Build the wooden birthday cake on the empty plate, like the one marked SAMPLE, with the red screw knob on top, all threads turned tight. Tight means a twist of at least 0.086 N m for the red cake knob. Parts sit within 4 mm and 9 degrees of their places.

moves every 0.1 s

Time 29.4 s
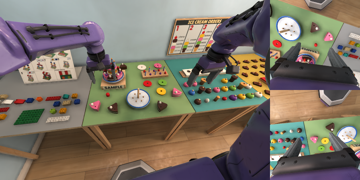C547 R576586335500600500402500480094e538509263 L460592349500600500402500480094e436522270

hold
R500497500 L500497500
R500491500e500491500 L500490500e500491500
R500481500e500482500 L500481500e500482500
R500472500e500474499 L500472500e500474500
R500467499e500472499 L500468499e500471499
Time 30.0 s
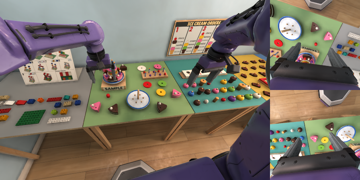C547 R576586335500600500402500480094e538509263 L460592349500600500402500480094e436522270

R500468499e500472499 L500468500e500472499
R500470500e500472499 L500470500e500472500
R500475500e500472501 L500475500e500473501
R500483500e500476502 L500483500e500476501
hold
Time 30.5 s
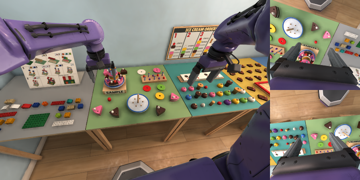C547 R576585335500600500402500480094e538509263 L460591349500600500402500480094e436522270

hold
hold
hold
R500499500
hold
hold
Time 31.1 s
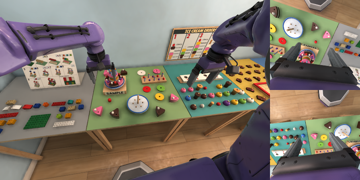C547 R576586335500600500402500480094e538509263 L460592349500600500402500480094e436522270

B500500496
B501500490
B501500482
B502500474
R501500500 B502500467
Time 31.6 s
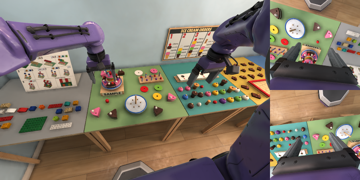C547 R576586335500600500402500480094e539509263 L460592349500600500402500480094e437522271

L501500500 B503500459
L501500500 B503500453
R501500499 B504500446
B504500440
L501499500 B505500434
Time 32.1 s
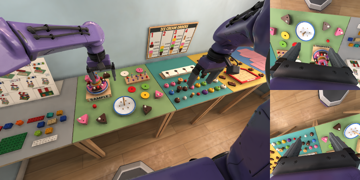C547 R576586334500600500402500480094e538509263 L460592349500600500402500480094e436522270

B505500429
B505500424
R501500500 L501500500 B505500419
B506500416
B506499413
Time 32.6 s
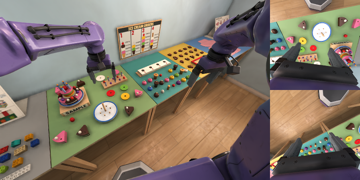C547 R577586334500600500402500480094e538509263 L460592349500600500402500480094e436522270

B506499411
B506499408
R500499499 B507499408
B507499407
B507499407
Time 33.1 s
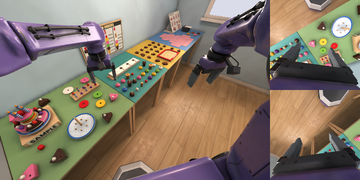C547 R577586334500600500402500480094e538509263 L460592349500600500402500480094e436522270

L500500500 B506499407
B506499409
B506499412
B506499415
B506499418
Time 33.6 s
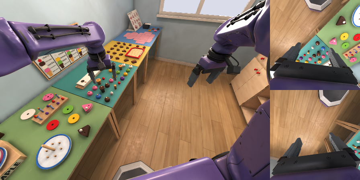C547 R577586334500600500402500480094e538509263 L460592349500600500402500480094e436522270

B505499422
B505500427
B504500432
B504500437
L499500500 B504500442
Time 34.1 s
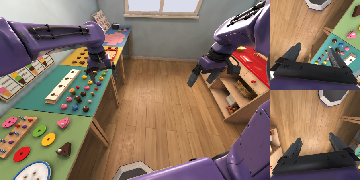C547 R577586334500600500402500480094e538509263 L460592349500600500402500480094e436522270

R499500500 B504500449
L499500500 B503500456
B502500464
B502500471
R499499500 L499499499 B502500478
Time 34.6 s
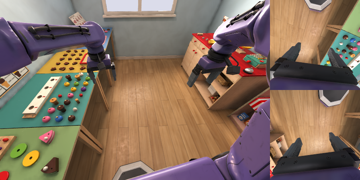C547 R576586334500600500402500480094e538509263 L460592349500600500402500480094e436522270

B501500485
R498500501 L498500500
B500500502
B502500510
B504500519
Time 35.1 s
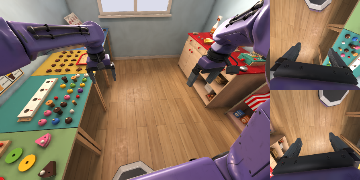C547 R576586335500600500402500480094e538509263 L460592349500600500402500480094e436522270

B505500527
R499500502 L498501501 B506500535
B508500542
R499499500 B510500550
L499500499 B511500557
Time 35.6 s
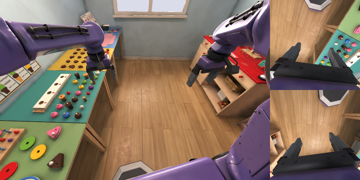C547 R576586335500600500402500480094e537509265 L460592349500600500402500480094e434522269

B512500563
B514501569
R499500500 L499500499 B515501574
B516501579
B516501582
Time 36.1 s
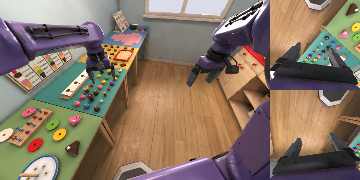C547 R576586335500600500402500480094e536509265 L459592349500600500402500480094e434522269

B517501587
R499499500 B517501590
B518501592
L499500500 B518502593
B518502594
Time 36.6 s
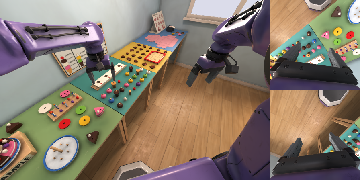C547 R576586335500600500402500480094e538509263 L459592349500600500402500480094e435522269

B518502594
B518502592
B518502590
B517502587
R500500499 B517501583
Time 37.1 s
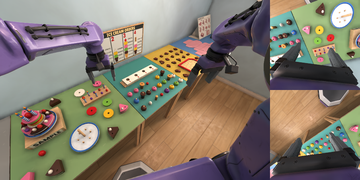C547 R576586335500600500402500480094e536509265 L459592349500600500402500480094e434522268

B516501579
B515501575
B513501571
B512501565
B511501558
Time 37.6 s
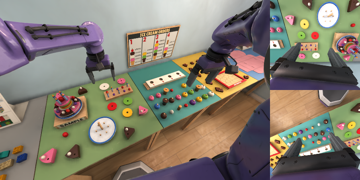C547 R576586335500600500402500480094e537509264 L459592349500600500402500480094e434522269

L501499499 B510501551
R501500499 B509501543
B508501536
L501500500 B506501528
R501500499 L501500500 B504500521
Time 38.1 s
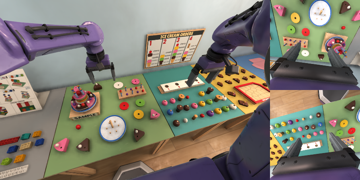C547 R576586335500600500402500480094e538509264 L459592349500600500402500480094e435522269

B502500513
R502500499 L502499500
hold
hold
hold
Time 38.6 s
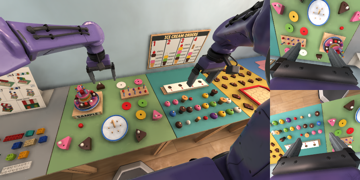C547 R576586335500600500402500480094e538509263 L460592349500600500402500480094e436522270

hold
hold
Le491502502
Le478507506
Le467512509
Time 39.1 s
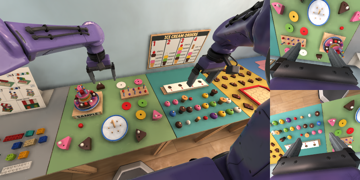C547 R576586335500600500402500480094e538509263 L460592349500600500402500480094e433522271

L500500500e462517512
Le462520513
Le464523514
Le467526514
L500500500500500500460e470529514
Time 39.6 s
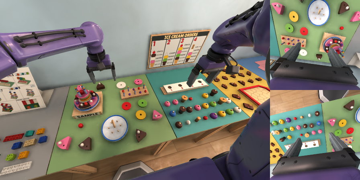C547 R576586335500600500402500480094e538509263 L460592349500600500402500480094e419530276

L506505493500500500460e479521509
L517513483500500500466
L529524472
L537534464
L539543462e502499500
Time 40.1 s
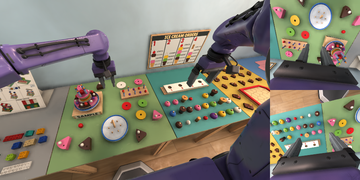C547 R576586335500600500402500480094e538509263 L466597343500600500402500480040e414534277

L538549462e505502504
L537551463e508505508
L536552463e513506509
L537553463e517507511
L536553464e521509513
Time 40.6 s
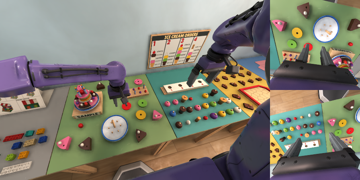C547 R576586335500600500402500480094e538509263 L481617328500600500402500480040e418536280

L537553464e526510514
L536552464e530511514
L537551463e535512514
L538549462e538512513
L535543466e537512511
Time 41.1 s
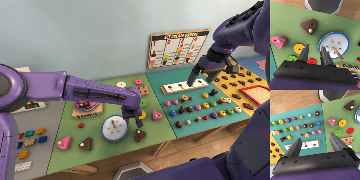C547 R576586335500600500402500480094e538509263 L497640311499600500402499480040e431540285

L528536472e529515510
L518525482e517513507
L509514490
hold
hold
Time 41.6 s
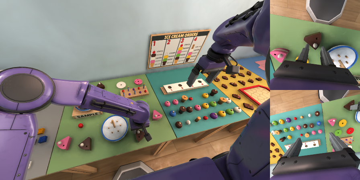C547 R576586335500600500402500480094e538509263 L504650304500600500402500480040e439545288

hold
hold
hold
L500507500
L499515500
L499520500
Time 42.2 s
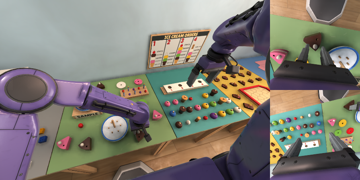C547 R576586335500600500402500480094e538509263 L504652303500600500402500480040e440546289

L500519500
L500512500
hold
L500501500
hold
L500500500500500500467
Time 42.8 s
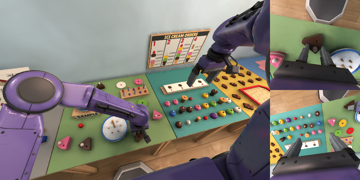C547 R576586335500600500402500480094e538509263 L504657303500600500402500480040e442548289

L500500500
hold
hold
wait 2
L500491500500502500500e493499500
L499479500500505500500
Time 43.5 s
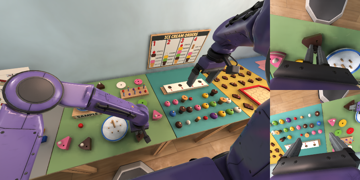C547 R576586335500600500402500480094e538509263 L504656303500600500402500481016e441548289

L496460502500510500500
L490445504500516500500
L482437509500522500500e460479486
L472436514500527500500e451485486
L460444520499530500500e445494486
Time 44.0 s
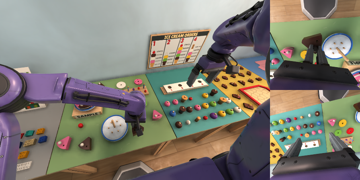C547 R576586335500600500402500480094e538509263 L500636306500600501400500503016e429541286

L450452525499532500500e443500485
L442463529499533501500e443507485
L438472532500533501500e446513485
L435482533500532501500e449518485
L434491533500529501500e454522486
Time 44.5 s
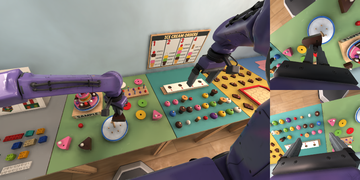C547 R576586335500600500402500480094e538509263 L478621318501600500411501546016e406543280

L439505530500525501500
L448518526500520501500
L465531517500514501500
L481536509500508500500
L494538503e496521506
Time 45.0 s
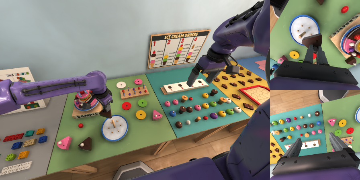C547 R576586335500600500402500480094e538509263 L459628328500600500427500568016e395553278

L498537501e498521507
L500533500
L500526500
L500516499
L500508499
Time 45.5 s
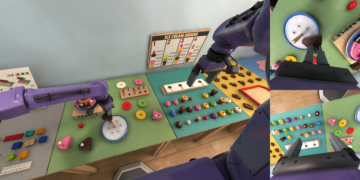C547 R576586335500600500402500480094e538509263 L459641328500600500427500569016e395559280

hold
hold
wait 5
L502505499
L503510498500501500500
L504515496
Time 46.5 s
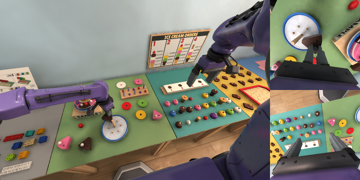C547 R576586335500600500402500480094e538509263 L459642327500600500427500569016e395560281

L504517496
L503517497
L502517498e502510504
L501516499e500512503
L500514500e501510503
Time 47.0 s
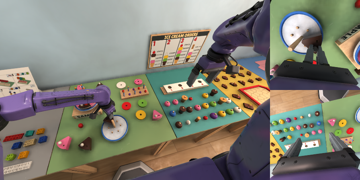C547 R576586335500600500402500480094e538509263 L460649326500600500428500569016e396564282

L500510500
hold
hold
hold
hold
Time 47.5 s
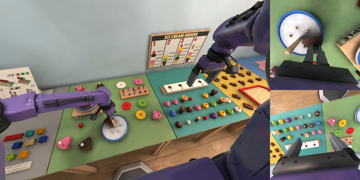C547 R576586335500600500402500480094e538509263 L460651326500600500428500569016e396565283

L500501500500500500516
hold
hold
hold
L500497499500501500500
L497484496500505500500
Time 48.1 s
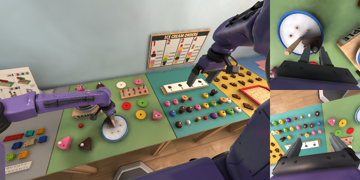C547 R576586335500600500402500480094e538509263 L460651326500600500428500570032e396565283

L491470490500510500500
L480465478500518500500e474486475
L469471465500525500500e462492463
L460484454499531500500e454504454
L455496448499535500508
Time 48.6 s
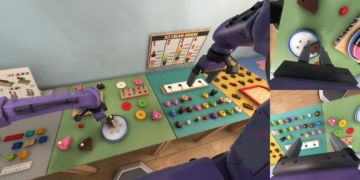C547 R576586335500600500402500480094e538509263 L450641315501600501452500588033e385561272

L453505446499537501500
L453511445500538501500
L453515446500536501500
L455518448500532500500
L463520457499525500500
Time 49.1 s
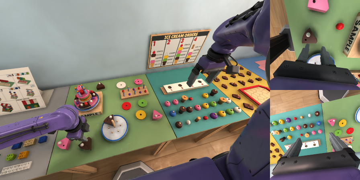C547 R576586335500600500402500480094e538509263 L431646294501600501499499600040e368569246

L473520467499518501500
L485515481499510501500
L493508491
L498503497
hold
hold
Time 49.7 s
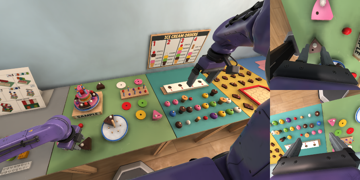C547 R576586335500600500402500480094e538509263 L425650288500600500511500599040e364574234

hold
hold
L499508500
L499516500
L499521499e500508504
L500520499
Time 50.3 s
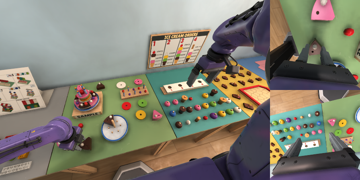C547 R576586335500600500402500480094e538509263 L425654288500600500511500599040e364575235

hold
L501506500
hold
hold
hold
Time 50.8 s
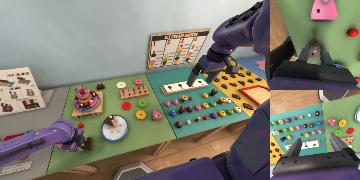C547 R576587335500600500402500480094e538509263 L425657288500600500511500599040e364576236

L500500500500500500467
hold
hold
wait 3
L505489502
L511478504
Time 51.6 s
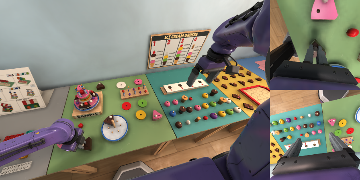C547 R576587335500600500402500480094e538509263 L425657288500600500511500599016e365576236

L526467509500501500500
L540464513
L551466518
L556469520500501500500e527474562
L558475521e533476561
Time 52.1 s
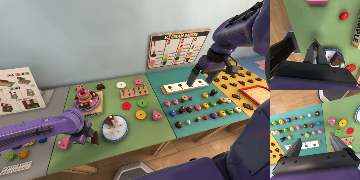C547 R576587335500600500402500480094e538509263 L440644293499600500512500599016e370567253

L558481519500501499500e535481556
L548493516e532490546
L535503511e525497533
L519507506
L508506503
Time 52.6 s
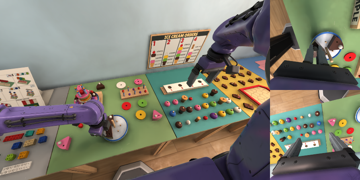C547 R576586335500600500402500480094e538509263 L458641298500600500513500599016e383562270

L502502501
hold
hold
hold
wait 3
L500505502500501500500
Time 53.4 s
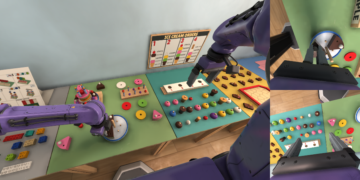C547 R576586335500600500402500480094e538509263 L459641299500600500513500599016e383562271

L501510504500502500500
L501516505
L502517506
L501518504
L501517503
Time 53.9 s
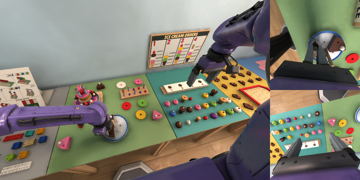C547 R576586335500600500402500480094e538509263 L460647301500600500514500599016e385565273

L500516500
L500514500
L500509500e499508501
hold
hold
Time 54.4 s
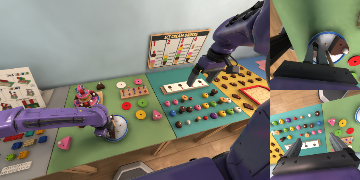C547 R576586335500600500402500480094e538509263 L460652301500600500514500599016e385568274

hold
hold
R487510504500505500460 L500501500500501500516
R473522508500510500460
R460538512500518500460e480509513
R455549513500524500481e488508515
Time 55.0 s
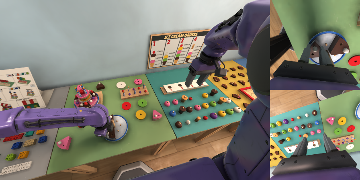C547 R571590336500600500401500486053e534511265 L459652301500600500515500599032e385569275

R455556513500529500500e497506519
R457559512500532500500e504506522 L500497500
R458560512501534500500e505508527 L498487499
R458561512501536500500e505511531 L493475499
R457561512501536501500e503514535 L479465498
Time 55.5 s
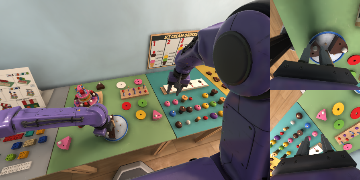C547 R552615342501600499405501532040e534514275 L459649301500600500515500599032e384567273

R457561512501535501500e502518538 L463461496500500500508
R456559512501532501500e498523539 L447467493
R456557512501529500500e493527537 L437475491
R461548511501522500500e492526531 L431485490
R469539508501516500500 L430491491
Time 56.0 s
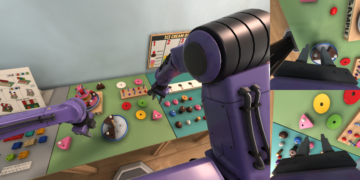C547 R535639347501600499428501570040e533523290 L439637299501600500515499599040e371565252

R482524505 L438495492
R492512502501504501500 L450497493
L468499495
R500500501
hold
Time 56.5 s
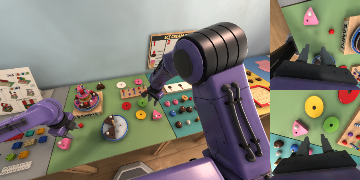C547 R531645349500600500434500575040e532527294 L420635297501600500515500599040e365570235

hold
hold
hold
B496500500
B483500500
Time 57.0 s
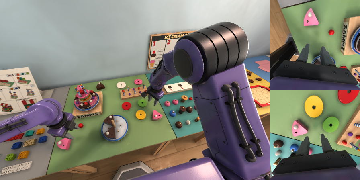C547 R531645349500600500434500575040e532527293 L420635297500600500515500599040e365570234

B467500500
B455500500
B454500500
R501498498500500500500 B463500500
B480500500
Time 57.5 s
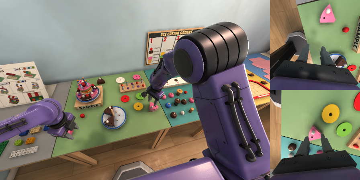C547 R530645350500600501434499575040e532527294 L420635297500600500515500599040e365570235

R499503505
hold
hold
hold
hold
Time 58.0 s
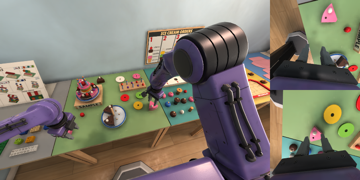C547 R531645349500600500434500575040e532527293 L420635296500600500515500599040e365570234

hold
hold
hold
hold
hold
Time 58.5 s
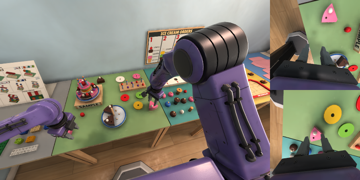C547 R531645349500600500434500575040e532527293 L420635297500600500515500599040e365570234

R501505500500504500500e503502504
R501511500500509500500e505505508
R501515500500511500500
R501514499500511500500
R500509499
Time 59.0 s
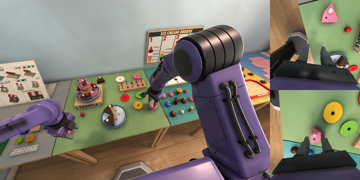C547 R531649349500600500441500581040e532529296 L420635297500600500515500599040e365570234

R500505500
hold
hold
hold
hold
hold
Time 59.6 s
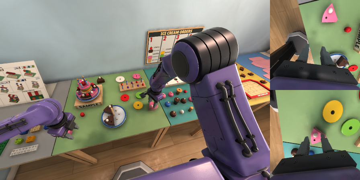C547 R531650349500600500444500583040e532530297 L420635297500600500515500599040e365570235

R499508500
R499515500
R499521499
R499519500
R500513500
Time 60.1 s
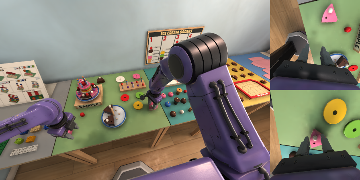C547 R531656349500600500444500583040e532533299 L420635297500600500515500599040e365570234

hold
hold
hold
R500500500500500500467
hold
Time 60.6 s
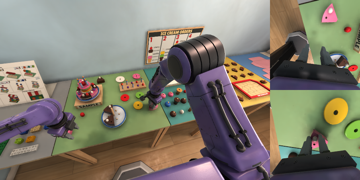C547 R531657349500600500444500583016e532534300 L420635297500600500515500599040e365570235

hold
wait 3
R492488496500499500500
R483478490500497500500e497484484
R467470482500493500500e498477477
R454471474500490500500e500477476
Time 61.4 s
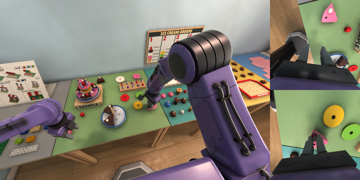C547 R528653347500600500443500582016e531530296 L420635297500600500515500599040e365570234

R445474469500488500500e498480476
R440478468500487500500e497484479
R439480467500486500500e498488484
R438482467499485500500e500492490
R438484466499484501500e500495493
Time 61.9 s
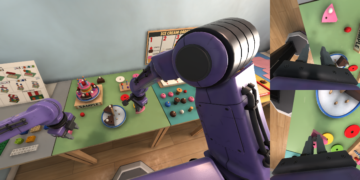C547 R505644336501600500429500571016e530523288 L420635297500600500515500599040e365570235

R437486466499485501500e497499496
R437489466500486501500e494504500
R439493467500488500500e492508505
R449501472500491500500e491512509
R462507479500494501500e491514511
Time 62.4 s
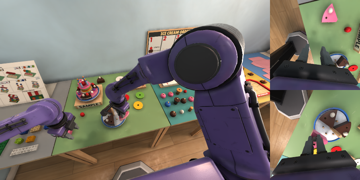C547 R480639323501600500417501555016e527525288 L420635297500600500515500599040e365570235

R478508488e494511509
R490505495500498501500e497506505
hold
hold
hold
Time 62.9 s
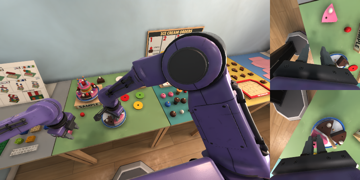C547 R472641319500600500414500551016e525528290 L420635297500600500515500599040e365570235

hold
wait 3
R499506502500501500500
R498511503e497509508
R497516505e498514514
R496517505500501500500e500516517
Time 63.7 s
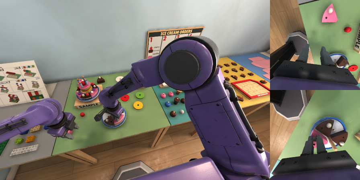C547 R471645320500600500415500552016e525530292 L420635297500600500515500599040e365570235

R497517504e500515515
R498517502e499514512
R499516501e497511508
R500514500
R500510499
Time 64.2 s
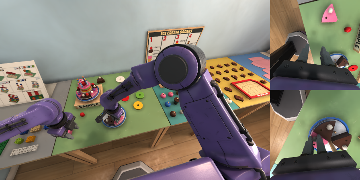C547 R470651321500600500415500553016e524536297 L420635297500600500515500599040e365570235

hold
hold
hold
R500501500500500500516 L489502496
L477504492
L462508487
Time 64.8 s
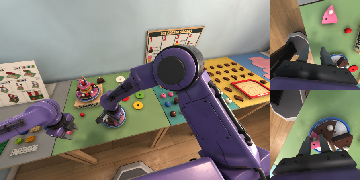C547 R470652320500600500415500553032e523536297 L417636296500600500515500599040e364571232

L454512484
L451516483
R501497501 L453519483
R505483504 L464520487
R511467509 L476519491
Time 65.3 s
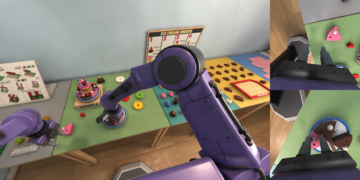C547 R471652321500600500415500553032e524536297 L401641291501600500515500599040e364580214

R522456518 L488513495
R534455528e543477502
R544459536e548482506
R549465541e550487507
R551469543e547491506
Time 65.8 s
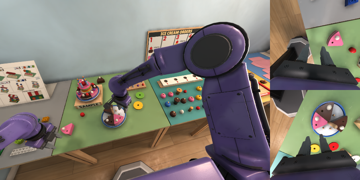C547 R484634331500600500415500553032e540527297 L396645289500600500515500599040e364581212

R552473544500500500540e545495505
R552475544500500500540e542498505 L500500500
R552478543500500499540e538501505
R546484538500500499524
R537489531
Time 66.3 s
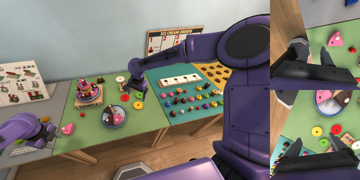C547 R505624348500600500415500553094e557526299 L396645289500600500515500599040e364581212

R523494520
hold
R503499503
hold
hold
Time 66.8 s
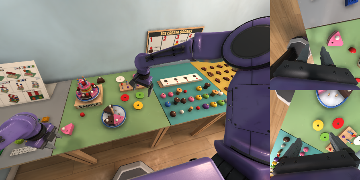C547 R511623353500600500415500553094e561527300 L396645289500600500515500599040e364581212

B504500500
B517500500
B533500500
B546500500
B547500500
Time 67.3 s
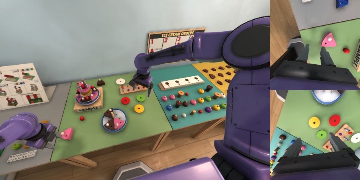C547 R511622354500600500415500553094e560527301 L396645289500600500515500599040e364581213

B539500501
B522500501
hold
hold
hold
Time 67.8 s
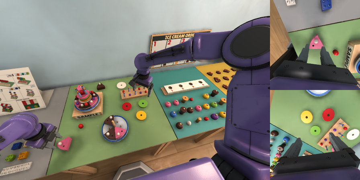C547 R511623353500600500415500553094e561527300 L396645289500600500515500599040e364581212

hold
hold
hold
hold
L501509497
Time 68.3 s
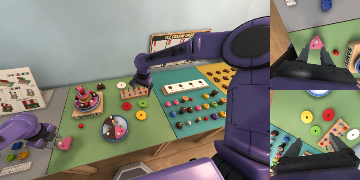C547 R511623353500600500415500553094e561527300 L396645289500600500515500599040e364581212

L502518497
L502519497
hold
L500503499
hold
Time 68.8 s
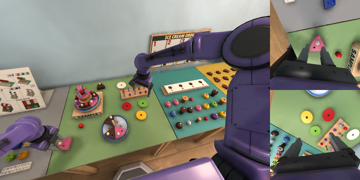C547 R511623353500600500415500553094e561527300 L397650288500600500515500599040e364581212

hold
hold
hold
L497500502500504500500
L494500504500508500500
L492500506500511500500
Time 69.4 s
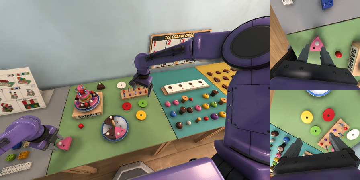C547 R511623353500600500415500553094e561527300 L395650289500600500520500598040e364581212

L492500506500510500500
L494500504500507500500
hold
hold
hold
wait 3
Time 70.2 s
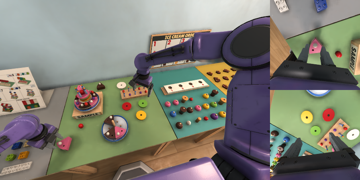C547 R511623353500600500415500553094e561527300 L394650290500600500528500596040e364581213

L500508500
L500516501
L500521501
L500519501
L500513500
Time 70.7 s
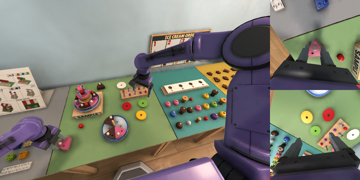C547 R511623353500600500415500553094e561527300 L394657290500600500528500596040e364580215

hold
hold
hold
L500499500500500500467
hold
hold
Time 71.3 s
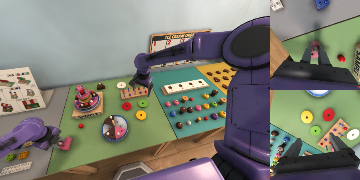C547 R511623353500600500415500553094e561527300 L393657290500600500528500596026e364580215

hold
L500500500
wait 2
L507493503500503500500
L516487507500506500500
L532480513500512500500
L546478518500517500500
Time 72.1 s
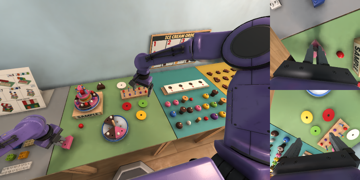C547 R511623353500600500415500553094e561527300 L396655292500600500531500595016e364579218

L556477522500523500500
L560478524500528500500
L561478524500531499500
L561478524500532499500e515478562
L561479525500532499500e519481561
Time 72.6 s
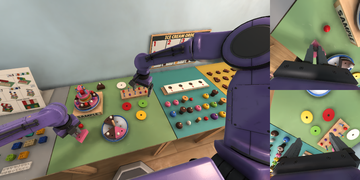C547 R511623353500600500415500553094e561527300 L421645301499600500565501576016e366569241

L562481525500531499500
L562484525501529499500
L561489524501526499500
L551497520501520499500
L538504515500514499500
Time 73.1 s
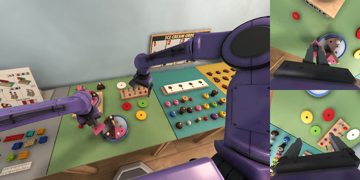C547 R511623353500600500415500553094e560527300 L445640310499600500589501545016e378563265

L522507509
hold
hold
hold
hold
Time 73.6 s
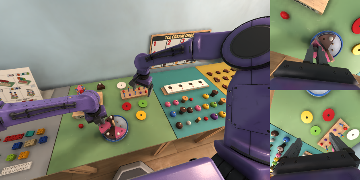C547 R511623353500600500415500553094e561527300 L451642312500600500592500539016e382563270

hold
hold
L500500500500501500500
hold
hold
L500499500
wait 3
L502505501e500506502
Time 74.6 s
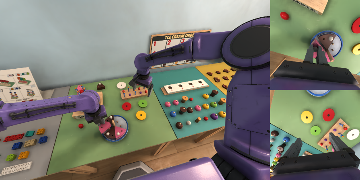C547 R511623353500600500415500553094e561527300 L451642312500600500592500538016e382563270

L504511502
L505516502
L505518502
L504518501
L503517500
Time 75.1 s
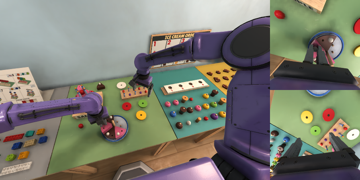C547 R511623353500600500415500553094e561527300 L453647313500600500592500539016e384566272

L501516500
L501513500
L500510500
hold
hold
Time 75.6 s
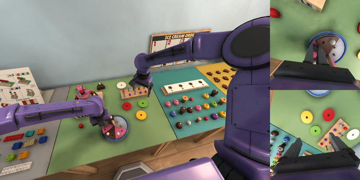C547 R511623353500600500415500553094e561527300 L453652313500600500592500538016e385568274

hold
hold
L500501500500500500516
hold
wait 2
L499493501500496500500
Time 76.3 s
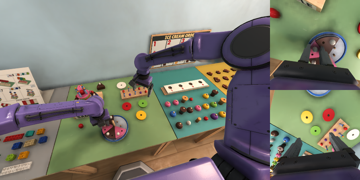C547 R511623353500600500415500553094e561527300 L453652313500600500592500538032e385568274

L498482503500488500500e498491496
L496469508500477500500e498483494
L494462514500467500500e500477494
L491460519500459500508e503474495
L490462522500456500500e505473496
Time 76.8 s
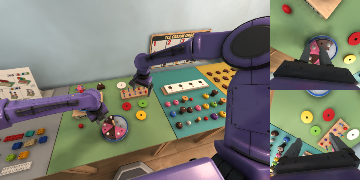C547 R511623353500600500415500553094e561527300 L451641317500600500576500565040e384562272

L489466523500454501500e506475497
L489469522500454500500e508476498
L489471522500454500500e509478498
L490471522500454500500e510477498
L490472522500454500500e511479499
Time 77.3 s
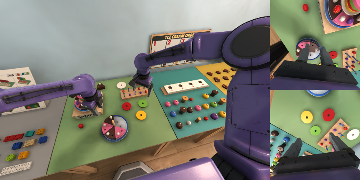C547 R511623353500600500415500553094e561527300 L447628326500600500521500598040e387552271

L490472522500454500500e512479500
L489473522500454500500e513479500
L489473522500454500500e514479500
L488472523500454500500e516480501
L488471525500454500500e517481502
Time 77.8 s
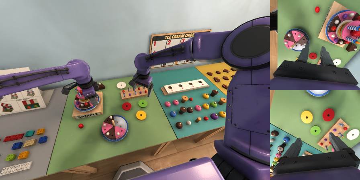C547 R511623353500600500415500553094e561527300 L443617335500600500457500590040e392543270

L487470527500455500500e520482504
L486469530500455501500e522484506
L485471532500458501500
L485475532500465500500
L488483526501475500500
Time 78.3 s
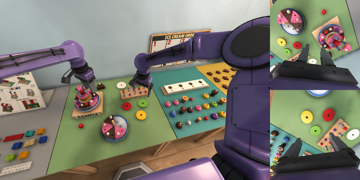C547 R511623353500600500415500553094e561527300 L437605347500600500413500549040e401537273

L493490516501486500500
hold
L499499501
hold
hold
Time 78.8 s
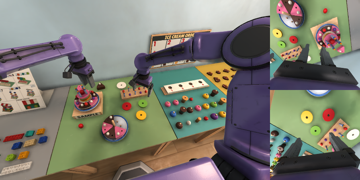C547 R511623353500600500415500553094e561527300 L436603351500600500407500538040e404537274

B501500500
B508500500
B522500500
B539500500
B552500500
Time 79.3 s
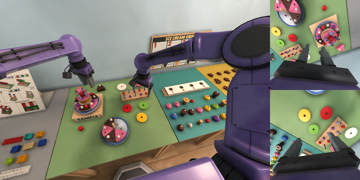C547 R511622354500600501415500553094e560527302 L436602352500600501408499538040e403537276

B560500500
B562500500
B557500500
B547500500
B534500500
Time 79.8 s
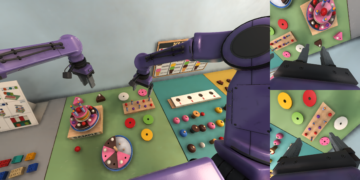C547 R511623353500600500415500553094e561527299 L436603351500600500408500538040e404537273

B518500500
hold
hold
hold
hold
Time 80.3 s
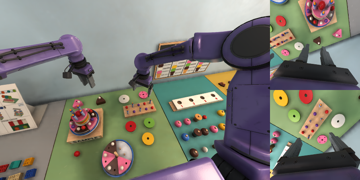C547 R511622354500600500415500553094e560527301 L436603351500600501408500538040e404537275

hold
hold
hold
hold
L498514508
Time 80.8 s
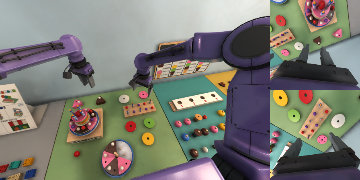C547 R511623353500600500415500553094e561527300 L436603351500600500408500538040e404537274

L496531517
L494550525
L494561527
L494567526e508541527
L494570525
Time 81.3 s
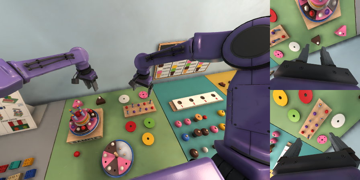C547 R511623353500600500415500553094e561527299 L434621359500600500408500538040e407547282

L494570526
L494568526
L495559523
L496547517
L497529511
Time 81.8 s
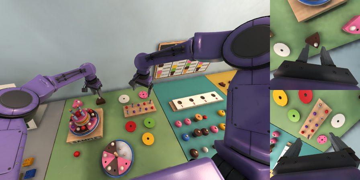C547 R511623353500600500415500553094e561527299 L432646369500600499408500538040e414565291

L498515505
hold
hold
hold
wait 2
L500507499
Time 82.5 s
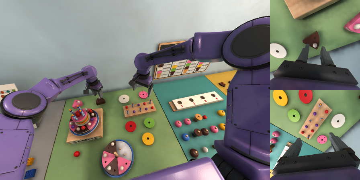C547 R511623353500600500415500553094e561527299 L431650370500600500408500538040e415568292

L500515498
L500520498
L500519499
L500512500
hold
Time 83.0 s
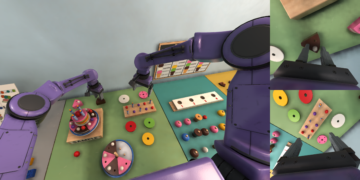C547 R511623353500600500415500553094e561527299 L431657370500600500408500538040e416572293

hold
L500500500
L500500500500500500467
hold
hold
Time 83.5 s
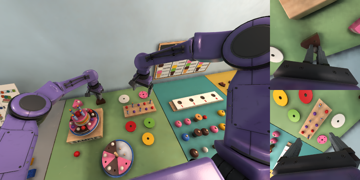C547 R511623353500600500415500553094e561527299 L431657370500600500408500538016e416572293

hold
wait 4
L505483497500506500500e493491497
L510466493500513500500e489477493
L522454483500523500500
L532455473500530500500
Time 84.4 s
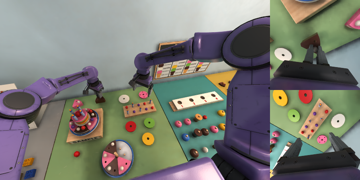C547 R511623353500600500415500553094e561527299 L435647367500600501415499552016e413566291

L542462463499536500500
L546470458499539500500
L547478454499542500500e488476487
L545484453499543500500e488483488
L542488453499544500500
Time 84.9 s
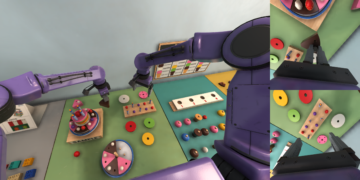C547 R511623353500600500415500553094e561527300 L453637350500600501455499589016e408553286

L540491453499544500500
L538493453499544500500
L536494453499544500500e494496495
L534495453500544500500e494499496
L533496453500544500500e495501498
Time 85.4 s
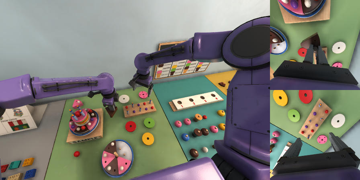C547 R511623353500600500415500553094e561527300 L467634331500600501515499599016e405550283

L532497452499544500500e499501500
L531498451499544500500e500502501
L530499449499543500500e501502502
L529499448500543500500e502504503
L529500445500543500500
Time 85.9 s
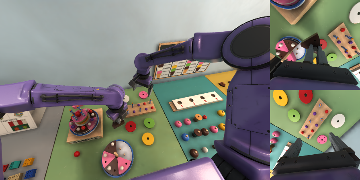C547 R511623353500600500415500553094e561527300 L478633312500600501565500576016e405551283

L528501442499543500500
L528503438499543500500
L526505436499541500500e515505509
L524510436500537500500e519508512
L520515439500532500500
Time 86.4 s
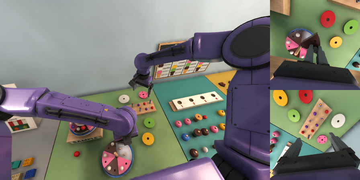C547 R511623353500600500415500553094e561527300 L490635285500600501598500522016e410552286

L515518452499525500500
L509519467499517500500
L504514483
L501508493500504499500
hold
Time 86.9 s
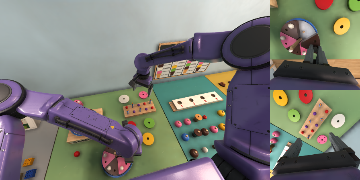C547 R511623353500600500415500553094e560527300 L493641274500600500600500502016e416555290

hold
hold
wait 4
L498505499500499500500
L496510498
L494515498
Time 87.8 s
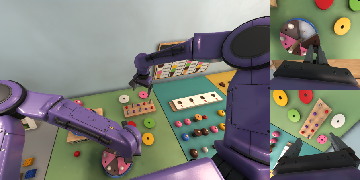C547 R511623353500600500415500553094e561527300 L492643274500600501600500502016e416556290

L494517498e496513503
L495518499
L497517499
L499516500
L500514500
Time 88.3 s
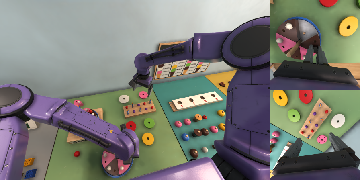C547 R511623353500600500415500553094e561527300 L490650273500600500600500503016e416561291

hold
hold
hold
hold
L500501499500500500516
hold
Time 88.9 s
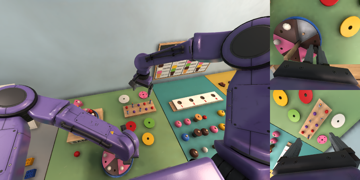C547 R511623353500600500415500553094e561527300 L490652273500600500600500503017e416562291

hold
L500500500
L500494502500499500500
L499485504500498500500
L497474513500496500500
L493465527500494500500e480482487
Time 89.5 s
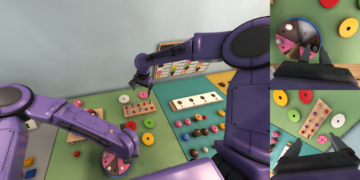C547 R511623353500600500415500553094e561527300 L490649274500600501600500504032e415559290

L487464542500492500500e474485484
L481469553500491500500e471492484
L476478559500490500500e472496485
L472486562500488500500e476502488
L468492562500487501500e477504489
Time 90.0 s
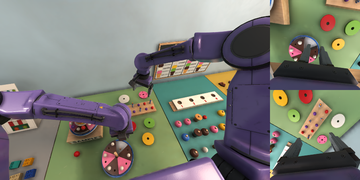C547 R511623353500600500415500553094e561527300 L483637295501600500599499517032e404555285

L465496561500486501500e480507491
L461500558500486500500e481509491
L459502557500486500500e483509492
L456504554500485500500e485510493
L453506553501485501500e487511494
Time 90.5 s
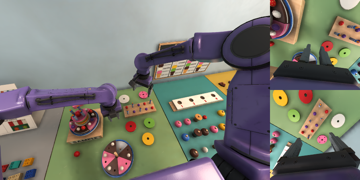C547 R511623353500600500415500553094e561527300 L468636319501600500593500536032e396559281

L451507550501484501500
L449508548501484501500
L447509545500484500500
L445510542500485500500
L443509539501485500500e491513496
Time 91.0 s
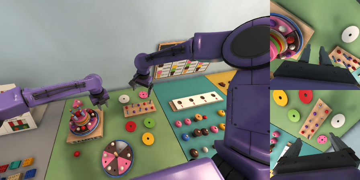C547 R511623353500600500415500553094e561527300 L450639337500600500584500554032e392563280

L441510536501485500500e491515496
L439510533501486500500
L437510531501486500500
L436510528501487501500
L435510525500488501500
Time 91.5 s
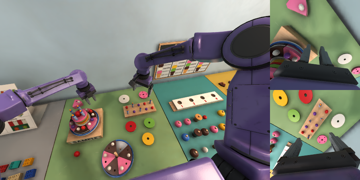C547 R511623353500600500415500553094e561527300 L424644353501600500570499571032e390568279

L435511520500489501508e498516501
L435511517500490500500
L441512512501492500500
L452513508501494500500
L469511505
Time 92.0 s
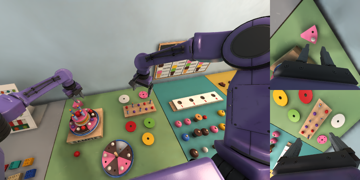C547 R511623353500600500415500553094e561527299 L399648360501600500560500580040e389574279

L484507502
hold
hold
hold
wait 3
L501508500
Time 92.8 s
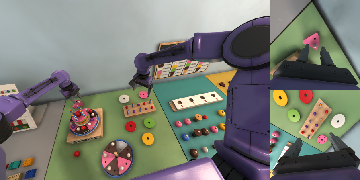C547 R511623353500600500415500553094e561527300 L394650361500600500559499581040e389576279

L501516500
L501521500
L500519500
L500512500
hold
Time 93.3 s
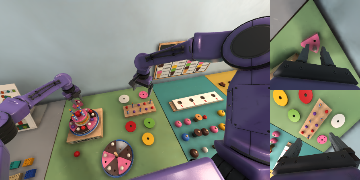C547 R511623353500600500415500553094e561527299 L395657361500600500559500581040e391579280

hold
hold
L500500500500500500467
hold
hold
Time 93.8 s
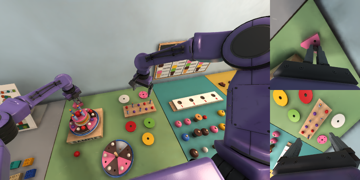C547 R511623353500600500415500553094e561527300 L395657361500600500559499581016e391579280

hold
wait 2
R489507506500494500500 L502481500500499500500
R477515512500487500500 L505461500
R466527519500477500500 L512442500e494473494
R462535521500469500500 L520436499500499500500e496472495
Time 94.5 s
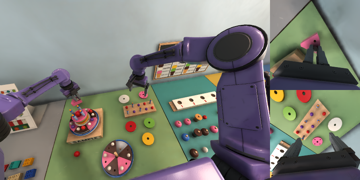C547 R504628357500600500408501539094e557531304 L397646361500600501558499581016e389574279

R462540521500463500500 L531438498499498500500
R463542520500460501500 L541442497
R464541520501460501500 L552451494499498500500
R465541520501460501500 L559459490
R463542520501461501500 L564469485500498500500
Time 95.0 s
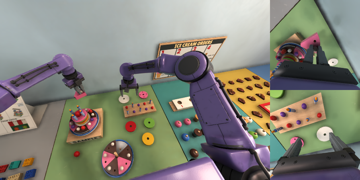C547 R489644366500600499401500485094e545550314 L415624358500600501556500583016e391562278

R463542520501463501500 L565477481e509480501
R468538517501471500500 L566485476500498500500e509483502
R476531513501480500500 L566491472499498500500e509486502
R487520508501489500500 L565495468499498500500
L564499464499498499500
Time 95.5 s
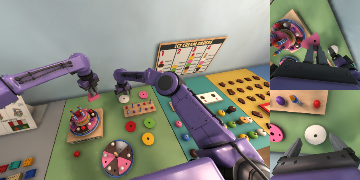C547 R479658372501600500412500453094e533570316 L441619347499600501554500584016e394555278

L561502460500498499500
R499500500 L559505456500498499500
L555507452500498500500e509488501
L551509449499498500500
L548511447499498500500
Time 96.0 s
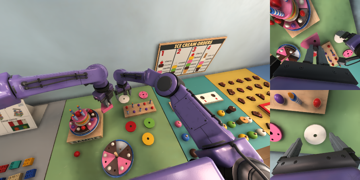C547 R479658372500600500412500453094e533571316 L463622329499600501551500586016e398549278

L545512444499498499500
L541514442500498499500e512490501
L537516440500498499500e512491502
L532519438500498500500e513493504
L528523438
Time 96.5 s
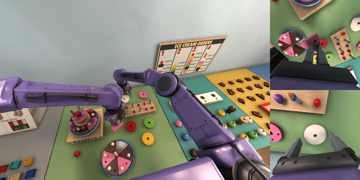C547 R479658372500600500412500453094e533571316 L478628305500600501549499587016e403544279

L523529442499499500500
L517534449
L510532464499499499500
L505526479e509509509
R500500500 L502516491e504508506
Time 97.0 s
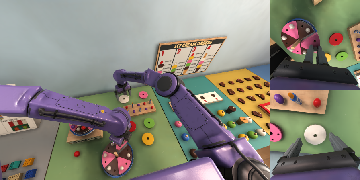C547 R478658372500600500412500453094e533571316 L484640288500600500548500588016e410544282

Le502505503
hold
hold
hold
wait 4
R499508500 L500505499500501500500
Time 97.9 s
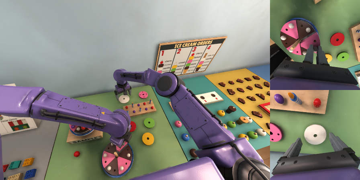C547 R479658372500600500412500453094e533571316 L484641288500600500548500588016e411545283

R499516500 L499510497500502500500
R499521499 L499515495
R500519500 L498517495
R500513500 L499518495e504509506
L499517497e504510506
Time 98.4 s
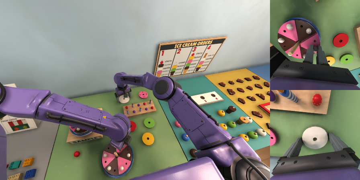C547 R478664372500600500412500453094e531576316 L483647286500600500549500587016e412547285

L500516498e504510506
L500514500e503508505
L500509500e502507504
hold
hold
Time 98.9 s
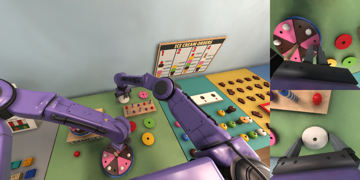C547 R478665372500600500412500453094e531577316 L483652286500600500549500587016e413551287

R500500500500500500478
hold
hold
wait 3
L500501500500500501516
hold
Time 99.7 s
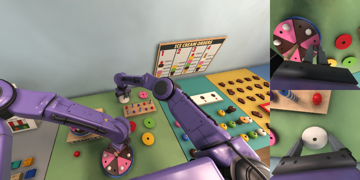C547 R478665372500600500412500453085e531577316 L483652286500600500549500587017e413551287

hold
L500500500500500500500
hold
hold
R500495499500499500500
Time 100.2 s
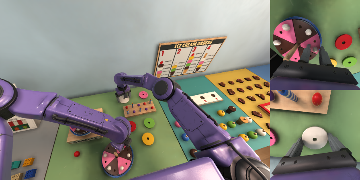C547 R478665372500600500412500453085e531577316 L483652286500600500549500587032e413551287

R500486499500498500500
R500471495500495500500e512478503 L497491501
R500455489500492500500 L492474504
R500446477500488500500 L481458508
R500443464500485500500 L468449514e457479465
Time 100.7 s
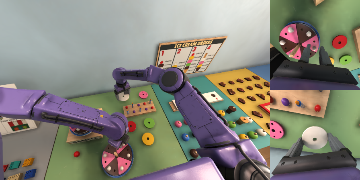C547 R478651368500600501417500444085e535566316 L480644288500600500549500587032e409547283

R500449451499482500500 L457448518e448484458
R500457442499481500500 L450451521e447491454
R499466435499479499500 L447453523500500500540e451495452
R500473431499478499500 L445455524500500501540e456499453
R500479428499477499500 L444455525500500501540
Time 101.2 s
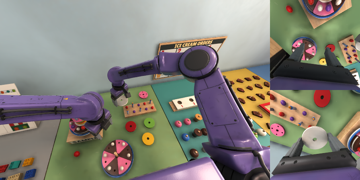C547 R477635344500600501435501424085e545545312 L460624297501600501549499587072e389543266

R500484427499476500500e514473487 L443456525500500501520
R500487426499476500500e511477488 L442458525
R500490426499476500500e508481488 L441461526
R500491426499477499500e503482488 L444467525
R499494426499477499500e499484488 L451476522
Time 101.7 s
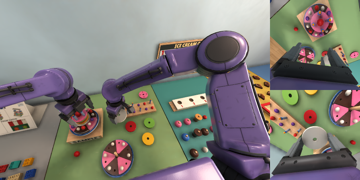C547 R477630315500600501464501407085e550535306 L437608308501600501549499587090e377545251

R499495425499478500500e494485488 L463485516
R500497425499479500500e490487488
R500499425499481500500e486488487 L491497504
R500502426499483500500e480490486
R500506433499486500500e477492486
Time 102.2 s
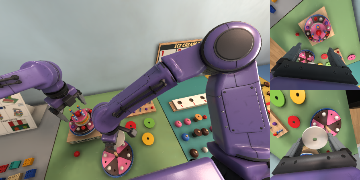C547 R476629288500600501488501401085e545529301 L430605311500600501549499587090e375547248

R500510446499489500500e477496489
R500511463
R500507480499497500500
hold
hold
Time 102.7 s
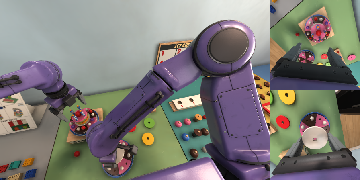C547 R476632273500600500498500400085e539528298 L430605311500600501549499587090e375547248

R500500500
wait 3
L500500500
hold
hold
R500503500
R500507501
R500512501
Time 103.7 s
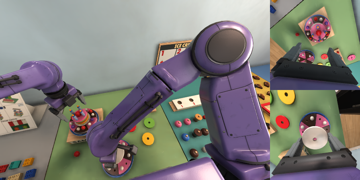C547 R475634273500600500498500400085e538528298 L430605311500600501549499587090e375547248

R500516501
R500523500
R500530500e482512503
R500535500e479515503
R500537500e478516503
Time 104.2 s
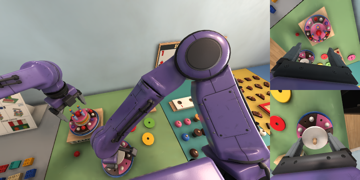C547 R475643273500600500498500400085e532532299 L430605311500600501549499587090e375547248

R500531500e481513501
R501523500
R500512500
hold
R500501500
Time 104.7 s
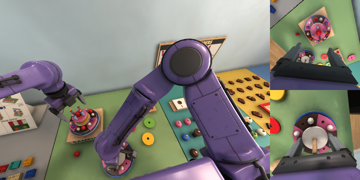C547 R475652274500600500498500400085e527536299 L430605311500600501549499587090e375547248

hold
hold
R500501500500499500510
hold
hold
hold
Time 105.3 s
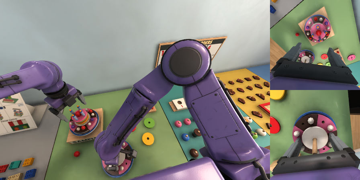C547 R475652273500600500499500400094e527536299 L430605311500600501549499587090e375547248

hold
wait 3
R501490501
R501473502
R502456508
R504445515e544481504
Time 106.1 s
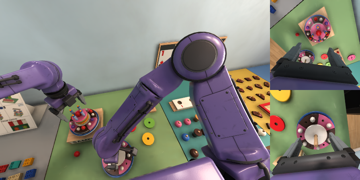C547 R476643275500600500499500400094e531533299 L430605311500600501549499587090e375547248

R508445526e550486507
R511450538e553491509
R514460549500501500460e551497510
R516470557500501500460e547503510
R518480561500501499460e541509511
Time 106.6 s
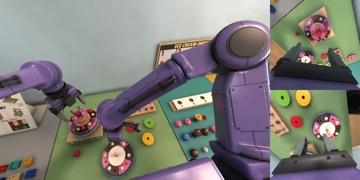C547 R481626292499600500498500400054e552529302 L430605311500600501549499587090e375547248

R519488564500500499477
R519495565 L509502500499501500500
R518499566 L526507499499503500500
R518503566e521518512 L545514497500505500500
R519505566e518521513 L558522496500507500500
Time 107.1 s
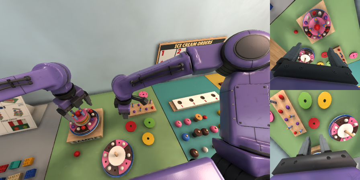C547 R488623315500600500498500400031e565535306 L437607311500600500551500586090e378545251

R520508566e515522513 L564528496500509500500
R519511565e510523513 L566533496500511500500
R518515564e506523513 L566536496500512499500
R517519561e502525513 L566537496500513499500
R514522551 L565538495500513499500
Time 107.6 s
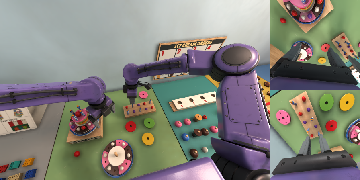C547 R496629343500600499498499400031e569544311 L465621308499600500565501576090e392543269

R510524536 L565539495500514499500e547515546
R505520520 L565539496501514499500e550518543
L565539495501514499500e553522540
R500505502 L565539496501514499500e556524536
R500501500 L565538496501513499500e559526531
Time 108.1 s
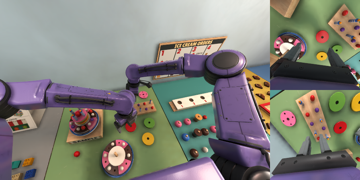C547 R499635350500600500498500400031e568550314 L491637306499600500578501563090e413549286

L566537496500512499500e560528526
L566536496500511499500e562529520
L560533496500509499500e557528514
L549528497501507499500e546525509
L533521498
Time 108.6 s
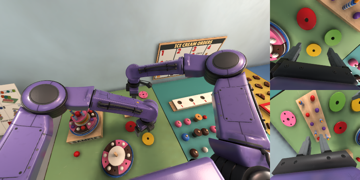C547 R499635350500600500498500400031e568550314 L513650304499600499585501552090e437560294

hold
hold
hold
hold
hold
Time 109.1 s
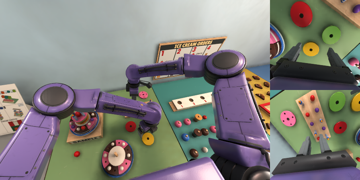C547 R499635350500600500498500400031e568550314 L517653304500600500586500551090e441564294

B496500500
B486500500
B477500500
L501499497 B476500500
hold
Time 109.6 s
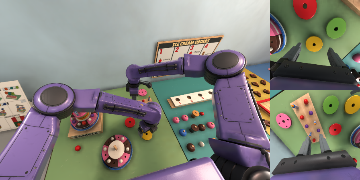C547 R498635351500600501498501400031e568550316 L517653304500600501586500551090e441564297

hold
hold
hold
hold
hold
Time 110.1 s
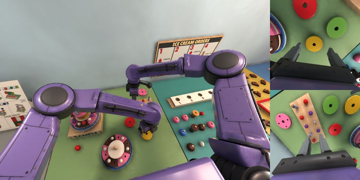C547 R499635350500600500498500400031e568550314 L517653304500600500586500551090e441564295

hold
hold
hold
hold
hold
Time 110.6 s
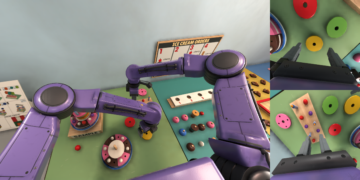C547 R499635350500600500498500400031e568550314 L517653304500600500586500551090e441564294

L500509499
L500518500
L500518500
L500511500
hold
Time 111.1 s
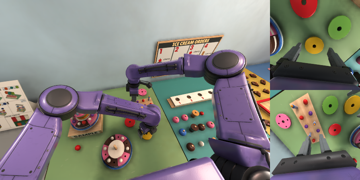C547 R499635350500600500498500400031e568550314 L517658304500600500586500551090e443566295

hold
hold
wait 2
L499508499
L498516498
L498521498
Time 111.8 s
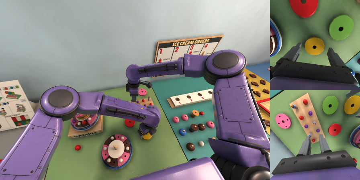C547 R499635350500600500498500400031e568550314 L517661304500600500586500551090e443567295

L498519499
L500512499
hold
L500502500
Le499505501
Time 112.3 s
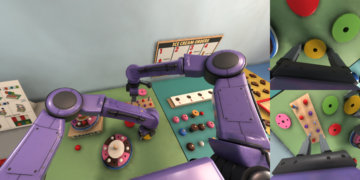C547 R499635350500600500498500400031e568550314 L517665303500600500586500551090e444569295

L500500500500500500468
hold
hold
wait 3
R489503505500491500500 L499491500
R478506510500481500500 L499479500
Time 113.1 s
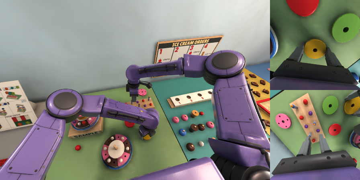C547 R498636351500600500500500400031e567551314 L517665303500600500586500551071e443571295

R468511514500469500500 L496460498
R465514515500464500500e469529510 L491446495e482467495
R471519512500466500500e474530509 L482437490500501500500e472461491
R479521509500472500500 L473437484e463460488
R488516505501483500500 L461444478e455461484
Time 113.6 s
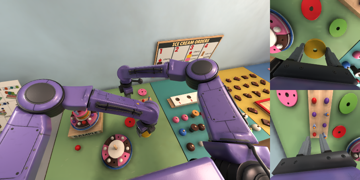C547 R487642356501600499542499409031e557560318 L512645301501600501586499550071e435557293

R494509502501491501500 L451454472e448465480
L443466468499501501500e442472476
L438475465e439479472
L436485464499501501500e437486468
L437493464e439493466
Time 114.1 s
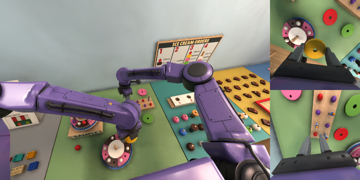C547 R485644357500600500549500413031e555562319 L490630289501600501587499550071e411546284

L446503469
L460510476
L476511486
hold
L497503498
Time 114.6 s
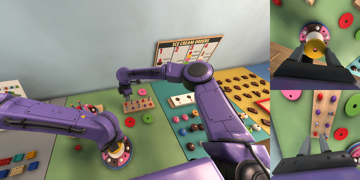C547 R485644357500600500549500413031e556562319 L475632281500600500587500549071e397546276

hold
hold
hold
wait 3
R500513500 L499503501
R499525499 L499507502
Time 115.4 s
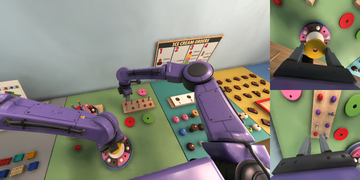C547 R485644357500600500549500413031e555562319 L474633281500600500587500549071e397546276

R499537499 L499512502
R499538499 L499515501
R500532500 L500521500
R500524500 L500526499e503516511
R500514500 L500530499
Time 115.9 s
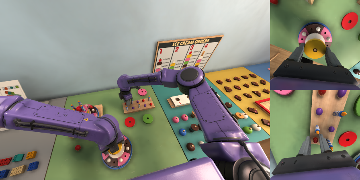C547 R485657357500600500549500413031e553569320 L474638281500600500587500549071e398549278

L500531500
L500527500
L500521500
hold
L500505500
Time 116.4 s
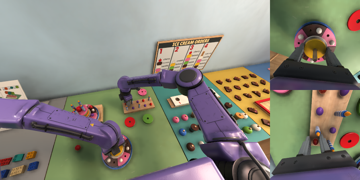C547 R485660357500600500549500413031e552570320 L474650281500600500587500549071e400556282

hold
R500500500500500500477
hold
hold
hold
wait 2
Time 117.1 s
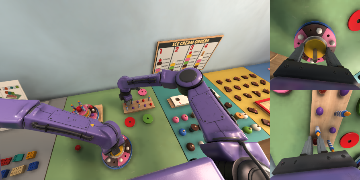C547 R485659357500600500549500413019e552570320 L474650281500600500587500549071e400556282

R500485499e504495500 L500501500500501500511
R500469498500498499500e509486498
R500451493500496500500
R501443486500493500500 L500501500500500500500
R502443475500491500500
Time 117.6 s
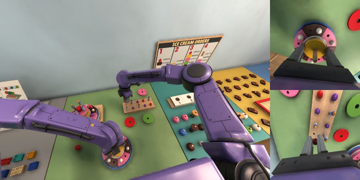C547 R485645354499600501553501415019e556564319 L474650281500600500587500549080e400556282

R503449463499490499500 L500499500
R504461450499489499500e520471491 L499490500
R505474441499489499500e520476491 L495481502
R505487436499488500500e517483493 L482474507
R505497433499488500500e512486494 L468471513e463492466
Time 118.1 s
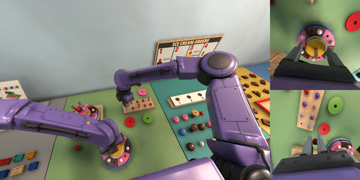C547 R486632336500600501564501423019e563552315 L472646282500600500587500549082e397553280

R504505433499488500500e507490495 L455469518e453496454
R504510432499488499500e502493496 L447468521e451499447
R504512433499488499500e498494498 L444466523e455501444
R505514433499488500500e493495499 L443466523500500500460e461504444
R505516434500490500500e488496499 L443467523500500501460e468507448
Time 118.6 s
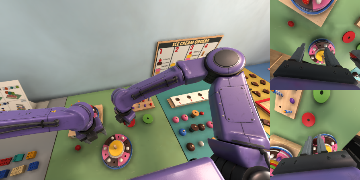C547 R487636306500600500577500436019e565548314 L450631291501600501587499549050e378553260

R506518438500491500500e484497500 L443470522500500501466
R505518449500494500500e482500500 L449476520
R503517463499495500500 L458483517
R502513479 L473491511
R501507490
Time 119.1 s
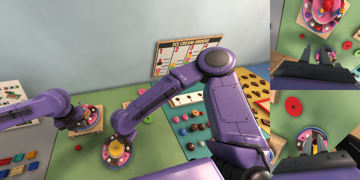C547 R488642290500600501582500442019e558548314 L434623298501600501587499549031e370557245

hold
hold
hold
hold
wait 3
R501505501
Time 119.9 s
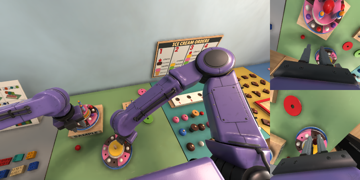C547 R488643289500600500582500442019e558548314 L433623299500600501587500549031e370557244

R501511501
R501515501
R500516501
R500515500
R500513500
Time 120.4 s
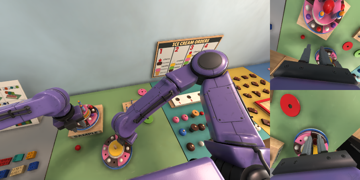C547 R489648289500600500582500442019e556550315 L433623299500600501587500549031e370557244

R500509500
hold
hold
hold
hold
R500503500 L513502511
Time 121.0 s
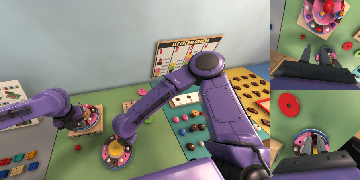C547 R489650289500600500582500442019e555551316 L433623299500600501587500549031e370557244

R500506500e499506502 L527504522500501500500
R500507500 L542507534500502500500
R501504501500500500510 L550511541499503500500
R501501500500500500508 L554513544500503500500e543493563
L555515544500503499500e546500560
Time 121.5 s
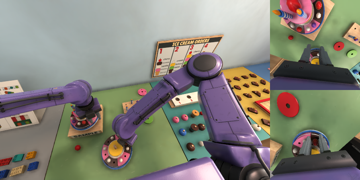C547 R489652289500600500582500442027e555553316 L449626312499600499589501546031e382551263

R500500499 L555516544501503499500e547507555
R500498500 L555517544501504499500
R500486500 L555518544501504499500
R503473502 L556518544501504499500
R513465508e530482493 L555518544501504499500e557521537
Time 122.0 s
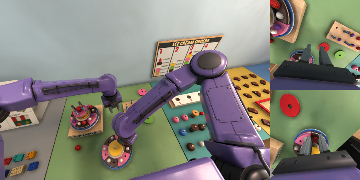C547 R489648289500600500582500442027e556551315 L470633328500600499591501542031e403554283

R527466516500500500505e548486491 L555518544501504499500e558525534
R543473526e565494489 L555519544501504500500e561528528
R554481534e576500485 L553520542501503500500e562529523
R561487538e581508479 L544520535501502500500
R563491539e580514473 L533518526
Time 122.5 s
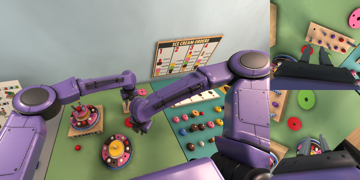C547 R507637300499600500582501442032e580548310 L492642345499600499593501538031e427565294

R564494539e577520467 L519512515
R564496539e571524462
R564497539e564528459 L502502503
R563498538
R555499534
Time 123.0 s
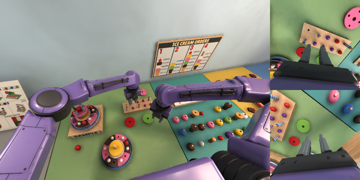C547 R533635316499600500582501442032e609558294 L496644348500600500593500538031e434569295

R544500527
R528500517
hold
R505500503
hold
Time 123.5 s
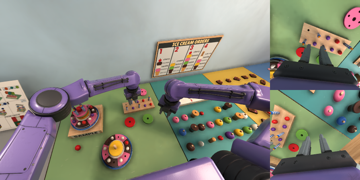C547 R543635321500600500582500443032e617564286 L496644348500600500593500538031e434569295

hold
hold
L500513500
L500525500
L500537500
L500538500
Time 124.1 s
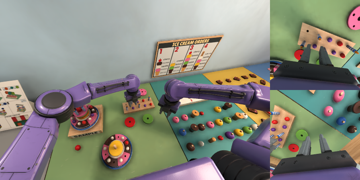C547 R543635321500600500582500442032e617564286 L496652349500600500593500538031e435572296

L500533500
L500524499
L499514500
hold
L500502500
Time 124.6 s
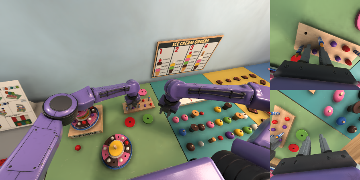C547 R543635321500600500582500442032e617564286 L496660348500600500593500538031e437577296

hold
L500500500500501500477
hold
hold
hold
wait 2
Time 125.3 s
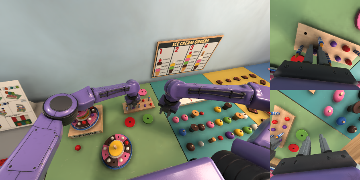C547 R543635321500600500582500442032e617564286 L496660349500600500593500537018e437577296

R492501515500504500500 L500484499e496493500
R485503530500509500500 L499468497500499500500e491483499
R476506547500515500500 L496450490e481470497
R472508556500520500500 L490445479500498500500
R469511560500523500500 L485450464
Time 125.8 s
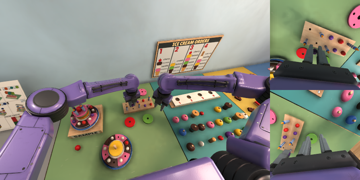C547 R537637333501600499573499432032e608558296 L495647346500600501593500538018e432569295

R470513560501524501500e453495537 L480461450499498500500
R475517549501519501500e460503530 L476476440499498500500
R482518536501514501500e471508522 L474487435499498500500
R490514520 L473497433499497500500
R495508509501504500500 L473502432e460483478
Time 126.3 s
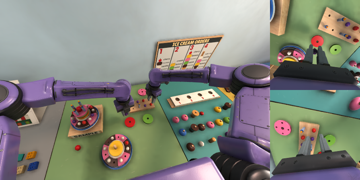C547 R528644352500600499554499416032e593558308 L484637321501600501591499541018e414555288

L473507432e464488478
L474511434499498501500e468492480
L478515445
L484516459
L491513476
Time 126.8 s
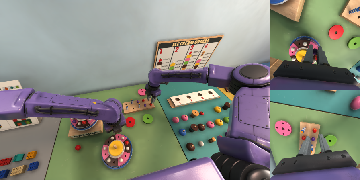C547 R528644353500600500553500415032e592559309 L475642299500600501590500543018e401551282

L496507489499500500500
hold
L500501499
hold
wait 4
R501513500 L500505500
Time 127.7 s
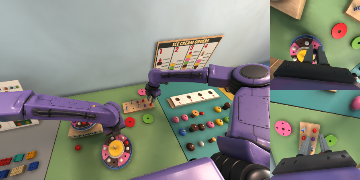C547 R528644353500600500553500415032e592559308 L474643298500600500590500543018e400552281

R501525501 L501510500
R501537500 L501515500
R500538501 L501516500
R500532500 L500515500
R500524499 L499513500
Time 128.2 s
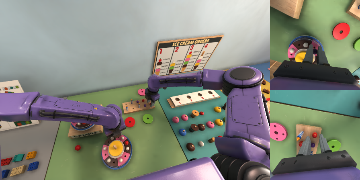C547 R528656353500600500553500415032e590563311 L475648297500600500590500543018e402554283

R500514499e500510502 L499509500
Re500505501
hold
hold
hold
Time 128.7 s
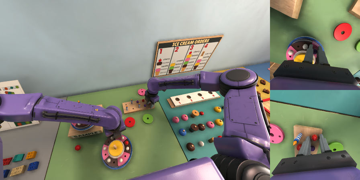C547 R528660353500600500553500415032e589565312 L474650298500600500590500543018e402555284

R500500500500500500477
hold
hold
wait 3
L500503500
L500506500e499507502
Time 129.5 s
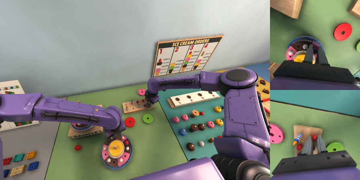C547 R528660353500600500553500415018e589565312 L474650298500600500590500543018e402555284

L500507500
L500504500500500500510
L500501500500500500508
hold
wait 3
R500497500 L500499500
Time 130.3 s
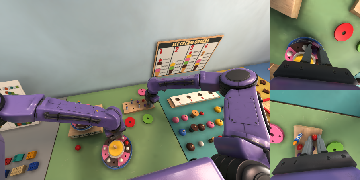C547 R528660353500600500553500415018e589565312 L474652298500600500590500543026e402557284

R499484499500501500500 L500490500
R497469497500502500500 L499481503
R489454490500505500500e504477492 L493475513
R479449480500507500500e499474493 L486475527
R467454469500510500500e491473496 L478477541
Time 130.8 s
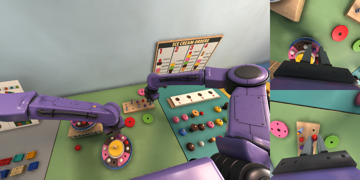C547 R525648351500600500549500413018e590559310 L473645301500600500590500543026e400554282

R458464460500512500500e482473499 L473477550
R452476454499513500500 L471477555
R450485451499514500500 L470477557
R449491450499515500500 L470477557e496504499
R449495450500516500500e455480504 L470478558e499506502
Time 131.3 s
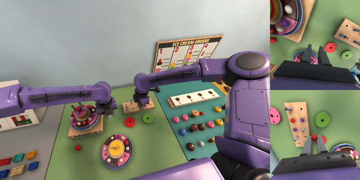C547 R509637335500600500535500406018e580548310 L463637320500600500590500543026e396554279

R448498450500516500500 L469481558e503507505
R448500450500516501500 L469484559e507508508
R448502450499516501500 L470492557e511512512
R448503450500516501500 L472501553501500500540
R448504450500515501500 L479512540501500500540
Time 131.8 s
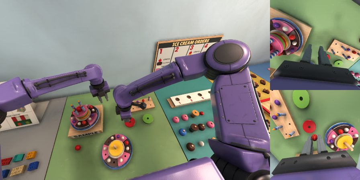C547 R485637313501600500511500401018e558541311 L450631346500600499590500543027e399558283

R448505450500514501500 L486518525501500500540
R449507450500512501500e441497486 L494516512501500500532
R451509452499511501500
R459512460499509501500
R468513470499506501500
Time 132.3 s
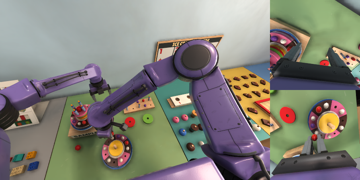C547 R465640294501600500493500400018e534539305 L447635353500600500590500543090e401562285

R481510483
hold
hold
hold
hold
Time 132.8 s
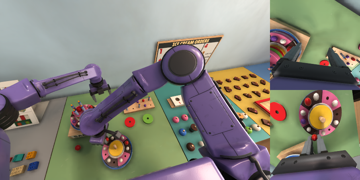C547 R460643290500600500491500400018e528541304 L447636353500600500590499543090e401562285

hold
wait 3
R500505500
R500510500
R500515500
R500516500
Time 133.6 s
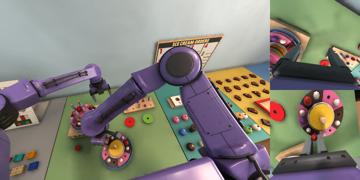C547 R460645290500600500491500400018e527542304 L447636353500600500590499543090e401562285

R500515500
R500513500
hold
hold
R500502500
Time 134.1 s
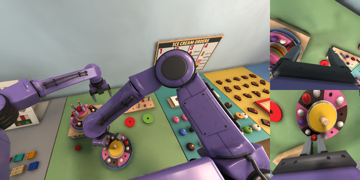C547 R460650290500600500491500400018e525544304 L447636353500600500590499543090e401562285

Re500502501
hold
hold
hold
R501503500
R501506500
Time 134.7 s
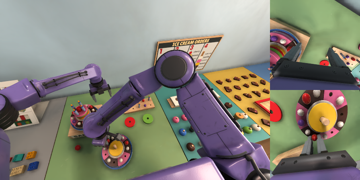C547 R460650290500600500491500400018e525544304 L447635353500600500590499543090e401562285

R500506500
R500504500500501500510
R500501500500501500508
hold
hold
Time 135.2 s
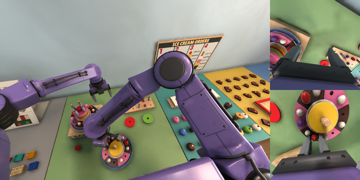C547 R460652290500600500490500400026e525545304 L447635353500600500590499543090e401562285

R500498500
R500485500500499500500
R502471502e514487500
R509458510500496500500e527482503
R519456520500493500505e539483508
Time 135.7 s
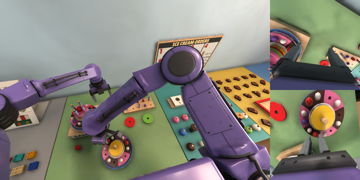C547 R461645291500600500491500400026e529541304 L447635353501600500590499543090e401562285

R531464534500489500500e549489513
R541475544500487500500e556496516
R547487552500485499500e559504517
R549495554500484499500e559511516
R550501555500482499500e557516514
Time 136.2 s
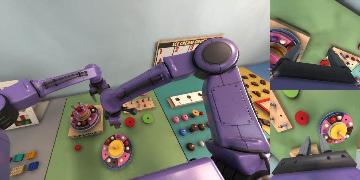C547 R478634310499600500512500401031e550540310 L447635353500600500590499543090e401562285

R551505555500481499500e555519511
R551507555501481499500e553521508
R550509555501481499500
R550510554501482500500
R550511554500483500500
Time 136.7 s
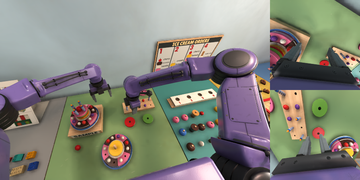C547 R499637331500600500537500407031e572548312 L447635353500600500590499543090e401562285

R549512554500485500500e538524499
R548513552500486499500e532524499
R540515544501489499500
R530516532501492499500
R517512519
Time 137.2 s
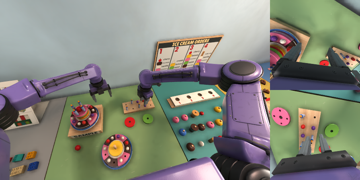C547 R516643349500600500552500415031e584557312 L447636353500600500590499543090e401562285

hold
R502502503
hold
hold
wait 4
R499512500
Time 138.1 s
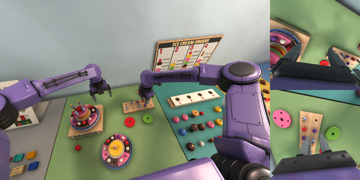C547 R517644350500600500553500415031e585558312 L447636353500600500590499543090e401562285

R499525500
R499536500
R500538500e494519507
R500532500
R501524500
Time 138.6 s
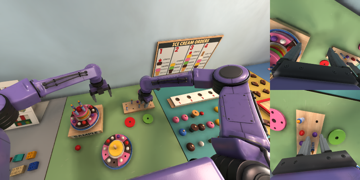C547 R517656350501600500553500415031e583564314 L447636353500600500590499543090e401562285

R500514499
hold
hold
R500500500
R500500500500500500476
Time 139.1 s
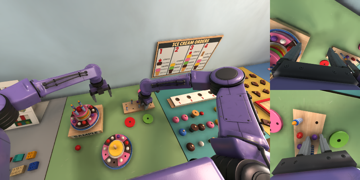C547 R517660350500600500553500415031e582566315 L447636353500600500590499543090e401562285

hold
hold
hold
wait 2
R500492500
R499483500500499500500
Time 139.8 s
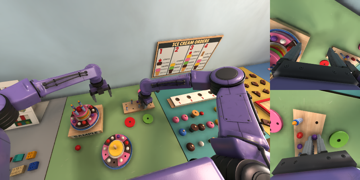C547 R517660350500600500553500415018e582566315 L447636353500600500590499543090e401562285

R497467499500498500500
R495455496500497500500e506481493
R489444492500496500500e504476492
R482439488499495500500e500474492
R472441481499494500500
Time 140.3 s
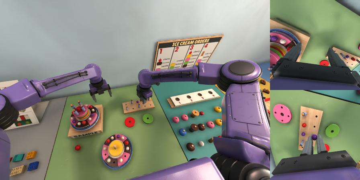C547 R513639348500600501557501418018e584557312 L447635353500600500590500543090e401562285

R464448473499493500500
R456461465500493500500
R452472458500492500500e469480501
R450485453500492500500e464485503
R451495449499492500500e462490503
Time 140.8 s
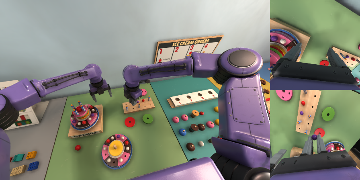C547 R495626333500600501565500424018e574547312 L447636353500600500590499543090e401562285

R453503447499492500500e460492503
R455508445500492500500e458495502
R457512443500492501500
R460515442500492501500
R463517440499492501500
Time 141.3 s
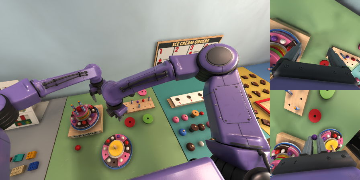C547 R476630311500600500573500432018e556545313 L447636353500600500590500543090e401562285

R465518440500492500500e455502496
R468519438500493500500
R471519437500493501500
R474519436499494501500
R478519437499495501500e455504485
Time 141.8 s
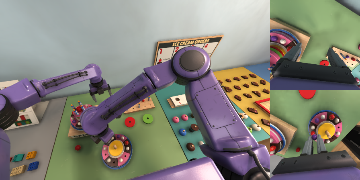C547 R465636289500600501579500439018e537545310 L447636353500600500590499543090e401562285

R483519447499496500500e461506486
R489517460500497500500e470507489
R495512477
R498506489
hold
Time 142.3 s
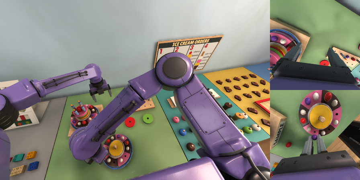C547 R459643273500600500582500442018e525547306 L447636353500600500590499543090e401562285

hold
hold
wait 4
R500505500
R500510500
R500515500
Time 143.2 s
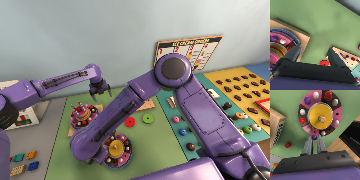C547 R459644273500600500582500442018e525548306 L447636353500600500590499543090e401562285

R500516501
R500515500
R501513500
R501509500
hold
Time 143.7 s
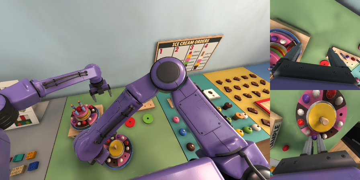C547 R459650273500600500582500442018e523550306 L447636353500600500590499543090e401562285

hold
hold
R500503500
R500506500
R500507500
R500504500500500500510
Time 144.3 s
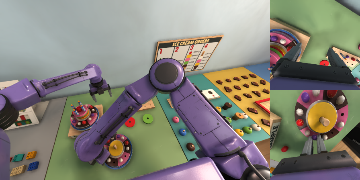C547 R459652273500600500582500442018e522551306 L447636353500600500590499543090e401562285

R500502500500500500508
hold
hold
R500496500
R500480503500501500500e510492502
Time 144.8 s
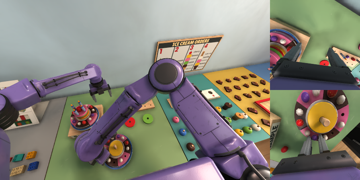C547 R459652273500600500582500442026e522551306 L447636353500600500590499543090e401562285

R501460508500503500500e519482502
R503447520500505500500e530476504
R507444533500507500500e537475506
R512453547500508500500e542482509
R516464557500509500506e543489511
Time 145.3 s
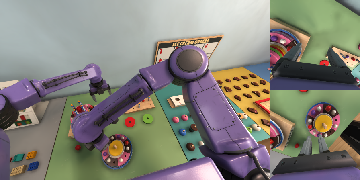C547 R462632284500600500577500436026e533543308 L447635353500600500590499543090e401562285

R520478564500509500500e542497512
R523488567500510500500e540502512 L500500500
R527497567500510500500e538507511
R529502567500511500500e535509510
R532507565500511499500e536512510
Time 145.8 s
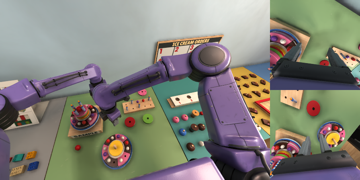C547 R471628308499600500568500427032e550544312 L447635353500600500590499543090e401562285

R534509564500511499500
R537512562501511499500
R539514561501511500500
R541515559501511500500
R543516557500510500500e530517504
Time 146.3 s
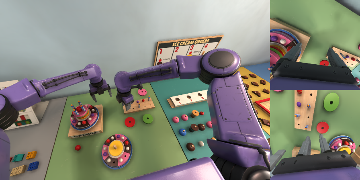C547 R488634336500600500555500416032e563549314 L447636353500600500590499543090e401562285

R545516556500510500500e528519504
R546516554500509500500e528520503
R548517552501508500500e526517501
R548517548501507500500e524517500
R542517538501506499500e519515500
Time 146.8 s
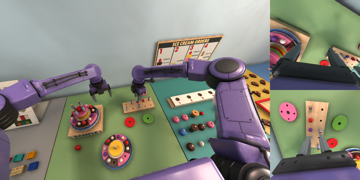C547 R508640357499600500544500410032e574557315 L447635353500600500590499543090e401562285

R533515528
R520511515
hold
hold
R500500500
hold
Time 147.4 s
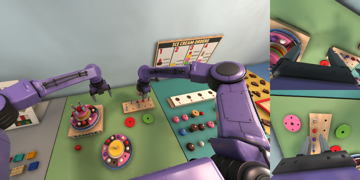C547 R515644362500600500542500409032e578560315 L447636353500600500590499543090e401562285

hold
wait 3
R499512500
R499525500
R500536500
R500538501
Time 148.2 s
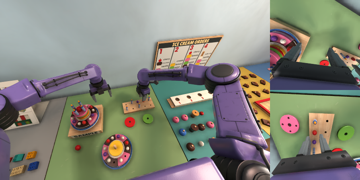C547 R514652362501600500542500409032e577563316 L447636353500600500590499543090e401562285

R500532501
R500525500
R500514499
hold
hold
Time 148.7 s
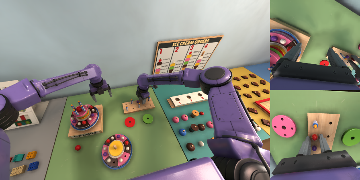C547 R514660362500600500542500409032e575567318 L447636353500600500590499543090e401562285

hold
R500500500500500500477
hold
hold
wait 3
R500483499500498500500e507495497
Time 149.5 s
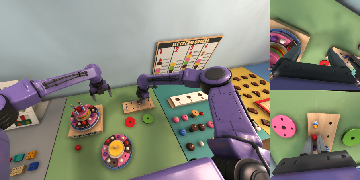C547 R514660362500600500542500409018e575567318 L447636353500600500590499543090e401562285

R500465497500496500500
R500446490500491501500
R500439478500486500500
R499441464500481500500e523471485
R497448451499477499500e525474483
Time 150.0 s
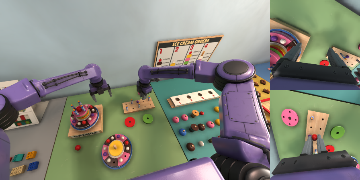C547 R514639355500600501556501417018e581558314 L447635353500600500590499543090e401562285

R494459440499474499500e522481485
R491468434499472499500
R487477429499471500500
R484484428499470500500 L501499499
R481489427499468500500 L509496494
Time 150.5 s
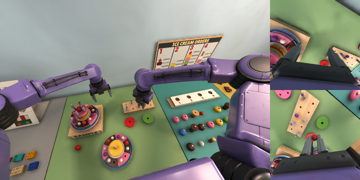C547 R509627328500600501584501445018e587550308 L447635353500600500590499543090e401562285

R478493427499467500500e488492501 L519493487
R476496428499467500500e480493505 L535495478
R473499428499467500500e471495509 L547500470
R470501430499468500500e461494510 L554507465
R468504430499468500500e452495511 L556512464
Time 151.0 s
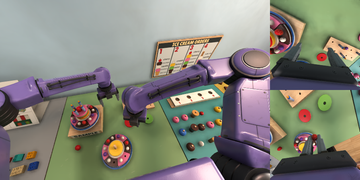C547 R499626303500600501599500483018e579547310 L460635344500600501590499543090e404558286

R465507432499469500500e443496510 L556517464
R463509433499471500500e436499509 L556520464
R460513436499472500500e429503506 L554525465
R459518438499475501500e426509502 L551531467
R460528445499477501500e427516498 L542539472499500500500
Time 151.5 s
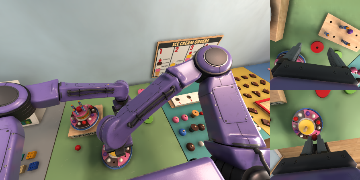C547 R482631275501600501596499527018e553546313 L484645328500600500590500543090e414558290

R464535453499481501500e433522496 L533544479
R474535468499486501500e450523496 L520539487
R484529481499491501500e470519499 L511530494
R493518492500495501500e486513500 L504517498
R498509497
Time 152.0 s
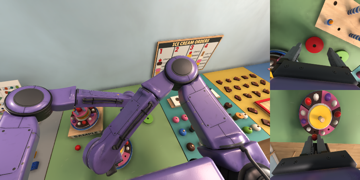C547 R474642265500600500591500542018e534553312 L491658324500600499590500543090e423565294

L500502500
hold
hold
hold
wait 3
R500506500 L500508499
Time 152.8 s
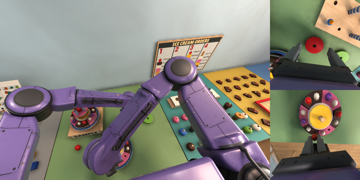C547 R474642265500600500590500543018e534554313 L491658324500600500590500543090e422565294

R500511500 L499516498
R500515500 L499521498
R500516500 L499519499e501512502
R500515500 L500513499e500508501
R500513500 Le500507501
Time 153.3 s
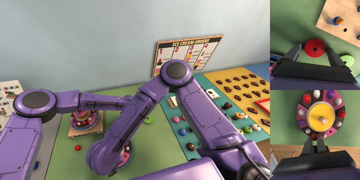C547 R474648265500600500591500542018e532557313 L491665323500600500590500543090e423569294

R500508500
R500504500
hold
L500499500501500500469
hold
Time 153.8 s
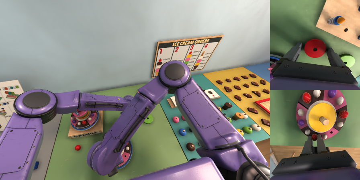C547 R474650265500600500590500543018e531558313 L491665323500600500590500543076e423570294

hold
L500500500
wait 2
R500504500
R500507500
R500507500
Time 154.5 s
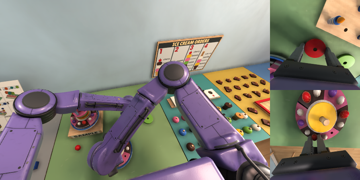C547 R474651265500600500590500543018e531558313 L491665323500600500590500543071e423570294

R500504500500500500510
R500501500500500500508
hold
hold
L500498500
L499490500
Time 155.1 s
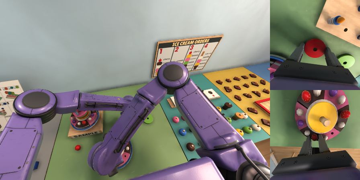C547 R474652265500600500590500543026e530559313 L491665323500600500590500543071e423570294

R500498500 L495479501
R501485501 L485465502
R503469502e515484501 L473455502e471473487
R510454507e529476502 L459452501e459472481
R519447513500500500505e542473504 L449454497e452475475
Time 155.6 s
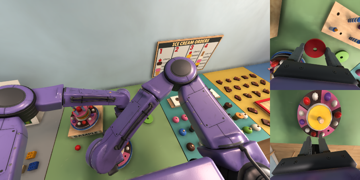C547 R475642266500600500590500543026e534555313 L482650324500600501590499543071e415561291

R529448522e556474504 L442459491e448477469
R538453528e566478503 L441464483e447479464
R544460533e574485501 L444468472e449481459
R548465535e578491497 L452471461e453482455
R550469536e580498492 L467474448e461483457
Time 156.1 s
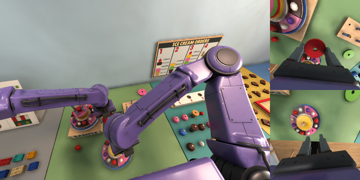C547 R491624277499600500591501543031e561547313 L460636315501600501590499543071e393553276

R552472537 L484478439e472483462
R553474538 L505483435e487482475
R553476538 L521488436e502481489
R554478539 L536493441e518480505
R554479539 L543499447
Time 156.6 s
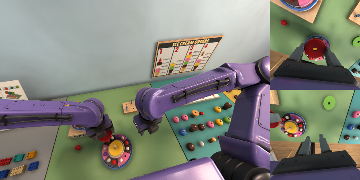C547 R512614292499600500591501542031e593550305 L464630291500600501590499543071e388545267

R554481540 L541506459
R553483538 L534510472
R546488533 L521510485
R536492527 L511506493
R522496517
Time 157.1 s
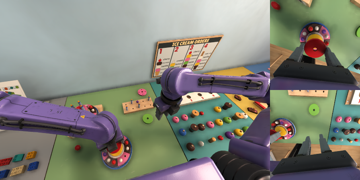C547 R531608305499600500590501543031e613559290 L474633281500600500590500543071e398541274

hold
hold
hold
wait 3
L499504500
L499507500
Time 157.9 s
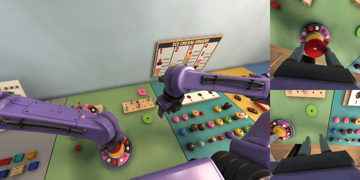C547 R533608307500600500591500543031e614560288 L474633281500600500590500543071e399541274

L499512500
L499516500
L499526500e505513512
L500534500e507520517
L500533499
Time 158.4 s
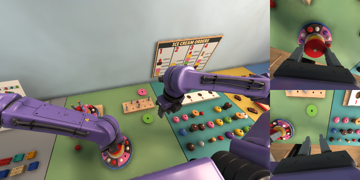C547 R533608307500600500591500543031e614560288 L474641281500600500590500543071e401545278

L500525500
L500514500
hold
hold
hold
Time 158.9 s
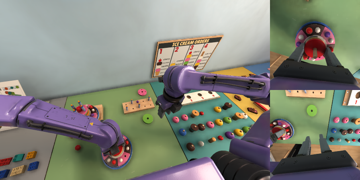C547 R533608307500600500591500543031e614560288 L474647281500600500590500543071e402549281

hold
R493505514500499500500 L500501500500500500511
R486510528500497500500
R478519542500495500500e475502529 L500500500
R474527549500494500500
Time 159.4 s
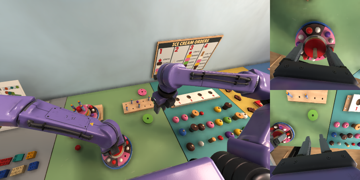C547 R530610314500600500589500545031e611559293 L474647281500600500590500543082e402549281

R472533551500493500500
R472536552500492500500 L500498500
R472538551501491501500 L498489502
R473539551501491501500 L494479505
R473539551501491501500e466522526 L481473515
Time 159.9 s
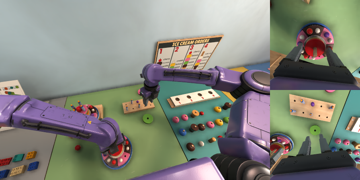C547 R518626336500600499583500555031e597563306 L473643282500600500590500543082e401547279

R473538551501491501500e463524525 L467473523
R472538551501492500500e461525523 L453478529
R473536549501493500500e460524520 L444482530499500500464
R478533541501495500500 L439487526
R484527530501496501500 L437489522
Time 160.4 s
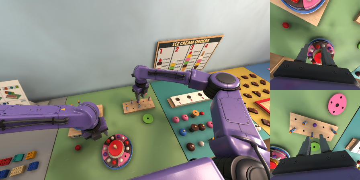C547 R509639354501600499578500563031e582572316 L456635292501600500590500543045e384548264

R491517518 L435491516e460521449
L433492512
L431494506
L431496500
L432499494
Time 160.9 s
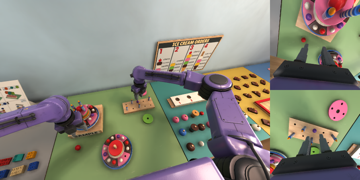C547 R507644359500600500576500565031e578575317 L429632298501600500590499543046e369557243

L435502489
L447507488
L461511489
L478510493
L490506496
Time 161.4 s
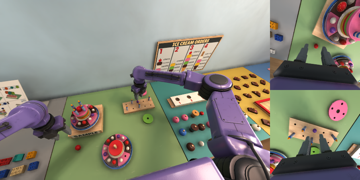C547 R507644359500600500576500565031e579575317 L409635294501600500590499543046e364571224

hold
R500500500
L500500500
hold
R500507500
R500519500
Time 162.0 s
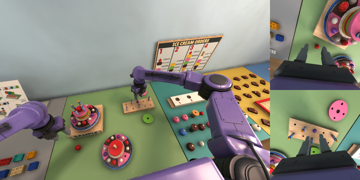C547 R507644359500600500576500565031e578575317 L408635294500600500590500543046e364571224

R500531499
R500537500
R500536500e495519501
R500529500e497517500
R500520499
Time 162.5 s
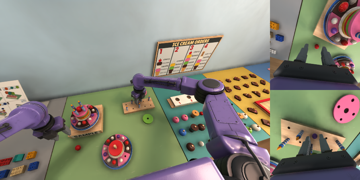C547 R506658359500600500576500565031e577582318 L408636294500600500590500543046e364571224

hold
hold
hold
hold
R501500500500500500476
hold
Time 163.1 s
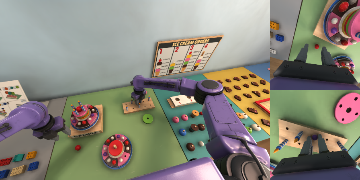C547 R506660359500600500576500565018e576583318 L408636294500600500590500543046e364571224

hold
R500500500
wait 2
R500482500500498500500
R500464499500497500500
R499444495500494500500e507475499
R498436489500491500500 Le500502500
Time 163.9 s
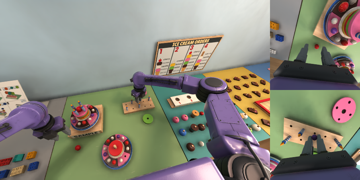C547 R507651358500600500575500567018e578579317 L408636294500600500590500543046e364571223

R496434480500489500500
R494436471500487500500
R492445458499486499500
R490456447499485499500
R489471438499484499500
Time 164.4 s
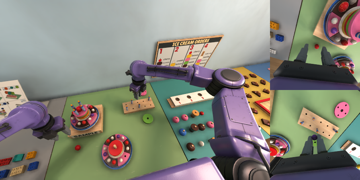C547 R504627346500600501562499579018e582567315 L408635294500600500590500543046e364571224

R487483433499484500500e502488497
R487495430499483500500e499494499
R486503429499483500500e494499502
R487510429499483500500e490499503
R486514429499483500500e484500505
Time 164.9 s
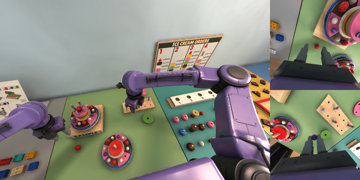C547 R498624319500600501542499591018e581563315 L408636294500600500590500543046e364571224

R487517429499483500500e480503507
R487519430499484500500e472504508
R487520431499485500500e467505509
R487522432499486500500e461506509
R488525434500487500500e455509508
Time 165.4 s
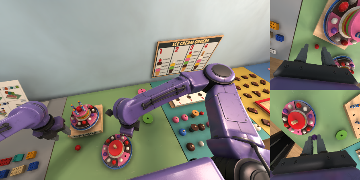C547 R492630294500600500523500597018e570564318 L408635294500600500590500543046e364571224

R489528438500489500500
R491528453500492501500
R494526468499495501500
R497517485499497501500
R500509494
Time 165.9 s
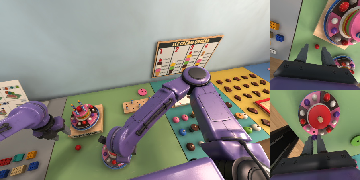C547 R488641273500600500510500600018e555569320 L408635294500600500590500543046e364571224

hold
hold
R500500500
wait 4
R500505500
R500511500
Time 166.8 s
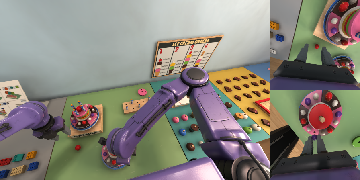C547 R488643273500600500509500600018e555569320 L408635294500600500590500543046e364571224

R500515500
R500516499e498513501
R500515500e499513501
R500513500
R500509500
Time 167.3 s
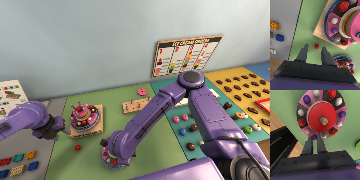C547 R488648272500600500509500600018e554574320 L408635294500600500590500543046e364571224

hold
hold
hold
R501503500
R501506500
R501507500
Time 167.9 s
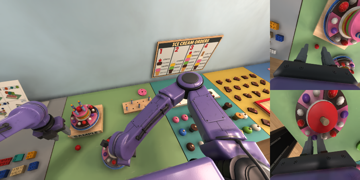C547 R488651272500600500509500600018e554575321 L408635294500600500590500543046e364571224

R500504500500500500510
R500501500500500500508
hold
R500500500
R500498500
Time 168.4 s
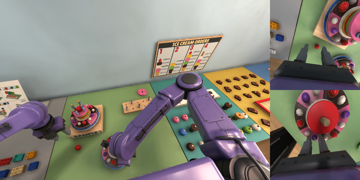C547 R488652273500600500509500600026e554576321 L408635294500600500590500543046e364571224

R500487500
R501474501e506483500
R505466508500503500500e515479499
R511467519500507500540
R520479535500512500540
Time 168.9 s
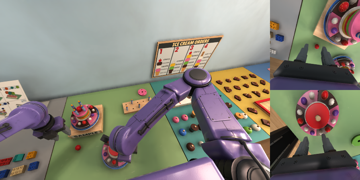C547 R489643275500600500512500599046e558570320 L408636294500600500590500543046e364571224

R528492549500517500540
R533504557500521500524e564504490
R535512560500525499500e561510487
R536517560500527499500e555513484
R535520561500528499500e549512483
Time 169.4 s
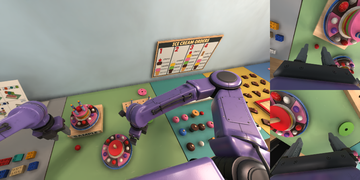C547 R502643296500600500540501592090e582570316 L408635294500600500590500543046e364571223

R535522560501527499500e545514482
R535523560501526500500e538513482
R535524559501524500500e532513483
R533523558500522500500e523511487
R528524548500517499500
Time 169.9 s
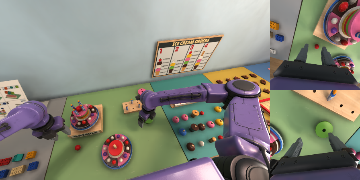C547 R518653322500600499572501570090e597576308 L408635294500600500590500543046e364572223

R521522535500512499500
R512516520
R505508509501503500500
hold
R500500500
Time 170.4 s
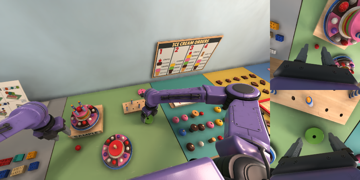C547 R522659329500600500577500564090e599579307 L408636294500600500590500543046e364571224

hold
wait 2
R499508499
R499515497
R499521497
R499519498
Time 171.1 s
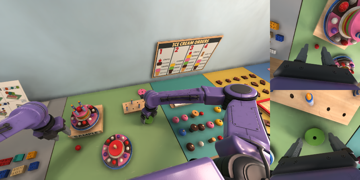C547 R522662328500600500577500564090e598580308 L408636294500600500590500543046e364571224

R500513499
hold
hold
hold
R500500500500500500469
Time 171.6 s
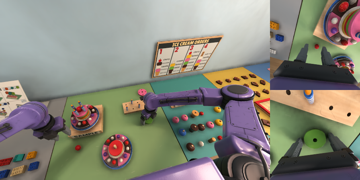C547 R522666328500600500577500564090e598581308 L408636294500600500590500543046e364571224

hold
hold
hold
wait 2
R493492493
R485483485
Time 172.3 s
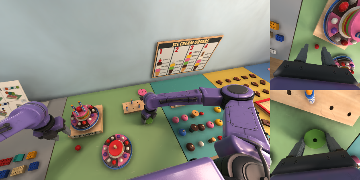C547 R521665327500600500577500564071e598581308 L408636294500600500590500543046e364571224

R473473473e487491509
R465467464
R460463459
R458460457
R458459457
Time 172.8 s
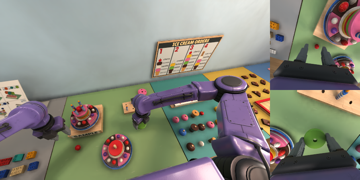C547 R506650313500600500577500564071e589574313 L408635294500600500590500543046e364571224

R458459457e456472513
R458460457e454473511
R458461456e452473508
R458462456e448472504
R457466455e445472500
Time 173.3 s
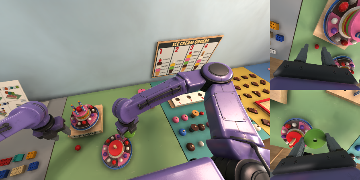C547 R490636298500600500577499564071e570563318 L408635294500600500590500543046e364571224

R456475455e442477497
R457486456e442484495
R467500466e453495496
R478511477
R490513490
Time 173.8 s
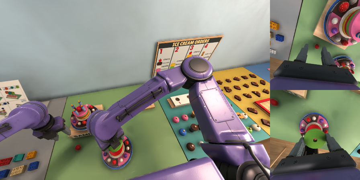C547 R475630282501600500577499564071e549557317 L408635294500600500590500543046e364571224

hold
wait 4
R500500500
hold
hold
R501503499
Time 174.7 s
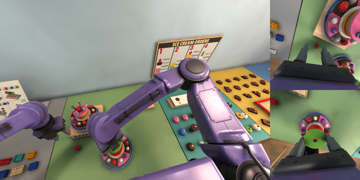C547 R474633281500600500577500564071e547558317 L408636294500600500590500543046e364571224

R501507499
R501511499
R501515499
R501521500
R500527500e495518503
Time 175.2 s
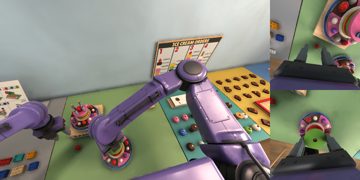C547 R474638281500600500577500564071e546560318 L408636294500600500590500543046e364571224

R500526500
R500521500
R500512500
hold
hold
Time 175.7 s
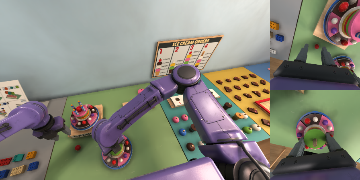C547 R474645281500600500577500564071e545565318 L408635294500600500590500543046e364571224

hold
R501501500500500500511
hold
hold
hold
R500491500
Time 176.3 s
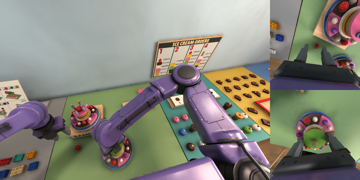C547 R474645281500600500577500564082e545565319 L408635294500600500590500543046e364571224

R500477502
R503462510500501500500e515479498
R508454523500503500500e527477498
R514456538500504500512e538482499
R519466551500505500500e544490500
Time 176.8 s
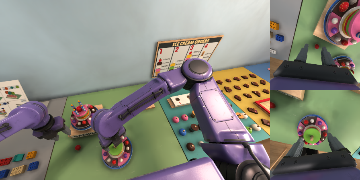C547 R476634285500600500578500563082e552558318 L408635294500600500590500543046e364571224

R523479560500505500500
R524490565500506500500
R525499566500506499500
R525504567500507499500e533513499
R525508566501507499500e529515499
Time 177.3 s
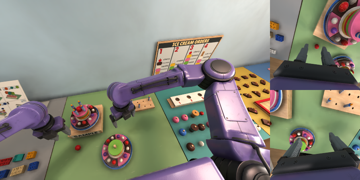C547 R486627312500600499583500556094e569559317 L408635294500600500590500543046e364571224

R524510566501507500500e524516499
R524512566501507500500e520515499
R524513566501508500500e514517500
R524516565500508500500
R524517565500508500500
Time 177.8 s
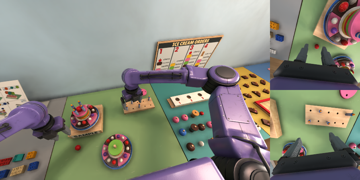C547 R496632338500600500588500547094e577566317 L408635294500600500590500543046e364571224

R524518566501507500500
R524519565501507500500
R524520565501507500500e492518504
R523521564501507500500e487519505
R523523563501506500500e482522506
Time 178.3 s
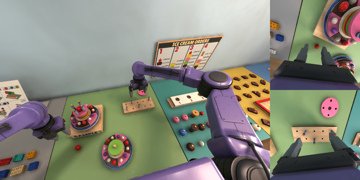C547 R507640365500600499593500537094e575573318 L408635294500600500590500543046e364571224

R522526562501505500500
R520531558501505500500
R517537552501505500500
R513537539
R508533524
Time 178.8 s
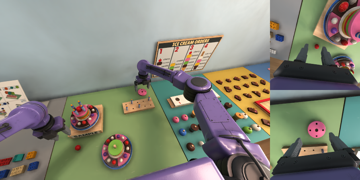C547 R516652387500600499595500531094e563582320 L408635294500600500590500543046e364571223

R503522511502501500500
R500512504
hold
hold
hold
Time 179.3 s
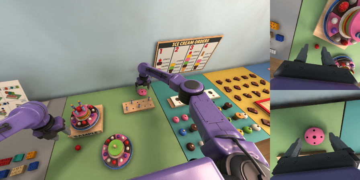C547 R517658390500600500595500530094e560585320 L408635294500600500590500543046e364571224

hold
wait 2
R499502498
R498505496
R498510496
R499514498
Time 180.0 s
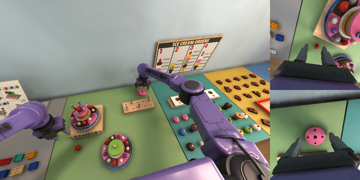C547 R516659389500600500595500530094e560586320 L408635294500600500590500543046e364571224

R500517499
R500517500
R500512500
hold
hold
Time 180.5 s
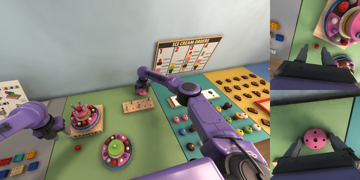C547 R516665389500600500595500530094e559588320 L408635294500600500590500543046e364571224

hold
R500500500500500500469
hold
hold
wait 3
R499481497500502500500e509493501 L507511494500494500500
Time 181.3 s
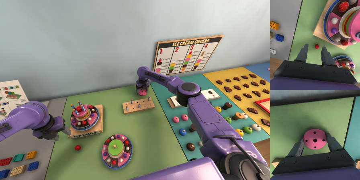C547 R516665389500600500595500530075e559588320 L408635294500600500590500543046e364571224

R498462493500504500500 L515523488500487500500
R494444483500506500500 L523538482500477500500
R491441472500508500500 L525546480501470500500
R485446459499509500500 L521545482501472500500
R482454449499511500500e529469495 L515538487501479500500
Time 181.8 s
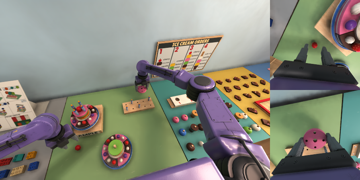C547 R513647382500600501598500522075e568578320 L416650288500600500574500567046e364572226

R479464441498512500500e525475494 L508524493
R478471437499512500500 L504512497500495500500
R477477434499513500500
R476482433499513500500
R475486432499514500500e503479496
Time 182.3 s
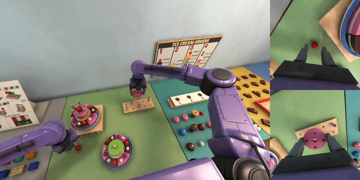C547 R505635360500600501600500507075e577567317 L418656286500600500567500574046e364572228

R475489431499514500500e498481497
R475491431499514500500e493482498
R475492431499514500500e489480498
R475494431499514500500e483478498 L500499500
R475494431499514500500e479478498
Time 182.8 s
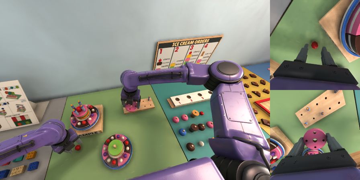C547 R494631333500600501599500488075e574559316 L418656286500600500567500574046e364572228

R475496431499514500500e474479498
R475497431499513500500e469480498
R475499431499512500500e465481497
R475500431499511500500e460481496
R475502432499510500500e456481493
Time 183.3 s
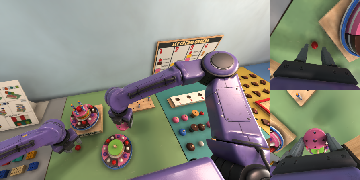C547 R482630303500600501595500468075e562551315 L418655286500600500567500574046e364572228

R476503434499509500500e454484492
R480508445499507500500e459490492
R486510458e467496494
R492509476e481500497
R496505489500501501500e491501499
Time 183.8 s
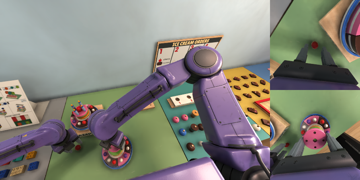C547 R474633282501600500591499459075e546546313 L418655286500600500567500574046e364572229

hold
hold
hold
hold
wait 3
R500503500 L500511499
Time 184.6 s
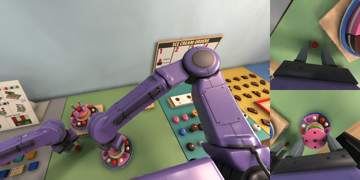C547 R474633281500600500591500459075e545547313 L418655286500600500567500574046e364572228

R500506500500501500500 L500521498
R501511499 L500527498
R500514500 L500524499
R501516500 L500516500e500504506
R500516500
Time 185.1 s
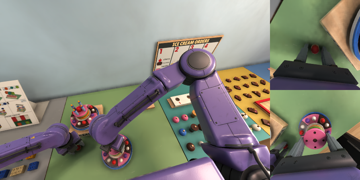C547 R474638281500600500591500458075e544548313 L418664286500600500567500574046e364572232

R500515500
R500514499
R500510500
hold
hold
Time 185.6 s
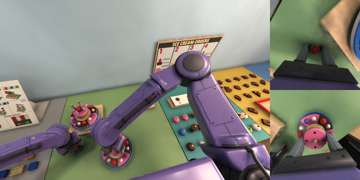C547 R474642281500600500591500458075e542550314 L418664286500600500567500574046e364573232

L500500500500500500469
hold
hold
hold
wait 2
R500501500500500500511 L503486502500490500500
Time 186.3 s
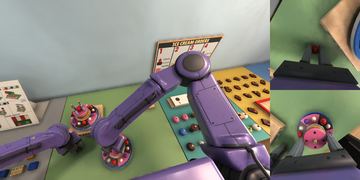C547 R474642281500600500591500458075e542550314 L418664286500600500567500574027e364573232

L507473505500479500500
L515464509500468500500
L522465511500461500500
L526471512500457500500
R501498501 L527475512500455500500e510475531
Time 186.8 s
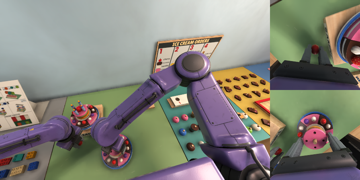C547 R474642281500600500591500458086e542551314 L424652289500600500525500597027e366566237

R502488504 L527479510500455499500
R505477510e517491500 L528481509500455499500
R512471525e532491502 L528483507500455499500
R519472540e544496504 L527484506500455500500
R526481555e551502505 L527485505500455500500
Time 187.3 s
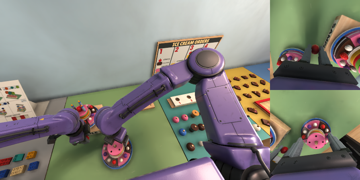C547 R477635288500600500591500458086e551548314 L435645292500600500469500595027e371557249

R530490562500500500460e550508504 L527485504500455500500
R531500565500500500460e548514504 L527486502500455499500
R531505565500500500460e544518503 L526486501500455499500
R532510565500500499480e539519502 L526486500500455499500
R531511566e535518500 L527486499500455500500
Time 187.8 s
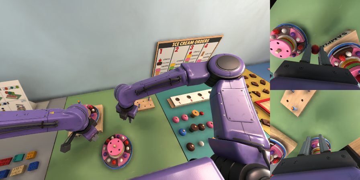C547 R491634315500600499591500458028e570554315 L446639293500600500415500553027e380546257

R532513566e528520500 L527486497500455500500
R531514566 L528487496500455500500
R531516565 L528487494500455499500
R529517562 L529487492500455499500e534470507
R525518552 L530488490500455499500e536470504
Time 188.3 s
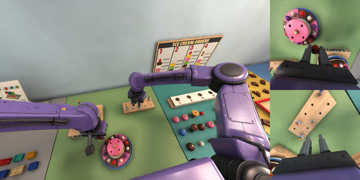C547 R504640341500600499591499458028e579561315 L458633290500600501400500493027e392533261

R519518539 L532488488500455500500e539471503
R511513523 L535490484500455500500e543470501
L536493481500456499500
L532500480500462499500
L525506482500470499500
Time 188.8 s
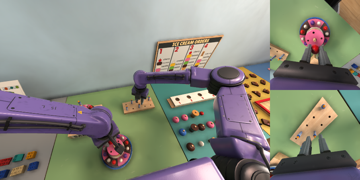C547 R508644349500600500591500458028e581565316 L471630284500600501422500438027e410521261

L515507488500482499500
hold
L502502498
hold
hold
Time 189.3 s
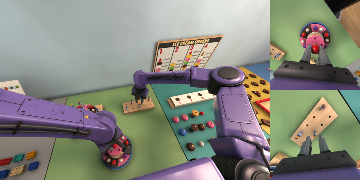C547 R508644349500600500591500458028e581565315 L474632281500600500430501429027e417518261

hold
hold
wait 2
L499503500
L499507500
L499509500
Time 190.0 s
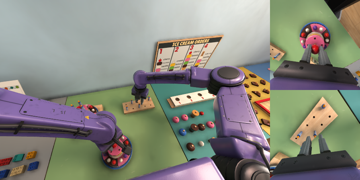C547 R508644349500600500591500458028e581565315 L474633281500600500429501429027e417519261

L500509500
L500509500e504504508
L500508500e503504507
L500506500
hold
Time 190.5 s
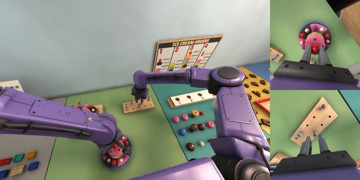C547 R508644349500600500591500458028e581565315 L474636281500600500429500429027e419520264

hold
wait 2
L500502500500523500500
L500501500500546500500e479519514
L501502500500566500500
L501502500500573500500e469532520
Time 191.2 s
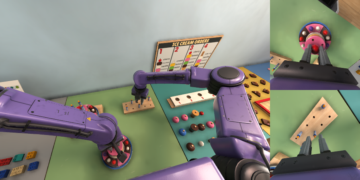C547 R508644349500600500591500458028e580565316 L474636281500600501413500451027e414524267

L501502500500574500500
L501502500500575500500e472534517
L501502500500575500500e475534516
L501502499500575501500
L500502499500575501500e480533513
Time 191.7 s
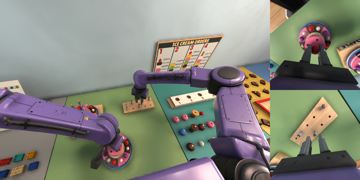C547 R508644349500600500591500458028e581565315 L474636281500600500419500558027e404536274

L500502499500575500500
L500501499500575500500e483533509
L500501499500575500500
L500501499500575500500e487530507
L500501499500575500500e488530506
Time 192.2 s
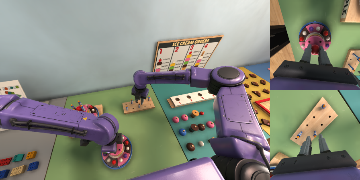C547 R508644349500600500591500458028e581565315 L474636281500600500499500600027e397548277

L500501499500575500500
L500501499500575500500e490530505
L500501500500575500500
L499501500500575500500e491529503
L499501500500575500500e491529502
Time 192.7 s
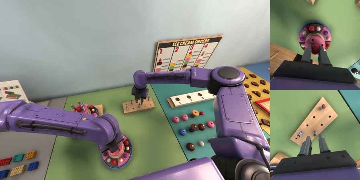C547 R508644349500600500591500458028e581565315 L474637281500600500591500542027e393559279

L499501500500575500500
L499501500500574500500e493528501
L499501500500574500500
L500501500500574500500e496527501
L500501501500574500500
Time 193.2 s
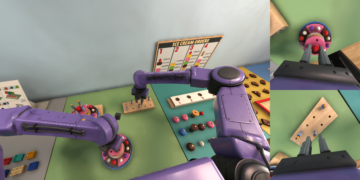C547 R508644349500600500591500458028e581565315 L474637281500600500587500452027e391570279

L500501501500574500500e496528500
L500501501500570500500
L500501501500551500500
L500501500500529500500
hold
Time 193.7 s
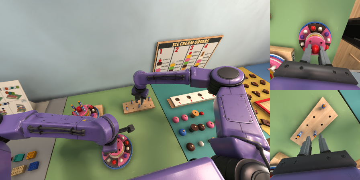C547 R508644349500600500591500458028e581565316 L474637281500600500511500401027e390578280

L500501500
hold
hold
L500501500500499500510
hold
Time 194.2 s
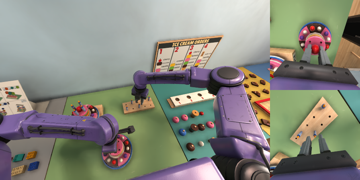C547 R508644349500600500591500458028e581565316 L474637281500600500508500400037e390578280

hold
hold
L500500500500487500500
L500500500500464500500e500490500
L500500500500442500500
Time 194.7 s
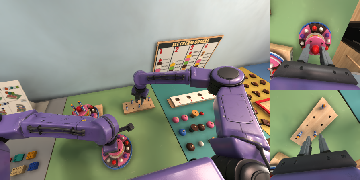C547 R508644349500600500591500458028e581565315 L474637281500600500529500404037e390577280

L500500500500430500500e501479500
L500499500500426500500
L500499500500425500500e504476500
L500500500500424500500
L501500500500424500500e504475499
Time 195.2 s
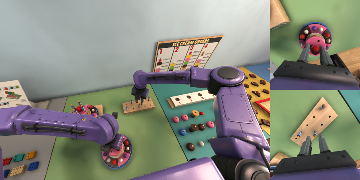C547 R508644349500600500591500458028e581565316 L474637281500600500594500466037e391568279

L501500500500424500500e506475499
L501499500500424500500
L500499500500424500500e509475498
L500499500500424500500
L500500499500424500500e510475497
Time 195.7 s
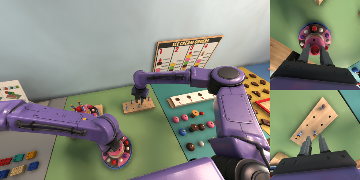C547 R508644349500600500591500458028e581565315 L474637281500600500568500574037e394557279

L500500499500424500500
L500500499500424500500e511473495
L500499500500424500500
L500499500500424500500e513474494
L500499501500424500500
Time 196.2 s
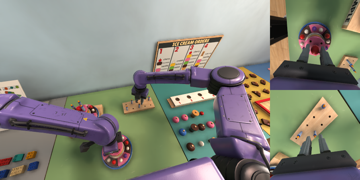C547 R508644349500600500591500458028e581565315 L474637281500600501478499598037e399545276

L500500500500424500500
L500500500500424500500e519470490
L500500500500424500500
L500499500500424499500e521472488
L500499500500424499500
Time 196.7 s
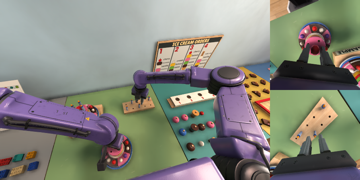C547 R508644349500600500591500458028e581565315 L474637281500600500402500518037e407533272

L500499500500425499500e527470485
L500500500500437500500
L500500500500460500500
L500500500500482500477
L500500500500495500500
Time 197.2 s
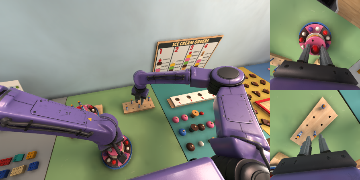C547 R508644349500600500591500458028e580565316 L474637281500600500412500453027e415524267

hold
hold
L500500500500514500500e491508504
L500501500500537500500
L500501500500560500500e473528515
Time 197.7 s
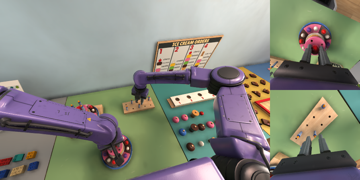C547 R508644349500600500591500458028e581565315 L474637281500600500404500472026e413525268

L500501500500573500500
L500501500500577500500e472535516
L500501500500578500500
L500501500500579500500e477535513
L501501500500579500500e480534512
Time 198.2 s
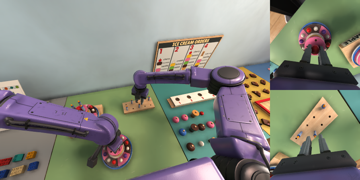C547 R508644349500600500591500458028e581565315 L474637281500600500430500571026e403537274

L501501500500579500500
L501501500500579500500e485533510
L501501500500579500500
L501501500500579500500e487532507
L501501500500579500500
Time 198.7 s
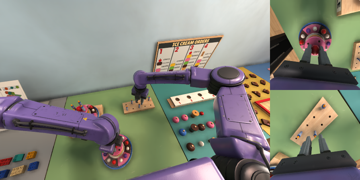C547 R508644349500600500591500458028e581565315 L474637281500600500532500595026e396550278

L501501500500578500500e489531505
L501501500500578500500
L501501500500578500500e491531504
L501501500500579500500
L501501500500579500500e493530503
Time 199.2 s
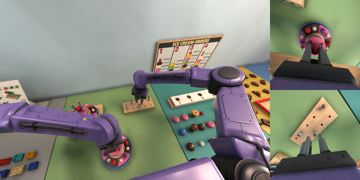C547 R508644349500600500591500458028e581565315 L474637281500600500599500515026e393562279

L501501500500579500500
L501501500500579500500e496529502
L501501500500579500500
L501501500500579500500e495528500
L501501500500579500500
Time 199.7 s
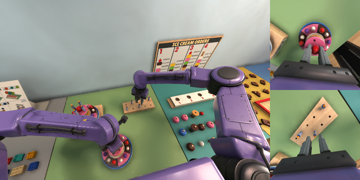C547 R508644349500600500591500458028e581565315 L474637281500600500557500418026e391572280

L501501500500579500500e497528499
L501501500500579500500
L500501500500578500500e500528498
L500501500500565500500
L500501500500542500500
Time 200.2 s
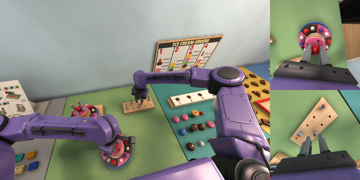C547 R508644349500600500591500458028e581565315 L474638281500600500465500406026e390583279

hold
hold
hold
hold
L501501500500500500510
hold
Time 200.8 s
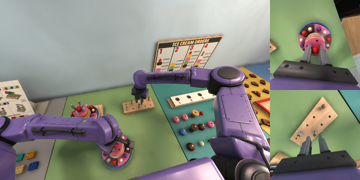C547 R508644349500600500591500458028e581565316 L474638281500600500449500414028e390584279

hold
hold
L500499499500495500500
L500499499500475500500e500493501
L500500500500452500500
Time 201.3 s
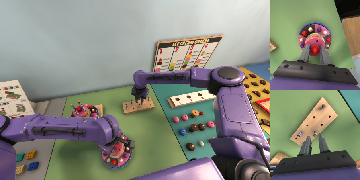C547 R508644349500600500591500458028e581565315 L474638281500600500454500411036e390584279

L500500500500433500500e501480502
L500500500500426500500
L500499500500423500500e501476501
L500499500500423500500
L500499500500423500500e501474500
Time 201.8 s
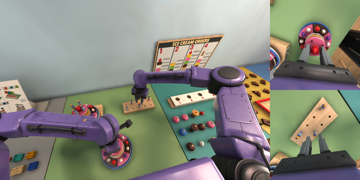C547 R508644349500600500591500458028e581565315 L474637281500600500549500413036e391574280

L500500500500423500500e503475500
L500500500500423500500
L500500500500423500500e504475499
L500500500501423500500
L500499500500423500500e506476498
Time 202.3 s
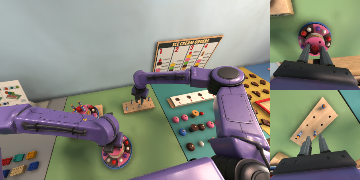C547 R508644349500600500591500458028e581565315 L474638281500600500600500492036e392564280

L500499500500422500500
L500499500500422500500e507475497
L500500500500423500500
L500500500500423500500e509474496
L500500500500423500500
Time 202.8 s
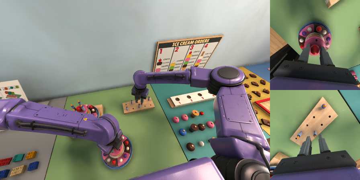C547 R508644349500600500591500458028e581565315 L474638281500600500544500590036e396553278

L500499499500423500500e512473495
L500499499500423500500
L500499499500423500500e514472493
L500500500500423500500
L500500500500423500500e518471491
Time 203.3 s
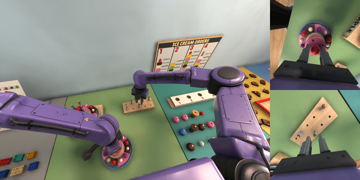C547 R508644349500600500591500458028e581565315 L474638281500600500442500581036e401541276

L500500500500423500500
L500500500500423500500e521470488
L500499500500422500500
L500499500500426500500e524472486
L500499500500447499500
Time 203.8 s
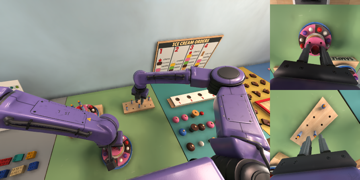C547 R508644349500600500591500458028e581565315 L474637281500600500401500486036e411528270

L500500500500471499477
hold
hold
L500500501500500500500
L500500501500504500500
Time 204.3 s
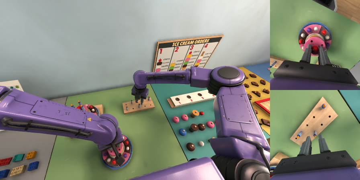C547 R508644349500600500591500458028e581565316 L474637281500600500408500461027e413526269

L500501501500525500500
L500501501500549500500e482520511
L500501501500568500500e475529515
L500502501500576500500
L500502501500579500500e476534514
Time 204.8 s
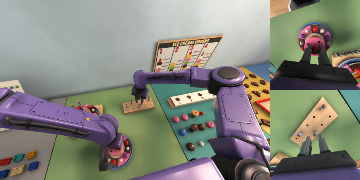C547 R508644349500600500591500458028e581565315 L474638281500600500402500522027e407533273

L501502501500579500500
L501501501500580500500e479535511
L501501501500579500500
L501502500500580499500e482534509
L501502500500579499500e484532507
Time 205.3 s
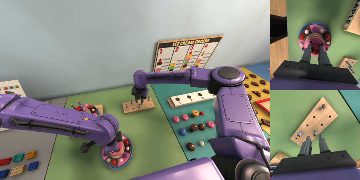C547 R508644349500600500591500458028e581565315 L474638281500600500486500599027e399545277

L502501500500580499500e486533507
L502501500500579500500
L502501500500580500500e488530505
L501502499500579500500
L501502499500580500500e489531503
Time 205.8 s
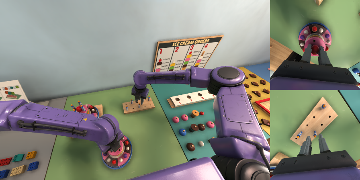C547 R508644349500600500591500458028e581565315 L474638281500600500575500566027e394557279

L501502499499579500500
L501501499499580500500e494531503
L501501499499580500500
L501501499500580500500e494530501
L501501499500579500500
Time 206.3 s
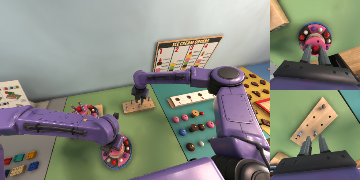C547 R508644349500600500591500458028e581565315 L474638281500600500593500462027e391568280

L500501499500579500500e495529499
L500501499500579500500
L500501499500579500500e498530498
L500501499500577500500
L500501500500566500500
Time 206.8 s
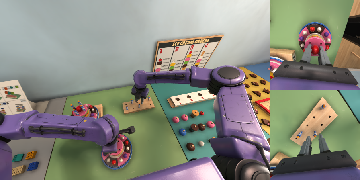C547 R508644349500600500591500458028e581565315 L474638281500600500498500400027e390579280

L500501500500554500500e498519498
L500501500500543500500
L500501500500538500500e500530496
L500501500500528500500e503533496
hold
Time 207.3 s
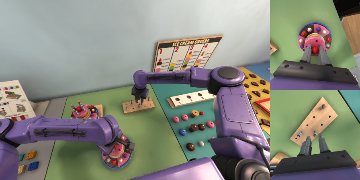C547 R508644349500600500591500458028e581565315 L474638281500600500444500417027e390588279

hold
hold
hold
L500501501500500500510
hold
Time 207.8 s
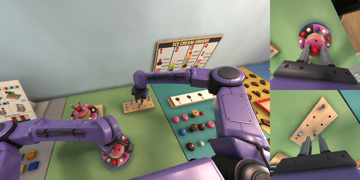C547 R508644349500600500591500458028e581565315 L474638281500600500441500419037e391591278

L500501500500498500500
L500500499500482500500
L500499499500461500500e499487502
L500499500500443500500
L500499500500435499500e497480501
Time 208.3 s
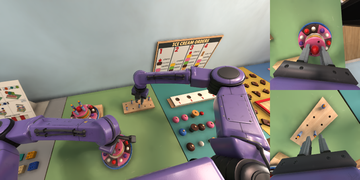C547 R508644349500600500591500458028e581565315 L474638281500600500479500402037e390588279

L500500500500432499500
L500500500500431500500e499480502
L500500500500431500500
L501499500500431500500e502480503
L501499500500431500500
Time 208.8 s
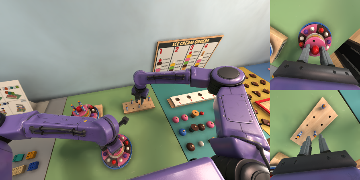C547 R508644349500600500591500458028e581565315 L474638281500600500561500421037e390579280

L500499499500431500500
L500499499500432500500e503477501
L500499499500432500500
L500500499500432500500e503480500
L500500500500433500500
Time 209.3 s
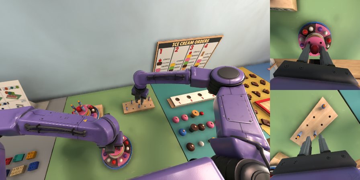C547 R508644349500600500591500458028e581565315 L474638281500600500599500515037e391570280

L500500500500448500500
L500499500500469500477
hold
hold
hold
L501500501500502500500
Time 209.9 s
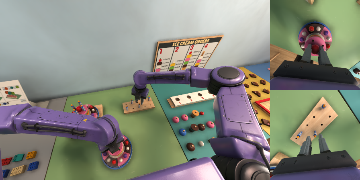C547 R508644349500600500591500458028e581565315 L474638281500600500587500549027e392565280

L501501500500520500500e498511501
L501503500500543500500
L501503500500564500500e495527501
L501503501500574500500
L501503501500578500500e497531500
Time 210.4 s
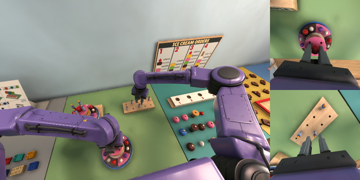C547 R508644349500600500591500458028e581565316 L474638281500600500600500495027e391571280

L501503501500578500500
L501503500500578500500e499528499
L502503500500578500500
L502503500500579500500e499530498
L502503500499579500500
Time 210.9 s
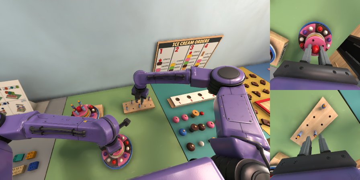C547 R508644349500600500591500458028e581565315 L474638281499600500542501409027e391580280

L502503500499579500500e500531497
L502503500499577499500
L502503499499559499500
hold
L500502499500515500500
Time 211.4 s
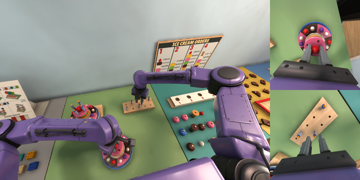C547 R508644349500600500591500458028e581565315 L474639281500600500454500411028e390589279

hold
L500501499
L500499499
hold
hold
hold
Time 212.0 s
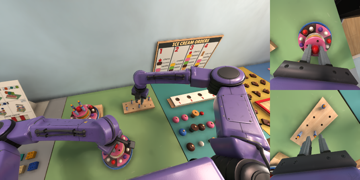C547 R508644349500600500591500458028e581565315 L474639281500600500451500413027e390589278

R500510499 L500499499500501500510
R499519499 L500499499500500500509
R499526499
R500524500 L499500500500500500500
R500517500
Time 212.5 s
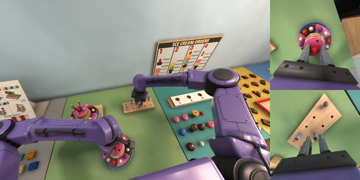C547 R508652349500600500591499458028e579568316 L474638281500600500450500413036e390589279

R500508500500500501473 L500498500
Re502505500 L500487500
L500474502
L496467510500496500500e497477501
L492467521500491500491e495477498
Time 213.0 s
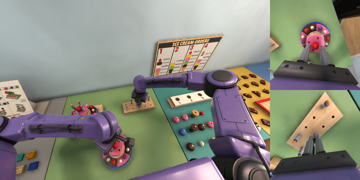C547 R507653349500600500591500458011e580570316 L473631282500600500452500413036e390585279

L485476537500484500500e490484493
L479484551500478500500e491489492
L476493560500473500500e493494493
L474499564500469500500e495498495
L474503565500466500500e498499498
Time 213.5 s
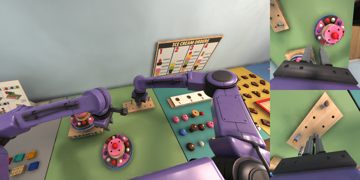C547 R508653349500600500591500458011e580570316 L466626304500600500483500401027e387580277

L473506565500464500500e501499501
L473507565501463500500e504499504
L473508565501463501500e509501508
L474510565501464501500
L475510565501466501500
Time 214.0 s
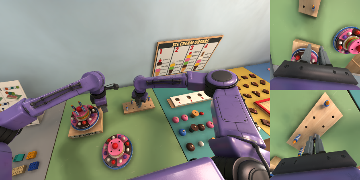C547 R508653349500600500591500458011e580570316 L455629330500600499534499406027e389581279

L475513564501469500500
L475514561501473500500e521504517
L480516551501479500500e519509513
L485516538501486501500
L492512522501492500500
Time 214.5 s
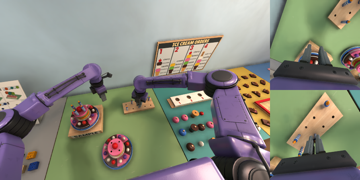C547 R508653349500600500591500458011e580570316 L447635352500600499562499422027e397582284

hold
L499503502501499500500
hold
L500500500
hold
R500494499
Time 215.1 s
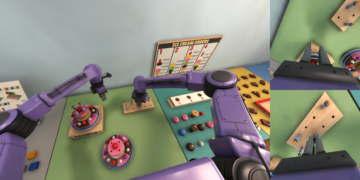C547 R508654349500600500591500458011e580570316 L447636353500600500563500423027e398583285

R500483498
R497468491e504485496
R492455481e505478494
R485450468e500474494 L508500498
R480451456500500499500e496470494 L520500496
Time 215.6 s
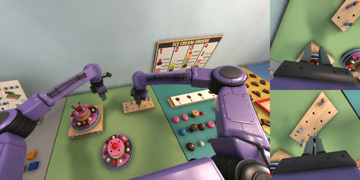C547 R506643346499600500591501458011e581563315 L447635353500600500563500423027e398583285

R476459446e491470495 L536502492
R474467439e486472496 L549504490
R472473436e481473496 L557506488
R471477434e477473496 L561508488
R471481433e472475496 L560510488
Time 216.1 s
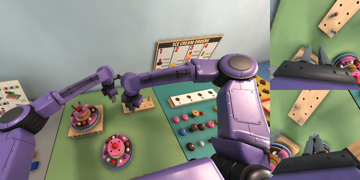C547 R496627324500600501591500458011e575551313 L463637350500600500563500423027e406583289

R470484433e468476496 L559512488
R470487432e463477495 L551514489
R470491432e459479494 L539516491
R473497438e459484494 L524514495
R478506450
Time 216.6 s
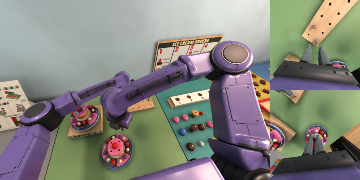C547 R482621295501600501591500458011e560542311 L484643345500600500563500423027e418585293

R485509467 L505504499
R492508482
hold
hold
R500500500
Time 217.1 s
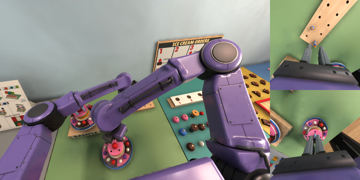C547 R478624286500600500591500458011e553541311 L486644344500600500563500423027e419586294

hold
hold
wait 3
R500505500 L499510500
R501510500 L499520500
R501513500 L499527500
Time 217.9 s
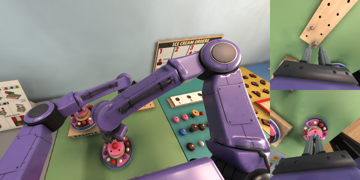C547 R478625287500600500591500458011e553541311 L486646344500600500563500423027e419587294

R501513500 L500525500
R500512500 L500516500
R500512499
hold
hold
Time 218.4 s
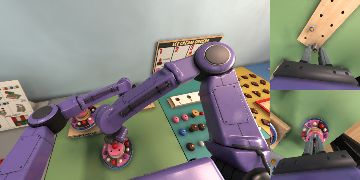C547 R479630286500600500591500458011e552543312 L486653344500600500563500423027e420590293

R500501500
L500500500500500500473
hold
hold
hold
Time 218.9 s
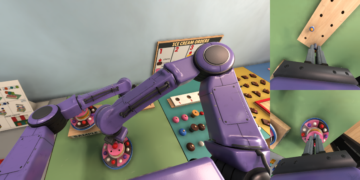C547 R479630286500600500591500458011e552543312 L486653344500600500563500423011e420590293

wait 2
R500503500
R500505500
R500506500
R500504500500500500510
hold
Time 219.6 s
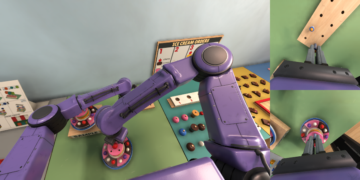C547 R478632286500600500591500458012e551544312 L486653344500600500563500423011e420590293

hold
hold
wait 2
R500497500
R500487500e505497499
R501476500e510492497
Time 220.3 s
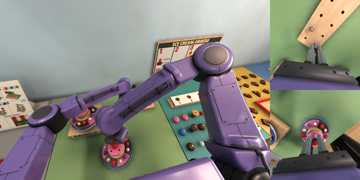C547 R479630286500600500591500458021e552544312 L486653344500600500563500423011e420590293

R505468503
R513467506500500500506 L500498500
R527476512 L500486499
R541489518e551501498 L500472496e495487501
R552504523e560511499 L497460486e486480499
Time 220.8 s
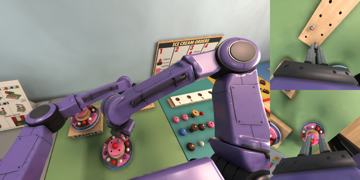C547 R488620290500600500591500458027e563540310 L486648344500600500563500423011e419588293

R556514525e563519498 L494455474e477476495
R557520525e563523494 L489458460e468474491
R556523524e563526490 L486462450e465474488
R555525523e561529486 L484468443e463476484
R553526522 L484472440e466477483
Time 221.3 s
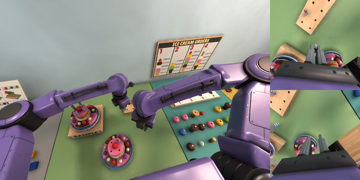C547 R510628300499600500591500458027e589549307 L481632327501600501563501423011e407578290

R544525519 L484476439e467478481
R532523514 L484478438e469481480
R518516508 L484480437
L483482437
L483486436
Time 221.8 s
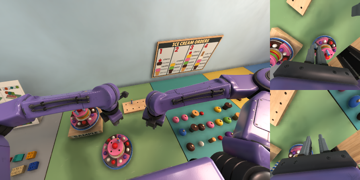C547 R521636304500600500591500458027e602558302 L474623302500600501563500423011e393570282

L484491439e475487477
L487499449e481495482
L490506462
L494508478
hold
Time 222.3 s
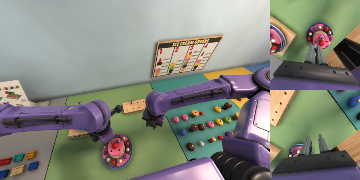C547 R521636304500600500591500458027e601558302 L469624285500600500563500423011e386568275

hold
hold
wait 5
L501505500
L501510501
L501514501
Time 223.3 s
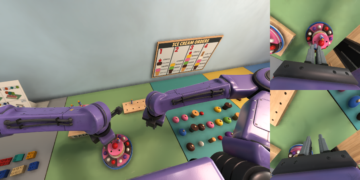C547 R521636304500600500591500458027e601558302 L469626285500600500563500423011e386569275

L500514501
L500513500
L500511499
L500508499
hold
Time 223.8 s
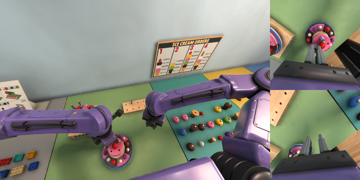C547 R521636304500600500591500458027e601558302 L469630285500600500563500423011e386572275

hold
L500500500
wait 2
R492501515 L500503500
R484501531 L500506500
R474503549
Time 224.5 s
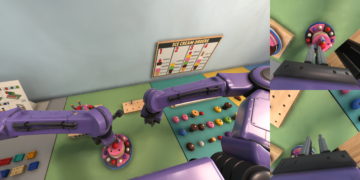C547 R518636310500600500591500458027e599557304 L469632285500600500563500423011e386572276

R469504558e467504522 L500504500500500500510
R467505562 L500501500500500500509
R467505563
R467506564
R467507564e457512519 L500497500
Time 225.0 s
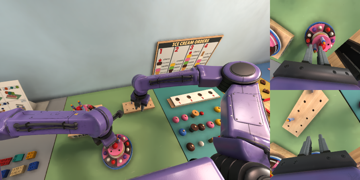C547 R506638335501600499591499458027e584559312 L469632285500600500563500423020e386573276

R466509564e458517517 L499486500
R468511562e457520515 L498472501
R474513551 L491456504500498500500e492476488
R481515538 L482449508500496500500e486475480
R488512521 L466452514500494500500
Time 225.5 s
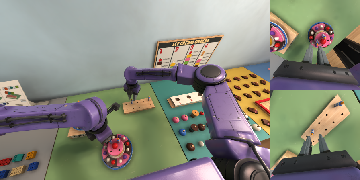C547 R495643356501600499591499458027e567566319 L466618287500600500565500424020e384566273

R494507510 L453461520500493500500
L442472524500492500500
L437480527499492500500
L435486528499491500500
L434490529499491501500
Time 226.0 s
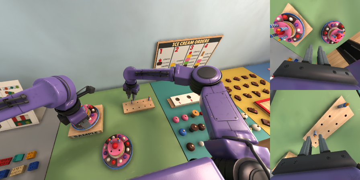C547 R494644358500600500591500458027e565567319 L443608297501600500573499432020e372564256

L433492528500491501500
L435494528500492501500e488511473
L443496524500494501500
L454498519500496501500
L471499512
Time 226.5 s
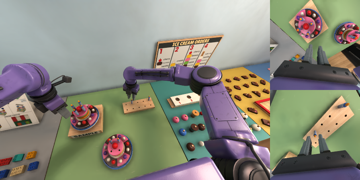C547 R494644358500600500591500458027e566567319 L420605308501600500579499439020e368568245

hold
hold
hold
hold
R500510500
R500520500
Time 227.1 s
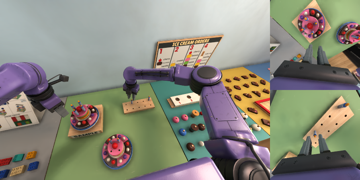C547 R494644358500600500591500458027e565567319 L418605309500600500579500439020e367568244

R500526500 L500500500
R500524500
R500516500
hold
hold
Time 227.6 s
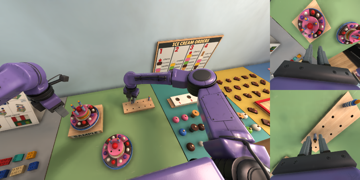C547 R494653358500600500591500458027e564571320 L418605309500600500579500439020e367568244

hold
R501500500500500500473
hold
hold
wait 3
R500489498
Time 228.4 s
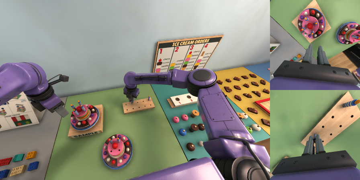C547 R494653358500600500591500458011e564571320 L418605309500600500579500439020e367568244

R499477495
R496461486e508478496
R493451474e508473495
R489448461e509470493
R487450452
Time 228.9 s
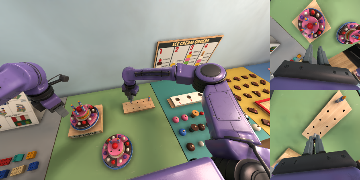C547 R493641353500600500591500458011e567563318 L418605309500600500579500439020e367568244

R485455446
R485458442
R484461440e497468489
R484463438e494471489
R483466437e491472489
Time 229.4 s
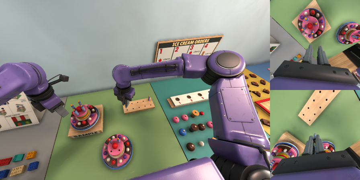C547 R486621329500600501591500458011e567549314 L418605309500600500579500439020e367568244

R483467436e488471487
R483469435e484471486
R483472434
R482476433
R481482432
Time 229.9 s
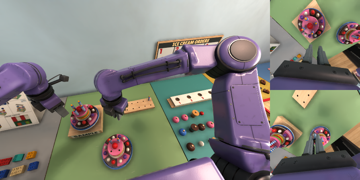C547 R478609303500600501591500458011e560538308 L418605309500600500579500439020e367568244

R481494432e470480485
R482507433e466487488
R485527444e465497494
R489542458e466506499
R494546475e472512504
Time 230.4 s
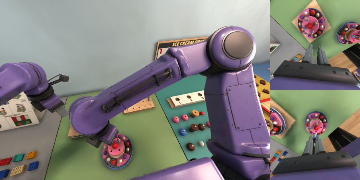C547 R472611281501600501591500458011e547532304 L418605309500600500579500439020e367568245

R497540488e481513506
R499526496500500501500e490509505
hold
hold
hold
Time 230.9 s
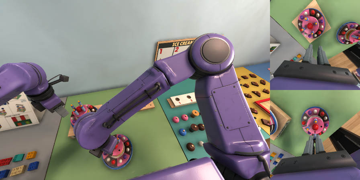C547 R470624276500600500591500458011e542536305 L418605309500600500579500439020e367568244

hold
R500500500
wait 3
R500505500
R500510500
R500513500
R500513500
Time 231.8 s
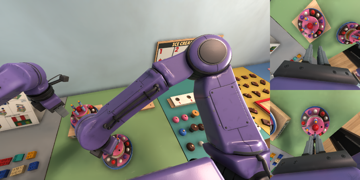C547 R470626276500600500591500458011e541537306 L418605309500600500579500439020e367568244

R500512500
R500512500
hold
hold
R500501500
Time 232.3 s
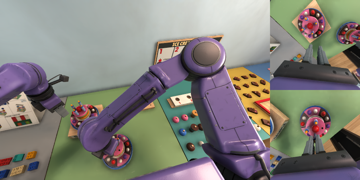C547 R470630276500600500591500458011e539538306 L418605309500600500579500439020e367568244

hold
hold
R500503500
R500506500
R500506500
R500504500500500500510
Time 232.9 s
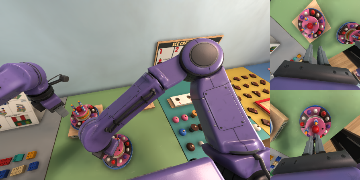C547 R470632276500600500591500458011e538539307 L418605309500600500579500439020e367568244

hold
hold
hold
R501496500
R502479502
R505460507e522487497
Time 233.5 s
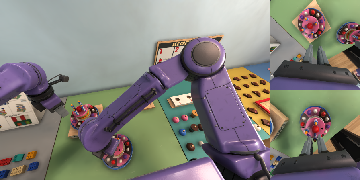C547 R470631276500600500591500458021e539538306 L418605309500600500579500439020e367568244

R511447518e537485498
R519446530500500500506e547488500
R527459544e553496504
R534474554e555504506
R537492560e554514509
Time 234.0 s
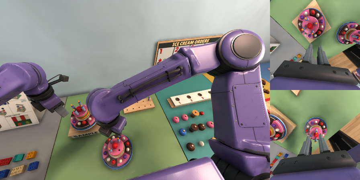C547 R479612291499600500591501458027e557534306 L418605309500600500579500439020e367568244

R539504563e551520509
R539514563e546525509
R539520563
R538525561
R538528561
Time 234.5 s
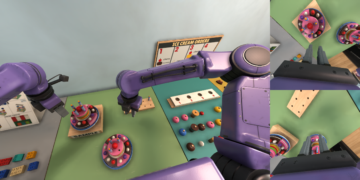C547 R494616313499600500591500458027e576544309 L418605309500600500579500439020e367568244

R538530560
R538531560e527530503
R537532560e523530503
R537532560e519530503
R537531560e516527502
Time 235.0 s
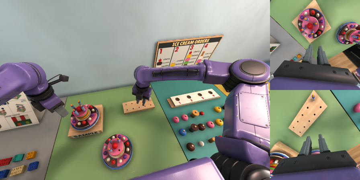C547 R510630339500600500591500458027e587555310 L418605309500600500579500439020e367568244

R537531559e512525502
R537530559e507524503
R536530558
R531527549
R524523537
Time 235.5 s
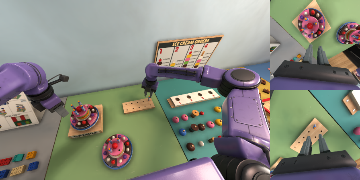C547 R525641361500600499591500458027e589565311 L418605309500600500579500439020e367568244

R514515522
hold
hold
hold
hold
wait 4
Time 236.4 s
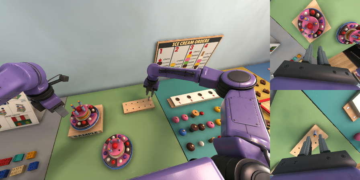C547 R527644365500600500591500458027e589567312 L418605309500600500579500439020e367568244

R500511500
R500521500
R500527500
R500524501
R500516500
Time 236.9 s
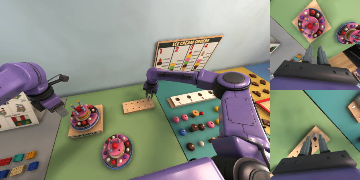C547 R527651365500600500591500458027e588570313 L418605309500600500579500439020e367568244

hold
hold
hold
R500500500
R500500500500500500473
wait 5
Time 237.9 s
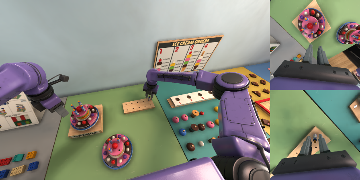C547 R527653365500600500591500458027e588570313 L418605309500600500579500439020e367568244

hold
hold
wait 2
R500482499e504497498
R500465496
R499446487
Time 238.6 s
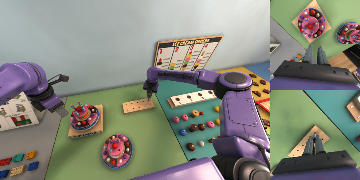C547 R527647364500600501591500458011e589569312 L418605309500600500579500439020e367568244

R498441476
R495443462
R492451451e517475484
R488461442e516478484
R485470436e513482486
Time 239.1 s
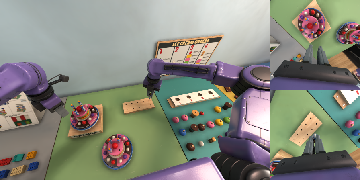C547 R524626348500600501591501458011e595559307 L418605309500600500579500439020e367568244

R481478433e506483490
R478484432
R474489432
R472492432
R469495432e479481504
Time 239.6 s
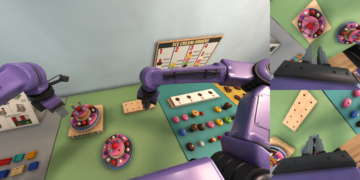C547 R514620321500600501591500458011e595551304 L418605309500600500579500439020e367568244

R466497434
R463499435
R461500437
R458501438e446478509
R456503440e439481507
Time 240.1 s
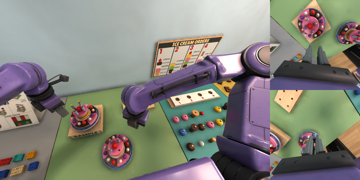C547 R498620296501600501591500458011e580542307 L418605309500600500579500439020e367568244

R453505442e433484505
R452508446e431487501
R458510456
R467512467
R480510481
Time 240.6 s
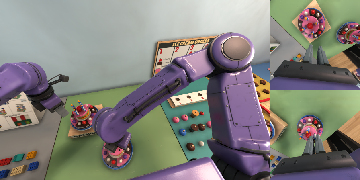C547 R482623278501600501591500458011e555536308 L418605309500600500579500439020e368568244

hold
hold
hold
hold
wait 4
R500505500
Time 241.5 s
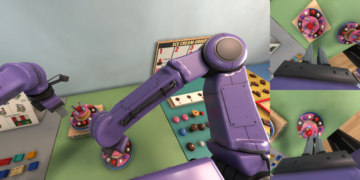C547 R480624277500600500591500458011e551537308 L418605309500600500579500439020e367568244

R500510499
R500513499
R500513499
R500512500
R500512500
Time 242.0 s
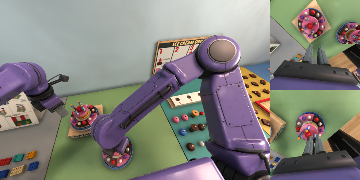C547 R480628277500600500591500458011e549538308 L418605309500600500579500439020e367568244

hold
R500505500
hold
hold
hold
R500503500
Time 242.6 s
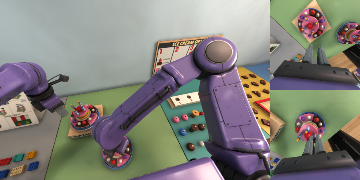C547 R480631277500600500591500458011e548539309 L418605309500600500579500439020e367568244

R500505500
R500506500e498506503
R500503500500500500510
hold
hold
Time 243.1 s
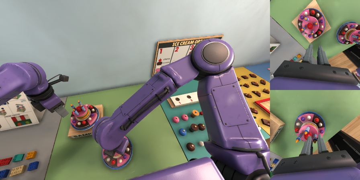C547 R480632277500600500591500458021e547540309 L418605309500600500579500439020e367568244

hold
R500498500
R501490500
R502478501
R506462504
R513450509500500500540e535483492
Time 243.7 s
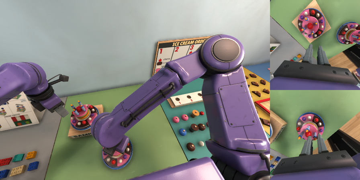C547 R481624277500600500591500458023e550538308 L418605309500600500579500439020e367568244

R525449518500500500540
R537457527500500500540
R547472536500500500533
R552485539e570514494
R548495535
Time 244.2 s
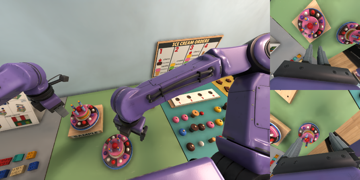C547 R494611287499600500591501458094e574536305 L418605309500600500579500439020e367568244

R539499529
R525501518
hold
hold
R501500501500500499500
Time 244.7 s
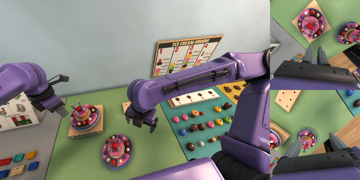C547 R505611295499600500591501458094e587541303 L418605309500600500579500439020e367568244

R500500500
hold
hold
hold
hold
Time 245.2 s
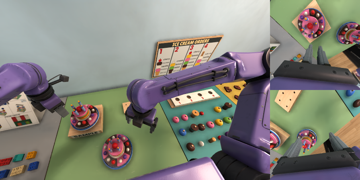C547 R505611295500600500591500458094e587540303 L418605309500600500579500439020e367568244

hold
hold
hold
hold
hold
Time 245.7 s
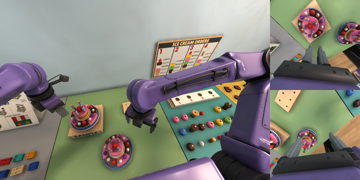C547 R505611295500600500591500458094e587540303 L418605309500600500579500439020e367568244

done
